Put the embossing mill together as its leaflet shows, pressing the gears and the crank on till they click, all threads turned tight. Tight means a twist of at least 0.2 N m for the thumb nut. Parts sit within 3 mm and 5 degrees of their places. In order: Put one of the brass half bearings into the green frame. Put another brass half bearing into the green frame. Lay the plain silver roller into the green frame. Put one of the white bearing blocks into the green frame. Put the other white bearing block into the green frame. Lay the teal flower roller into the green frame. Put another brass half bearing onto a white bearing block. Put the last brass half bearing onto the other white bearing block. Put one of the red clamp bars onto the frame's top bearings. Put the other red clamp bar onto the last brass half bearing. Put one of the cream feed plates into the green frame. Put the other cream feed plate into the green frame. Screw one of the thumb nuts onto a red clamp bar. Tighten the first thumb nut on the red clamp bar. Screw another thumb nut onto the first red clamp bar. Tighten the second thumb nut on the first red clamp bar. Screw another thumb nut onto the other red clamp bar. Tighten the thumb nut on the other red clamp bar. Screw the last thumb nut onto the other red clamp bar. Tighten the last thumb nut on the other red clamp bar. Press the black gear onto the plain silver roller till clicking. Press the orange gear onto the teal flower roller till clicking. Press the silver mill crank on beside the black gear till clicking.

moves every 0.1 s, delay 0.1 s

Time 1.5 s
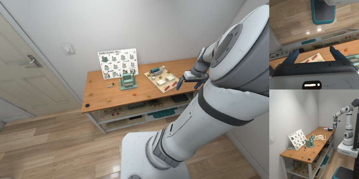C550 R588614344500600500400500495110e545516272

hold
B500500496
B501500485
B502500468
R501500500 B502500450
B503500432
R501500499 B504499417
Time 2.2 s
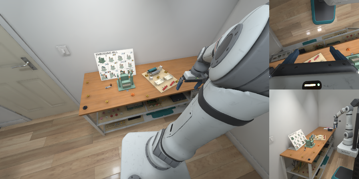C550 R588614344500600500400500495110e545517272

B504499406
B503500399
R499499498 B504499398
B506496402
R503502503 B504499411
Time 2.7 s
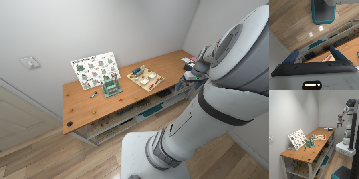C549 R589614344500600500400500495110e546516273

B502499422
B503496440
R503502504 B501496459
hold
R496498497 B502496494
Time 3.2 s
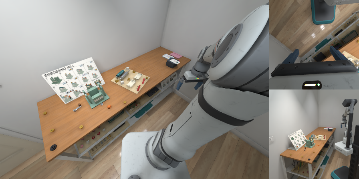C550 R588615343499600499400499495110e544517271

B509495511
B515496531
R498500502 B521497553
R499499500 B526498575
R499500501 B532500594
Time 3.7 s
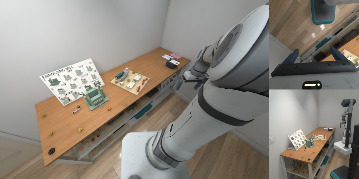C549 R588614344500600500400500495110e545517272

B536501610
R499500500 B539502621
R500500499500499500500 B543506628
B544506629
B539502621
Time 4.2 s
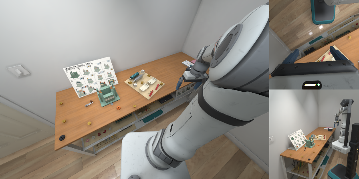C549 R587614344499600500400499494110e544517273

B537506617
R499499500 B538512595
R493501507 B529506577
B525506567
B521512538
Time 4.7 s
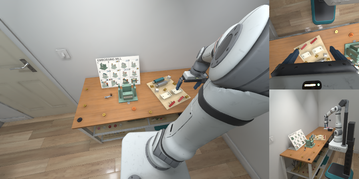C549 R587615344500600500400500494110e542517275

R493501505 B514510520
B507509509
R506499495501501501500
R498499500
hold
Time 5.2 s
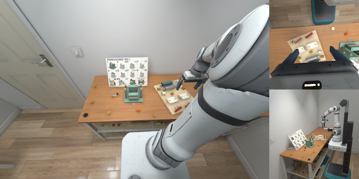C549 R588614344500600500400500494110e545517273

hold
hold
hold
hold
R498507507500506500460 B500500500
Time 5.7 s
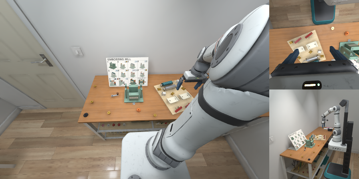C550 R588614344499600500400499495110e545516272

R494516515500512500460
R491525525500518500460
R490530530500522500460
R488535535500527500460
R486539539500530500460
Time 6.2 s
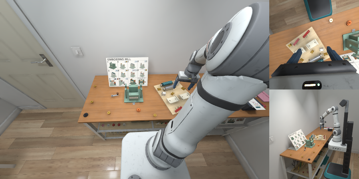C550 R585624353500600500402500519085e549518282

R486540540501530500460
R486540540501530500460
R486540539501531500500
R485541540501531500500
R486540540501530500500
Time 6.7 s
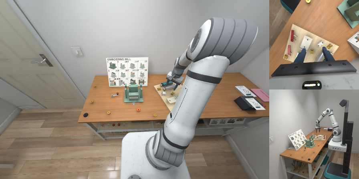C550 R577645374500600499427501569054e555527307

R487538538501529500500
R488535535501527500500
R489531531501524500500
R491526526501521500500
R492522522501517500500
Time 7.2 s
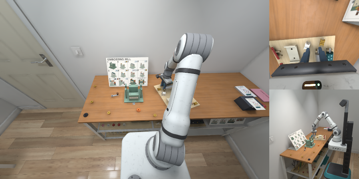C550 R571665393500600499470501596030e556542328

R494517517501513500500
R496512513501510500500
R498506507
R499502502
hold
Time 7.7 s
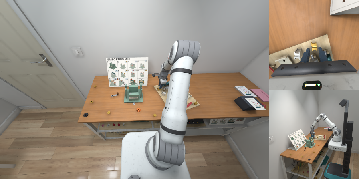C550 R568673402500600500492500600030e555549337

hold
R501506499
R501513499
R501517499
R500515499
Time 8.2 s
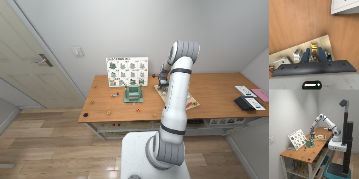C550 R568676401500600500492500600030e555551338

R500513499
R500509500
R500505500
hold
hold
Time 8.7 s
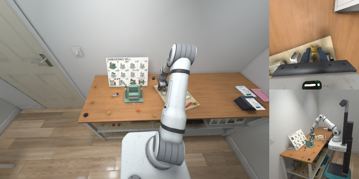C550 R568682401500600500492500600030e556554340

R500500500500500500470
hold
hold
hold
hold
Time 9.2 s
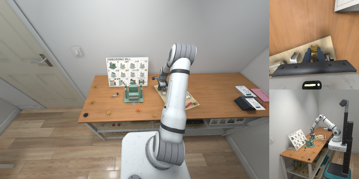C550 R568682401500600500492500600021e556554340

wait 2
R500499500
R500496500
R500488500
R500478499
R500464499
R499452500
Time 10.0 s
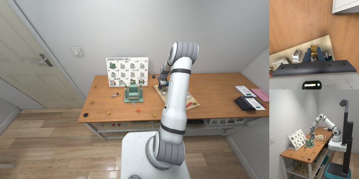C550 R568675401500600500492500600021e555551338

R492445499500496500500
R482445496499491500500
R466456492499483500500
R452469489500475501500
R443478488500471501500
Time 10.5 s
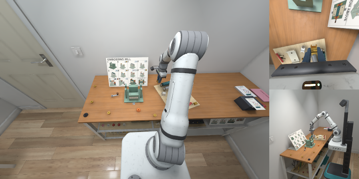C550 R557650399500600500474500597021e549538325

R441482487499470500500
R441484486499469500500
R441484486500469501500
R440483486500470501500
R440483486499470500500
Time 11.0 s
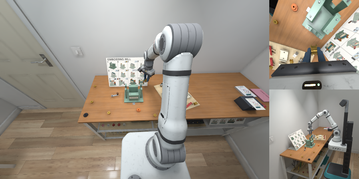C550 R526640391500600500426500567021e536531316

R440484487499469500500
R441484487500469501500
R442485487500470501500
R445490487500472501500
R454506490500477500500
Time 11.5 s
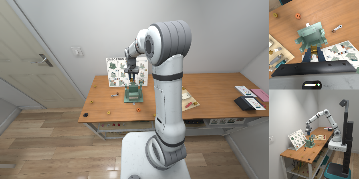C550 R495632384500600500402500517021e524528309

R467521493499483500500
R482529496499491501500
R494529499500497501500
R500524499
R500517500
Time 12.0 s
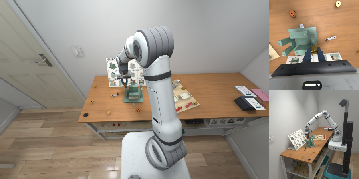C550 R483644381500600499400500496021e516532313

R500509500
hold
hold
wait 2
R501500500
R502502500500499500500
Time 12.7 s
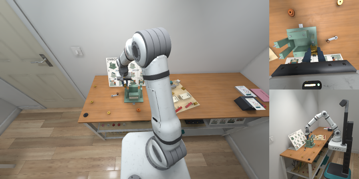C550 R483647381500600499400500497021e515534315

R503503501
R502503501
R500503500
R500503499
R500503500
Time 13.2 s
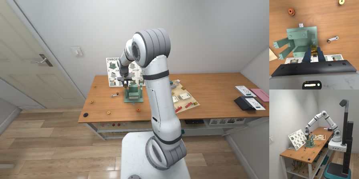C550 R483649382500600499400500496021e515534316

R500502500
hold
hold
hold
R500508500
R500518500
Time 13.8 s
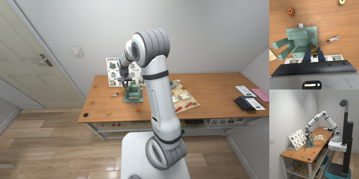C550 R483650382500600499400500496021e515534316

R500525500
R501527500
R501525499
R501521499
R501515500
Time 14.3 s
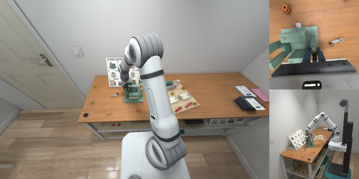C550 R484662382500600499400500496021e513539322

R501511500
R501506500
hold
hold
R501500500500500500510
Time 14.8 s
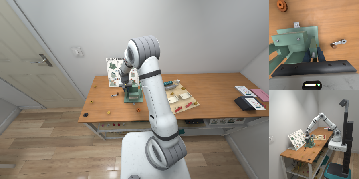C550 R484667382500600499400500496021e512542324

R501500500500500500509
hold
hold
R500497500
R500487500
R500475500
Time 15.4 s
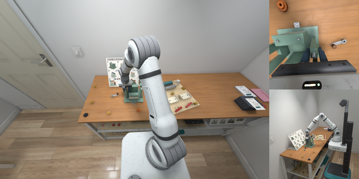C550 R484667382500600499400500496030e512542324

R500460500
R500449500
R500441500
R503439500
R516447502500498500500
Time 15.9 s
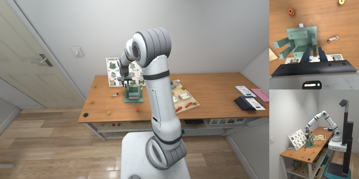C550 R484645382500600499400500496030e516533314

R533460505500496500500
R549485508499494500500
R558508509499493499500
R561520509500492499500
R561521509501492500500
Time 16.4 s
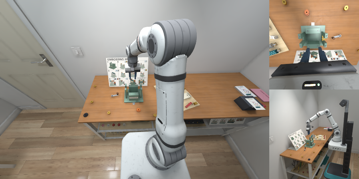C550 R503630385500600499401499488030e527527308

R562520509500492500500
R562520509500492499500
R561521509500493499500
R561520509501493499500
R562520509501492499500
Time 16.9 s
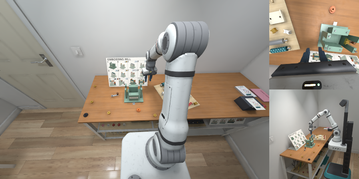C550 R535641389499600499404499474030e538530314

R562520510500492499500
R561521509500492499500
R561521509500493499500
R561520509501493499500
R562520510501492500500
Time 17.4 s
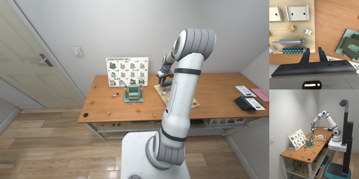C550 R568652394500600499408499460030e553537323

R562520510500492500500
R561521509500493499500
R560521509500493499500
R560520509501492499500
R557518509501493499500
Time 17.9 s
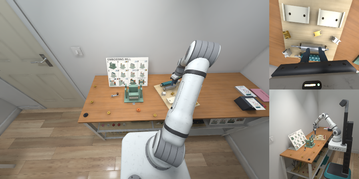C550 R601662400499600499415499448030e571549331

R551517508500494499500
R542514506500495499500
R535512506500496499500
R529509505501496499500
R523508504501497500500
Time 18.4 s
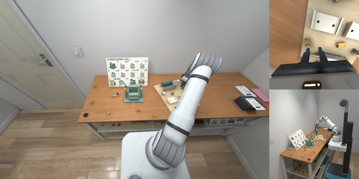C550 R628671404500600499421500438030e587566336

R513504501
R505501500
R500499501500500499500
hold
hold
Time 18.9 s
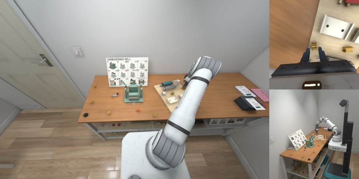C550 R633673404500600500423500437030e589569337

R500506500
R500513500
R500517500
R500516500
R500513500
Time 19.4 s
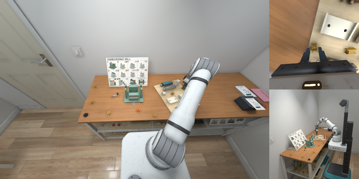C550 R632678404500600499423500437030e589571338

R500510500
R499505499
R499501499
hold
hold
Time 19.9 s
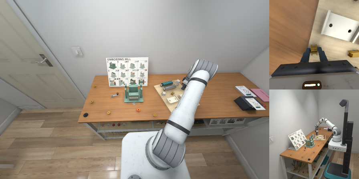C550 R632682404500600500423500437030e590573339

R501500500500500500470
hold
R500500500
hold
hold
hold
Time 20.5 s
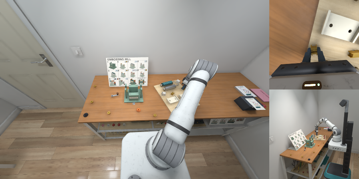C550 R632682404500600500423500437021e590574339

R500499500
hold
R500496500
R500488500
R498479500
R491470498500501500500
R480465496500503500500
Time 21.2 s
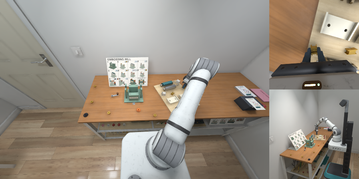C550 R631674404500600500422500437021e588568337

R463469493500506500500
R449478490500508500500
R443483490500509500500
R442483490500509501500
R443483489499509501500
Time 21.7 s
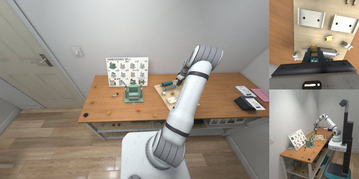C550 R605662400501600500414501449021e573550331

R442483489499510501500
R442483490500510501500
R442483490500509500500
R443483489500509500500
R442483489500510501500
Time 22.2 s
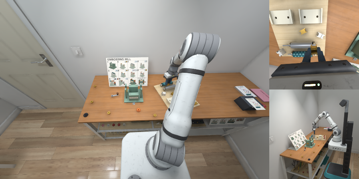C550 R578654394501600500407501463021e559539325

R442483489500510501500
R443483490499509501500
R442483490499509501500
R442483490500509501500
R444484490500509500500
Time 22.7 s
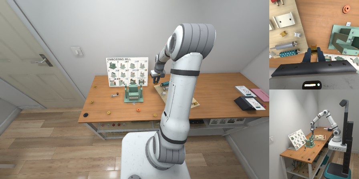C550 R547645388501600500402500480021e544531316

R446485491500509500500
R451488492500508501500
R458493492500507501500
R471505494500505501500
R483516498
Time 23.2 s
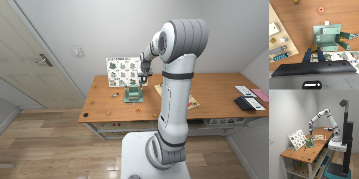C549 R520640383501600500400501495021e533527310

R493519500
R498516500
R500508499
hold
hold
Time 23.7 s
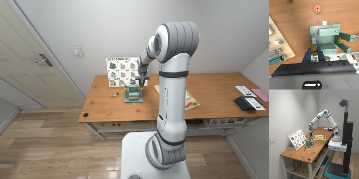C550 R518647383500600500400500495021e531529313

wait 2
R500501500500501500500
R500503499
R499505499
R499504500
R500503500
R501503500
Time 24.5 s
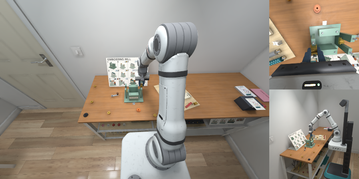C550 R518649383500600500400500496021e531530314

R500503500
hold
hold
hold
R501509499
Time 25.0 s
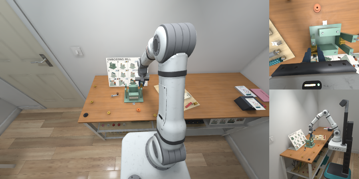C550 R518650383500600500400500496021e531530314

R501518500
R500525500
R500527500
R500525499
R500521500
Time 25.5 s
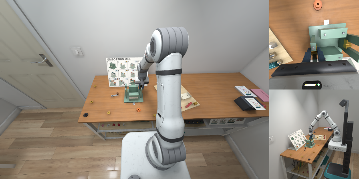C550 R518661383500600500400500496021e530534320

R500515500
R500511499
R500505500
hold
hold
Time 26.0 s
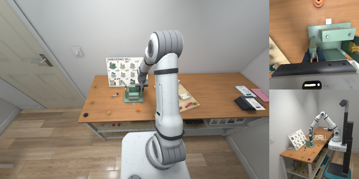C550 R518667383500600500400500496021e529538325

hold
R500500499500500500510
R500500500500500500509
hold
R500500500
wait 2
R500494500
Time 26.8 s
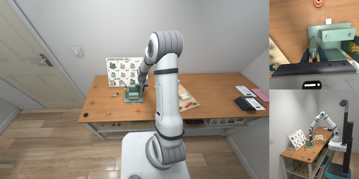C550 R518667383500600500400500496030e529538325

R500483500
R500470500
R500458500
R500448500
R500442500
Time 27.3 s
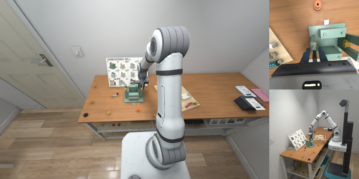C550 R518656383500600500400500496030e530532318

R506443501499496500500
R516450504499490500500
R528470508500482500500
R538497511500474500500
R543516513500470499500
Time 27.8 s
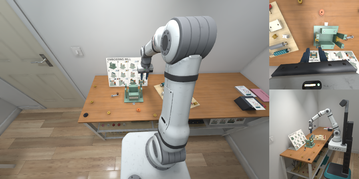C549 R525630385500600500402500482030e535525305

R545523514500469499500
R545524512500469499500
R546525512500469500500
R545525512500469500500
R545524513500469499500
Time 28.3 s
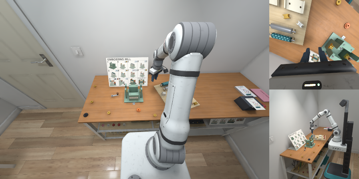C550 R551642392499600499431499428030e546532317

R545524512501469499500
R545524512501469499500
R544524512500469499500
R543523513500469500500
R541522512500471500500
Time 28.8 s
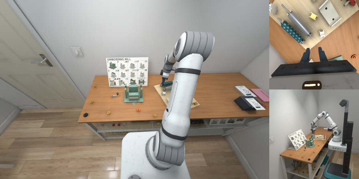C550 R572654398500600500476500403030e555540326

R538520510501474499500
R532517508501478499500
R527514507500481500500
R522512506500485500500
R518510505501488499500
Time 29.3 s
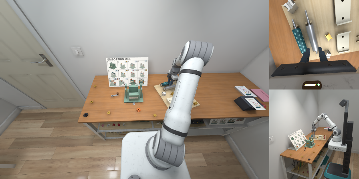C550 R591664404500600500521500402030e566550334

R511506503501492499500
hold
R501500500500499500500
hold
hold
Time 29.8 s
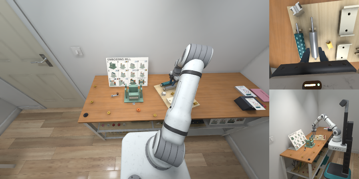C550 R596667405500600500533500406030e569553336

R500506500500500500515
R500513500
R500519500
R500520500
R500519500
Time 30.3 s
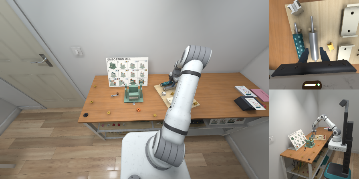C550 R596672405500600500534500406043e570556337

R500516500
R500513500
R500510500
R500505499
R500501500
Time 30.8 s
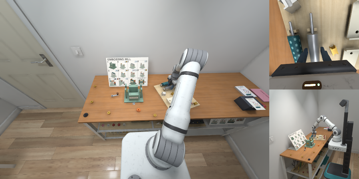C550 R596680405500600500534500406045e571560340

hold
hold
R500500500500500500460
R500499499500500500460
R500499499500500500460
R500500500
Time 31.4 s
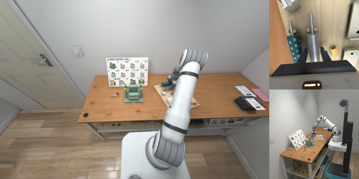C550 R596680405500600500534500406045e571560340

R500500500500500500464
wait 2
R500499500
R500497500
R500489500
R498478500
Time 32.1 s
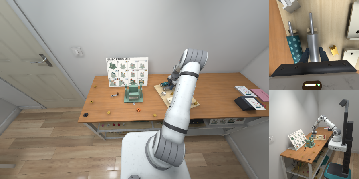C550 R596680405500600500534500406035e571560340

R489468497500501500500
R478461493500503500500
R467456490500504500500
R461455488500504500500
R457457487500505500500
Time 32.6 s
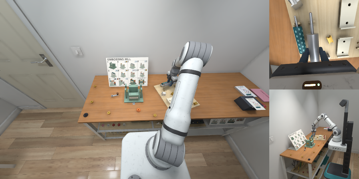C550 R588663403500600500530500405035e564548333

R455460487499505500500
R451466487499505501500
R447472487500505501500
R444478487500505500500
R442483487500505500500
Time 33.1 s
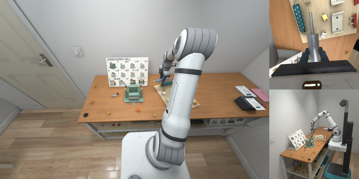C550 R563645396500600500521500402035e550534320

R440488487500505501500
R440490487500505501500
R440490488499505500500
R440490488499504500500
R440491488500504501500
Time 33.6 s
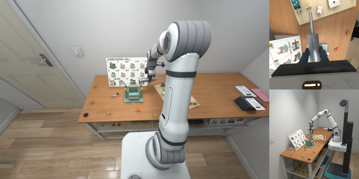C550 R531638389501600500512500401035e537528312

R441494488500505501500
R448509489500504500500
R458525491500503500500
R475537495500502501500
R490540498500501501500
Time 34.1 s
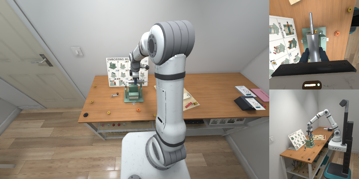C550 R503641383501600500505500400035e526529310

R499537500
R500531500
R500523500
R500516500
R501507500
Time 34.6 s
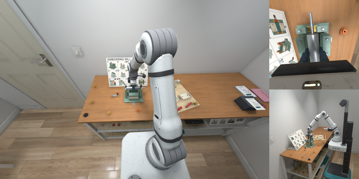C550 R501659382500600500504500400035e522535320

R501501499
hold
hold
hold
R500500500
R500501500
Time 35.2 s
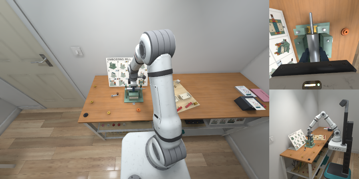C550 R501661382500600500504500400035e521536321

R500502500
R500503500
R500503500
R500502500
R500502500
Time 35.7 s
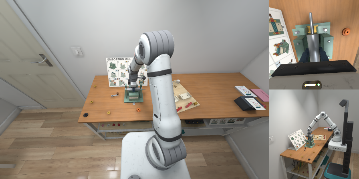C550 R501663382500600500504500400035e521537322

R500502499
R500503499
R500503500
R500503500
R500503500
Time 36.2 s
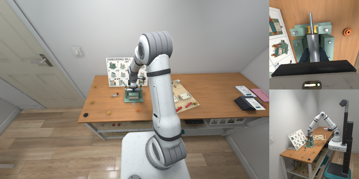C550 R501665382500600500504500400035e521538323

R500503499
R500503499
R500502500
hold
hold
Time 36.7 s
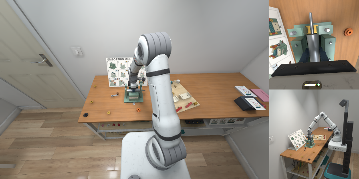C550 R501667382500600500504500400035e520539324

R500501500500500500510
R500501500500500500509
hold
hold
R500497499
R500487499
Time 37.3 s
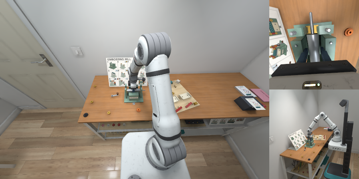C550 R501667382500600500504500400044e520539324

R500474500
R500460500
R501449500
R500441500
R504440500
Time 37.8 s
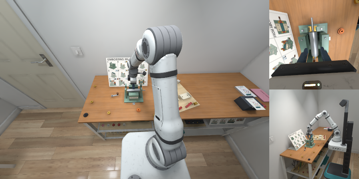C550 R501645382500600500504500400044e524530312

R518451500500501500500
R534470501500502500500
R547498501499503500500
R554522501499503500500
R556532501500504500500
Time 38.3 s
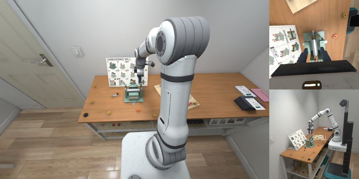C549 R516633383500600500501500400044e531525305

R556533501500504499500
R556533501500503499500
R556533501500503500500
R555532501500504500500
R554531500501504499500
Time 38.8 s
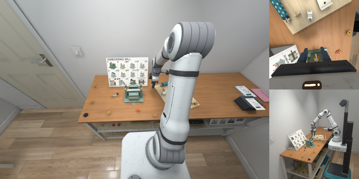C550 R549652383499600499493499400044e544531316

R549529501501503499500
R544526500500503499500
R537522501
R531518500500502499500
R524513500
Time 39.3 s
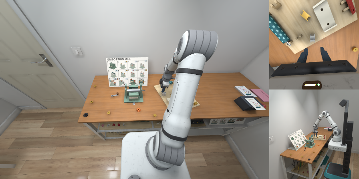C550 R570665384500600499489499401044e554537323

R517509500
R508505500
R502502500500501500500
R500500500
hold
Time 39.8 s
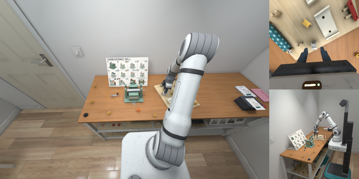C550 R576668384500600500487500401044e559540325

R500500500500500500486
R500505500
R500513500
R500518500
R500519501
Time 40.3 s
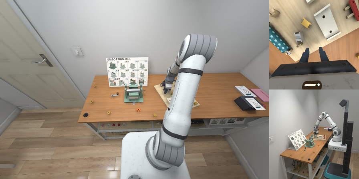C550 R576672384500600499487499401030e559541327

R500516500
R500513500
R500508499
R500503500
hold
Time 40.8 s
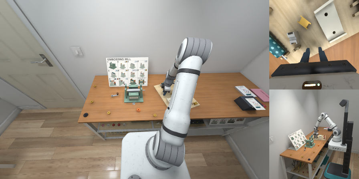C550 R576679384500600500487499401030e560545331

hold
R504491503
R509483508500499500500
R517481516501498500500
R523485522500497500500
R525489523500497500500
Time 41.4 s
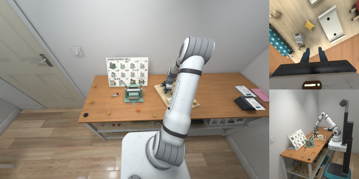C549 R580673388500600500489500401030e562544330

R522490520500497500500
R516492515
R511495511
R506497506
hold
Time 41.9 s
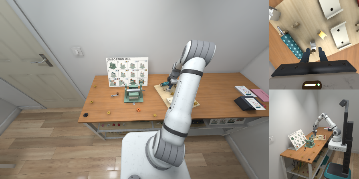C550 R590668398500600500493500400030e566548332

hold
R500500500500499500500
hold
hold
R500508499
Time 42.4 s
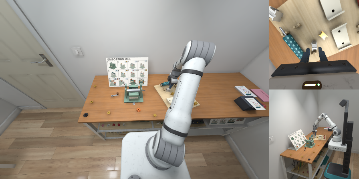C550 R590668398500600500494500400030e566548332

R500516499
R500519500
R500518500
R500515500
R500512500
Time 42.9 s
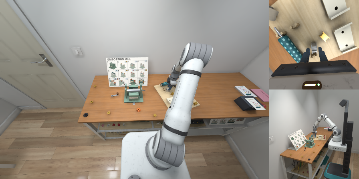C550 R590675398500600500493500400030e567552335

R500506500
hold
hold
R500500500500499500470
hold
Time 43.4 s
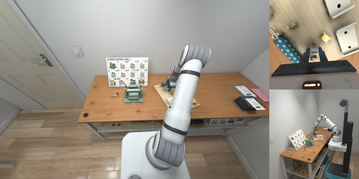C550 R590679398500600500494500400030e568554337

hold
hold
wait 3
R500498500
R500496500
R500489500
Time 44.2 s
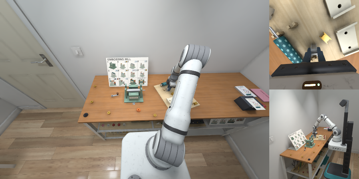C550 R590678398500600500494500400021e568554336

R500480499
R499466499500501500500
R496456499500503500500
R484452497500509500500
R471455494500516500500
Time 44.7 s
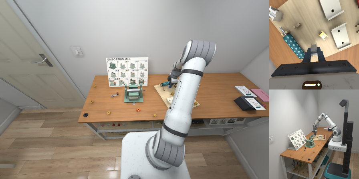C550 R589665398500600500492500400021e565547331

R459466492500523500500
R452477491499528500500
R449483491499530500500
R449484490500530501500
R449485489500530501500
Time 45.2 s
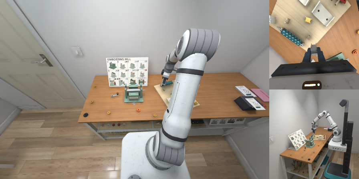C550 R568648393501600500451500413021e552535320

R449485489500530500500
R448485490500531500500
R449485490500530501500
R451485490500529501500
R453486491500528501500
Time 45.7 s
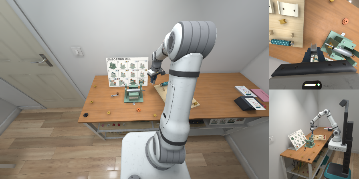C550 R538639387501600500410501456021e538528310

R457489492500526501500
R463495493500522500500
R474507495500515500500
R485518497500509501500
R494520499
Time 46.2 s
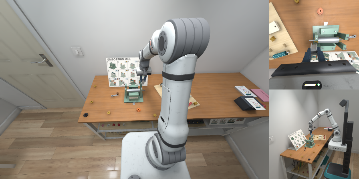C549 R520637384501600500400501492021e533527308

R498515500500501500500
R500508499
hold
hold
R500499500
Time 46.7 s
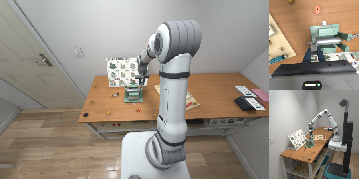C550 R518644383501600500400501496021e531528311

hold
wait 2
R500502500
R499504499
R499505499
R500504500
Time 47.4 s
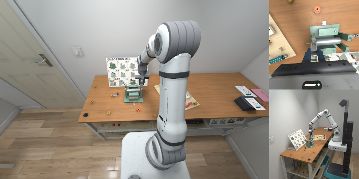C550 R518645383501600500400501496021e531529311

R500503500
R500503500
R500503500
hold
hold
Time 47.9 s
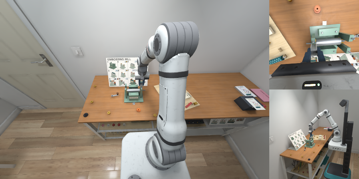C550 R518647383501600500400501496021e531529313

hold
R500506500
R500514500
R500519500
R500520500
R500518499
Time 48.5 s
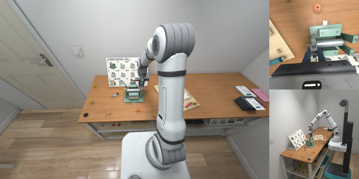C550 R518652383501600500400501496021e530531315

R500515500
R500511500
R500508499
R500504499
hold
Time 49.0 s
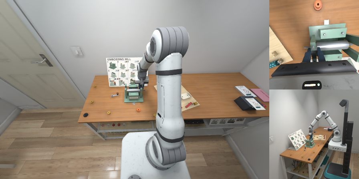C550 R518659383501600500400501496021e530534320

hold
R500500500500500500510
hold
hold
hold
R500494500
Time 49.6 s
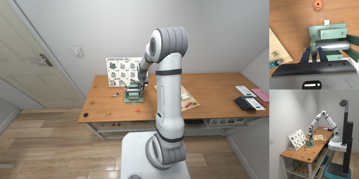C550 R518659383501600500400501496031e530534320

R500484500
R500470500
R500458500
R508454503500499500500
R520455508500497500500
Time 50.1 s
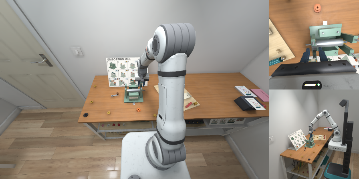C550 R518645383501600500400501495031e532528311

R535471514499494500500
R547495520499491500500
R553513523500490500500
R554519523500490500500
R554519522500490500500
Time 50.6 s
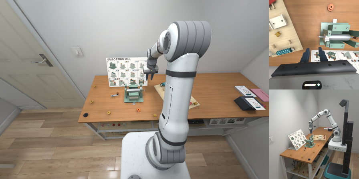C550 R540639392500600500402500482031e541531316

R555519522500489499500
R555520523500489499500
R554519523501490500500
R554519522501490500500
R555519522500490499500
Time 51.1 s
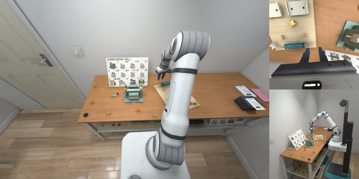C550 R566648403500600499406499465031e552540327

R554520523500489499500
R554520523501489500500
R554519522501490500500
R553519522501490499500
R550518522500490499500
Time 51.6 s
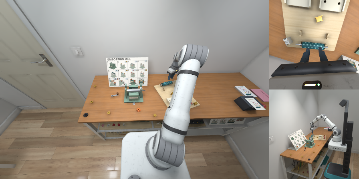C550 R598659417499600499416499446031e571560341

R545516519500491500500
R539514516501493500500
R533512514501494499500
R526509512501495499500
R521508509500496500500
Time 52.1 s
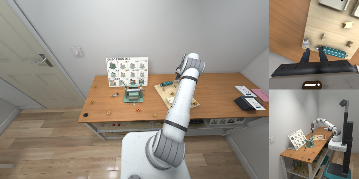C550 R618666425500600500424499435031e580577346

R514505505500497500500
R507502502
hold
R500499500
hold
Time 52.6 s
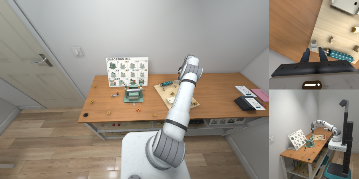C550 R624668428500600500427499432031e584586348

R500504500
R500511500500501500500
R501517500
R501518500
R500516499
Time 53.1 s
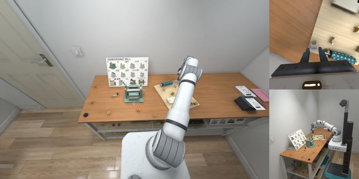C550 R625672428500600500426499432031e584588349

R500513500
R500509500
hold
hold
hold
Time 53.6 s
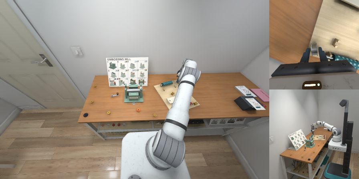C550 R625678428500600499426499432031e585591349

hold
R500500500500500500469
hold
hold
hold
hold
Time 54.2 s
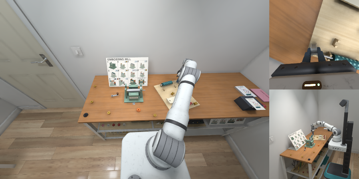C550 R625678428500600500426499432021e585591349

hold
R500499500
R500498500
R500493500
R500484499
R499471499
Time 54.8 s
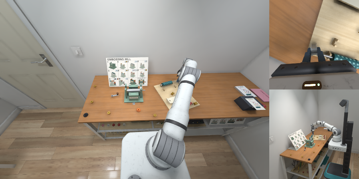C550 R625676428500600500426499432021e585590349

R499459499
R489453497500502500500
R474455492500504500500
R459464487500506500500
R448477483500507500500
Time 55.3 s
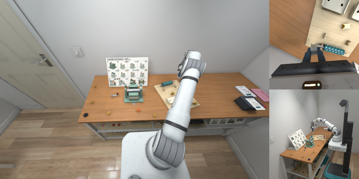C550 R617655425500600500424500435021e580575345

R443486481500508500500
R442489481500508500500
R442489481499508501500
R442490482499508501500
R442490482500508500500
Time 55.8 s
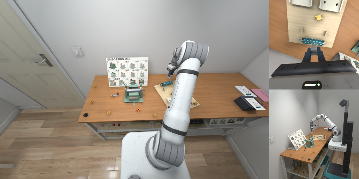C550 R587648415500600500415500447021e564551336

R442489481500508500500
R442489481499508501500
R442490482499508501500
R442490482500508501500
R442489481500509500500
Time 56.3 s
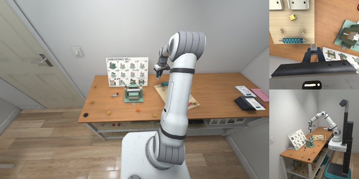C550 R556643405501600500408501461021e548539326

R442489481500509500500
R442490482500508501500
R442490482500508501500
R442489481499508501500
R442490481499508501500
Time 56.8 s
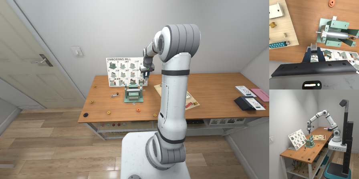C550 R525637395501600500403501476021e535532317

R442490482500508501500
R443490482500508500500
R444490482500508500500
R448495484500507501500
R456504486500506501500
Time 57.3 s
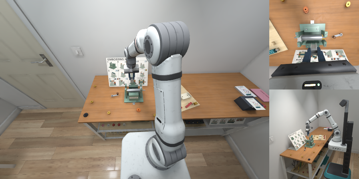C550 R495632385501600500400501491021e524529310

R469515490499504501500
R483524495
R494525498500501500500
R499520499
R500511500
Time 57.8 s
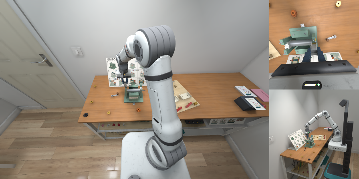C550 R483642381501600499400501496021e517532312

R500505500
hold
hold
R500499500
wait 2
R501500500
R501501500
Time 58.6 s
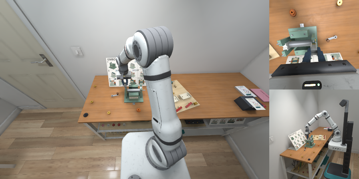C550 R483644382501600500400501496021e516532313

R501503500
R500504500
R500503500
R500503500
R500502500
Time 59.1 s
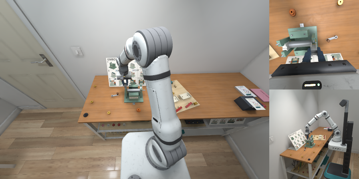C550 R483645382501600500400501496021e516533314

R500502500
hold
hold
hold
R500506500
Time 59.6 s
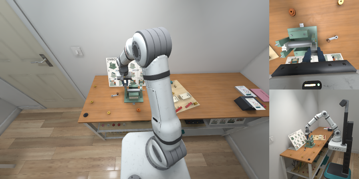C550 R483646382501600500400501496021e516533314

R500514500
R500519500
R500520500
R500518499
R500515500
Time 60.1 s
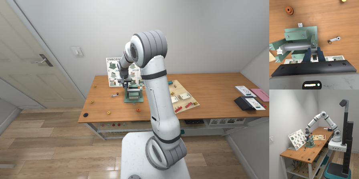C550 R483654382501600500400501496021e514536318

R500511500
R501508500
R501504499
hold
hold
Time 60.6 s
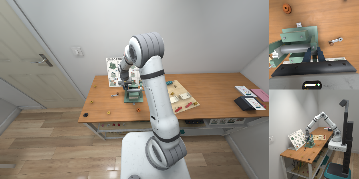C550 R484659382501600500400501496021e513538320

R500500500500500500510
hold
hold
hold
R500498500
R500488500
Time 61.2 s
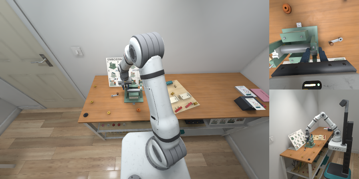C550 R483659382501600500400501496031e513538320

R500476500
R500462499
R503453501500499500500
R516453506500492500500
R531461511499484500500
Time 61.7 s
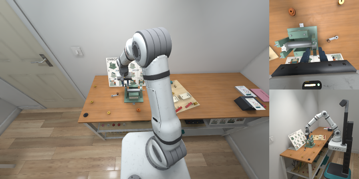C550 R484644382501600500400501495031e516532313

R546482516499478500500
R555503519500473500500
R558515520500471500500
R559516520500471500500
R559515520500471499500
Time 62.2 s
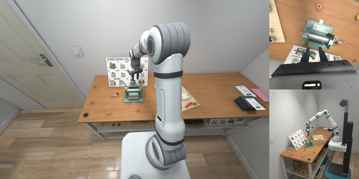C550 R508637390500600499410500455031e527530314

R559515520500471499500
R559516520500471500500
R559516520501471500500
R559516520501471499500
R558515520501471499500
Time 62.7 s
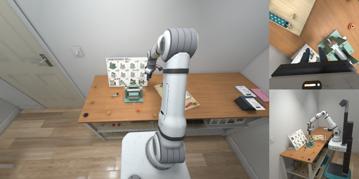C550 R539645401499600499446499416031e540536324

R558515520500470499500
R559515520500470499500
R558515520501471500500
R555515519501473500500
R550514517501475499500
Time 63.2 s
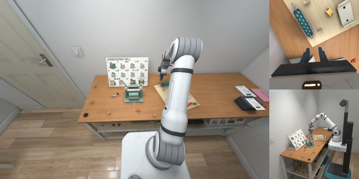C550 R570653412499600499497499400031e555547334

R544513515500478499500
R532516511500484499500
R521520507501490500500
R509520504501495500500
R503516501
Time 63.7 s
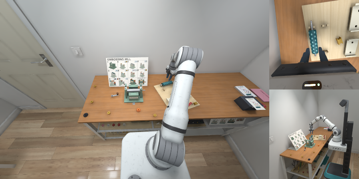C550 R590662419499600500532500405031e566559341

R500509500
hold
hold
hold
R500506500500499500514
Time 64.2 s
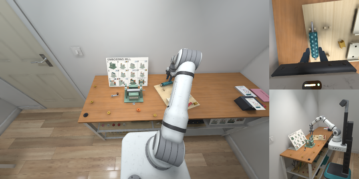C550 R591667419500600500533500406031e567562343

R500514500
R500519500
R500520500
R500519500
R500516500
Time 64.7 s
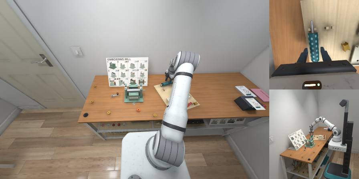C550 R591676419500600500534500406045e568566346

R500512500
R500510499
hold
R500501500
hold
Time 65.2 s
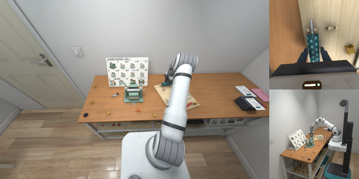C550 R591680419500600500534500406045e568569347

hold
R500500500500500500460
R500500500500500500460
R500500500500500500460
R500500500500500500461
hold
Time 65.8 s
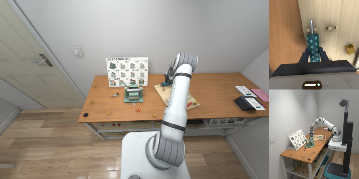C550 R591680420500600500534500406035e568569347

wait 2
R500499500
R500496500
R500487500
R498477498
R490467489500502500500
R480460480500503500500
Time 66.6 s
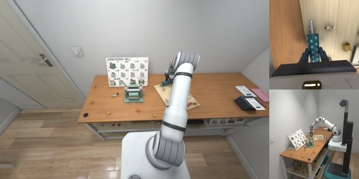C550 R590674419500600500533500406035e567566345

R473455472500504499500
R468454468499505500500
R464457467499505500500
R460460469499505500500
R453465472500505500500
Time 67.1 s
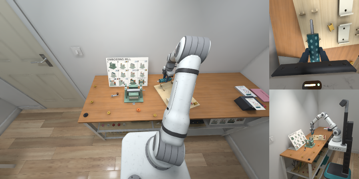C550 R572650402501600500524500403035e555540327

R447470475500505500500
R443477480499505500500
R440483483499505501500
R438487486499505501500
R437487486500505500500
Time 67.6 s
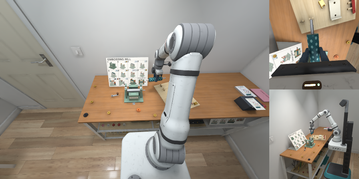C550 R546639392501600500516500401035e544531315

R437488487500504500500
R437489487500504501500
R438491488500505501500
R440496487500505500500
R452511490500504500500
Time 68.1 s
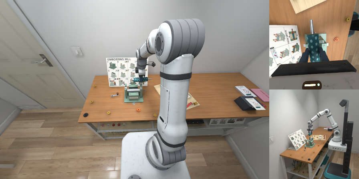C550 R513634385501600500507500400035e531527308

R467526494
R484533497
R494531499
R499524499
R500517500
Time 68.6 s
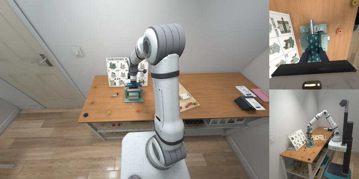C550 R501648382501600500504500400035e524531313

R500508500
hold
R501499499
hold
R500499500
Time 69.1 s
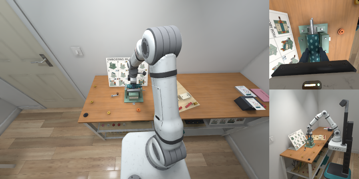C550 R501652382501600500505500400035e523532316

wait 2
R500500500500501500500
R500502500
R499503500
R500503500
R500502499
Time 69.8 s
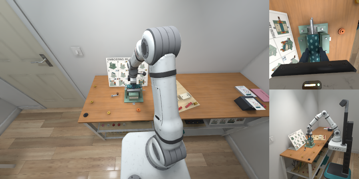C550 R501653383501600500504500400035e522533317

R500502499
R500502500
R500503500
R500503500
R500503500
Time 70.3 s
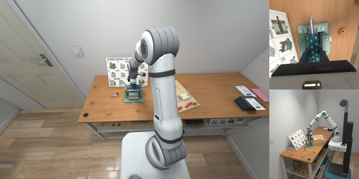C550 R501655383501600500504500400035e522534318

R500503500
R500504500
R500504499
R500503499
hold
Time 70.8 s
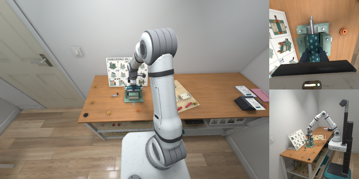C550 R501657383501600500504500400035e522535319

hold
R501501500500500499510
R501501500500500499509
hold
hold
R500498500500500500500
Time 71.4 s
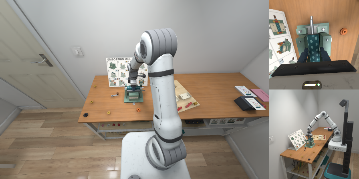C550 R501658383501600500504500400045e522535319

R500488500
R500476500
R500462500
R502454500500502500500
R514456500500510500500
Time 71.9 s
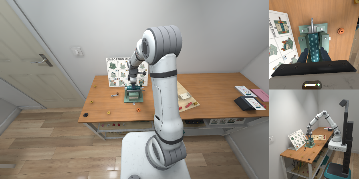C550 R501649383501600500504500400044e523531314

R527465501500519500500
R537486501500526500500
R542507502500530500500
R544517502499532500500
R545519502500532500500
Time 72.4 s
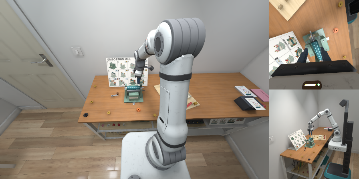C549 R515636383500600500468500405044e531527308

R545519501500532500500
R544519501500532500500
R544519501500531499500
R544519501500531499500
R544518501500531500500
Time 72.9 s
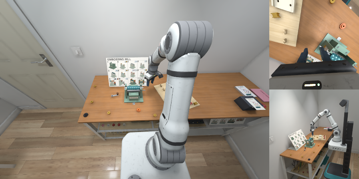C550 R539647384500600500420500440044e540529313

R544519502501532500500
R544519502500532499500
R544519501500531499500
R544519501500531500500
R544518501501531500500
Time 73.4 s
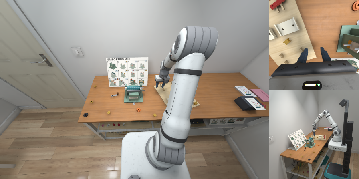C550 R565658385500600500400500500044e553535321

R544518502501531500500
R543518502500531500500
R540517501500529499500
R536515501500526499500
R530512501500521500500
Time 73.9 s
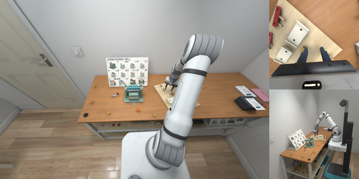C550 R585667386500600500413500550044e563541326

R525511500500517500500
R520509500500514499500
R516506500500512499500
R509503501
R503501500500502500500
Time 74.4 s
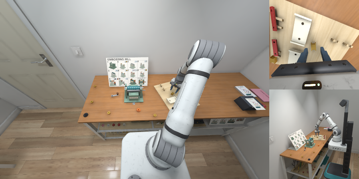C550 R598672386500600500433500574044e571547328

hold
hold
R500506500500500500486
R499513500
R499516499
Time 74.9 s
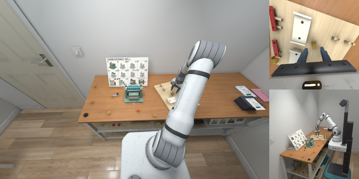C550 R599674387500600500435500576044e572549330

R499514499
R500511499
R500509500
R500505500
R500502500
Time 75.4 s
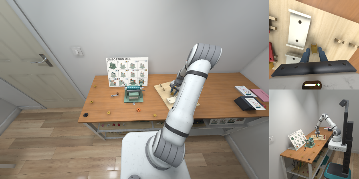C550 R599681386500600500435500576030e573552332

hold
hold
R500499500500500500470
hold
hold
hold
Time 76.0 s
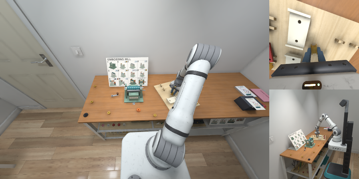C550 R599681386500600500435500576021e573551332

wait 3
R500499500
R499493500
R497485500501499500500
R487478499501496500500
R471476499500490500500
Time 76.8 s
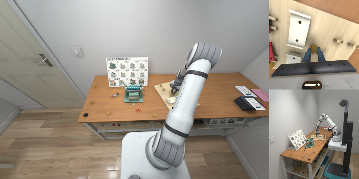C550 R598678386500600500434500575021e572550331

R456475499499486500500
R448474498499484500500
R445473498500483500500
R445472498500482501500
R444472498500482501500
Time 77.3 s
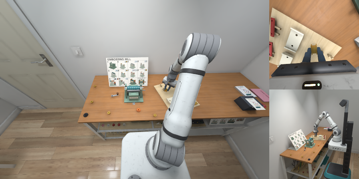C550 R573663385501600500416500554021e555537322

R445472498500482501500
R444472498500483500500
R445472498499483500500
R445473498499483501500
R447474499500483501500
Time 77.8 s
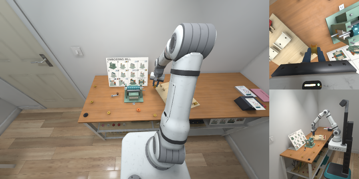C550 R546650384501600500404501527021e543530315

R450476499500484501500
R455479499500485500500
R464490499500488500500
R476507499500492501500
R487517500500496501500
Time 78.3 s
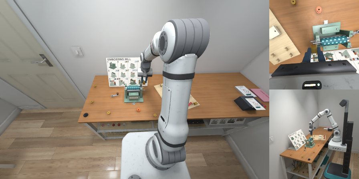C549 R520639383501600500400501498021e532527309

R495518500
R499512500
hold
hold
hold
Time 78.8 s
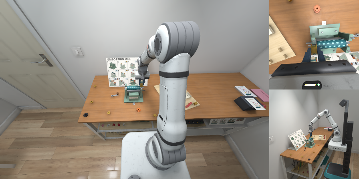C550 R518646383500600500400500496021e531529312

R500500499
R500502499
R500503499
R500503499
R500503499
R500503500
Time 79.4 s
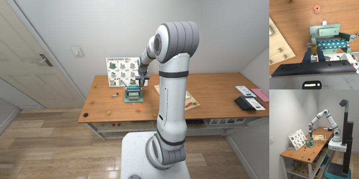C550 R518647383500600500400500496021e531529313

R500503500
R500503500
R500504500
R500504500
R501504500
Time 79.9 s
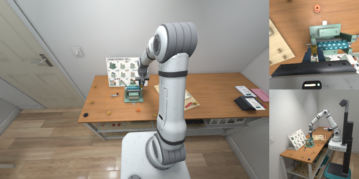C550 R518649383500600500400500496021e531530314

R501503499
R500503499
R500502500
R500501500
hold
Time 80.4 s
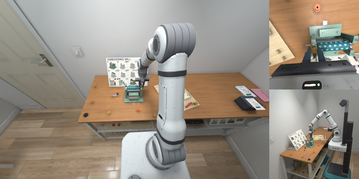C550 R518651383500600500400500496021e531531315

hold
R500500500500500500510
R500500500500500500509
hold
hold
R500494500
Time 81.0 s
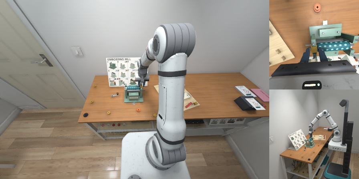C550 R518651383500600500400500496030e531531315

R500483500
R506473499500502500500
R516467497500505500500
R531476494500508500500
R547495490500512500500
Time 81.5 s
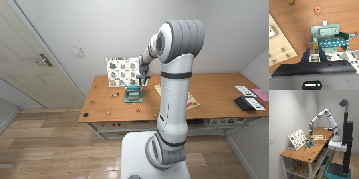C550 R521641382500600500400500499030e533527309

R556511488499516500500
R559517488499517500500
R559517488500516499500
R559517488500516499500
R559517488500516499500
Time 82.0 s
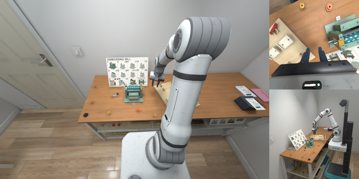C550 R549645377499600500403499526030e544526307

R559518488500516499500
R559518488500516499500
R559518488500516500500
R560517488500516500500
R560517488500516499500
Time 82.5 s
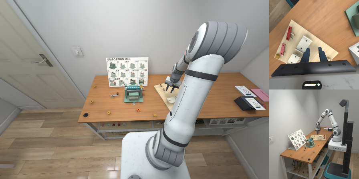C550 R581654371499600500415499553030e558529310

R559517488500516499500
R559518488500516499500
R559518488500516499500
R558517488500516499500
R555516489500515499500
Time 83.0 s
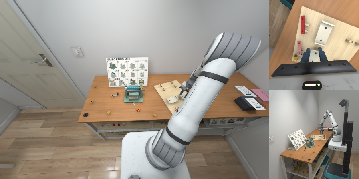C550 R612663364499600500435499576030e576537313

R551515490500514499500
R544513492500512499500
R536511493500510500500
R529509494500508500500
R525507495500507499500
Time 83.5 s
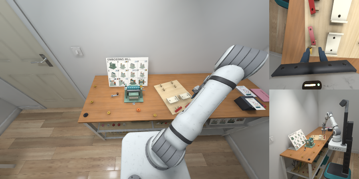C550 R637671359499600500455499589030e591546313

R517505497500505499500
hold
R501500500
hold
R500500500
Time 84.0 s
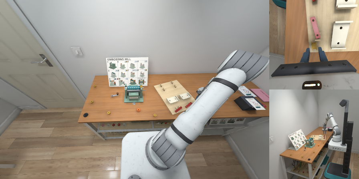C550 R645673358500600500461500592030e596549313

R500503500
R499509500
R499513500
R499514499
R499513499
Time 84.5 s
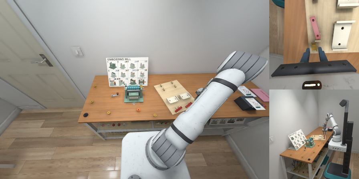C550 R644676358500600500461500592030e597551314

R500511500
R500507501
R500503500
hold
hold
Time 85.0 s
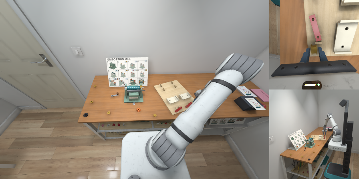C550 R644681358500600500461500592030e598554315

hold
R500500500500500500470
hold
hold
hold
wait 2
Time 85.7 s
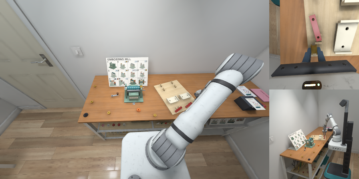C550 R644681358500600500461500592021e598554315

R500499500
R500498500
R500492500
R500482500
R493473501500498500500
R481465503500496500500
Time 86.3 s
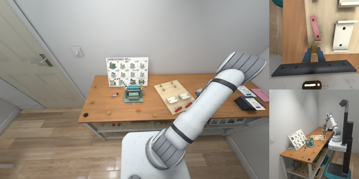C550 R643674358500600500460500592021e595550313

R464467506500492500500
R449475507499489500500
R440482509499487501500
R438484510500487501500
R438484510500487501500
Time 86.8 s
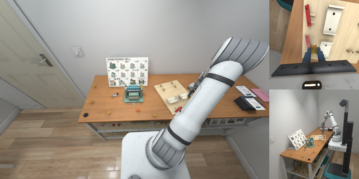C550 R617661362500600500443500582021e577536311

R437483510500486500500
R437483510500486500500
R437484509500486501500
R437484509500486501500
R437484510500487501500
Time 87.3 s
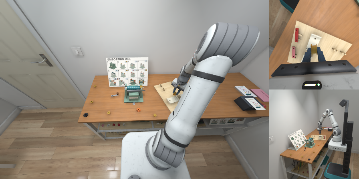C550 R587654366500600500426500567021e562529308

R437484510500487501500
R438484510500486501500
R438484510500486501500
R437483510500487501500
R437484510500487501500
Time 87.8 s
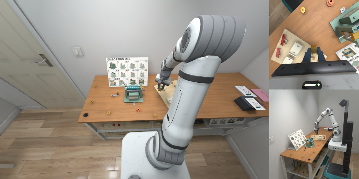C550 R554645371500600500412500547021e546525303

R437484511500486501500
R437484511500486501500
R436484511500487501500
R436484510500487501500
R437484510500486500500
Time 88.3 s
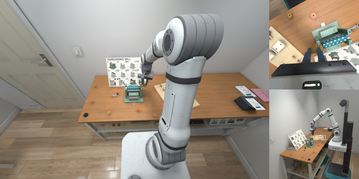C550 R520637376500600500403500524021e534524302

R437484510500486500500
R437485510500487501500
R444496509500488501500
R455513508500490501500
R470526506500494501500
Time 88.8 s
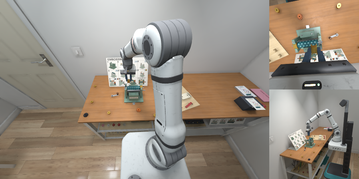C550 R489632381501600500400501500021e522527306

R486531503500497501500
R497528501
R500521500
R500513500
R500506500
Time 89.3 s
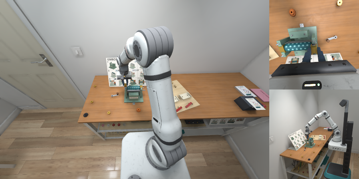C550 R483645382500600500400500496021e516533313

hold
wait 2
R500500500
R500502500
R500503500
R500503500
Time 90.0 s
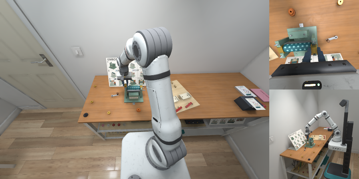C550 R483647382500600500400500496021e516533315

R500503500
R500503500
R500503500
R500503500
R500504500
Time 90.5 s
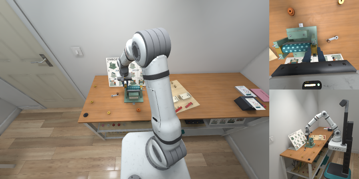C550 R483648382500600500400500496021e516534315

R501504500
R501503499
R500503499
R500503500
hold
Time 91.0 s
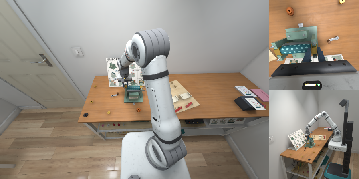C550 R483651382500600500400500496021e515535316

hold
hold
R500499500500500500510
R500499500500500500509
hold
hold
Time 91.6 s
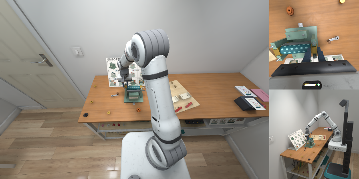C550 R483651382500600500400500496025e515535316

R500498500
R500489500
R501478499
R503465499
R509458498501502499500
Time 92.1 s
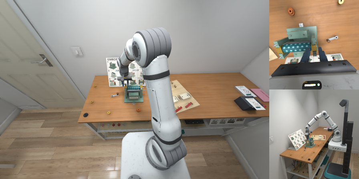C550 R484644382500600500400500496030e517532312

R528468494501506499500
R547485490502510499500
R557502489502512498500
R558512489502513497500
R558516489502513498500
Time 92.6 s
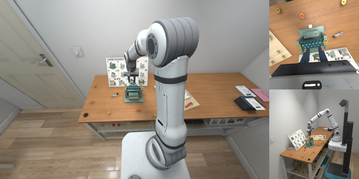C550 R501634378501600503400501509030e526525304

R560517488502512498500
R560517487502512498500
R559517488502512497500
R559517489501512497500
R559517488501512498500
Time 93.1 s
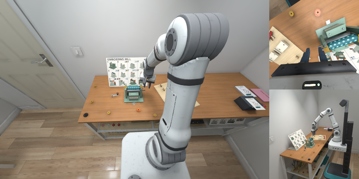C550 R532643372506600505405504531030e536523300

R560517488502512498500
R560517488502512497500
R559517488501512497500
R559517488501512498500
R560517488501512498500
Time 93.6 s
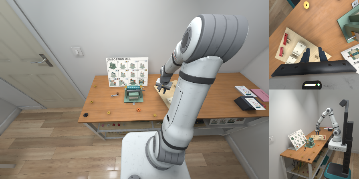C550 R567653365510599506416506554030e550525303

R560517488501512497500
R559517488501512497500
R559517488501511498500
R559517488501511498500
R557516489501511498500
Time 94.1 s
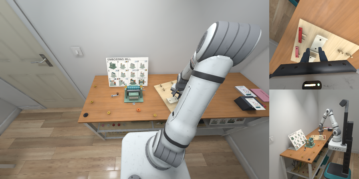C550 R598662359514599505429506571030e566530308

R551515490501510498500
R544513491501508498500
R537512493501507498500
R530512495501506499500
R518513497
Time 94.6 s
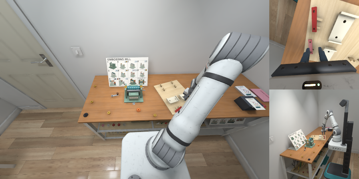C550 R622670354517598505442506581030e579537310

R507513498
R501508500
hold
hold
hold
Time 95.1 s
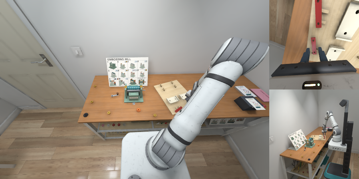C550 R625674353517598505443506582030e582539312

R502506500500500500497
R503512500500501501500
R503515500501501502500
R503514500
R502512500
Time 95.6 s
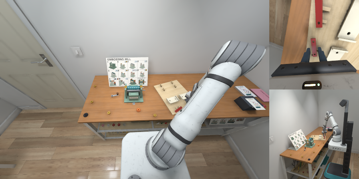C550 R626679353516599505444505583027e584542313

R501509500
R501505501
hold
R500500500
hold
R500499500500500500473
R500500500
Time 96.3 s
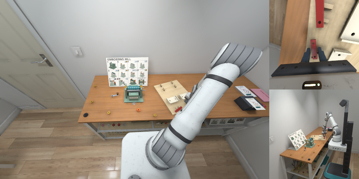C550 R627682354516599505444505583027e587544315

hold
hold
hold
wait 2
R500499500
R499497500
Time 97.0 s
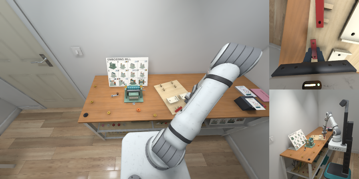C550 R627682354516599505444505583017e587544315

R494491501500498500500
R487485503499496500500
R474482507499493501500
R460482511498490501500
R451480515498488501500
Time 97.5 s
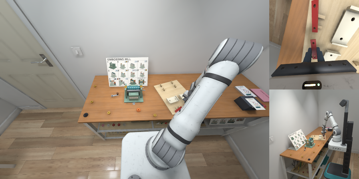C550 R619676356515599505438505578017e581540314

R445478516498486501500
R444478516498485502500
R443478516498486502500
R443478516498486502500
R443478516498485502500
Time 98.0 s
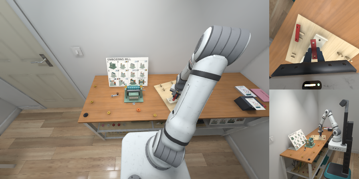C550 R590665364512599505420507560017e563532312

R443478516498485503500
R444478516498485503500
R444478516498485502500
R443478516498485502500
R443478516498485503500
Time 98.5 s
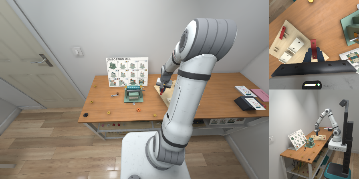C550 R557652373508600504406506532017e545526307

R443478516498484503500
R444479516498484503500
R446479515498485503500
R452481514498487503500
R458486512498489503500
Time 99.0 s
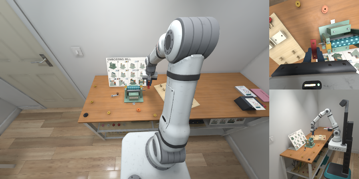C550 R531642380503600502400503508017e537526306

R468499509499491502500
R479511506499494502500
R490516503
R497515501500499500500
R500508500
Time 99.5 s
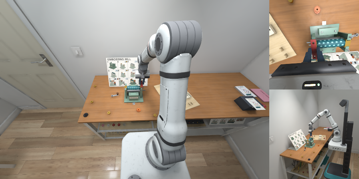C550 R518644383500600500400500496017e532528311

hold
hold
R500500500
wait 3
R500501499
R499503499
R499504499
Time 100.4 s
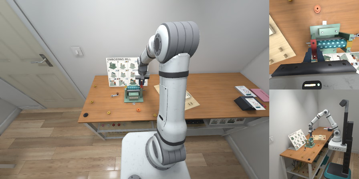C550 R518646383501600500400501496017e531529312

R500504499
R500503500
R500503500
R500503500
R500503500
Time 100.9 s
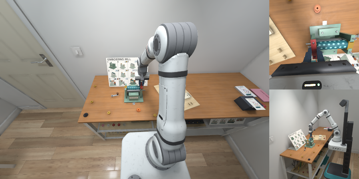C550 R518648383501600500400501496017e531530314

R500503500
R500504500
R500504500
R500503500
hold
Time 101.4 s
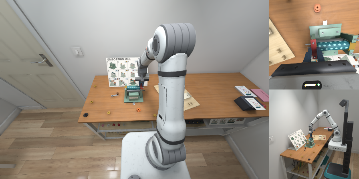C550 R518650383501600500400501496017e531531315

hold
R500501500500501500510
hold
hold
hold
R500498499
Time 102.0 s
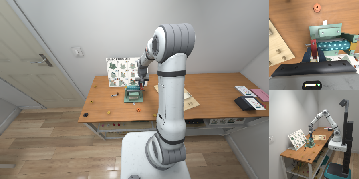C550 R518651383501600500400501497027e531531315

R501488499
R502478499500500501500
R509470495500502503500
R519471489499505506500
R532488482498508509500
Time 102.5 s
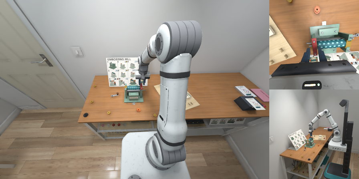C550 R520643382499600500400499498027e533528310

R543509477498511512500
R548521475500514513500
R549522475502515512500
R549521475503516510500
R549522476504516509500
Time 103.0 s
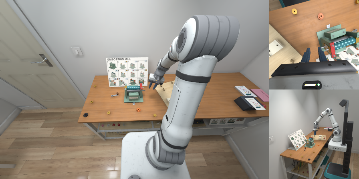C550 R541646371478597502404478519027e545525304

R550522476505517508500
R550522476506517506500
R551522476506518504500
R551522477506519502500
R551522477505519501500
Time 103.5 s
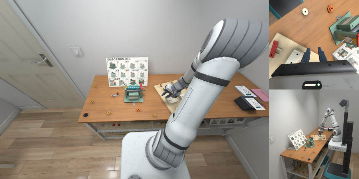C550 R568658358467592521419462544027e562526302

R550522477504518499500
R547520479503517498500
R542518481503516498500
R535515484502514498500
R529512487501511498500
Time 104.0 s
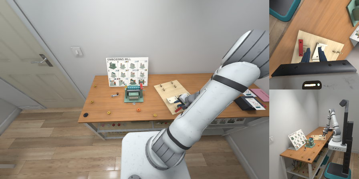C550 R594669347477590537437457565027e579531299

R523510490500509498500
R518508492500507498500
R510504496500504499500
hold
R500500500
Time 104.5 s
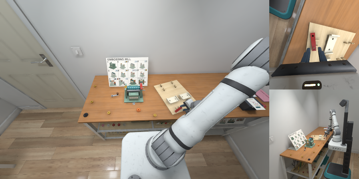C550 R605674342485590541447458573027e587535298

hold
R500500500
R499505503
R498510506
R498513508
R498513507
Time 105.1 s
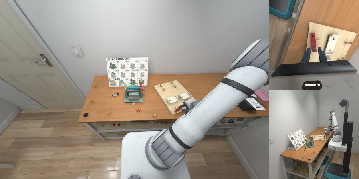C550 R604677344485590541446458573027e589537301

R498511505
R498508504
R499504502
hold
hold
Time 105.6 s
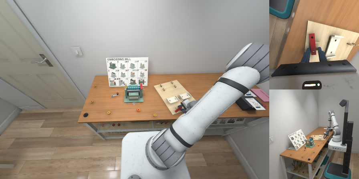C550 R604681346485590541446458573027e591540304

R500500500500500500473
hold
hold
hold
hold
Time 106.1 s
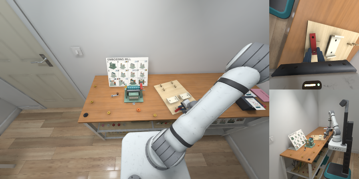C550 R604681346485590541446458573017e591540304

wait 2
R500499500
R500496500
R500488500
R499478500
R497464501500499500500
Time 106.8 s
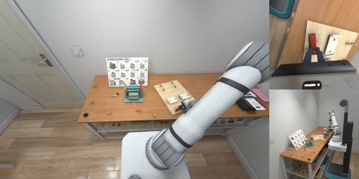C550 R604678346485590541446458573017e589538302

R492454503500497500500
R476455509501493502500
R458463515501488504500
R446474519500484504500
R441482520499482504500
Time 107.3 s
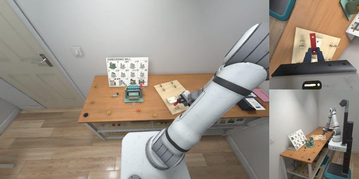C550 R591657350478589539439456565017e572526293

R439487520498482504500
R439487520497482504500
R439487519496482503500
R440487519495482501500
R440488519494483500500
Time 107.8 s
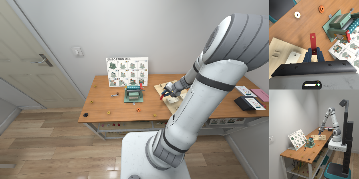C550 R559650360463590524422456545017e557523296

R440487519494484498500
R441488519494484496500
R442488519494484495500
R442488520495485493500
R442488520496487491500
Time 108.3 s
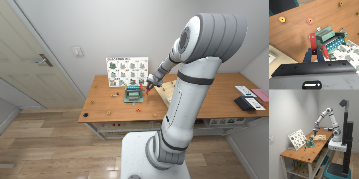C550 R528643370467594502409467525017e544523301

R442488520498488490500
R444488521499488490500
R446488521501489489500
R447489520502490488500
R452494518504492489500
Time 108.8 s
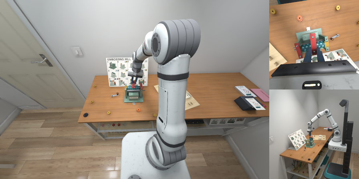C550 R498637380488599495401488504017e529527308

R460502517505494491500
R474513511504496494500
R487522505
R496522502
R499517501
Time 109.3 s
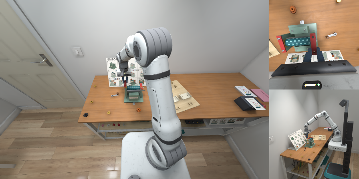C550 R483643387500600500400500496017e516534316

R500509499
R500503499
hold
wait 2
R501500500
R501502500
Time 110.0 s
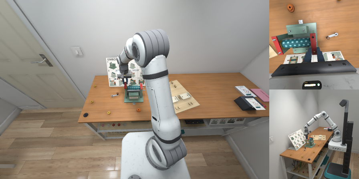C550 R483646387500600500400500496017e515535317

R501503500
R500503500
R500503500
R500503500
R500504500
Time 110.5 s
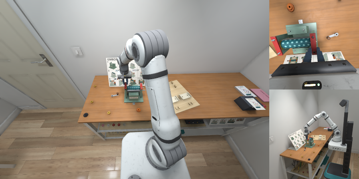C550 R483648387500600500400500496017e515536318

R500504500
R500504500
R500503499
R500503499
R500503500
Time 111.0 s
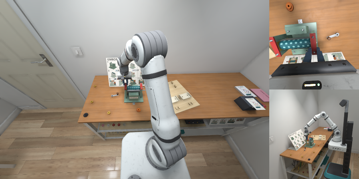C550 R483650387500600500400500496017e515536319

hold
hold
hold
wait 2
R500500500500500500540
R500500500500500500540
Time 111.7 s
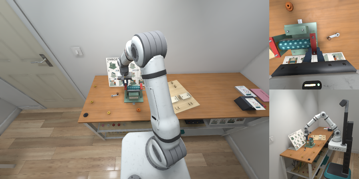C550 R483650387500600500400500496017e515537319

R500499500500500500540
R500499499500500500540
R500500499500500500540
R500500500500500500540
R500500500500500500540
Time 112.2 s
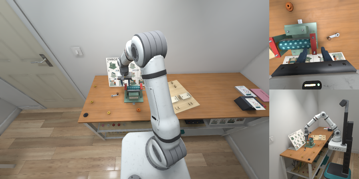C550 R483650387500600500400500496053e515537319

R500500500500500500540
R500500500500500500538
hold
hold
hold
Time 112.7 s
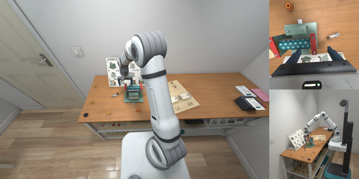C550 R483651387500600500400500496098e515537319

hold
hold
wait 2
R500493500
R500483500
R506472498
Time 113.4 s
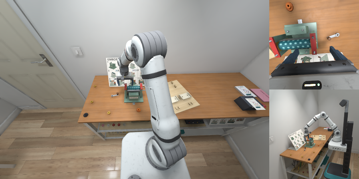C550 R483649387500600500400500496109e515536318

R517464497500499500500
R533469495500497500500
R549486492500496500500
R559499490500495499500
R563504490500495499500
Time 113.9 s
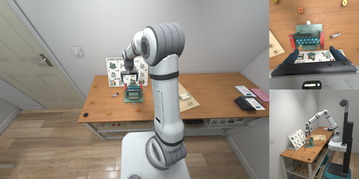C550 R496636385500600500400500492109e523529311

R564504489500495500500
R563505489500495500500
R563505489500495499500
R563504490500495499500
R564504490500496499500
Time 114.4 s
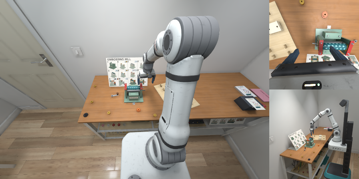C550 R530639379499600500401499483109e536525305

R564505490500496499500
R563505489500495499500
R563505489500495499500
R564505490500495499500
R564505490500495499500
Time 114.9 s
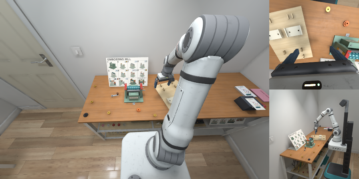C550 R563641373499600500403499475109e549524303

R560512491499495499500
R552525492499496499500
R537537495500497499500
R519544497
R506543499
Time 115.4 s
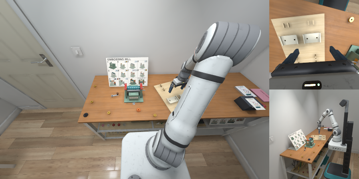C550 R591651369499600500406499467109e562529308

R501538500
R500530500
R500522500
R500513500
R500506500
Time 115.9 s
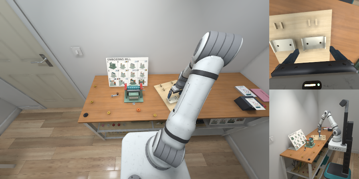C550 R593669369500600500406500467109e568537318

hold
hold
hold
R500507500
R500515500
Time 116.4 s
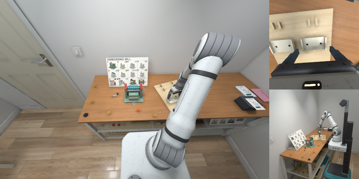C550 R593671369500600500406500467109e568538319

R500519500
R500518500
R500515500
R500511500
R500506500
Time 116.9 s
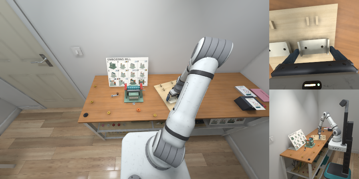C550 R593681369500600500406500467109e571543325

hold
hold
R500500500500500500460
R500500500500500500460
R500499500500500500460
R500499500500500500460
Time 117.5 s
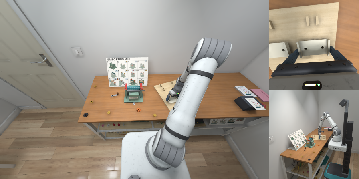C550 R593681369500600500406500467104e571544325

R500500500500500500490
R500500500500500500490
R500499500500500500490
hold
R500496499
R500488500
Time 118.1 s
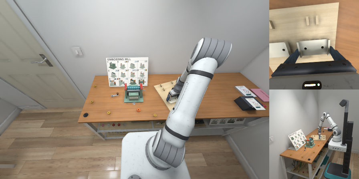C550 R593681369500600500406500467103e571543325

R500478500
R498464500
R493454502500501500500
R479452507500502500500
R464457511500503500500
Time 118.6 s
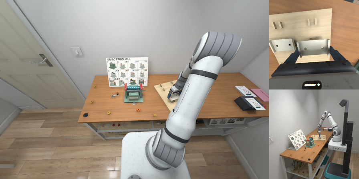C550 R592666369500600500406500467103e566536317

R452468515499504500500
R445476517500505501500
R443481519500506501500
R442481518500505501500
R442481518500505501500
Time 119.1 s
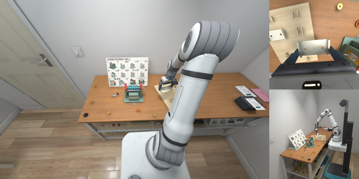C550 R564649378501600500403500476103e548528310

R442481518500505501500
R442482519500505500500
R442482519500505500500
R442481518500506501500
R442481518500506501500
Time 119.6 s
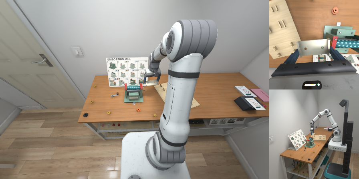C550 R536639386501600500401501484103e538528311

R442482519500505501500
R443486519501505501500
R450503516501504501500
R460523512500503501500
R477538507500502500500
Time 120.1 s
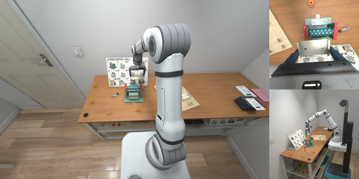C549 R506633396501600500400501494103e527532316

R491543503
R500539500
R501533500
R501525500
R500518499
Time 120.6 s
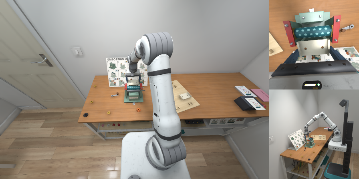C550 R500653398501600500400501496103e522540326

R500509499
hold
hold
R501500500
R500502499
R500504498
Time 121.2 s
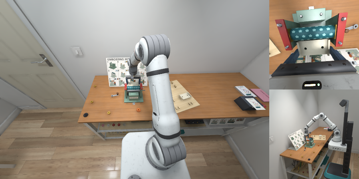C550 R500658398501600500400501496103e521542328

R500504498
R500504499
R500504499
R500503500
R500502500
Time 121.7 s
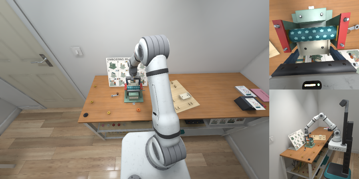C550 R500660397501600500400501496103e521542328

R500502500
hold
hold
R500500500500501500510
hold
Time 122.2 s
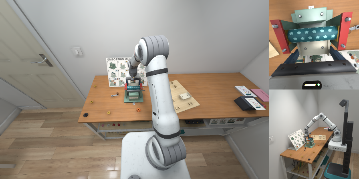C550 R500661397500600500400500496103e521543329

hold
hold
R500499500
R500491500
R500479500
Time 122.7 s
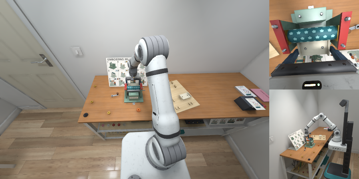C550 R500661397501600500400501496110e521543329

R500464499
R501453499
R514452498500499500500
R531458495500498500500
R547478493499497500500
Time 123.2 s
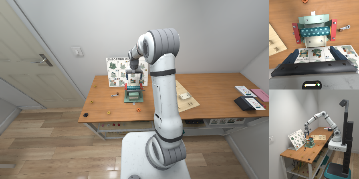C550 R504640396500600500400500495110e524535320

R556500491499496500500
R561513490500496500500
R562514490500496500500
R562514489500496500500
R561515490500496499500
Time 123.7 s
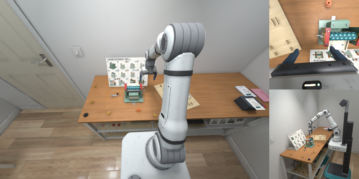C549 R535641392499600500401499488110e537530315

R562515490500496499500
R562514489500496499500
R562515489500496499500
R561515490500496499500
R561515490500496499500
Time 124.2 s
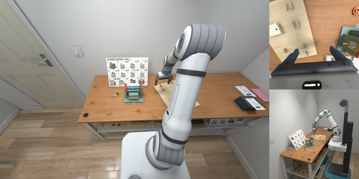C550 R571650386500600500402500480110e554532316

R562514490500496500500
R562514490500496500500
R562514490500496499500
R561514491500495499500
R559514491500496499500
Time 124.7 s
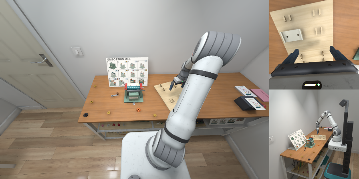C550 R600657381499600500404499473110e567537318

R555514491500497499500
R549513492500497499500
R537515494500497499500
R524519496
R512520498
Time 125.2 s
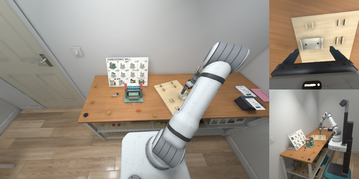C550 R625665377499600500406499467110e582545320

R504517500
R501510500
R500504500
hold
hold
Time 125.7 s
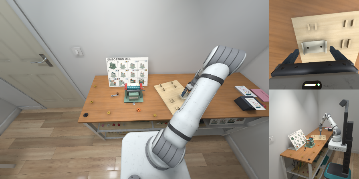C550 R628671377500600500406500467110e586550322

R500507500
R500515500500499500500
R500519500
R500518500
R499514499
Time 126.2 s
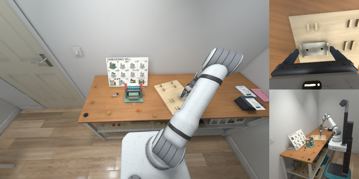C550 R628677377500600500406500466110e588552324

R499511499
R500506500
hold
hold
hold
R500500500500500500460
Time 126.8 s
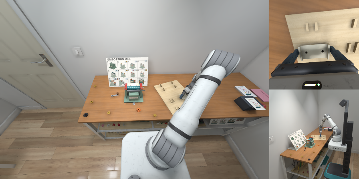C550 R627681377500600500406500466110e589555326

R500500500500500500460
R500500500500500500460
R500499500500500500460
R500499500500500500490
R500500500500500500490
R500499500500500500490
hold
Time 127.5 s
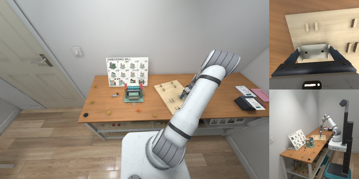C550 R627681377500600500406500466103e589555326

R497494499
R493486499500501500500
R480480498
R464480498500502500500
R450479497500503500500
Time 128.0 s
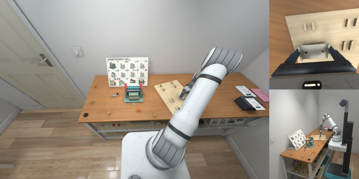C550 R621675376500600500405500468103e582548323

R443478496500504501500
R441476496500504501500
R440476496499504501500
R439476496499504500500
R439477496500504500500
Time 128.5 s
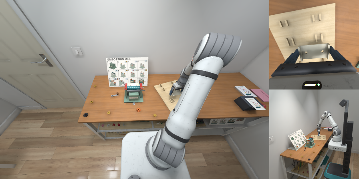C550 R594664374500600500404500474103e567537318

R440477496500504501500
R440476496500504501500
R440476496500504501500
R439476496500504501500
R439477496500504501500
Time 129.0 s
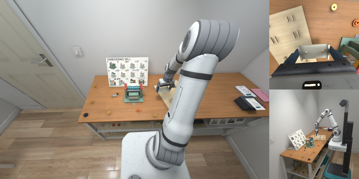C550 R559651371501600500402501482103e546526306

R439477496500504501500
R439476496500504501500
R440476496499505501500
R440476496499504501500
R439477496500504501500
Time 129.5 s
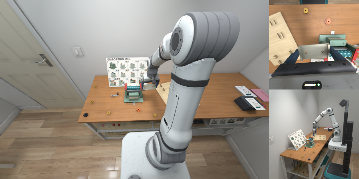C550 R530639369501600500401501489103e537522298

R442487497500504501500
R448506497500504501500
R462526499
R481540500
R495543500
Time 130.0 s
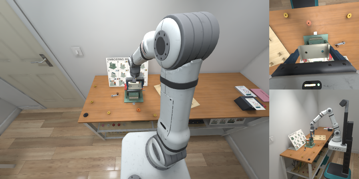C550 R503638367501600500400501496103e528523298

R500539500
R500530500
R500522500
R500513500
R500505500
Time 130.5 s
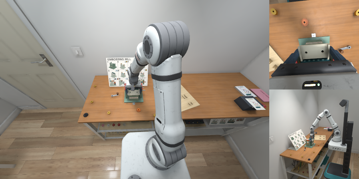C550 R501657367500600500400500496103e523529310

hold
hold
R500501500
R500503501
R500504502
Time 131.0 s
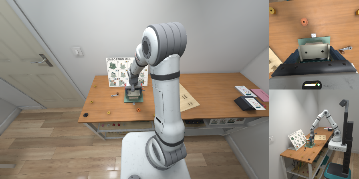C550 R501659367500600500400500496103e523530311

R500504502
R500503500
R500503500
R500503500
R500503500
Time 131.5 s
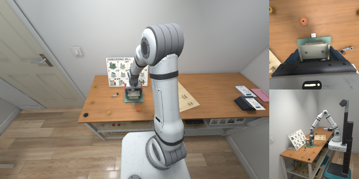C550 R501661368500600500400500496103e522530312

hold
hold
R500501500500500500510
hold
hold
hold
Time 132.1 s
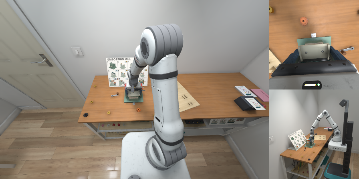C550 R501661368500600500400500496110e522531313

R500496499
R500485499
R502475495
R504467487
R507464478
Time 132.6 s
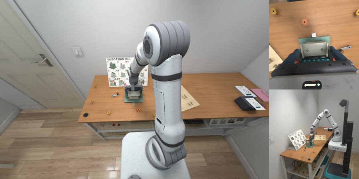C550 R502654366500600500400500496110e523528309

R509463472
R509465471
R509468472
R508471475
R507475478
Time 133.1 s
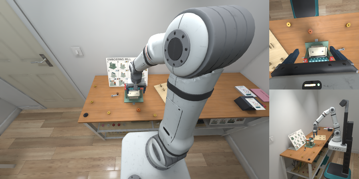C550 R507636352500600501400500496110e531519287

R506479482
R505483485
R503487490
R501494495
hold
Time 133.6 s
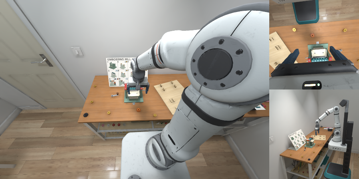C549 R509626344500600501400500496110e536516272

hold
hold
B499500499
B493500494
B484500486
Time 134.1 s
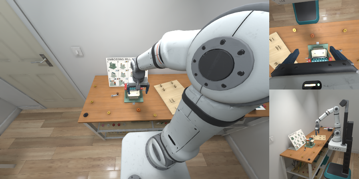C550 R509627344500600500400500496110e536516272

B476501474
R501499498500501500500 B467501464
B459501454
R501499499 B454501447
B450502440
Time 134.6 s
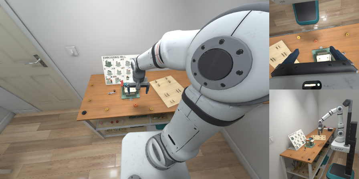C550 R509626344500600500400500496110e536516274

B447502435
R500500500 B447503432
B449504431
B452505431
B457506439
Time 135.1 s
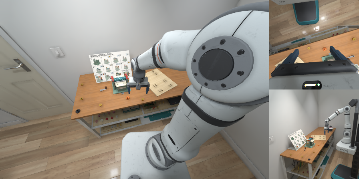C550 R509626344500600500400500496110e536516274

B463506449
B471506460
R500501501 B479507474
B490507490
B498507503
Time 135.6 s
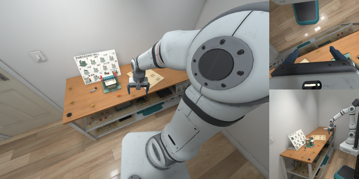C549 R509626344500600500400500496110e536516273

R499501502 B500508511
B500508520
R499499498 B500508531
R499500500500499500500 B499508541
B499508550
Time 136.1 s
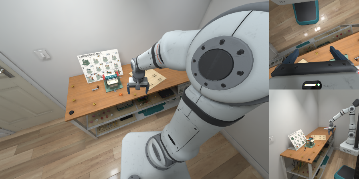C550 R509627344500600500400500496110e537516272

R500499499 B499508561
B499509570
B498509579
R500500499 B498510589
B499511594
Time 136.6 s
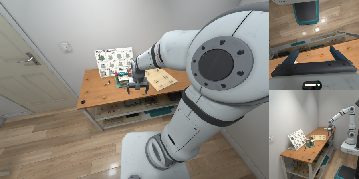C549 R509626344500600500400500496110e537516272

B499511599
B497510605
B499513609
B501515608
B497511606
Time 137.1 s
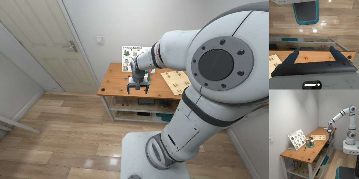C550 R509626344500600500400500495110e538516272

B497511610
R501498497 B502518602
B500515596
B498511594
B502516592
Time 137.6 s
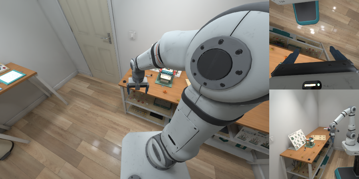C550 R509627344500600499400500496110e537516272

B502517589
B501513585
R507496495 B504515583
B506518569
B503513555
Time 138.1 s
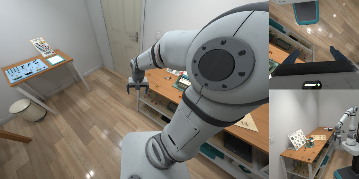C549 R509626344500600500400500495110e537516272

R506498497 B502513551
B502515542
B501515535
R502500500 B500514527
B500515517
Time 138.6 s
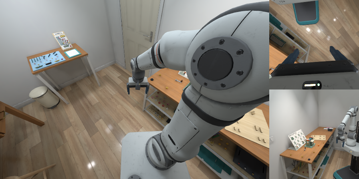C549 R509626344500600500400500496110e536516272

R500501501 B502515508
B506515496
B511515479
R499500501500501500500 B516514459
R500500502 B521513438
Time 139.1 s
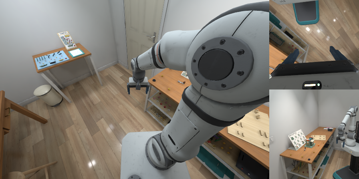C549 R509626344500600500400500496110e536516271

B526512418
B530510401
B534508386
R501500501 B537506375
B539504365
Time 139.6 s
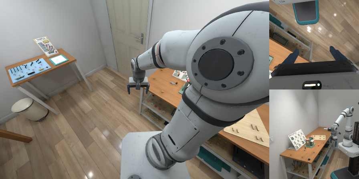C550 R509626344500600500400500496110e536516270

R501500500 B541501357
B543498354
B542497354
B542494357
B543490371
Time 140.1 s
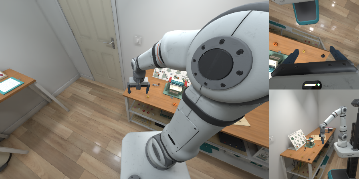C549 R510626345500600500400500496110e538516273

B541489382
B535492392
B536486417
R503501503 B532484446
B523489462
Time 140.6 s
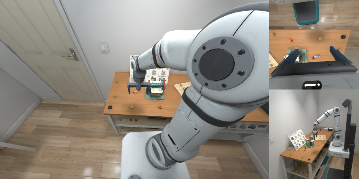C550 R509627344500600500400500497110e535517269

B517486479
R500499499 B510483494
B504483498
R497499497
hold
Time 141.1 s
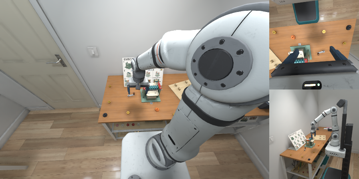C549 R509626344500600500400500496110e537516272

hold
R500500500
hold
hold
hold
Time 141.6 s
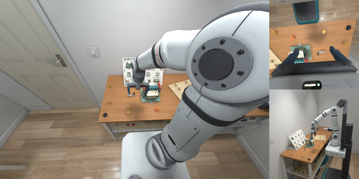C550 R509626344500600500400500496110e536516272

hold
R496508498500496500460 B500500500
R492518496500491500460
R488529495500485500460
R485537493500481500460
R482544492500478500460
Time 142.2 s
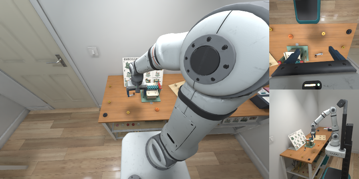C550 R506633343500600500401500484098e534517276

R480547491500476500460
R480548491500476500460
R481546491500477501462
R483541491500479501500
R485536492500482500500
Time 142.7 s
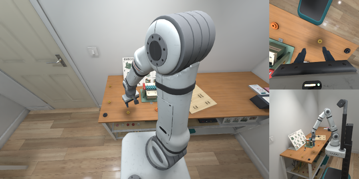C550 R495660338500600500419500441049e519524297

R487530494500485500500
R489524495500487501500
R492519496500490501500
R495514497500493500500
R497508499500496500500
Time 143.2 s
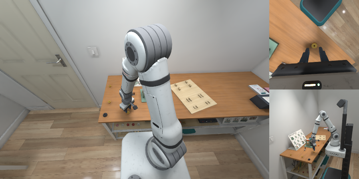C550 R489674335500600500436500423033e510531306

hold
hold
hold
R500503500500504500500
R501506500500508500500
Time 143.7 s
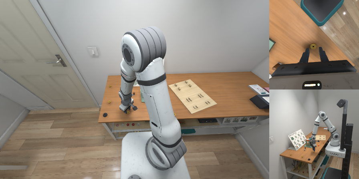C550 R489676335500600500438500422033e509531307

R501509501500511500500
R502510501500512500500
R502511500500510500500
R501512500500507500500
R500512500
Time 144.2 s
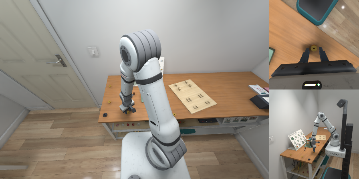C550 R490680335500600500425500434033e507534311

R500511500
R500507500
R500502500
hold
hold
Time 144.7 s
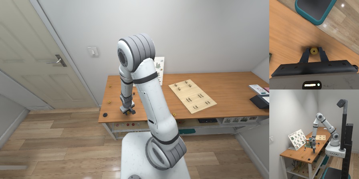C550 R490685335500600500423500436033e505537314

R500500500500501500466
hold
hold
hold
hold
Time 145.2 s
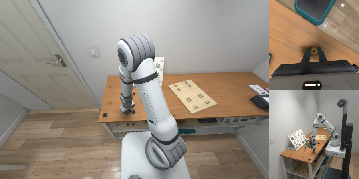C550 R490685335500600500422500437025e505537314

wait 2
R500499500
R500496500
R500487500
R500477500
R500463499
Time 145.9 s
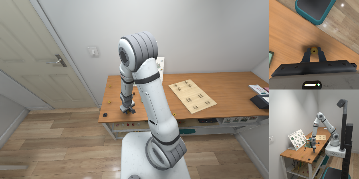C550 R490680335500600500422500437025e508533310

R500452500
R500443500
R502439501500498500500
R510442508500493500500
R520449517500487500500
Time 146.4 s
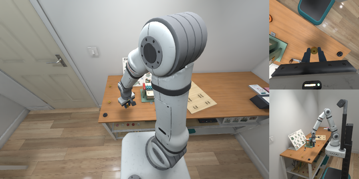C550 R490653336500600500424500435025e520522292

R534468528500479500500
R544486536500472499500
R549497539500468499500
R549501540500467499500
R550501540501468499500
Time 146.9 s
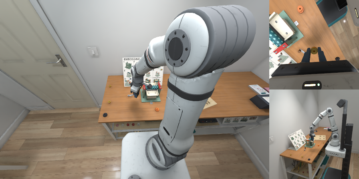C550 R510641352499600499460499408025e531519287

R550501540501468499500
R550501540501467499500
R550502540501467499500
R549502539501468499500
R548502538501469499500
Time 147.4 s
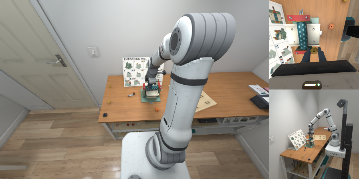C550 R536641373499600500519500402025e538523300

R544501534500472499500
R539502530500475499500
R532502526501479499500
R526503521501484500500
R517506513500490500500
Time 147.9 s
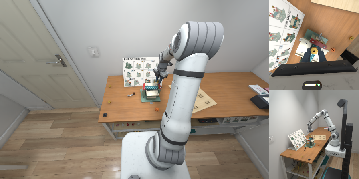C550 R556642389500600500560500420025e546529313

R508510506500495500500
R502508502
hold
hold
hold
R500500500500499500500
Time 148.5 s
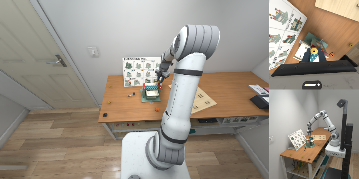C550 R559645391499600500565500424025e548532317

hold
R499501500
R499503500
R500504500
R500503500
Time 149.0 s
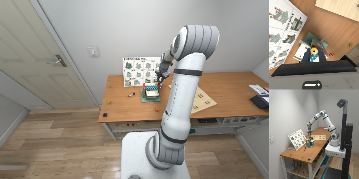C550 R559646391499600500566500425025e548532318

R500503500
R500503500
R500503500
R500500500
hold
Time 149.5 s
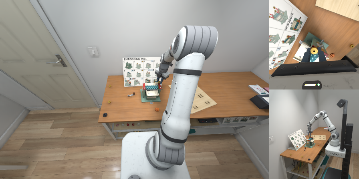C550 R559647392499600500566500425025e549533318

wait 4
R500500499500502500506
R500500499500509500500
R500500500500529500500
R500500500500548500500
R500500500500557500500
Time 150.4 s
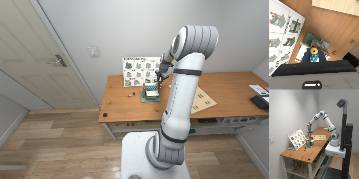C550 R559647392499600500550500414025e549533318

R499500500500560500500
R499500500500560500500
R499500500500557500500
R499500500500543500500
R499500500500529501500
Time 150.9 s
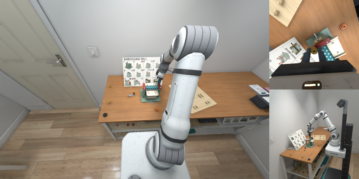C550 R559647391500600500448500414025e548533318

R500500501500522501500
R500500501500520500500
R500500501500519500500
R500500501500522500500
R500500501501536500500
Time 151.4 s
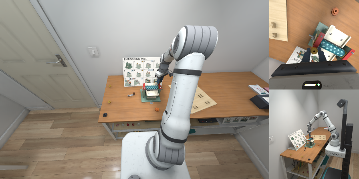C550 R559647391500600500416500445025e548533318

R500500501501551500500
R500500501500558500500
R500500501500560500500
R500500501501560500500
R501500501501560500500
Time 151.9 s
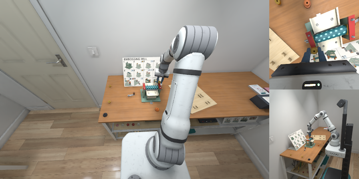C550 R559647391500600500405500531025e548533318

R501500501501560500500
R501500501500560501500
R501500500501560501500
R501500500501560500500
R501500500500560500500
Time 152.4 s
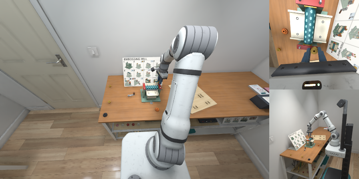C550 R559647391500600500485500599025e548533318

R501500500500560500500
R501500500500560500500
R501500500500559500500
R501500500500560500500
R501500499500556500500
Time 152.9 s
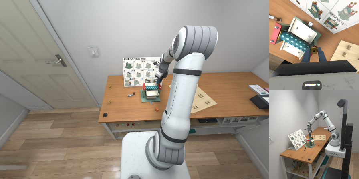C550 R559647392500600500582500558025e548533318

R500500499500535500500
R500500499500513500500
hold
hold
R500500499500498500510
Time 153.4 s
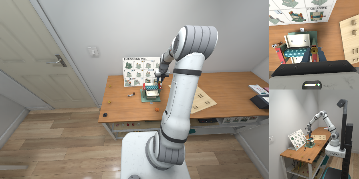C550 R559647392500600500600500507025e548533318

R500500499500493500506
R500500499500474500500
R500500500500453500500
R500499500500442500500
R500499500500440500500
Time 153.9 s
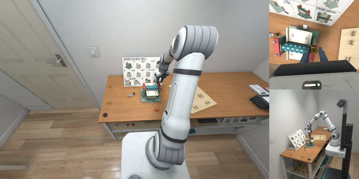C550 R559647391500600500590500543031e548533318

R500500500500440499500
R500500500500441499500
R500500500500441500500
R500500500500440500500
R500500500500440500500
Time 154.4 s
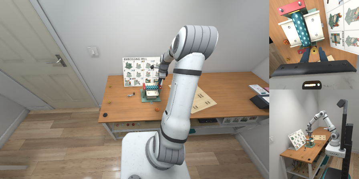C550 R559647391500600500502500600031e548533318

R500500500499441499500
R501499500500441499500
R500500500500440500500
R500500499500440500500
R500500500500440500500
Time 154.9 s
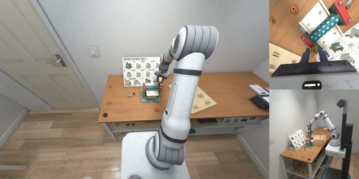C550 R559647392500600501412500547031e548533318

R500499500500441500500
R500499500500441499500
R500500500500440499500
R500500500500440500500
R500500500500441500500
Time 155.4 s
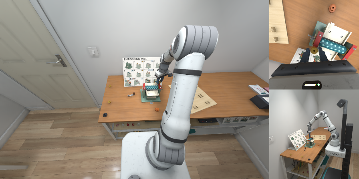C550 R559647392500600500418500442031e548533318

R500500500500441499500
R500500499500440499500
R500500500500440500500
R500500500500440500500
R500500500500440500500
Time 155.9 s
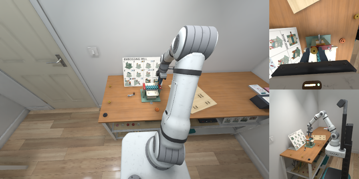C550 R559647391500600500515500401031e548533318

R500499500500441500500
R500499500500445500500
R500500500500465500500
R500500500500487500500
hold
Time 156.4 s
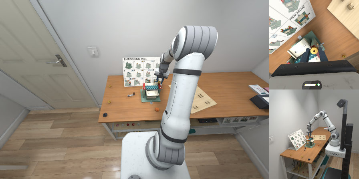C550 R559647392500600499590500456031e548533319

hold
R500499500501503500489
R500500500501509500500
R500500499500529500500
R500500499499548500500
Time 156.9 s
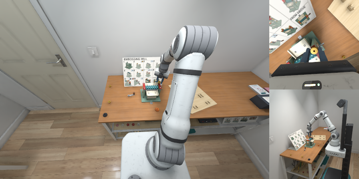C550 R559647392500600500587500452025e548533318

R500500499500557500500
R500500500500559500500
R500500500500560501500
R499500500500560501500
R499500500500559500500
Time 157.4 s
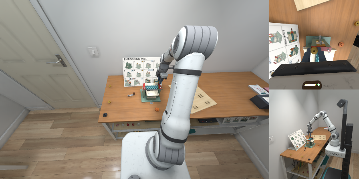C550 R559647391499600500495500400025e548533318

R500500500500559500500
R500500500500559500500
R500500500500560501500
R500500501500560501500
R500500501500559500500
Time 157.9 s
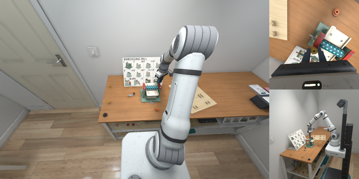C550 R559647391500600500409500459025e548533318

R500500501500559500500
R500500501501559500500
R500500501501560500500
R501500501500560500500
R501500501500559501500
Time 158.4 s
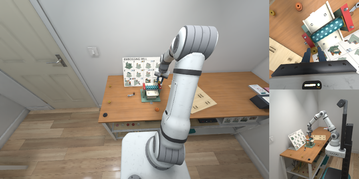C550 R559647391500600500415500553025e548533318

R501500500501559500500
R501500500501559500500
R501500500500560500500
R501500500500560500500
R500500500500559500500
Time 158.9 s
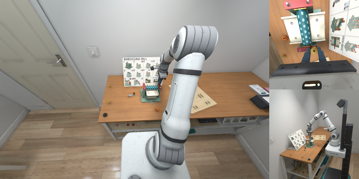C550 R559647391500600500509500600024e548533318

R500500500500559500500
R500500500500559500500
R500500500500560500500
R500500500500556500500
R500500500500535500500
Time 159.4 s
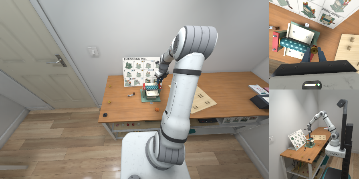C550 R559647391500600499596500528024e548533319

R500500500500513500500
hold
hold
R500500500501498500510
R500500500501493500507
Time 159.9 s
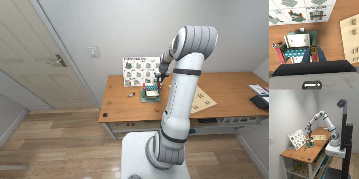C550 R559647392500600499600500507024e548533319

R500500500500474500500
R500500500499453500500
R500500500500442500500
R500500500500440500500
R500499499500440500500
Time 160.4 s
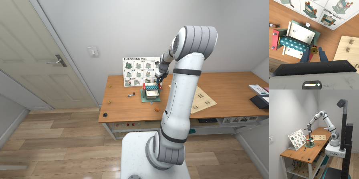C550 R559648392500600500578500562031e548533318

R500500500500441500500
R500500500500441500500
R500500500500440500500
R500499500500440500500
R500499499500441499500
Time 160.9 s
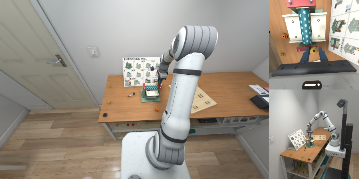C550 R559648392500600500480500598031e548533318

R500500499500441499500
R500500500500440500500
R501500500500440500500
R500500500500440500500
R500500500500441499500
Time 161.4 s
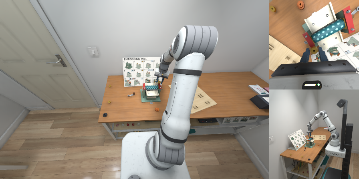C550 R559647391500600501404500526031e548533318

R500500500500441499500
R500500500500440500500
R500500500500440500500
R500500500500440499500
R500499499500441499500
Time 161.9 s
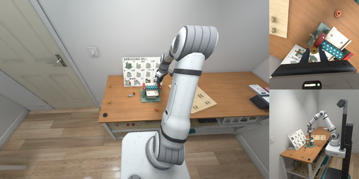C550 R559648392499600500433500426031e549533318

R500499499500441500500
R500500500500440500500
R500500500500440500500
R500500500500440499500
R500500500500441499500
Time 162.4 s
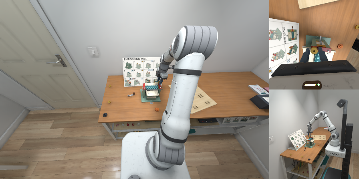C550 R559647391499600500546500411031e548533318

R500500500500445500500
R500500500500465500500
R500499500500487500500
hold
hold
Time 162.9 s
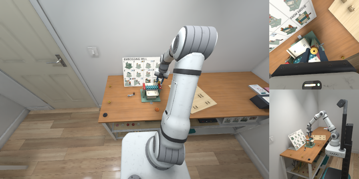C550 R559648391500600500590500457031e548533319

R500500500500503500489
R500500500500509500500
R500500500500528500500
R500500500500548500500
R500500500500558500500
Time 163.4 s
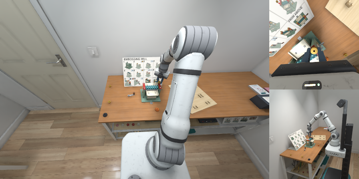C550 R559647392500600500580500440024e548533319

R500500500500559500500
R500500500501559500500
R500500500501560500500
R500500500500560501500
R500500500500559501500
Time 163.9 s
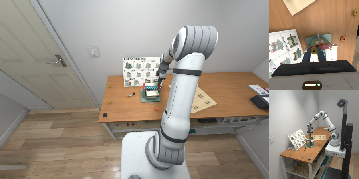C550 R559648392500600500485500401023e548533318

R500500500500559500500
R500500500500559500500
R500500500500559500500
R500500500500560500500
R500500500500560500500
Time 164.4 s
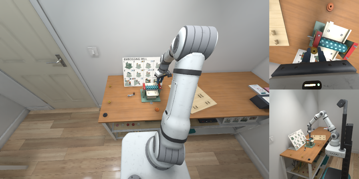C550 R559648391500600500402500479023e548533318

R500500501500559500500
R500500501500559500500
R500500500501559500500
R501500500501560500500
R501500500500560500500
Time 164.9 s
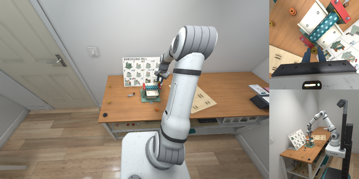C550 R559648391500600500428500570023e548533318

R501500500500559501500
R501500500501559500500
R501500500500559500500
R501500500500560500500
R501500500500560500500
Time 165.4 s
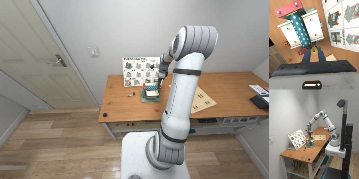C550 R559648392500600500529500596023e548533319

R501500500500559500500
R501500500500559500500
R501500500500555500500
R500500500500535500500
R500500500500513500500
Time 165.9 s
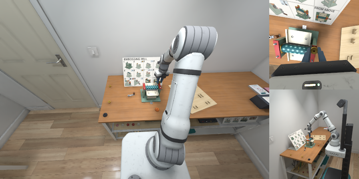C550 R559648392500600499598500519023e549533319

hold
hold
R500500500500499500510
R500500500500494500507
R500500500500474500500
R500500500500452500500
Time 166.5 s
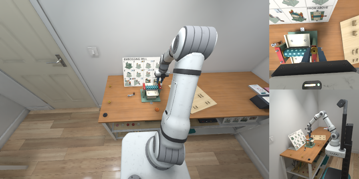C550 R559648392500600499599500516030e548533319

R500500499500442500500
R500499499500441500500
R500499500500440500500
R500500500500440500500
R500500500500441500500
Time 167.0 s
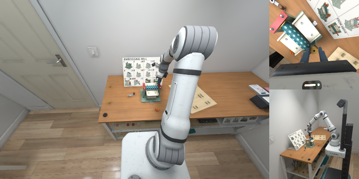C550 R559648391500600500544500590030e548533319

R500500500500441500500
R500500500500440500500
R500500500500440500500
R500500500500440500500
R500499499500441500500
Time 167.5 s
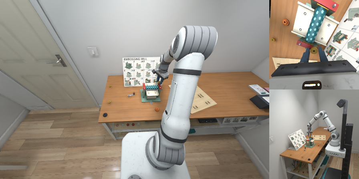C550 R559648392500600500440500580030e548533319

R500500499500441500500
R500500500500440500500
R500500500500440499500
R500500500500440499500
R500499500500441500500
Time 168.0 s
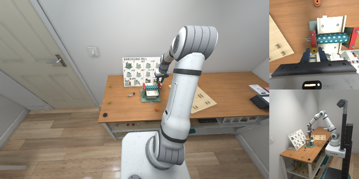C550 R559648391500600500402500482030e548533318

R500500500500441500500
R501500500500440500500
R500500499500440500500
R500499500500441500500
R500500500500441499500
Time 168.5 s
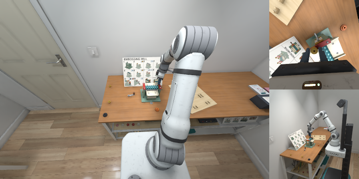C550 R559648391499600500482500402030e549533319

R500500500500440499500
R500500500500440500500
R500499500500440500500
R500500500500445500500
R500500500500465500500
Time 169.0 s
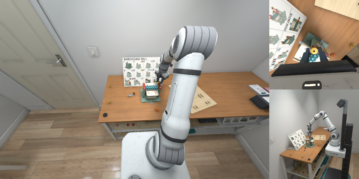C550 R559648391500600499573500431030e548533319

R500500500500487500500
hold
hold
R500499500500503500490
R500499500500509500500
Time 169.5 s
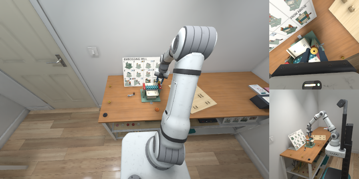C550 R559648392500600499590500457030e548533319

R500500500501529500500
R500500500501548500500
R500500499500557501500
R500500499500559501500
R500500500500560500500
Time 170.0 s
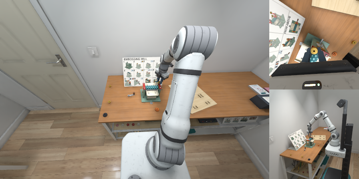C550 R559648392500600500549500413024e548533318

R500500500500559500500
R499500500500559500500
R499500500500559501500
R500500500500560501500
R500500500500560501500
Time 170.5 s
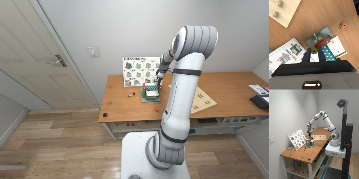C550 R559648391500600500445500417023e548533318

R500500501500559500500
R500500501500559500500
R500500501500559500500
R500500501501560500500
R500500501501560500500
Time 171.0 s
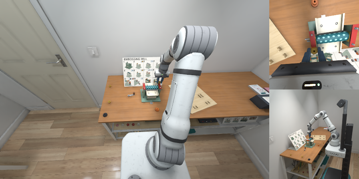C550 R559648391500600500401500511023e548533319

R501500501500559501500
R501500501500559501500
R501500501501559500500
R501500500501559500500
R501500500500560500500
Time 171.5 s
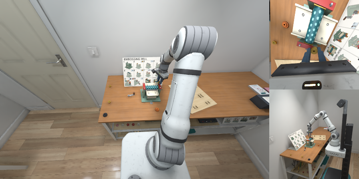C550 R559648391500600500465500594024e548533319

R501500500500560500500
R501500500500559500500
R501500500500559500500
R501500500500560500500
R501500500500560500500
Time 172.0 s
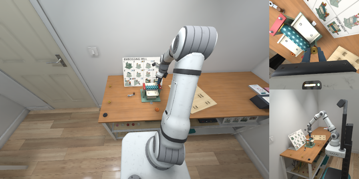C550 R559648392500600500575500566023e548533319

R501500499500555500500
R501500499500535500500
hold
R500500499500502500500
hold
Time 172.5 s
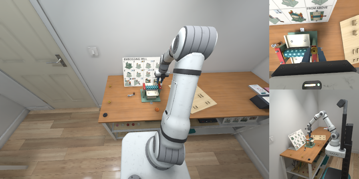C550 R559648392500600500600500508023e549533319

R500500499500499500510
R500500499500498500507
R500500499500494500500
R500500500500474500500
R500500500500454500500
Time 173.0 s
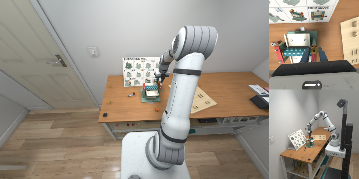C550 R559648391500600500599500516030e548533319

R500500500500444500500
R500499500500443500500
R500499500500443500500
R500500500500442499500
R500500500500442499500
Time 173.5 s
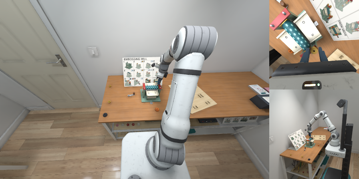C550 R559648391500600500538500593030e548533319

R500500500500443500500
R500500500500443500500
R500500500500442500500
R500499500500442500500
R500499500500443500500
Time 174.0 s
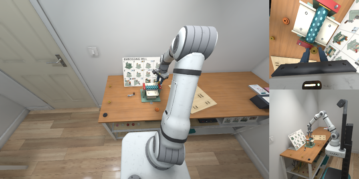C550 R559648392500600501437500578030e548533319

R500500500500443499500
R500500500500442499500
R500500499500442500500
R501500499500443500500
R500500500500443499500
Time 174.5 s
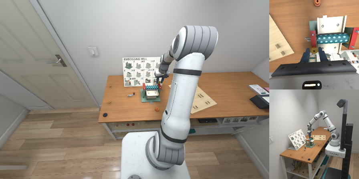C550 R559648391499600501402500483030e548533318

R500500500500442499500
R500500500500442500500
R500499500500442500500
R500499500500443499500
R500500500500447499500
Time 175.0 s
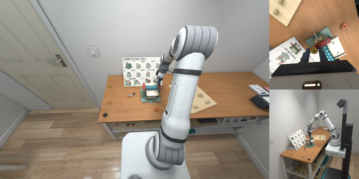C550 R559648392499600500468500405030e548533319

R500500500500466500500
R500500500500487500500
hold
hold
R500500499500500500469
hold
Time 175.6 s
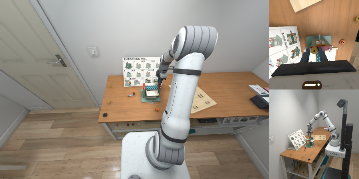C550 R559648392500600500508500400030e548533319

hold
hold
hold
hold
R500499500500507500500
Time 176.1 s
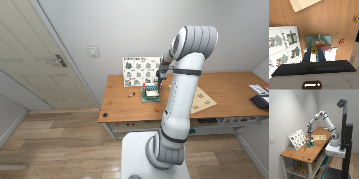C550 R559648391500600500508500400023e548533318

R500499500500518500500
R500499500500531500500
R500500500500543500500
R500500500500550501500
R500500500500553501500
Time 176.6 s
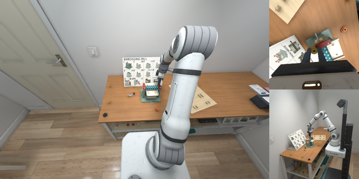C550 R559648391500600500457500410023e548533319

R500500500500554500500
R500500500500554500500
R500500500500553501500
R500500500500553501500
R500500500500553501500
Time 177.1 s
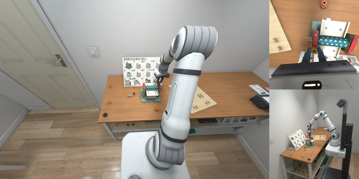C550 R559648391500600500401500486023e548533319

R500500500500553501500
R500500500500554501500
R500500500500554500500
R500500500500547500500
R500499500501536500500
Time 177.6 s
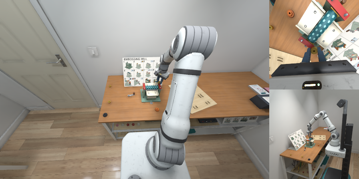C550 R559648391500600500433500574023e548533319

R500499500501529500500
R500500500500526500500
R500500500500526500500
R500500500501526500500
R500500500501522500500
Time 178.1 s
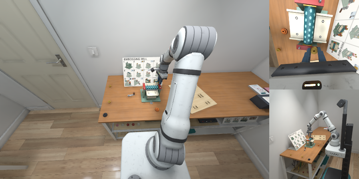C550 R559648391501600500480500598023e548533319

R500499500500515501500
R500500500500493500500
hold
hold
hold
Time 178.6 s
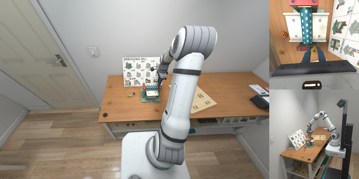C550 R559648391501600500486500599023e548533319

hold
R500500500500506500500
R500500500500513500500
R500500500500515500500
R500500500500513500500
R500500500500508500500
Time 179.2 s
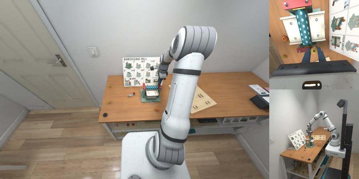C550 R559648391501600500501500600023e548533319

hold
hold
R500500500500501500511
hold
hold
hold
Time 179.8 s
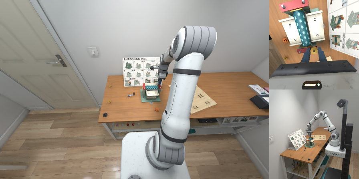C550 R559648392501600500506500600034e548533319

R500498499
R500489499
R501480498500499500500
R506477488500492500500
R512481476500484500500
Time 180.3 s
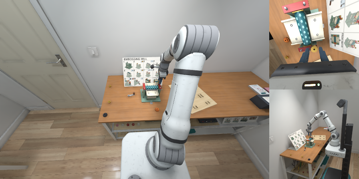C550 R559643391501600500504500600034e548530314

R518492464500477500500
R521502457500472500500
R522508455500470500500
R522508455500470500500
R522508455499470499500
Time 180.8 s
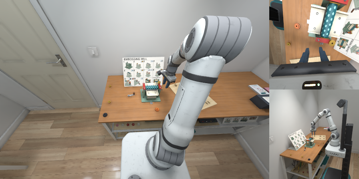C550 R569642370500600501458499591034e551523299

R522507455499470499500
R522507455499470500500
R522508454500470500500
R522510454500469499500
R522513456499470499500
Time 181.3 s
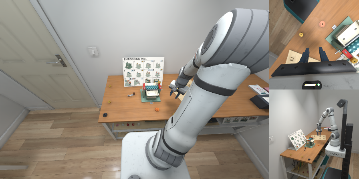C550 R581646346500600501417499555034e553520287

R519525463499475499500
R514538472499481499500
R508543484499489499500
R503542494
R500536499500499500500
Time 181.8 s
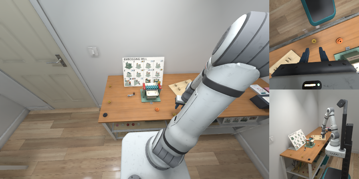C550 R588660331500600501403500524034e560522292

R500530500
R500522499
R500515500
R500508500
hold
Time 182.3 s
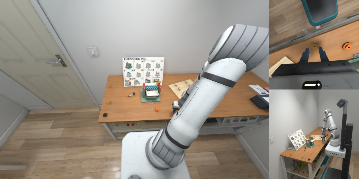C550 R589675331500600500403500523034e570530304

hold
hold
R500503500500496500500
R500506500500493500500
R500509500500491500500
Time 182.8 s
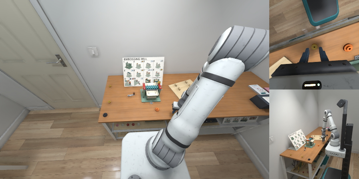C550 R589677331500600501402500519034e570530305

R499510500500490500500
R499511500500491500500
R499512500500494500500
R500512500
R500510500
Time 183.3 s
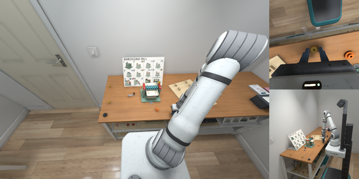C550 R588683331500600500400500505034e574534310

R500506500
hold
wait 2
R500500500500500500466
hold
hold
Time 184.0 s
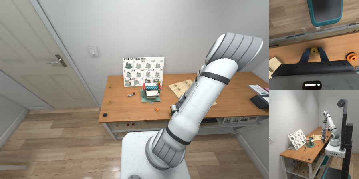C550 R588685331500600500400500505028e575536312

hold
hold
hold
R500499500
R500498500
R500493500
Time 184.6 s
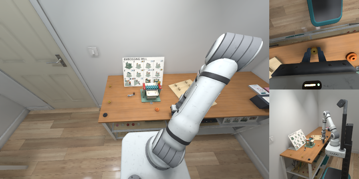C550 R588685331500600500400500505023e575536312

R500484500
R500472500500499500500
R499460502500497500500
R495456507500489500500
R491459515500479500500
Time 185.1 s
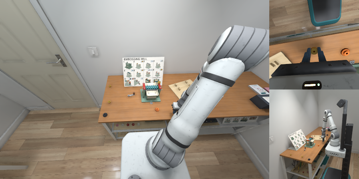C550 R588674331500600501400500503023e568529303

R488468520500472500500
R487477522500470500500
R487484522500470500500
R487487522500470500500
R487488522500470500500
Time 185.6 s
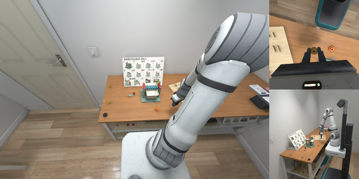C550 R582658341500600501410501456023e557522295

R487489522500470500500
R487489522500469500500
R487489522500469501500
R487488521500470501500
R487488521500470500500
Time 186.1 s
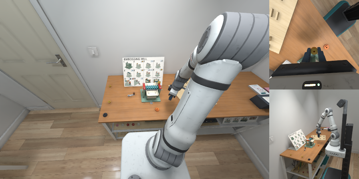C550 R574651354499600500453500412023e552523297

R487489521500470500500
R487489522500470500500
R488489522501470500500
R487488521501469500500
R487488521500470500500
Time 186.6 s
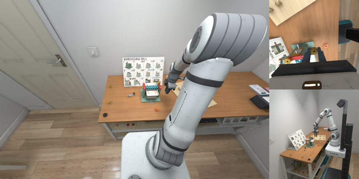C550 R568645364500600500502500400023e550523299

R488489521500471500500
R489491519500473500500
R490492517500476500500
R491496514500480500500
R493503512500484500500
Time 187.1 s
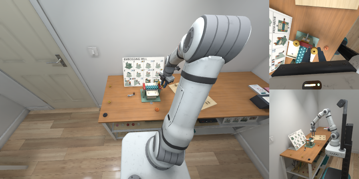C550 R562640375500600500552500414023e548524303

R496510508500489500500
R498513503
R499511500
R500505500501500500500
hold
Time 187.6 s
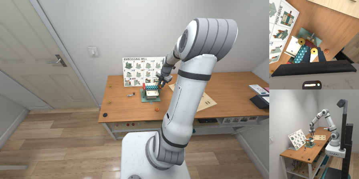C550 R560644378500600500565500424023e548527308

hold
hold
hold
R500500499500501500500
R500500499500505500500
R500501500500507500500
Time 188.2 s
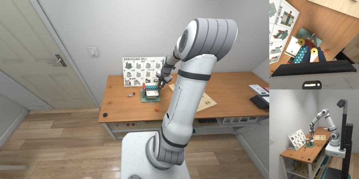C550 R560645378500600500565500424023e548527308

R500501500500508500500
R500501500500508500500
R500501500500508500500
R500501500500506500500
R500502500
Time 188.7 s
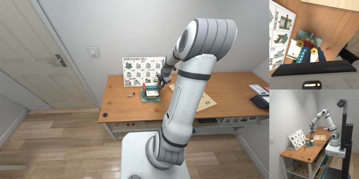C550 R560645378500600500553500415023e548527308

R500503499
R500503499
R500503500
R500503500
hold
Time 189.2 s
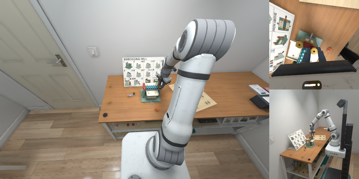C550 R560647378500600500551500414023e548527309

R500500500
hold
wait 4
R499500499500503501507
R499500499500510501500
R499500499500528500500
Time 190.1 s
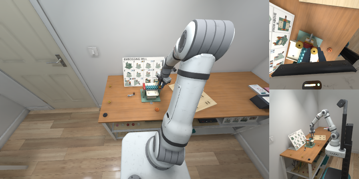C550 R560647378500600500550500413023e548527309

R499500499500547500500
R499500499500556501500
R498500500500558501500
R498500500500559501500
R498500500500559501500
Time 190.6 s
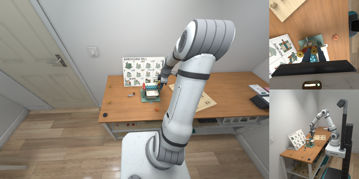C550 R560647378500600500473500404023e548527309

R499500501500559501500
R499500501501558501500
R499500501501558500500
R499500501500559500500
R500500501500559501500
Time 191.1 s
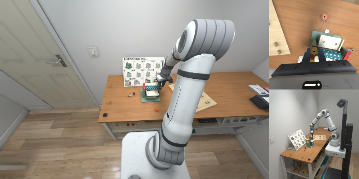C550 R560647378500600501403501478023e548527309

R500500501501559501500
R500500501501559500500
R500500501501558500500
R501500501501558501500
R501500501500558501500
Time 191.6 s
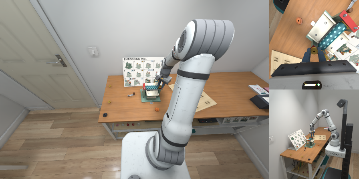C550 R559647378501600500443500582023e548527309

R501500500500558500500
R501500500500558500500
R501500500500558500500
R501500500500558500500
R501500499500558500500
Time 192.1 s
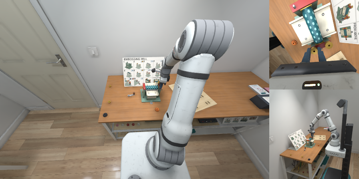C550 R559647378500600500535500594023e548528310

R501500499500558500500
R501500499500558500500
R500500499500554500500
R500499499500534500500
R500499499500513500500
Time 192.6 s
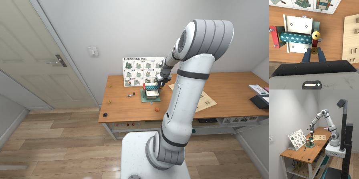C550 R560647378500600500599500516023e548528310

hold
hold
R500500499500498500510
R500500499500493500507
R500500499500473500500
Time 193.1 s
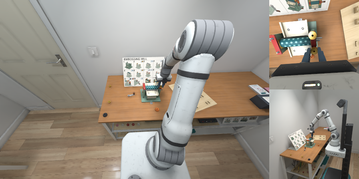C550 R560647378500600500600500506023e548528309

R500499499500452500500
R500499500500443500500
R500500500500441500500
R500500500500440499500
R500500500500440499500
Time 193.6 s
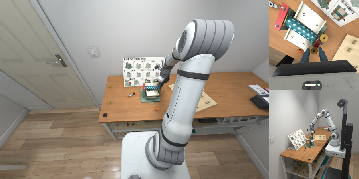C550 R560647378500600500565500576030e548528309

R500500500500441500500
R500500500500441500500
R500500500500440500500
R500499500500440499500
R500500500500440499500
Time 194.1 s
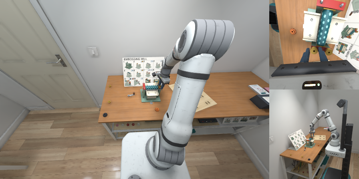C550 R559647378500600501461499592030e548527309

R500500500499440499500
R500500500499441500500
R500500500500441500500
R500500499500441500500
R500499499500440499500
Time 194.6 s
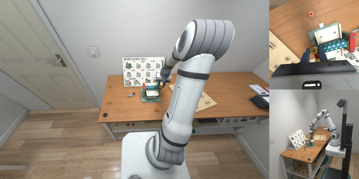C550 R560648378500600501400500507030e548527309

R500499500500440499500
R500500500500440500500
R500500500500441500500
R500500500500441500500
R500500500500440499500
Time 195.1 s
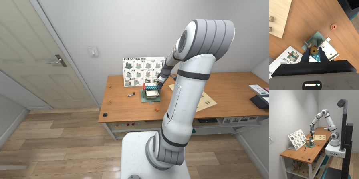C550 R560647378499600501448500414030e548527309

R500500500500440499500
R500500500500440500500
R500499500500441500500
R500500500500441500500
R500500500500444499500
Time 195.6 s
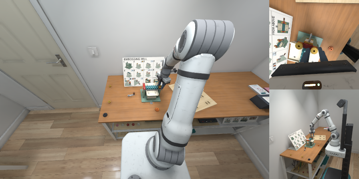C550 R559647378499600500562500422030e548528309

R500500500500464500500
R500499499500487500500
hold
hold
R500500500500503500490
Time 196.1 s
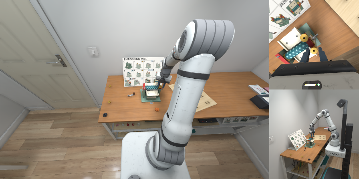C550 R560647378500600500589500455030e548527309

R500500500500510500500
R500500500500529500500
R500500500500548500500
R500500500500557501500
R500500500501559501500
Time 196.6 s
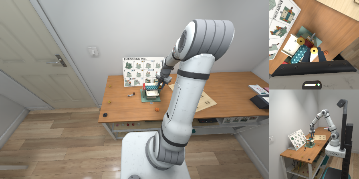C550 R559647378500600500555500417024e548528309

R500500500500559500500
R500500500500559500500
R500500500500560500500
R500500500500560500500
R500500500500559501500
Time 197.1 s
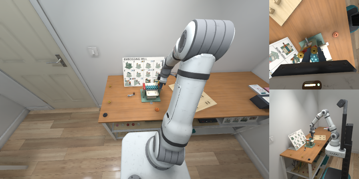C550 R559647378500600501451500413023e548527309

R500500500500559501500
R500500499500560500500
R500500499500560500500
R500500499500559501500
R500500499500559501500
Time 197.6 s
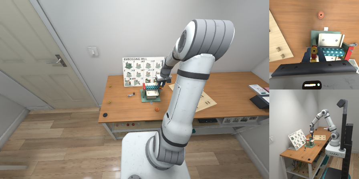C550 R560647378501600501400501493023e548527309

R500500499500560501500
R500500499500560501500
R499500499500559501500
R499500499500559500500
R499500499500559500500
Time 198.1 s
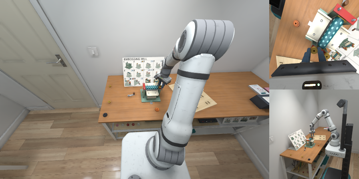C550 R560648378500600500448500585023e548527309

R499500500500559501500
R499500500500560501500
R499500500501560500500
R499500500501559500500
R499500500501559501500
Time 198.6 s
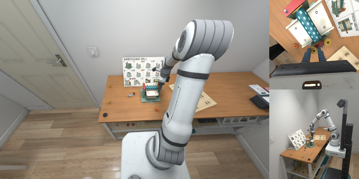C550 R560648378501600500561500579024e548528310

R499500500500560501500
R499500500500556501500
R499500500500535500500
R500500500500513500500
hold
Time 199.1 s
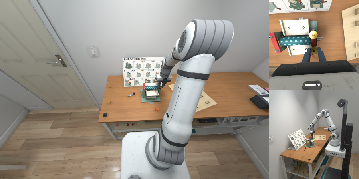C550 R559648378500600500600500507023e548528310

hold
R500500500500498500510
R500500500500493500507
R500500500500473500500
R500500500500453500500
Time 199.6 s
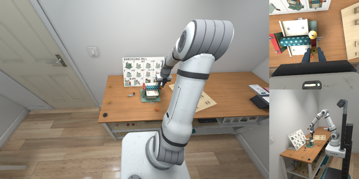C550 R560648378500600500600500509024e548528310

R500500500500443500500
R500499500500440500500
R500499500500440500500
R500500500500440500500
R500500500500441500500
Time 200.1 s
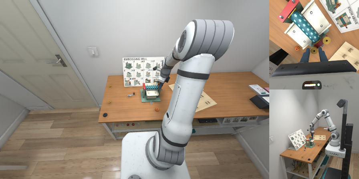C550 R560648378500600500537500593030e548528309

R500500500500441499500
R500500500500440499500
R500500500500440500500
R500500500500441500500
R500500500500441500500
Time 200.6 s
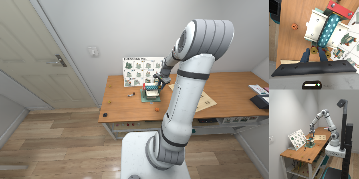C550 R560648378500600501442500582030e548527309

R500499500500440499500
R500500500500440499500
R500500500500440499500
R500500500499441500500
R500500500499441500500
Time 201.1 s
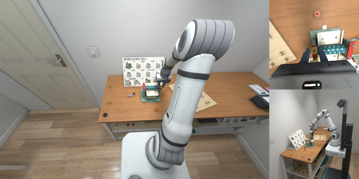C550 R560648378500600501401500485030e548527309

R500500500500440500500
R500499499501440499500
R500499499500440499500
R500500500500440500500
R500500501500441500500
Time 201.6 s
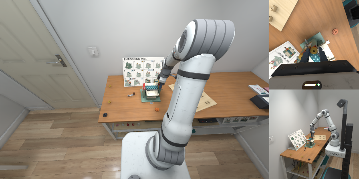C550 R560647378500600501469500405030e548527309

R500500500500441499500
R500500499500440499500
R500500500500440500500
R500500500500445500500
R500500500500465500500
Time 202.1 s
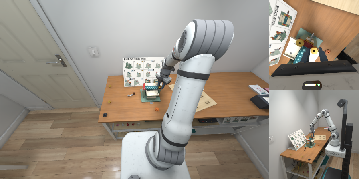C550 R559648378500600500577500437030e548528310

R500499500500487500500
hold
hold
R500500499500503500490
R500500500500509500500
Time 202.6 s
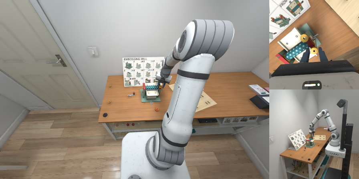C550 R560648378500600500589500454030e548528310

R500500500500529500500
R500500500500548500500
R500500500500557500500
R500500500500559500500
R500500500500560501500
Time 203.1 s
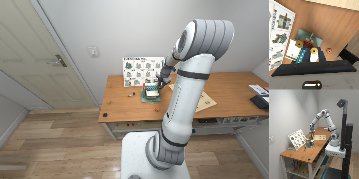C550 R560648378500600500546500411024e548528310

R500500500501560501500
R500500500500559500500
R500500500500559500500
R500500500500559500500
R500500500500560501500
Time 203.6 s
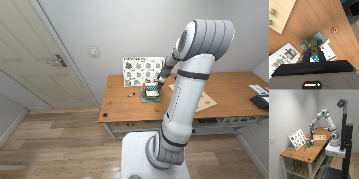C550 R560648378500600500442500419023e548528309

R500500500500560501500
R500500500500559500500
R500500500500559500500
R500500500500559500500
R500500500500559501500
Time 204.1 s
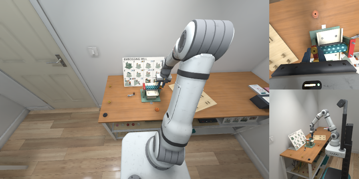C550 R560648378500600500401500515023e548528309

R500500500501560501500
R500500500501560500500
R500500500500559500500
R500500500500559501500
R500500500500560501500
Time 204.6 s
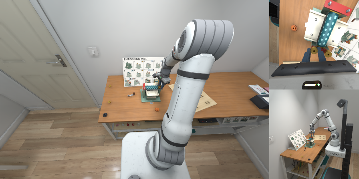C550 R560648378501600500478500598023e548528310

R500500500500560500500
R500500500500559500500
R500500500500559500500
R500500500501559500500
R500500500501560500500
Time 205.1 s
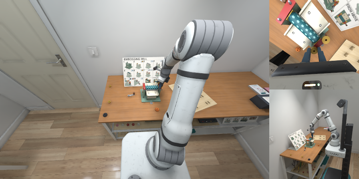C550 R560648378500600499570500572023e548528310

R500500500500556500500
R500500500500535500500
R500500500500513500500
hold
hold
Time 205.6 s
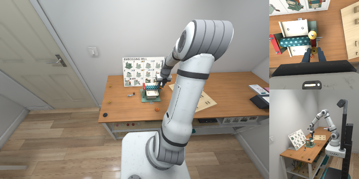C550 R560648378500600500600500505023e548528310

R500500500500498500510
R500500500500493500507
R500500500500473500500
R500500500500453500500
R500500500500443500500
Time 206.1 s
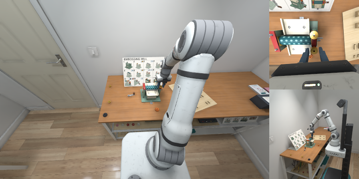C550 R560648378500600500595500531030e548528310

R500500500500440500500
R500500499500440500500
R500499499500441500500
R500499500500441500500
R500500500500440499500
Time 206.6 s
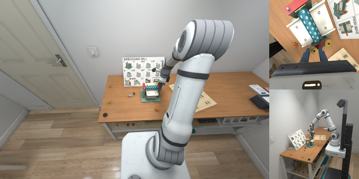C550 R560648378500600500527500596030e548528310

R500500500500440499500
R500500500500440500500
R500500500500440500500
R500500500500441500500
R500500500500441499500
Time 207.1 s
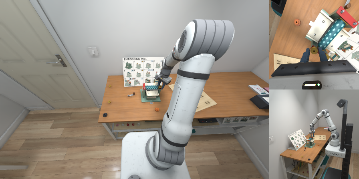C550 R560648378500600501426500567030e548528309

R500500500500440499500
R500500500499440499500
R500499500499441500500
R500500500500441500500
R500500500500440500500
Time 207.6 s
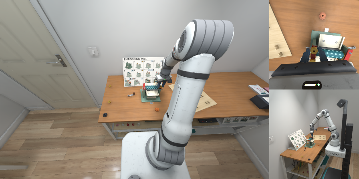C550 R560648378500600500411500454030e548528309

R500500500500440499500
R500500500500440499500
R500500499500441500500
R500499499500441500500
R500499500500440500500
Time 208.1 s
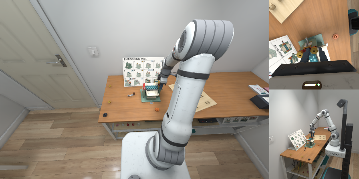C550 R560648378499600500500500400030e548528310

R500500500500440500500
R500500500500440500500
R500500500500445499500
R500500500500465500500
R500500500500487500500
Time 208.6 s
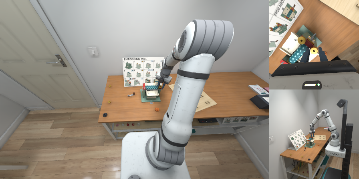C550 R559648378500600500583500444030e548528310

hold
hold
R499499500500503500490
R500500500500509500500
R500500500500529500500
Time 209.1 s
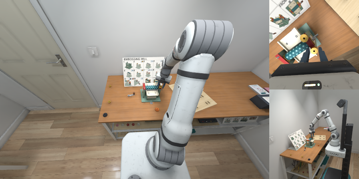C550 R559648378500600500588500453030e548528310

R500500500500548500500
R500500500501557501500
R499500500501559501500
R499500500500560500500
R499499500500559500500
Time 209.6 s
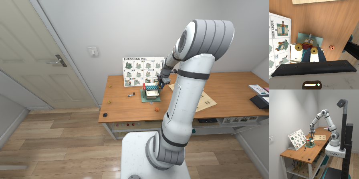C550 R560648378499600501526501403024e548528310

R499499500500559501500
R500500500500559501500
R500500500500560501500
R500500500500560500500
R500500500500559500500
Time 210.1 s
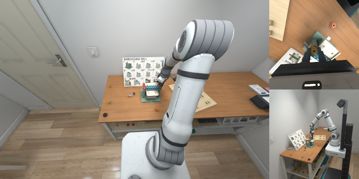C550 R560648378500600500426500433023e548528310

R500499500500559501500
R500500500501559501500
R500500500501559500500
R500500500500560500500
R500500500500557501500
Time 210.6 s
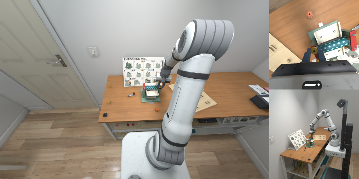C550 R560648378501600501406500535024e548528310

R500500500500543501500
R500500500500528500500
R500500500500521500500
R500499500500520500500
R500499500500520500500
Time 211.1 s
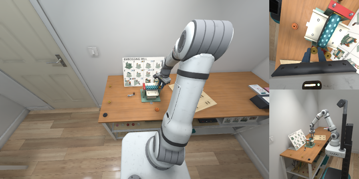C550 R560648378501600500457500590023e548528310

R500499500500522500500
R500500500500535500500
R500500500500550500500
R500500500501558501500
R500500500501560501500
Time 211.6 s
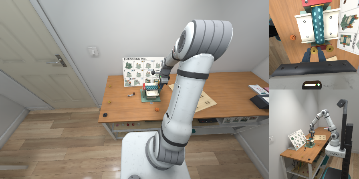C550 R560648378501600500511500599023e548528310

R500500500500560500500
R500500500500559500500
R500500500500559500500
R500500500500555500500
R500500500500535500500
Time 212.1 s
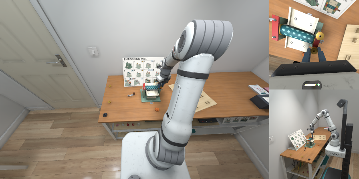C550 R560648378500600500593500536023e548528310

R500499500500513500500
hold
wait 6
R500498499500499500510
R500498499500494500507
R500498499500474500500
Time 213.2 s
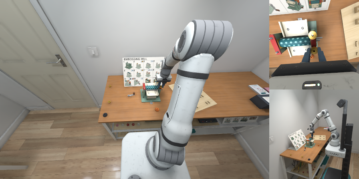C550 R560648378500600500600500506023e548528310

R500498500500454500500
R500500500500445500500
R500501500500443500500
R500500499500442500500
R500500500500442500500
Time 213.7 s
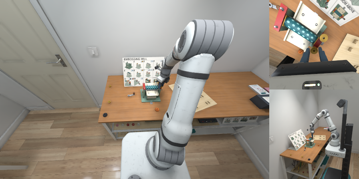C550 R560648378500600500567500574030e548528310

R500500500500442500500
R500500500500443499500
R500500500500443499500
R500500500500442500500
R500500500499442500500
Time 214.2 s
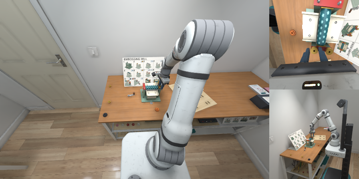C550 R560648378501600501468500595030e548528309

R500500500500443499500
R500500500500443499500
R500499500500442500500
R500499500500442500500
R500500500500443500500
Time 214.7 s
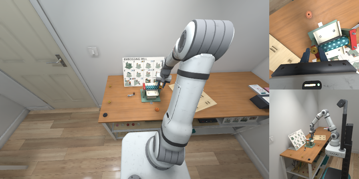C550 R560648378500600501401500517030e548528309

R500500499500443499500
R500500500500442499500
R500500500500442499500
R500500500500442500500
R500500500500443500500
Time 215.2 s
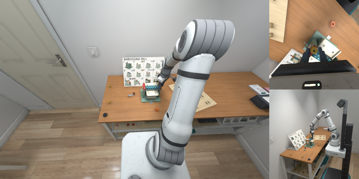C550 R560648378500600501437501422030e548527309

R500500500500447499500
R500500500500466499500
R500499500500487500500
hold
hold
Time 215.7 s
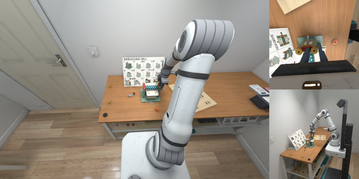C550 R560648378500600500505500400030e548528309

R500500500500500500469
hold
hold
hold
hold
hold
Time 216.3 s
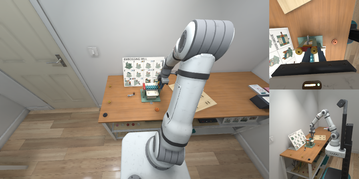C550 R560648378499600500505500400023e548528310

R500500500500502500500
R500500500500512500500
R500500500500524500500
R500500500500539500500
R500500500500551500500
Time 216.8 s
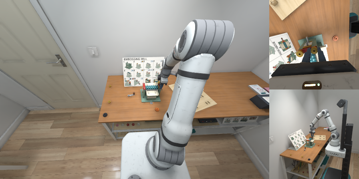C550 R560648378500600501481500402023e548528310

R500500500500556500500
R500500500500557500500
R500500500500557501500
R500500500500557501500
R500500500500557501500
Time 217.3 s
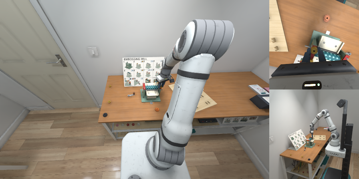C550 R560648378500600501406500466023e548528309

R500500500500557500500
R500500500500557500500
R500500500501557501500
R500500500501557501500
R500500500500555501500
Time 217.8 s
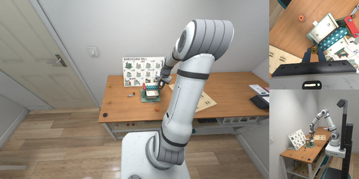C550 R560648378501600500424500565023e548528310

R500500500500545501500
R500500500500533500500
R500500500500527500500
R500500500500526500500
R500500500500526500500
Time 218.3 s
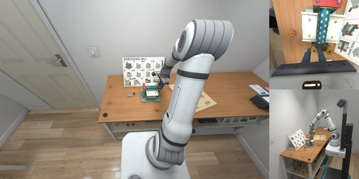C550 R560648378501600500485500599023e548528310

R500500500500525500500
R500500500501525500500
R500500500501526500500
R500500500500526500500
R500500500500526500500
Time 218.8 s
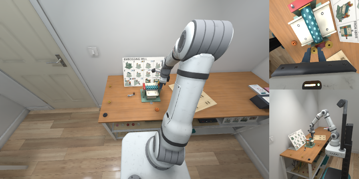C550 R560648378501600500532500595023e548528310

R500500500500526500500
R500500500500496500500
hold
hold
hold
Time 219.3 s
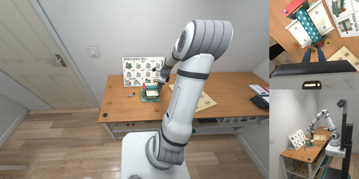C550 R560648378501600500542500591023e548528310

hold
R500500500500506500500
R500500500500513500500
R500500500500515500500
R500500500500512500500
R500500500500508500500
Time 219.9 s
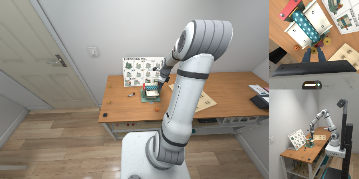C550 R560648378501600499554500584023e548528310

hold
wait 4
R500501500
hold
hold
R500501500500504500500
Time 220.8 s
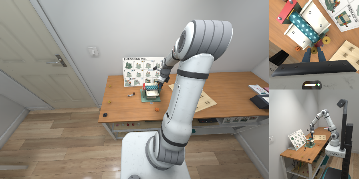C550 R560648378501600499559500581023e548528310

R500501500500507500500
R500501500500508500500
R500501500500507500500
R500501500500505500500
hold
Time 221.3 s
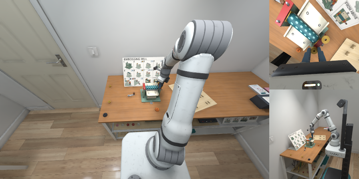C550 R560648378501600499565500576023e548528310

hold
R500501500500502500511
hold
hold
hold
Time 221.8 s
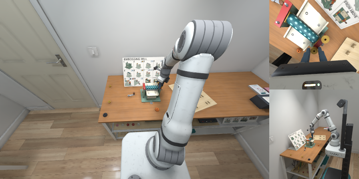C550 R559648378500600499567500574032e548528310

R500493499
R500483500
R498470500500498500500
R495458499500495500500
R487461498500488500500
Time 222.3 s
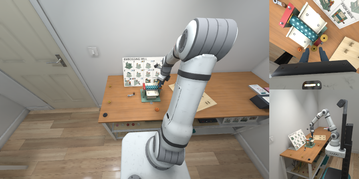C550 R559641378501600499567500575034e547526306

R476477496500478500500
R468495496500471500500
R466507496500468500500
R466512496500468500500
R466514495499469500500
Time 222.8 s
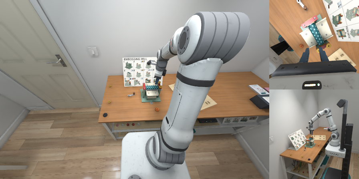C550 R547632376501600500531500595034e542522299

R466514495499469500500
R466514496500469500500
R466514495500468501500
R466514495500468501500
R466514495500469500500
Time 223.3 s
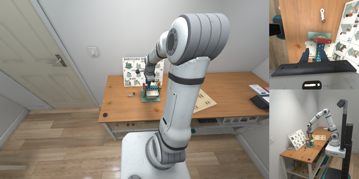C550 R526640373501600500467500594034e534524302

R466514496500469500500
R466514496500469500500
R466514495500469500500
R466514495500469501500
R466514495500469501500
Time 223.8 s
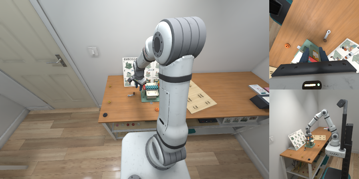C550 R508648371502600501420501561034e526526306

R466514496500469500500
R466513496500468500500
R466514495500468500500
R466514495500469500500
R466514495500469500500
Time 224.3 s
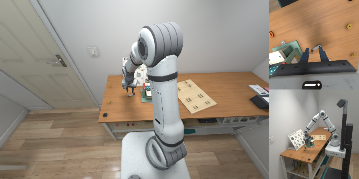C550 R492655369501600501401501512034e519530310

R466514496500469501500
R466514495500469501500
R466514495500469500500
R466514495500468500500
R466514496500468500500
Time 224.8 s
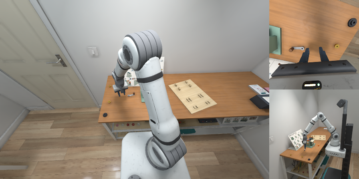C550 R474663366500600501411501455034e508535313

R467514495500469500500
R467513495500469500500
R468513496500471500500
R470512496499473500500
R474511496499476501500
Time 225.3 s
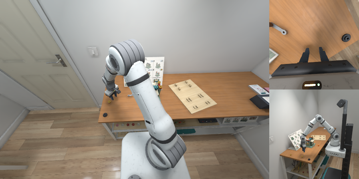C550 R456670364500600501450501414034e496543316

R479509497500480501500
R482507498501483501500
R484506497500485500500
R488504498500489500500
R495502499
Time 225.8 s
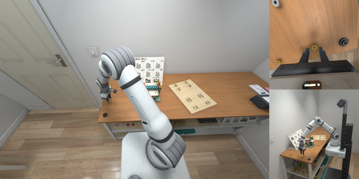C550 R445675362500600500484500401034e489548317

hold
hold
R500504501500504500500
R500508501500507500500
R500511501500509500500
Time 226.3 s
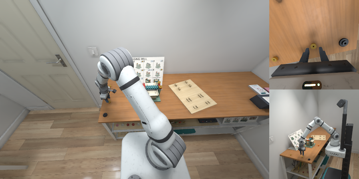C550 R443676362499600500485500401034e487550318

R500511501500509500500
R500512501500507500500
R500513501500504500500
R500512501
R500509500
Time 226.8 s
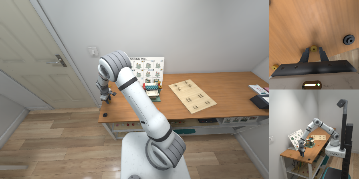C550 R443682363500600500474500403034e486553320

R501505499
hold
R500500500
hold
R500500500500500500466
hold
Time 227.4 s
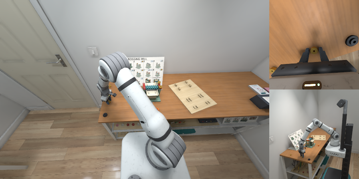C550 R443685363500600500474500404034e485555321

hold
hold
hold
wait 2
R500499500
R500496500
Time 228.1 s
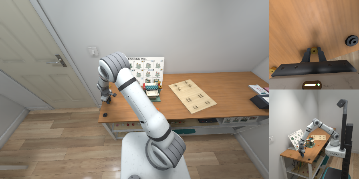C550 R443685363500600500474500404025e485555321

R500488500
R502479500500499500500
R514470502500494500500
R527466505500488500500
R542467507500481500500
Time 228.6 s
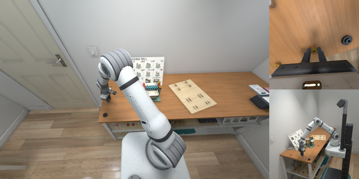C550 R446677363499600501477501403025e489549318

R552472508500476500500
R557474509500474499500
R558475509500474499500
R557474509500474499500
R557474509500474499500
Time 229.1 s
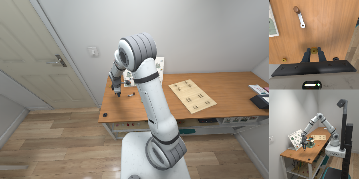C550 R472661367499600500519501402025e508536314

R558475509500473499500
R558475510500473499500
R556475510500474499500
R554476509500475499500
R550478508500478499500
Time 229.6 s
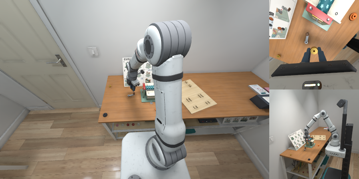C550 R502648372499600500563501422025e525527307

R544482507500481499500
R535491506500484499500
R526501504500488499500
R514509503500493499500
R505513501
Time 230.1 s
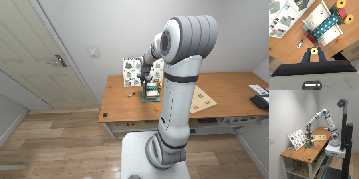C550 R523641376499600499585500447025e534525304

R500509500
hold
hold
R500500500
R500502500500501500500
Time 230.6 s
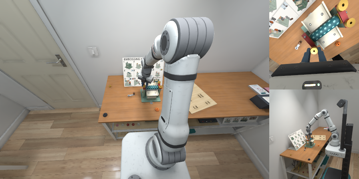C550 R524645376500600499586500449025e534526307

R501503500500502500500
R500504500500502500500
R500504500
R500503500
R500500500
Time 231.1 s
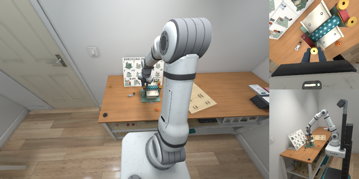C550 R525647376500600499585500447025e534526308

hold
hold
R500499500
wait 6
R501500499
hold
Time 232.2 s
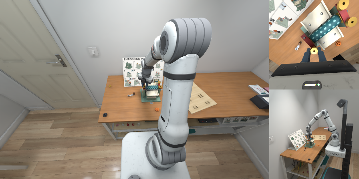C550 R525647376500600499585500447025e534526308

hold
R500501500
hold
R500501500
R500501500
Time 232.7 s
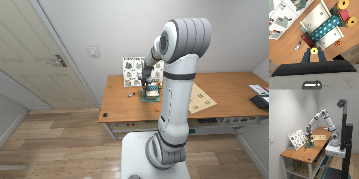C550 R525647376500600499585500447025e534527308

R499502500
R500500500
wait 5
R500500500500500500506
R500500500500503500500
R500500500500509500500
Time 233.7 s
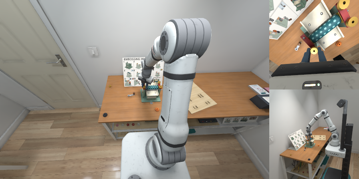C550 R525647376500600499585500447025e534527308

R500500500500529500500
R500500501500548500500
R500500501500558500500
R500500501500560500500
R500500501501560500500
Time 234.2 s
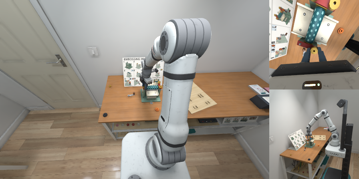C550 R525647376500600500527500404025e534527308

R500500501501560500500
R500500501500560500500
R500500501500560501500
R500500500501560500500
R500500500501560500500
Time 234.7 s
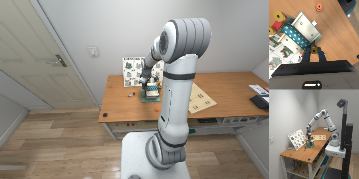C550 R525647376500600500434500425025e534527308

R500500500500560500500
R500500500500560501500
R500500500500560501500
R500500500500560500500
R500500500500559500500
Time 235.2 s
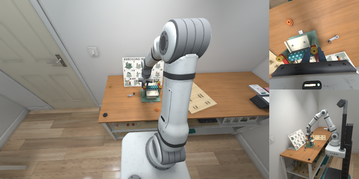C550 R525647376501600500407501536025e534527308

R499500500501559501500
R499500500501560500500
R499500500500560500500
R499500500500560501500
R499500500501560501500
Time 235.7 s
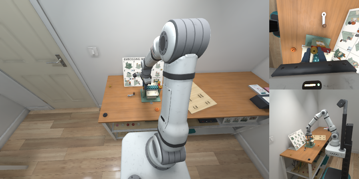C550 R525648376501600500479501598025e534527308

R499500500501560500500
R499500500500560500500
R499500501500560501500
R499500501500556501500
R499500501500536500500
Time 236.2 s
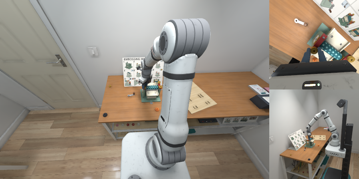C550 R525648376500600499578500562025e534527309

hold
R499500501501502500500
hold
hold
R499500501500498500510
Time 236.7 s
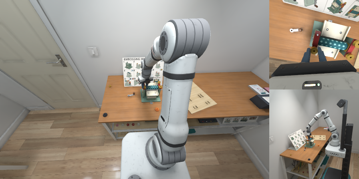C550 R525648376500600499594500534025e534527309

R499500501500493500506
R499500501500473500500
R500500501500452500500
R500500499500442500500
R500499499500440500500
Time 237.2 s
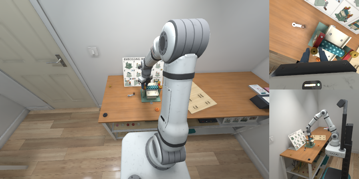C550 R525648376501600499567500574031e534527309

R500499500500440500500
R500500500500440500500
R500500500500441500500
R500500500500441500500
R500500500500440500500
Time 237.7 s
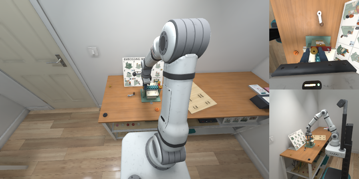C550 R525648376501600500474500597031e534527308

R501500500500440500500
R500499500500441499500
R500499500500441499500
R500500500499440500500
R500500500499440500500
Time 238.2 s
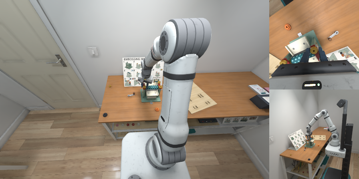C550 R525647376501600501402500521031e534527308

R500500500500440500500
R500500500501441500500
R500500500500441500500
R500500500500440499500
R500500500500440499500
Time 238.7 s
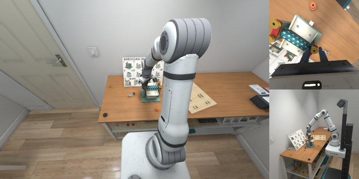C550 R525648377499600500437500422031e534527308

R500499499500440500500
R500499499500441500500
R500500500500441500500
R500500500500440500500
R500500500500440500500
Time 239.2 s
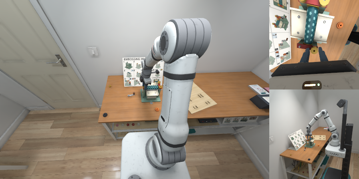C550 R525647376499600500541500409031e534527308

R500500500500441500500
R500500500500445500500
R500500500500465500500
R500500500500487500500
hold
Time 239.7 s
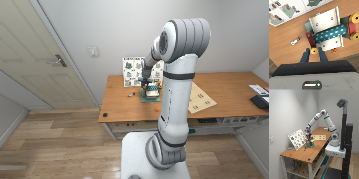C550 R525648376500600499598500481031e534527309

hold
R500499500501503500489
R500499499501509500500
R500500499500528500500
R500500500500548500500
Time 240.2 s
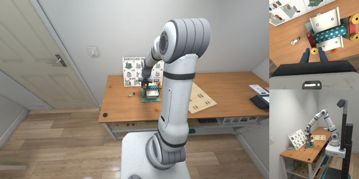C550 R525647376500600500597500477030e534527308

R500500501500558500500
R500500501500560500500
R500500501500559501500
R500500501500559501500
R500500501500560500500
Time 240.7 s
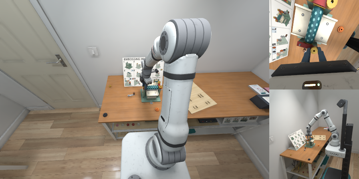C550 R525647376499600500534500406025e534527308

R500500501500560500500
R500500501500559500500
R500500500500559500500
R500500500500559500500
R500500500500559500500
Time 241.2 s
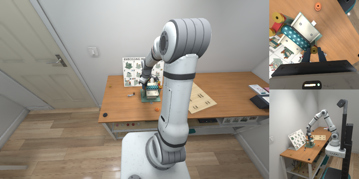C550 R525648376500600500432500427025e534527308

R500500500500560500500
R500500500500560500500
R500500500501559500500
R500500500501559500500
R499500500500559500500
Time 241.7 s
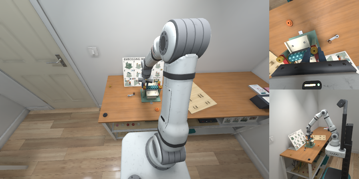C550 R525648376501600500404501528025e534527308

R499500500500560501500
R499500500501560501500
R499500500501559501500
R499500500500559501500
R499500500500560501500
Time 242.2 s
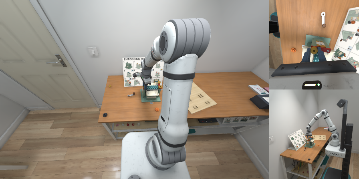C550 R525648376501600500481500598025e534527308

R499500500500560500500
R499500500500559500500
R499500501501559500500
R499500501501556500500
R499500501500535500500
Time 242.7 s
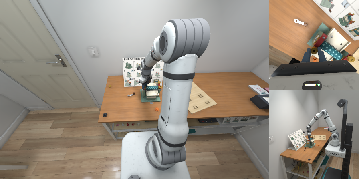C550 R525648376501600499578500562024e534527309

R499500501500513501500
hold
hold
R500500500501498500510
R500500500500493500507
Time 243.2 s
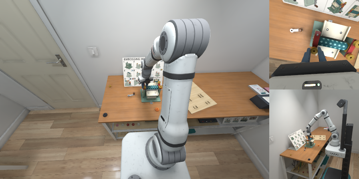C550 R525648376500600499594500534024e534527309

R500500500500473500500
R500500500500452500500
R500500500500442500500
R500500500500441500500
R500500500500441500500
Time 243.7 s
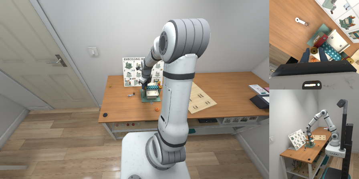C550 R525648376501600499558500581031e534527309

R500499500500440500500
R500499500500440500500
R500500500500441500500
R500500500500441500500
R500500500500440499500
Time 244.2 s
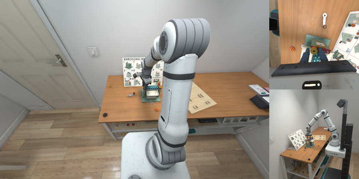C550 R525648376501600500454500589031e534527308

R500500500500440499500
R500500500500440500500
R500500500500441500500
R500500500500441500500
R500500499500440499500
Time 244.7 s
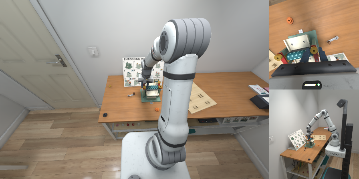C550 R525648377500600501400500499031e534527308

R500500500500440499500
R500499500500441500500
R500499500499441500500
R500500500500440499500
R500500500500440499500
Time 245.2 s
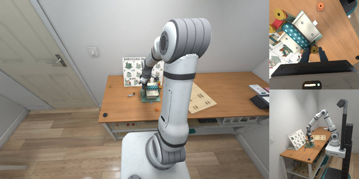C550 R525648376499600500456500410031e534527308

R500500499500441500500
R500500500500441500500
R500500500500440500500
R500499500500440500500
R500499500500440500500
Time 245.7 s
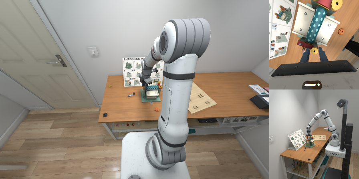C550 R525648376500600500560500420031e534527309

R500500500500444500500
R500500500500465500500
R500500500500487500500
hold
hold
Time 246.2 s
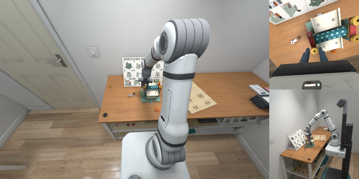C550 R525648376500600499599500483031e534527309

R500500500500504500489
R500500500500510500500
R500500500500529500500
R500500500500548500500
R499500500501557500500
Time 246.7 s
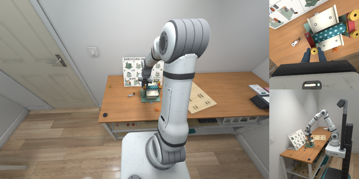C550 R525648376500600499593500464024e534527309

R499500500501559500500
R499500500500560501500
R499500500500560501500
R499500500500560501500
R499500501500560500500
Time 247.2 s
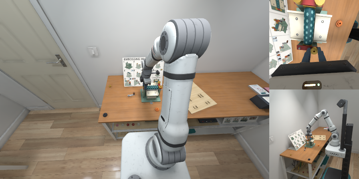C550 R525648376500600500513500401023e534527308

R499500501500560500500
R499500501501560500500
R499500501501559501500
R499500501501559501500
R499500501500560500500
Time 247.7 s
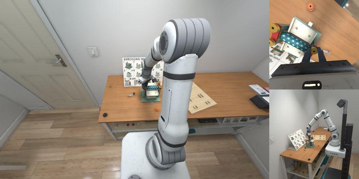C549 R525648376500600501412500453023e534527308

R499500501500560500500
R499500501501560500500
R500500501501560500500
R500500501501559501500
R500500501501559501500
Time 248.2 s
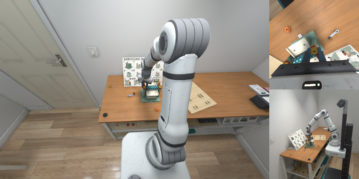C550 R525648376501600500413501549023e534527309

R500500501501559500500
R500500501500560500500
R500500501500560500500
R500500501500559500500
R500500500501559500500
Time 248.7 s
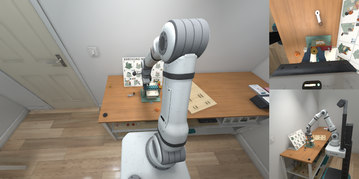C550 R525648376501600499503501600023e534527309

R500500500501559500500
R500500500500560500500
R500500500500556500500
R500500500500535500500
R500499500500513500500
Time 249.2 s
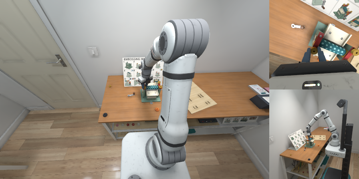C550 R525648376500600499590500544023e534527309

hold
hold
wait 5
R500498500500498500510
R500498500500493500507
R500499499500474500500
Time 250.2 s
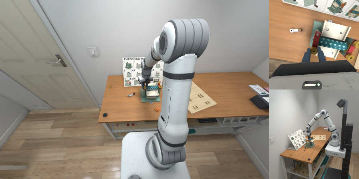C550 R525648376500600499594500535025e534527309

R500500499500453500500
R500500500500442500500
R500500500500440500500
R500500500500440500500
R500500500500441500500
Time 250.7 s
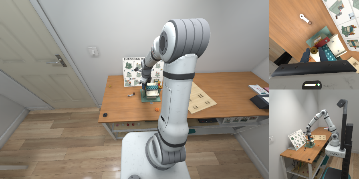C550 R525648376501600500529500596030e534527309

R500500500500441500500
R500500500500440500500
R500499500500440500500
R500499500500441499500
R500500500500441499500
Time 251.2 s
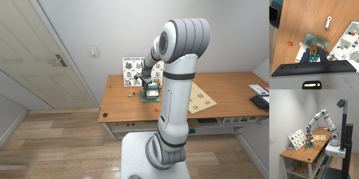C550 R525648376500600500436500577030e534527308

R500500500500440500500
R500500500499440500500
R500500499500440499500
R500500500500441499500
R500500500500441500500
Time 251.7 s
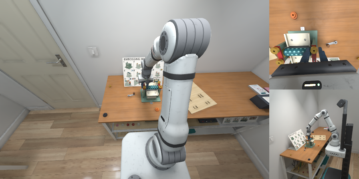C550 R525648376500600501403500477030e534527308

R500500500499440500500
R500500500500440500500
R500499500500440500500
R500499499500441500500
R500500500500441499500
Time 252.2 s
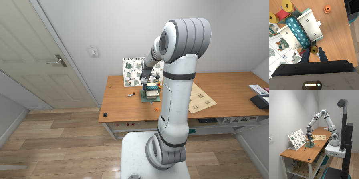C550 R525648376499600500476500403030e534527308

R500500500500440499500
R500500500500440500500
R500500500500441500500
R500500500500441500500
R500500500500444500500
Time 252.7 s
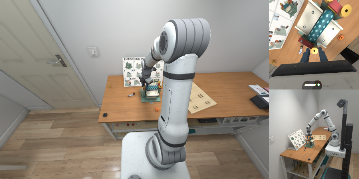C550 R525648376500600499576500435030e534527309

R500499500500465500500
R500499500500487500500
hold
hold
hold
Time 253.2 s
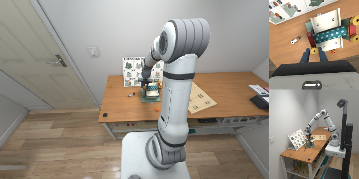C550 R525648376500600499598500483030e534527309

hold
R500501499
hold
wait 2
R500500500500503500490
R500500500500509500500
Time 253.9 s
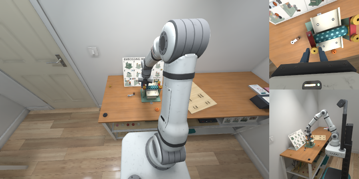C550 R525648376500600499598500482030e534527309

R500500500500528500500
R499500500500548500500
R499500500501557500500
R499499500501559501500
R499499500500560501500
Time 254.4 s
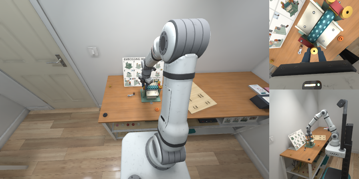C550 R525648376500600500563500422024e534527309

R499500500500560501500
R499500500500560500500
R499500500500560500500
R499500500500560501500
R500500500500559501500
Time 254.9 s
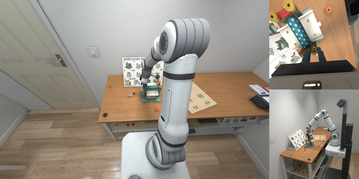C550 R525648376500600500459500409023e534527308

R500500500500559500500
R500500500500560500500
R500500500500560500500
R500500500501559500500
R500500500501559500500
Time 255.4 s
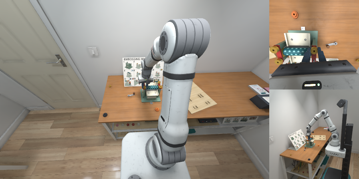C550 R525648376501600500400501506023e534527308

R500500500500559501500
R500500500500559501500
R500500500500559500500
R500500500500559500500
R500500500501559500500
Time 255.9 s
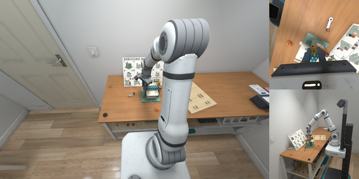C550 R525648376501600500459501591023e534527309

R500500500501560500500
R500500500500560500500
R499500500500559501500
R499499500501559501500
R499499500501559500500
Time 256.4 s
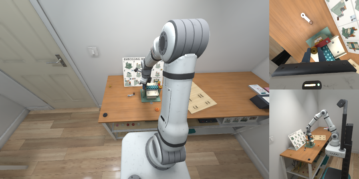C550 R525648376500600499554500584023e534527309

R499500500500555500500
R499499500500535500500
R499499500500513500500
hold
R500499500500500500500
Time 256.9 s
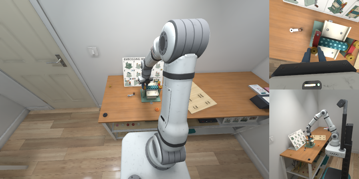C550 R525648376500600499594500535023e534527309

R500499500500500500510
R500499500500498500507
R500500500500493500500
R500500500500474500500
R500500500500454500500
R500500500500445500500
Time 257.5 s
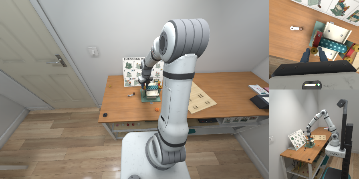C550 R525648376500600499586500550030e534527309

R500500500500443500500
R500500500500442500500
R500499500500442500500
R500499500500443500500
R500500500500443499500
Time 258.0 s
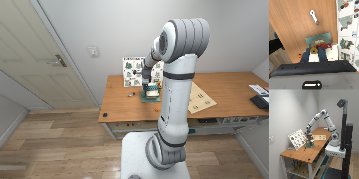C550 R525648376501600500499500600030e534527309

R500500500500442499500
R500500500499442500500
R500500500499443500500
R500500500500443500500
R500500499500442500500
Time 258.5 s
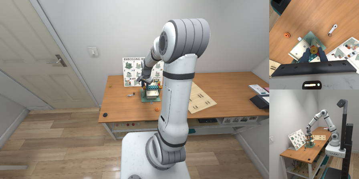C550 R525648377501600500412500548030e534527309

R500499499500442500500
R500500500500443500500
R500500500500443499500
R500500500500442499500
R500500500500442500500
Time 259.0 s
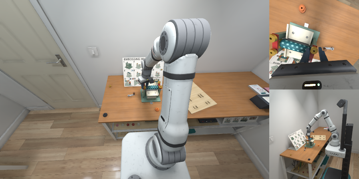C550 R525648376500600501415500447030e534527308

R500500500500443500500
R500500500500443500500
R500499500500442500500
R500499500500446500500
R500500500500466500500
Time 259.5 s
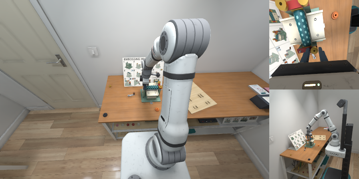C550 R525648376499600500506500400030e534527309

hold
hold
hold
R500499500500500500469
hold
hold
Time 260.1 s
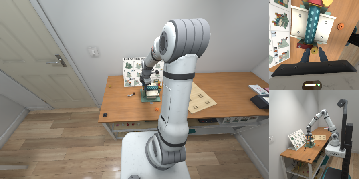C550 R525648376499600500535500406030e534527309

hold
R500500501
hold
R500500501501506500500
R500500501501517500500
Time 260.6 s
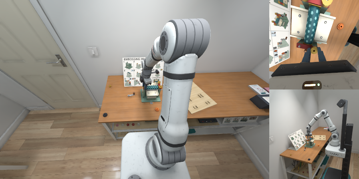C550 R525648376499600500534500406023e534527309

R500500501501531500500
R500500501500544500500
R500500501500551500500
R500500500500553500500
R500500500500553500500
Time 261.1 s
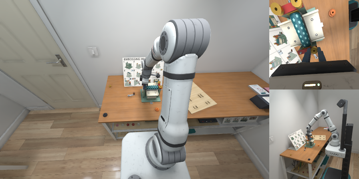C550 R525648376499600500474500403023e534527309

R500500500500553500500
R500500500500553500500
R500500500500553500500
R500500500500553500500
R500500500500553500500
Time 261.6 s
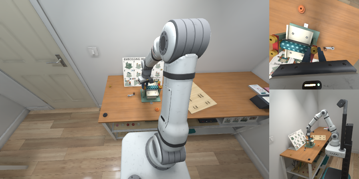C550 R525648376500600500405500468023e534527309

R500500500500553500500
R500500500500554500500
R499500500500548500500
R499500500500536500500
R499500500500528500500
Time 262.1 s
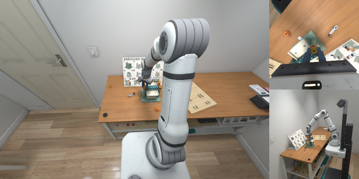C550 R525648376501600500419500559023e534527309

R499500500500526500500
R499500500500526500500
R499500500500526500500
R499500500500522500500
R499500500500516500500
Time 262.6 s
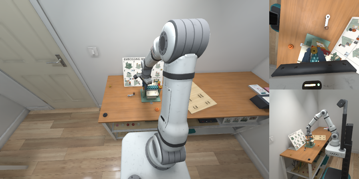C550 R525648376501600500457501590023e534527309

R500500500500493500500
hold
hold
hold
hold
R500500500500506500500
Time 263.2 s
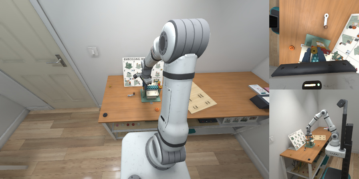C550 R525648376501600500459501591023e534527309

R500500500500513500500
R500500500500515500500
R500500500500512500500
R500500500500508500500
hold
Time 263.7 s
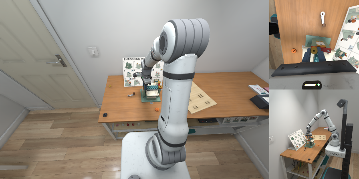C550 R525648376501600500475501597023e534527309

hold
R500500500500501500511
hold
hold
hold
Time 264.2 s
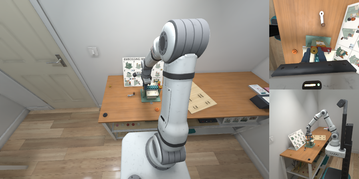C550 R525648376501600500477501597030e534527309

R500498500
R500489500
R498480501500498500500
R488480504500490500500
R477487509500481500500
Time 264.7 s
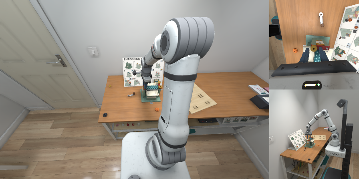C549 R524643377501600500475500597034e534526307

R469500513500474500500
R465510514500470500500
R464515515500469500500
R463516515500469500500
R464516515500469500500
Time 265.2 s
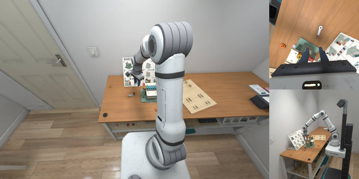C550 R507645384501600500431501572034e527529312

R464515515500469500500
R464515515500469500500
R463515514500469501500
R463515514500469501500
R464515515501469500500
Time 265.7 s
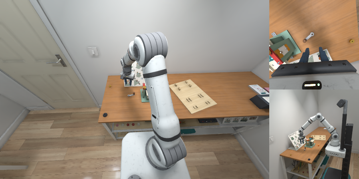C550 R485654392501600500401501517034e514541324

R464515515501469500500
R464515515500469500500
R464515515500469500500
R463516515500469501500
R464515514500469501500
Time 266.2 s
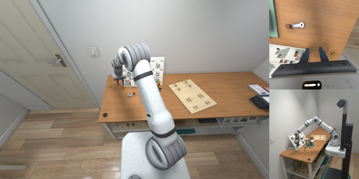C550 R466663401501600501408501460034e503553332

R464515514500469500500
R464515514500469500500
R464515514501469500500
R468514513501472501500
R471512512500475501500
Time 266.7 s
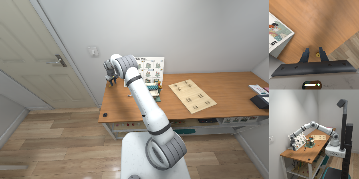C550 R448670407500600501441501420034e494566337

R476510510500479500500
R479509508500483500500
R483507507500486500500
R487505506501488501500
R492503503501493501500
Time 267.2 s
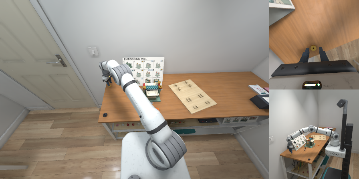C550 R437675412500600500471500404034e487581341

hold
R500500500500500500500
hold
R500501500
R500506501500499500500
R501513502
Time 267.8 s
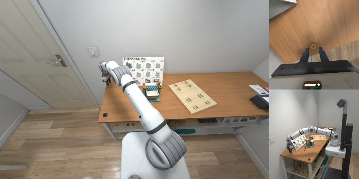C550 R436675413500600501475501403034e486584342

R501517502500499500500
R501516501
R501513500
R500510500
R500506500
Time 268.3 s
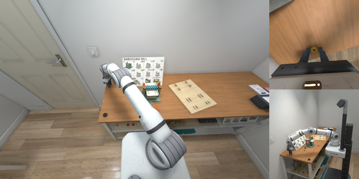C550 R436683413500600501476500403034e485588343

hold
hold
hold
R500499500500500500466
hold
hold
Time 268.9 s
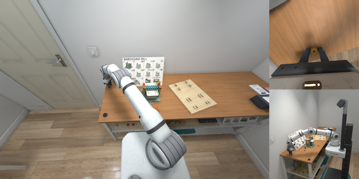C550 R436685413500600501476501403031e485589343

hold
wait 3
R500498500
R503494499500498500500
R509487497500496500500
R521480494500492500500
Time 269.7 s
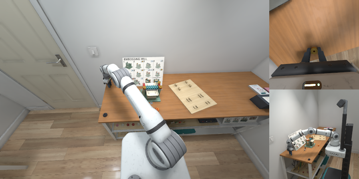C550 R436684413500600501477500403025e486588343

R535476490500486500500
R547474488500481500500
R554473486500478499500
R556472485500476499500
R557471484499476499500
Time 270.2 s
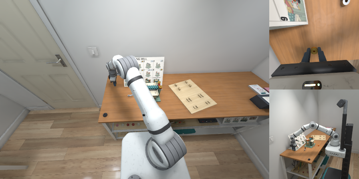C550 R459670407499600501509501400025e500561337

R557471484499477499500
R557471485499477499500
R557471485500476499500
R557471485500476499500
R557472485499477499500
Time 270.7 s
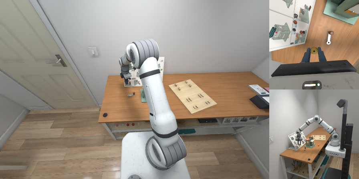C550 R486657400499600501547501412025e515545329

R556472485499477499500
R552474486500478499500
R547476487500480500500
R540483490499483500500
R532493492499487499500
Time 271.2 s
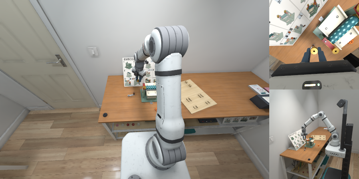C550 R514643392499600500578501438025e530532317

R521503495500491499500
R510510498
R503511499
R500506500
hold
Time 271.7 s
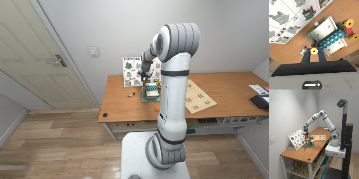C550 R524644390500600500586500449025e534531315

hold
R500500500
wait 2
R500501500500501500500
R501502500500503500500
R501503500500504500500
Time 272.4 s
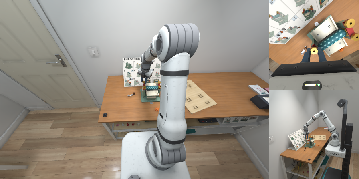C550 R524645390500600500586500449025e534531316

R500504500
R500504500
R500503500
R500502500
R500502500
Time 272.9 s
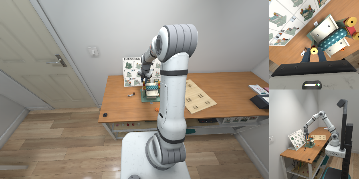C550 R524647390500600500584500446025e534532317

R500502500
hold
R500500500
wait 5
R500500500500503500506
R500500500500509500500
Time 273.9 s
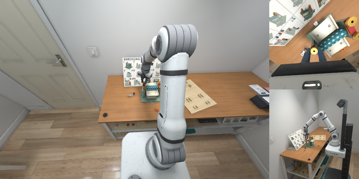C550 R524647390500600500584500445025e534532317

R500500500500528500500
R499500500500548500500
R499500500500558500500
R499500500500560500500
R499500500500560501500
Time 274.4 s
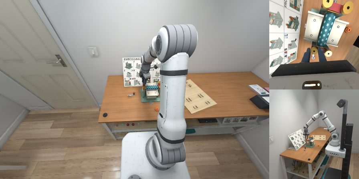C550 R524647390500600500526500404025e533532317

R499500500500560501500
R499500501500560500500
R499500501500560500500
R499500501501560501500
R499500501501560501500
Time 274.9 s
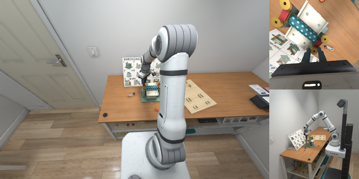C550 R524647390500600500425500433025e533532317

R499500501500560500500
R500500501500560500500
R500500501501560500500
R500500501501560500500
R500500501501560501500
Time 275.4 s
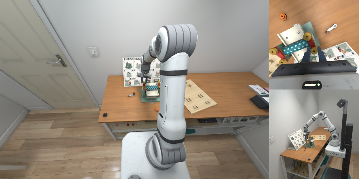C550 R524647390501600500407501537025e533532317

R500500501500560501500
R501500501500560500500
R501500501500560500500
R501500501501560500500
R501500501501560500500
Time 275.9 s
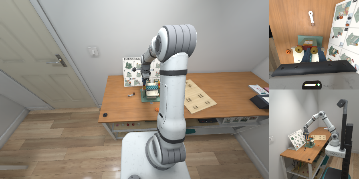C550 R524647390500600499492501600025e533532317

R501500500500560500500
R501500500500560500500
R501500500500560500500
R500500500500556500500
R500500500500535500500
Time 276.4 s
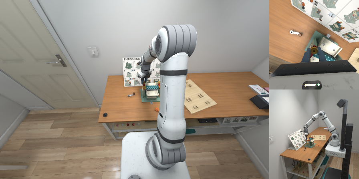C550 R524647390500600499585500552025e534532317

R500500500500513500500
hold
hold
R500500500500498500510
R500500500500493500506
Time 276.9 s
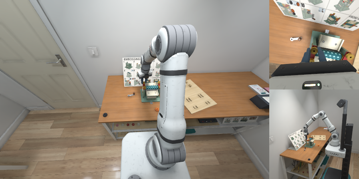C550 R524647390500600499594500534025e533532317

R500500500500474500500
R500500500500453500500
R500500500500442500500
R500500500500440500500
R500500500500440500500
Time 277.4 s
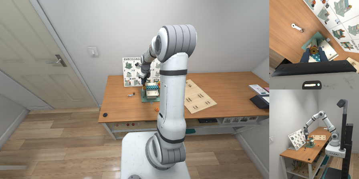C550 R524647390500600499550500587031e533532318

R500500499500441500500
R500499499500441500500
R500499500500440500500
R500500500500440500500
R500500500500441500500
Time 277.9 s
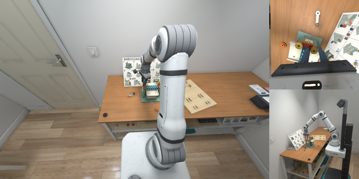C550 R524647390500600500445500583031e533532317

R500500500500441499500
R501500500500440499500
R500500500500440500500
R500500500500441500500
R500499500500441500500
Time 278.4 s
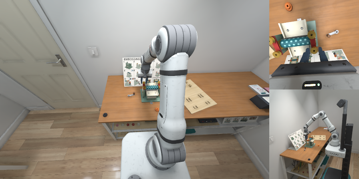C550 R524647390500600500401500489031e533532317

R500499500500440500500
R500500500500440500500
R500500500500440499500
R500500500500441499500
R500500499500441500500
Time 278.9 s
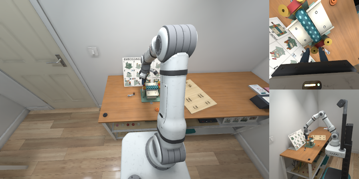C550 R524647390500600500465500406031e533532317

R500500499500440500500
R500499500500440500500
R500499500500440500500
R500500500500441500500
R500500500500441500500
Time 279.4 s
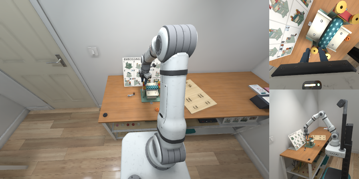C550 R524647390499600500568500427031e534532317

R500500500500444500500
R500500500500465500500
R500500500500487500500
hold
hold
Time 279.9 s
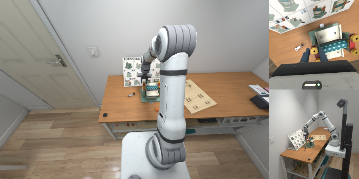C550 R524647390500600499598500482031e533532318

R500500499500503500489
R501500499500510500500
R500499500500529500500
R500499500500548500500
R500499500500557500500
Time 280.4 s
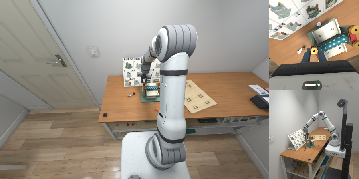C550 R524647390500600499589500454025e533532317

R500499500500559500500
R500499500500560500500
R500499501500560500500
R500499501500559500500
R500499501500559500500
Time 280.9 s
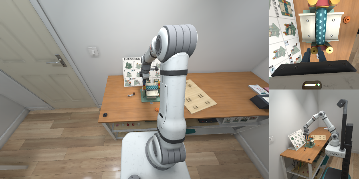C550 R524647390500600500500500400025e534532317

R500499501500559500500
R500499501501560500500
R500499501501560500500
R500499501500559500500
R500499501500559500500
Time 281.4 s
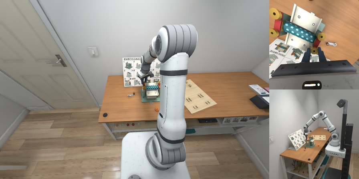C550 R524648390500600500411500454025e533532317

R500499501501560500500
R500499501501560500500
R500499501501556501500
R500499501500543501500
R500499501500529500500
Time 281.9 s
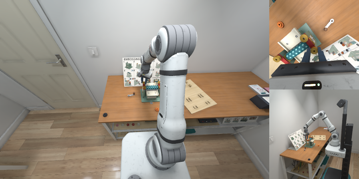C550 R524648390500600500416500554025e533532317

R500499501501521500500
R500499501501519500500
R500499501500520500500
R500499501500522500500
R500499501501536500500
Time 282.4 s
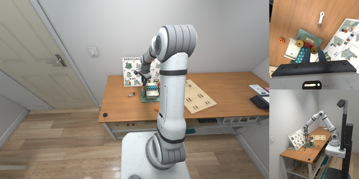C550 R524648390501600500445501583024e533532318

R500500501501550500500
R500500500500557500500
R500500500500559500500
R500500500501560500500
R500500500501560500500
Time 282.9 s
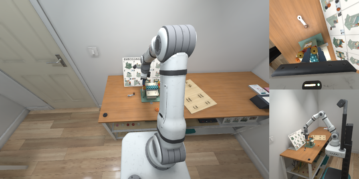C550 R524648390501600499536501593024e533532318

R500500500500559500500
R500500500500555500500
R500500500500535500500
R500499500501513500500
hold
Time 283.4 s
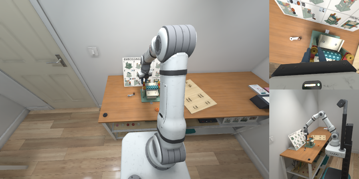C550 R524648390500600499594500534024e533532317

R500499500500500500500
hold
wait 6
R500499501500499500510
R500499501500494500506
R500499500500474500500
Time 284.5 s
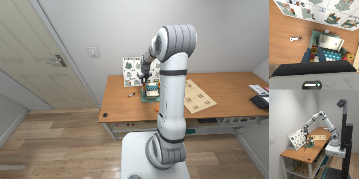C550 R524648390500600499594500535024e533532318

R500499500500452500500
R500500500500442500500
R500500500500441500500
R500500499500441500500
R500499499500440500500
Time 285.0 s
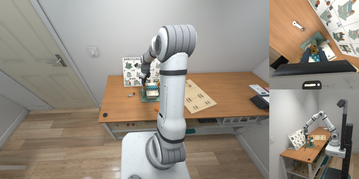C550 R524647390500600500530500595030e533532317

R500500500500440500500
R500500500500440500500
R500500500500441500500
R500499500500441499500
R500500500500440499500
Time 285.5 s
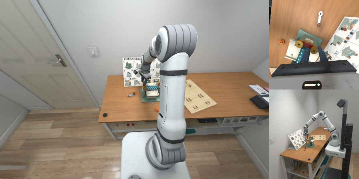C550 R524647390500600500429500570030e533532317

R500500500500440500500
R501500500500441500500
R500499500500441500500
R500500500500440499500
R500500500500440499500
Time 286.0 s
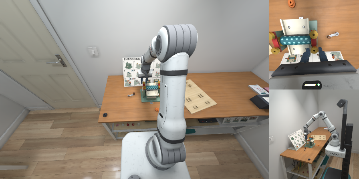C550 R524647390500600501402500479030e533532317

R500500500500440500500
R500499500500441500500
R500500500500441499500
R500500499500440499500
R500500499500440500500
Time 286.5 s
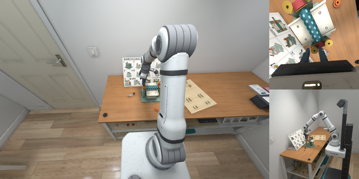C550 R524647390500600501475500403030e533532317

R500499500500441500500
R500499500500441500500
R500500500500440500500
R500500500500440500500
R500500500500444499500
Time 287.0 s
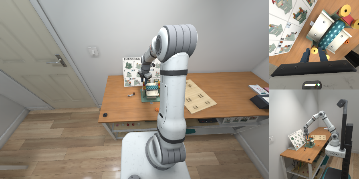C550 R524647390499600500582500443030e534532317

R500500500500465499500
R500500499500487500500
hold
hold
R500500500500504500490
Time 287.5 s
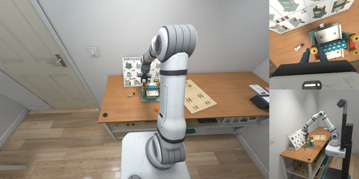C550 R524647390500600500598500482030e533532317

R500500500500510500500
R500499500500528500500
R500499500500548500500
R500500500500557500500
R500500501500559500500
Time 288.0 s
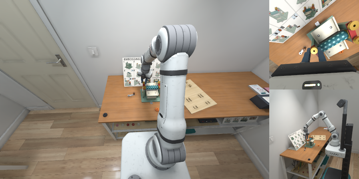C550 R524647390500600499583500445024e533532317

R500500501501560500500
R499500501501560500500
R499500501500559501500
R499500501500559501500
R499500501501559500500
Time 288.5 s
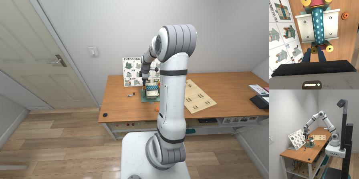C550 R524647390500600500489500401023e533532317

R500500501501559500500
R500500501501559500500
R500500501500560501500
R500500501500560501500
R500500501500559500500
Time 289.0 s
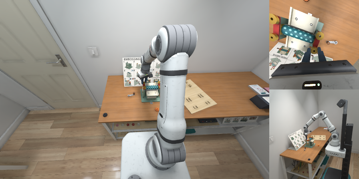C550 R524647390500600500407500464023e533532317

R500500501501559500500
R500500501501559500500
R500499501500559500500
R500499501500560500500
R500499501501560500500
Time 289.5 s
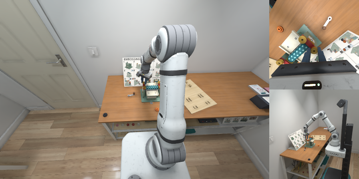C550 R524648390501600500425501566023e533532317

R500499501501559500500
R500500501501559500500
R500500501501559500500
R500500501501559500500
R500500501501560500500
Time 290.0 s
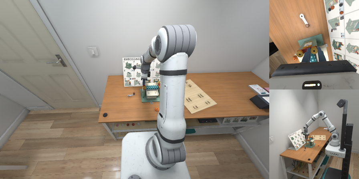C550 R524648390501600499525500597023e533532318

R500500501501560501500
R500500500501555501500
R500500500500535500500
hold
R500499500500502500500
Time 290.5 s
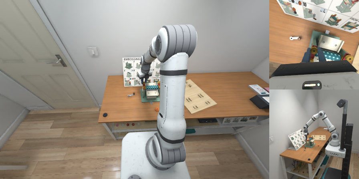C550 R524648390500600500594500535023e533532318

hold
R500499500500500500510
R500499500500499500507
R500499500500493500500
R500500500500473500500
R500500500500453500500
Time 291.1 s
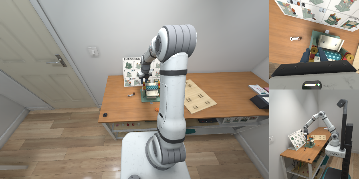C550 R524647390500600499591500542030e533532318

R500500500500443500500
R500500500500441500500
R500500500500440500500
R500500500500440500500
R500500500500440500500
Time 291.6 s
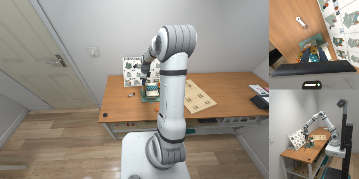C550 R524648390500600500519500598030e533532318

R500500500500441500500
R500500500500441499500
R500500499500440499500
R500499499500440500500
R501499500500441500500
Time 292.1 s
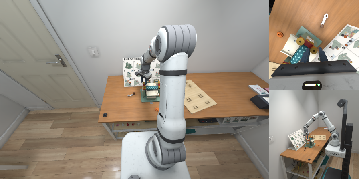C550 R524648390501600500421500561030e533532317

R501500500500441500500
R500500500500440500500
R500500500500440499500
R500500500500440499500
R499500500500441500500
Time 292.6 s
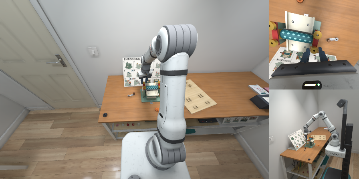C550 R524648390500600501410500457030e533532317

R500499500500441500500
R500499500500440500500
R500500500500440499500
R500500500500441499500
R500500500500441500500
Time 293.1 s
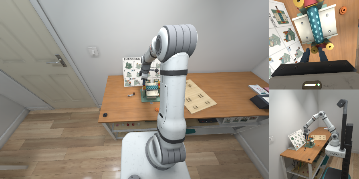C550 R524648390500600500497500400030e533532317

R500500499500440500500
R500500499500440500500
R500500500500440500500
R500500500500445500500
R500500500500465500500
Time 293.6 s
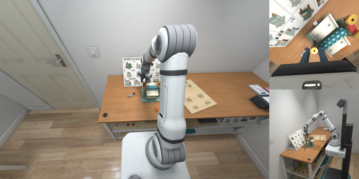C550 R524648390499600500588500453030e534532318

R500499500500487500500
hold
hold
R500500500500503500490
R500500500500509500500
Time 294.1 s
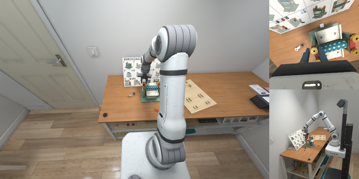C550 R524647390500600499598500482030e533532318

R500500500500528500500
R500500500500548500500
R499500499500558500500
R499500500500560500500
R499500500500560500500
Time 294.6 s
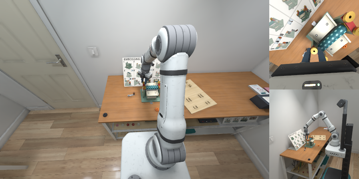C550 R524648390500600500570500428024e533532318

R499500500500559500500
R499500500500559500500
R498500501501560500500
R498500501501560500500
R499500501501559501500
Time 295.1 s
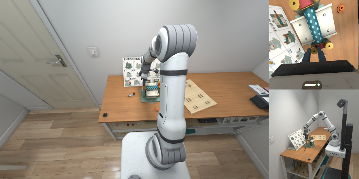C550 R524648390500600500468500405024e533532317

R499500502501559501500
R499500502501560501500
R499500502501560501500
R499500502501559500500
R500500502500559500500
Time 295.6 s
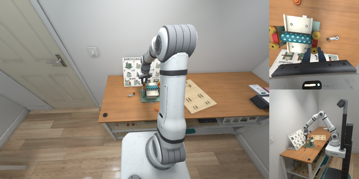C549 R524648390500600500401500485023e533532317

R500500502500560501500
R500500502501560500500
R501500502501560500500
R501500502501559500500
R501500501501559500500
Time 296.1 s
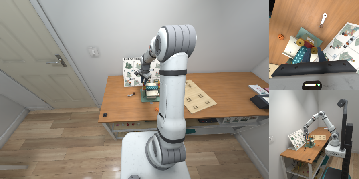C549 R524648390501600499442501581024e533532318

R501500501501560500500
R501500501501560500500
R501500501500560500500
R501500500500559500500
R501500500500559500500
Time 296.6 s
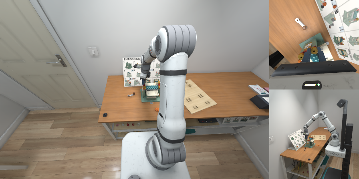C550 R524648390500600499546501589023e533532318

R501500500500555500500
R501500500500535500500
R500500500500513500500
hold
hold
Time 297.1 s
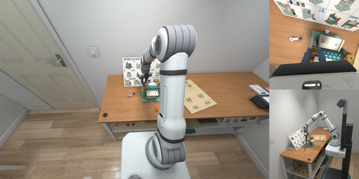C550 R524648390500600499594500534023e533532318

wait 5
R500501500500499500510
R500501500500494500507
R500500500500475500500
R500499499500454500500
R500499499500444500500
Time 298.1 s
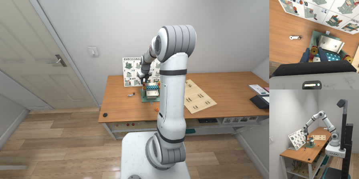C550 R524648390500600499587501548030e533532318

R500500500500443500500
R500500500500443500500
R500500500500442500500
R500500500500442500500
R500500500500442500500
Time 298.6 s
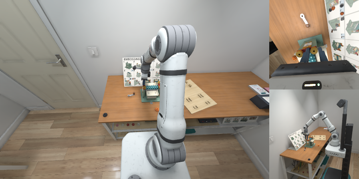C550 R524648390500600499502501600030e533532318

R500500500500443500500
R500500500500443500500
R500500500500442500500
R500500500500442500500
R500499500500443500500
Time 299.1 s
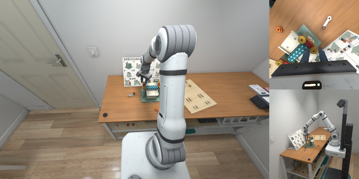C550 R524648390500600500413500550030e533532318

R500499500500443500500
R500500500500442500500
R500500500500442500500
R500500500500443499500
R500500500501443499500
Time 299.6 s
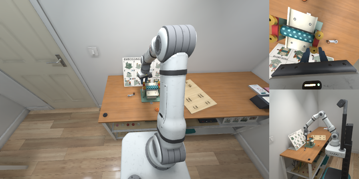C550 R524648390500600500420500439030e533532318

R500500499500442500500
R501499499500442500500
R500499500500443500500
R500500500500447500500
R500500500500466500500
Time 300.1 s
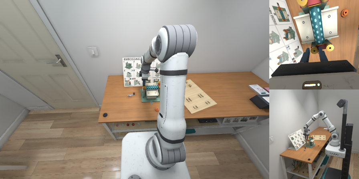C550 R524648390500600500504500400030e533532317

R500500500500487500500
hold
hold
R500500500500500500469
hold
hold
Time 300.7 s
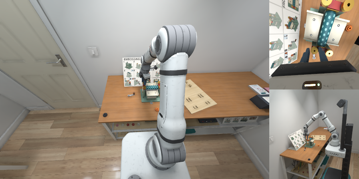C550 R524648390499600500534500406030e533532318

hold
hold
hold
R500500501500502500500
R500500501500512500500
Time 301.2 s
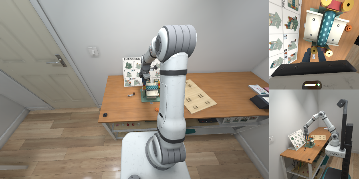C550 R524648390499600500534500406023e533532318

R500500501500524500500
R500500501500538500500
R500500501500548500500
R500500501500553500500
R500500501500554500500
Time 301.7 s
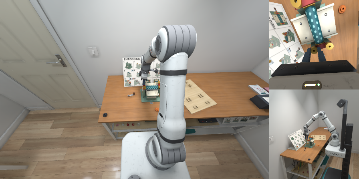C550 R524648390500600500473500404023e533532318

R500500501500554500500
R500500500500554500500
R500500500500554500500
R500500500500553500500
R500500500500553500500
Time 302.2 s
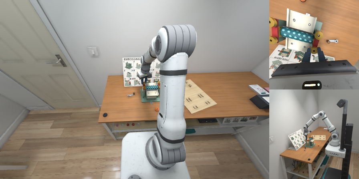C550 R524648390500600500405500470023e533532318

R500500500500553500500
R500500500500553500500
R500500500500551500500
R500500500500542500500
R499500500500532500500
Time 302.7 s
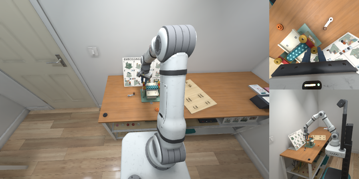C550 R524648390500600500424500565023e533532318

R499500500500527500500
R499500500500526500500
R499500500500526500500
R499500500500525500500
R499500500500519500500
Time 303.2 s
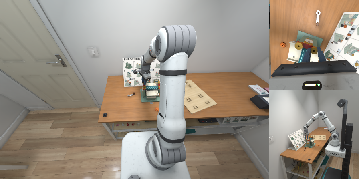C550 R524648390500600500458501591023e533532318

R499500500500513500500
R500500500500494500500
hold
hold
hold
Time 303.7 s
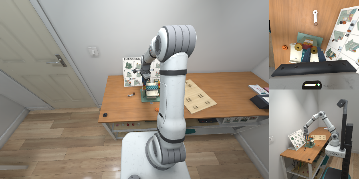C550 R524648390501600500464501593023e533532318

hold
R500500500500506500500
R500500500500513500500
R500500500500515500500
R500500500500513500500
R500500500500508500500
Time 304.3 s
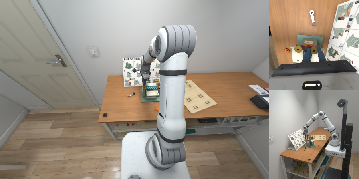C550 R524648390501600499478501598023e533532318

hold
hold
R500500500500502500511
hold
hold
hold
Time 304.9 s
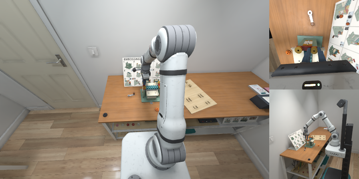C550 R524648390500600499483501598023e533532318

hold
R500500500500500500500
R500498500
R500489500
R497480498
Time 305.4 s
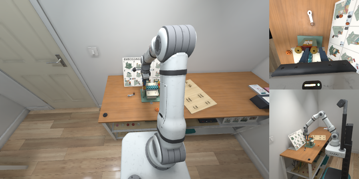C550 R524648390501600499483501599034e533532318

R486481489500497499500
R472489480500493498500
R461504473500491497500
R455515468500490497500
R453520466500489497500
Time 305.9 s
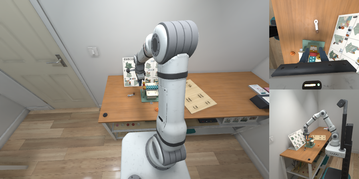C550 R511644381504600500474501596034e529528311

R453521466500489498500
R453521467500489498500
R453521467500489498500
R453521466501488498500
R453521466501488498500
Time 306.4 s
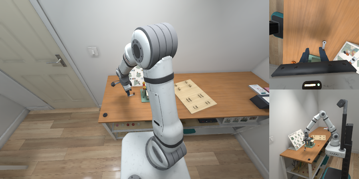C550 R486655363509600502454502589034e516529307

R453521467501489498500
R452521468501489499500
R453521467501489499500
R454520468501489499500
R457518471501489500500
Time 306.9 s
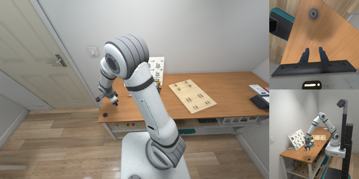C550 R461666345512599507437502577034e498534304

R462516474501490500500
R469514478501492500500
R474512482501494500500
R479509486500495500500
R484507489500496500500
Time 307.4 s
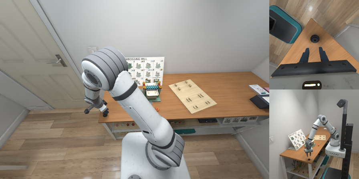C550 R444674333512599511426502567034e484540299

R491504493
R497501497500499501500
hold
hold
R500505500500504500497
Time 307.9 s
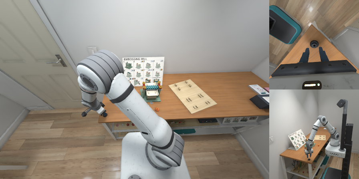C550 R440675330511599511424501564034e481542297

R500511500501507501500
R500514500501508501500
R500513500501506501500
R500513500500504500500
R500511500500501500500
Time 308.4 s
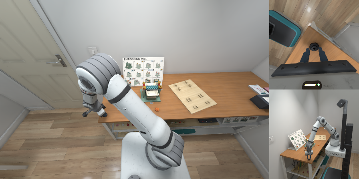C550 R440681330511599511431500572031e478545299

R500506500
hold
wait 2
R500500500500500500469
hold
hold
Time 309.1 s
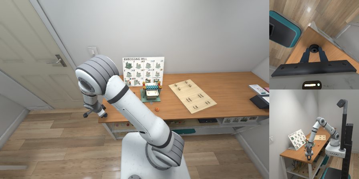C550 R440683330511599511431500573031e477547300

hold
hold
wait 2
R500499500
R501497500
R505490500499501500500
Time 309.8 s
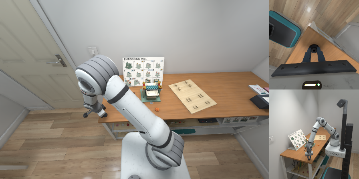C550 R440683330511599511431500572020e477547300

R513483501498503498500
R529481503495506496500
R545481504492509494500
R555479505489510494500
R560478505487511495500
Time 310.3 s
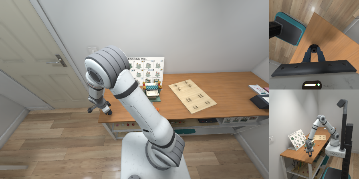C550 R455675332518598501439510579020e485541301

R561477505485511496500
R561477504484511498500
R560477504484511500500
R559477504485511502500
R558477505485511504500
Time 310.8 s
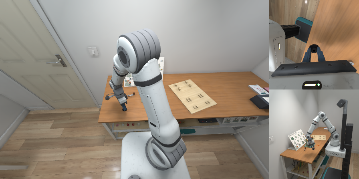C550 R487662334517594470456534583020e506532307

R558476505485511506500
R558476505485511509500
R558476506486511511500
R557478508487510513500
R556479510489510515500
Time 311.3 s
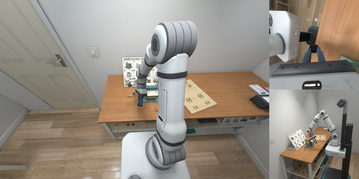C550 R517650337493584446466549580020e529529311

R556482513490511516500
R556485517492512518500
R555490522494512520500
R555494526496512521500
R554497529499512521500
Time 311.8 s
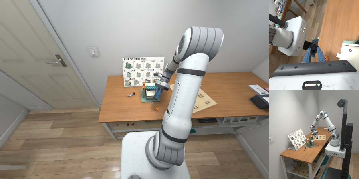C550 R546641346455566440466549580020e553534319

R552500531502513522500
R548506535505515524500
R543514539508516525500
R533525541510516524500
R523534541512516522500
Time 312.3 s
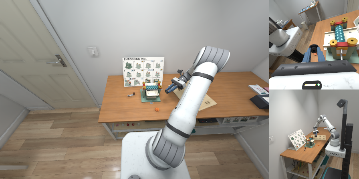C550 R571644365418542461471528591020e581553330

R513537538513515519500
R506536534513514515500
R502532528512512512500
R501526522509510509500
R496517514506506506500
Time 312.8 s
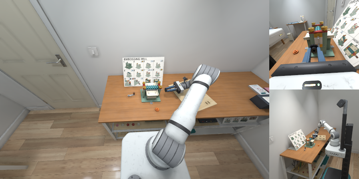C550 R577662383403520490489500599020e596580338

R490509508503503503500
R491504503
hold
hold
hold
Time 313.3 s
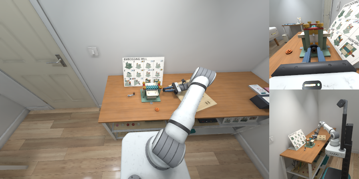C550 R574665386401516494494496600020e597586340

hold
R499499500500501500500
R498497500500502500500
R497496499
R497498499
R497500500
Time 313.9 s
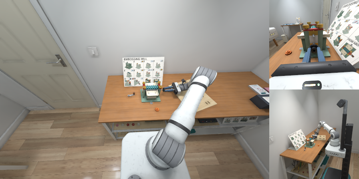C550 R574665386401516496496496600020e597584339

R497500500
R496500500
R495500500
R495500500
R495499499
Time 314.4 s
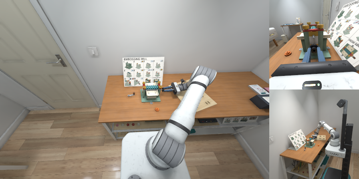C550 R572665386401516496496496600020e596584340

R495499499
R494500500
R494500500
R495500499
R495500499
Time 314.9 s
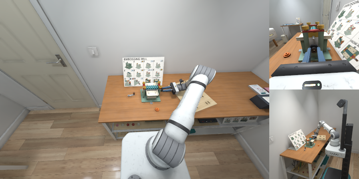C550 R569665385401516496496496600020e594583340

R495499499
R494499500
R495500500
R495500499
R495500499
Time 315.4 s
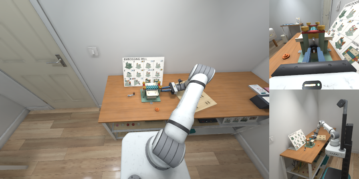C550 R566665385401516496495496600020e593581341

R494500500
R493500500
R495500499
R497500499
R499500499
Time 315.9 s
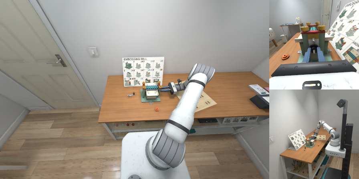C550 R565665385401516496496496600020e592581341

R502500500
R504500500
R505500500
hold
hold
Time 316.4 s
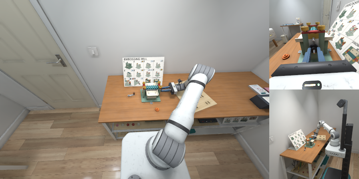C550 R566665385401516496495496600020e593581341

hold
R500500500
hold
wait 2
R500500500500500500511
hold
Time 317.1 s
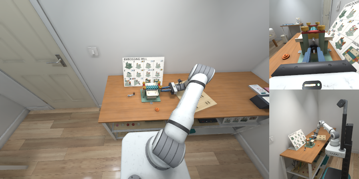C550 R566665385401516496496496600020e593581341

hold
hold
R505499500
R516500500
R523500497498499498500
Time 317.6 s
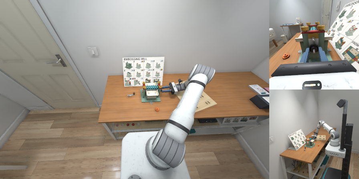C550 R567664385401516496495496600031e593582341

R523498490492497492500
R516496482486494486500
R508495476482492481500
R503495473480491478500
R501494471481491476500
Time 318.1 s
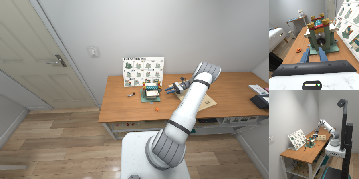C550 R576663377408535482488520597031e594576337

R502494470484491475500
R502494470486491474500
R502495471488492473500
R500496472490492471500
R498498474494492470500
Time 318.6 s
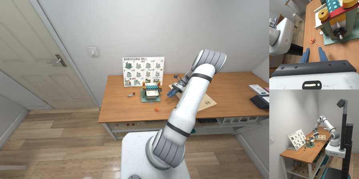C550 R577661361437564457492550586031e583558332

R495501475498492470500
R492504477502492470500
R488506480506492471500
R484509483511492473500
R480513486515492476500
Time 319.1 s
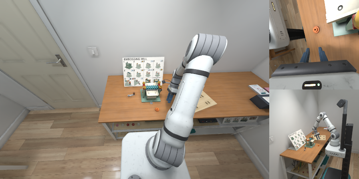C550 R572664348490589456510545589031e560537322

R476516490518492480500
R473517493519493486500
R474517495519493492500
R477515496517494496500
R479512497514495499500
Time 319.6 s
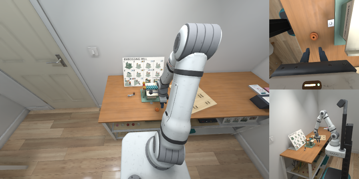C550 R559673344517598488505512599031e546530315

R483509498510496501500
R489506498507497502500
R495502499
hold
hold
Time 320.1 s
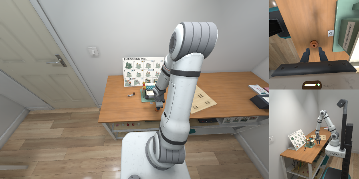C550 R554675344516599499500501600031e543530314

hold
R500507500500503500500
R500513499501506500500
R500516500501506500500
R500514500501504500500
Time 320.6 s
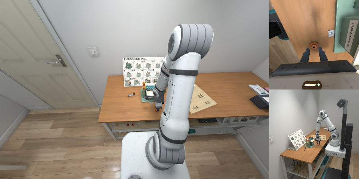C550 R554679343516599499505500600031e543531317

R500512500
R500509500500501500500
R500505499
hold
hold
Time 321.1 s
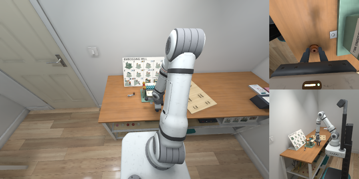C550 R554684343516599499508500600031e544535323

hold
R500500500500500500469
hold
hold
hold
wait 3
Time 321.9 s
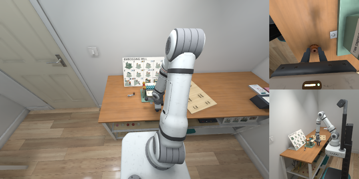C550 R554684343516599499508500600023e544535323

hold
hold
R500499500
R500496501
R501488501
R504480500499501499500
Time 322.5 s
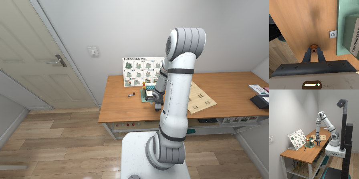C550 R554683343516599499508500600021e544535322

R515472498492504496500
R525466498484507494500
R530466499477509498500
R530469501474511504500
R525475506475511513500
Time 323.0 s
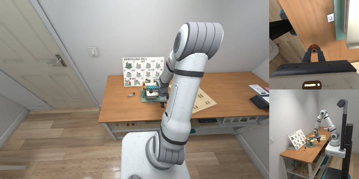C549 R564667343518595473519523595021e547530314

R519482512479510519500
R514488517484509524500
R511492521489509528500
R508495524494508530500
R506497526499507530500
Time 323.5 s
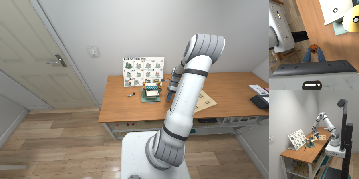C550 R572658352474580446516558580021e563540325

R504498527503507530500
R504499527506507529500
R504500527510507529500
R503499527512507528500
R503499526514507527500
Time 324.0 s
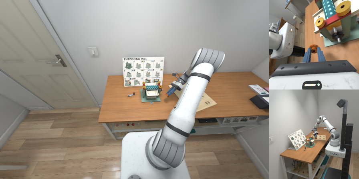C550 R574657366430558459494552585021e581557333

R503499526516507525500
R504498525518507523500
R504498523519507522500
R503498520518507519500
R501499518516507515500
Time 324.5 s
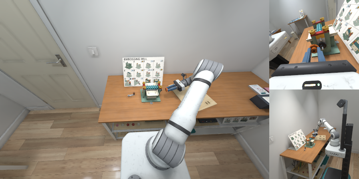C550 R576656380406530483489519598021e593571336

R496498514514506512500
R490499510511504510500
R486499506507502506500
R486500502
R492499499
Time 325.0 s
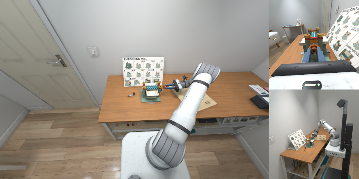C550 R572655386401515495495497600021e594577338

hold
R500500500
hold
hold
hold
R498499499499500500500
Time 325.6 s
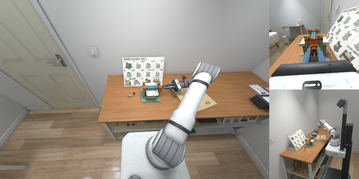C550 R571655386401515495495498600021e594577338

R496499499498501500500
R495499500497501500500
R496499500
R497499500
R497499500
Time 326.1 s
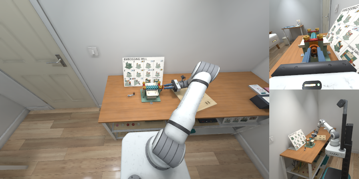C550 R569655385401515496496501600021e593576338

R497500500
R496500500
R495500499
R495500499
R495500500
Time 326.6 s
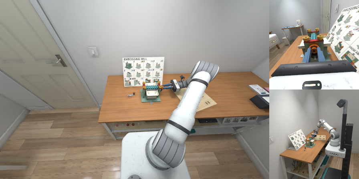C550 R567655385401515496496501600021e592575338

R495500500
R495500500
R495500500
R495500500
R494500499
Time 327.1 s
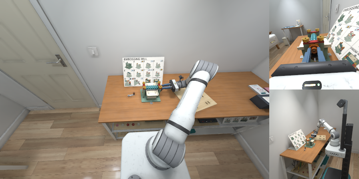C550 R564655385401515496496501600021e591574339

R493500499
R495500500
R498500500
R500500500
R503500500
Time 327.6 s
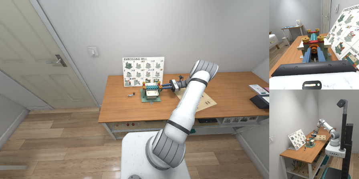C550 R565655385401515496496501600021e591574339

R504500500
R504500500
hold
hold
R502500500500500499510
hold
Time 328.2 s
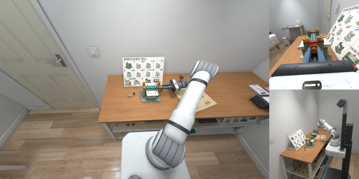C550 R566655385401515496496501600021e591575339

hold
hold
R503499499
R512498498499499499500
R519493494497497497500
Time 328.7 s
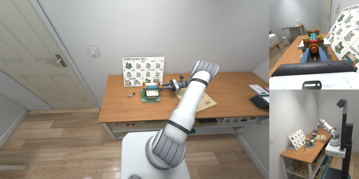C550 R566655385401516496496501600031e592575338

R515482483492492490500
R507470472487488483500
R500464467486486478500
R495466468487486475500
R484473476489486473500
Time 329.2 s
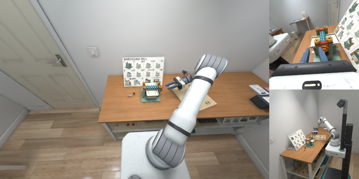C550 R572644375409535477483519597031e588561332

R471480484491486472500
R458489494494486471500
R450495501498487470500
R445498505502488471500
R443499508506489474500
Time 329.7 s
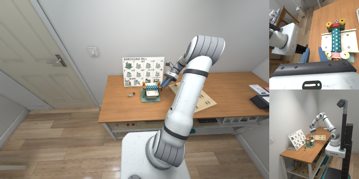C550 R552636368451572451478544587031e556538324

R443499510510490476500
R442499512513491478500
R441499512515491481500
R441499513517490484500
R440499514520490488500
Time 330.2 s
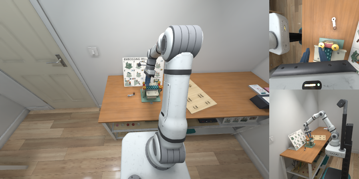C550 R525635373491592462479536591031e536532318

R439500514521491491500
R440506513521491494500
R446517513519491497500
R464537509512494500500
R483552504506497501500
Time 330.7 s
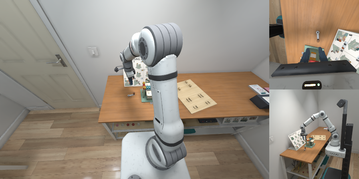C550 R493639380510599498467506594031e519530311

R496555502
R500549500
R501541499
R501533499
R501525500
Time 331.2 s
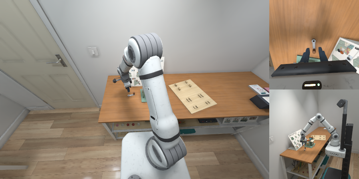C550 R488664381510599503464501593031e512540322

R501517500
R500508500
hold
hold
hold
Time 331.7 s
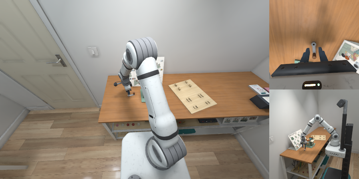C550 R489672381510599503464500593031e510543326

R501506499
R500513499500501500500
R500518499500502500500
R500519499501503500500
R500518499
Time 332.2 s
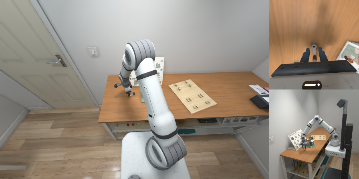C550 R489678381510599503466500594031e509546328

R500516499
R500512500
R500509500
R500505500
hold
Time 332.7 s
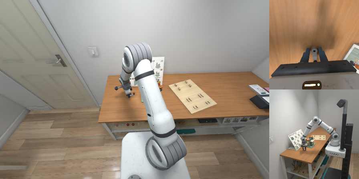C550 R489685381510599504467500594031e507550331

hold
hold
R500500500500500500469
hold
hold
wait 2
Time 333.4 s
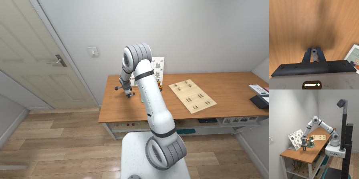C550 R489685381510599504467500594021e507551332

hold
R500499500
R500498500
R500492500
R500483500
R500471499
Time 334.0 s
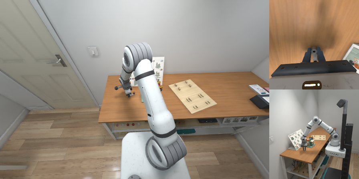C550 R489682381510599504467500594021e508548330

R500459499
R500448500
R500441500
R500439500
R500438500
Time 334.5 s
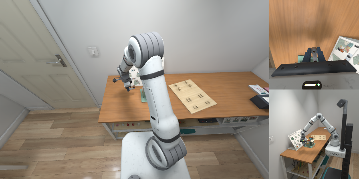C550 R489657381510599504467499594021e513538319

R509442497497502499500
R523450493492504499500
R538466488487506500500
R551486484484508502500
R558500481482509504500
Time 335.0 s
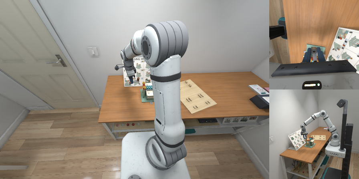C550 R500632377509599491473512596021e522528308

R559504481481509507500
R558505481481509510500
R557505481483509513500
R556504481485509516500
R555504482487508518500
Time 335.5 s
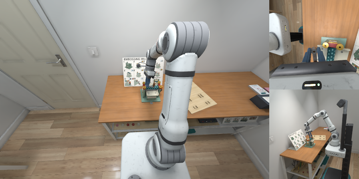C550 R530634367487590459484538591021e537529313

R555504484490508521500
R554505486492509523500
R551508492495510526500
R545514501499510527500
R537522511503510528500
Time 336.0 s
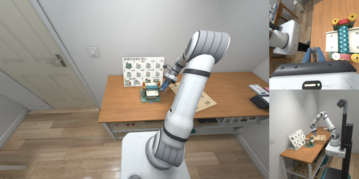C550 R561638361440566455480542588021e567540323

R529528519506511528500
R522532527509512526500
R517534532511512524500
R513533532512511522500
R510530530513510519500
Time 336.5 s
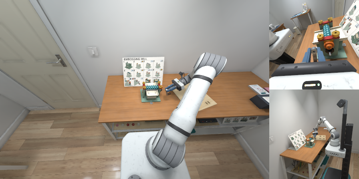C550 R572653374410537476482520596021e587562333

R508525526512510515500
R506520521510508512500
R502515515507506508500
R494509509504504504500
R491503503502502502500
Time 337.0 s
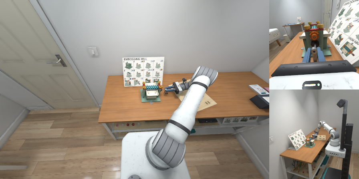C550 R575664385402517494494500600021e597584339

R494500501
hold
hold
hold
R499500499
R497500499498500500500
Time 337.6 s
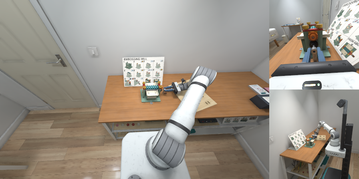C550 R573665386401516495495499600021e596584340

R496500500
R496500500
R497500500
R497499500
R496499500
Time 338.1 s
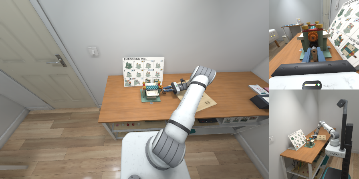C550 R572665386401516495495500600021e596584340

R495500499
R495500499
R495500500
R495500500
R495500500
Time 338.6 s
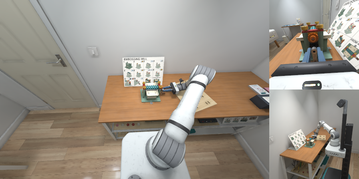C550 R569665386401516495495500600021e595583341

R495500500
R494500500
R494500500
R494500499
R495500500
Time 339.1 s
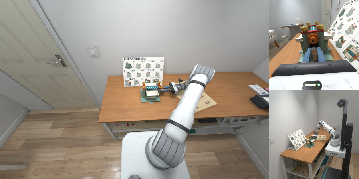C550 R567665385401516495495500600021e593582341

R497500500
R499500500
R502500500
R504500500
R505500500
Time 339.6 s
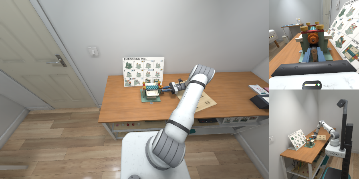C550 R568665386401516495495500600021e594582341

hold
hold
hold
R500500500
hold
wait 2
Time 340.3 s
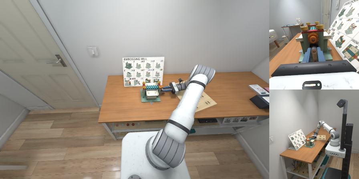C550 R568665386401516495495500600021e594582341

R500500500500500500515
hold
hold
hold
R505500500
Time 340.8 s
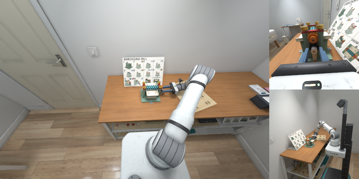C550 R568665386401516495495500600036e594582341

R516500500
R525496501
R528486501
R526476501
R520468501
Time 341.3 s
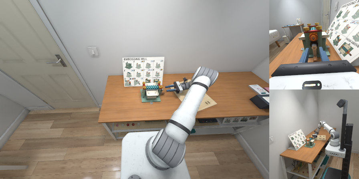C550 R578661386401516495495500600036e598584339

R514466501
R510468501
R508473500
R507479500
R505485500
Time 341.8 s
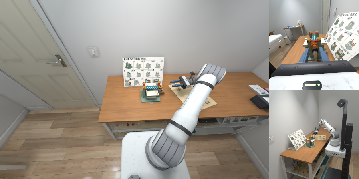C550 R585645386401517495495500600036e598576334

R503492500
R501498500500501500500
hold
hold
hold
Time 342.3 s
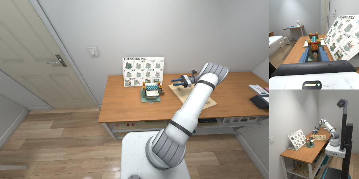C550 R586642386401516496496500600036e598574333

hold
hold
hold
hold
hold
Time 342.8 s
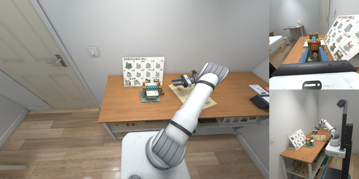C550 R586642386401516496496500600036e598574333

hold
hold
hold
hold
hold
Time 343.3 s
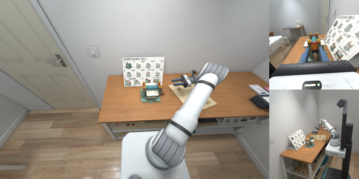C550 R586642386401516496496500600036e598574333

done
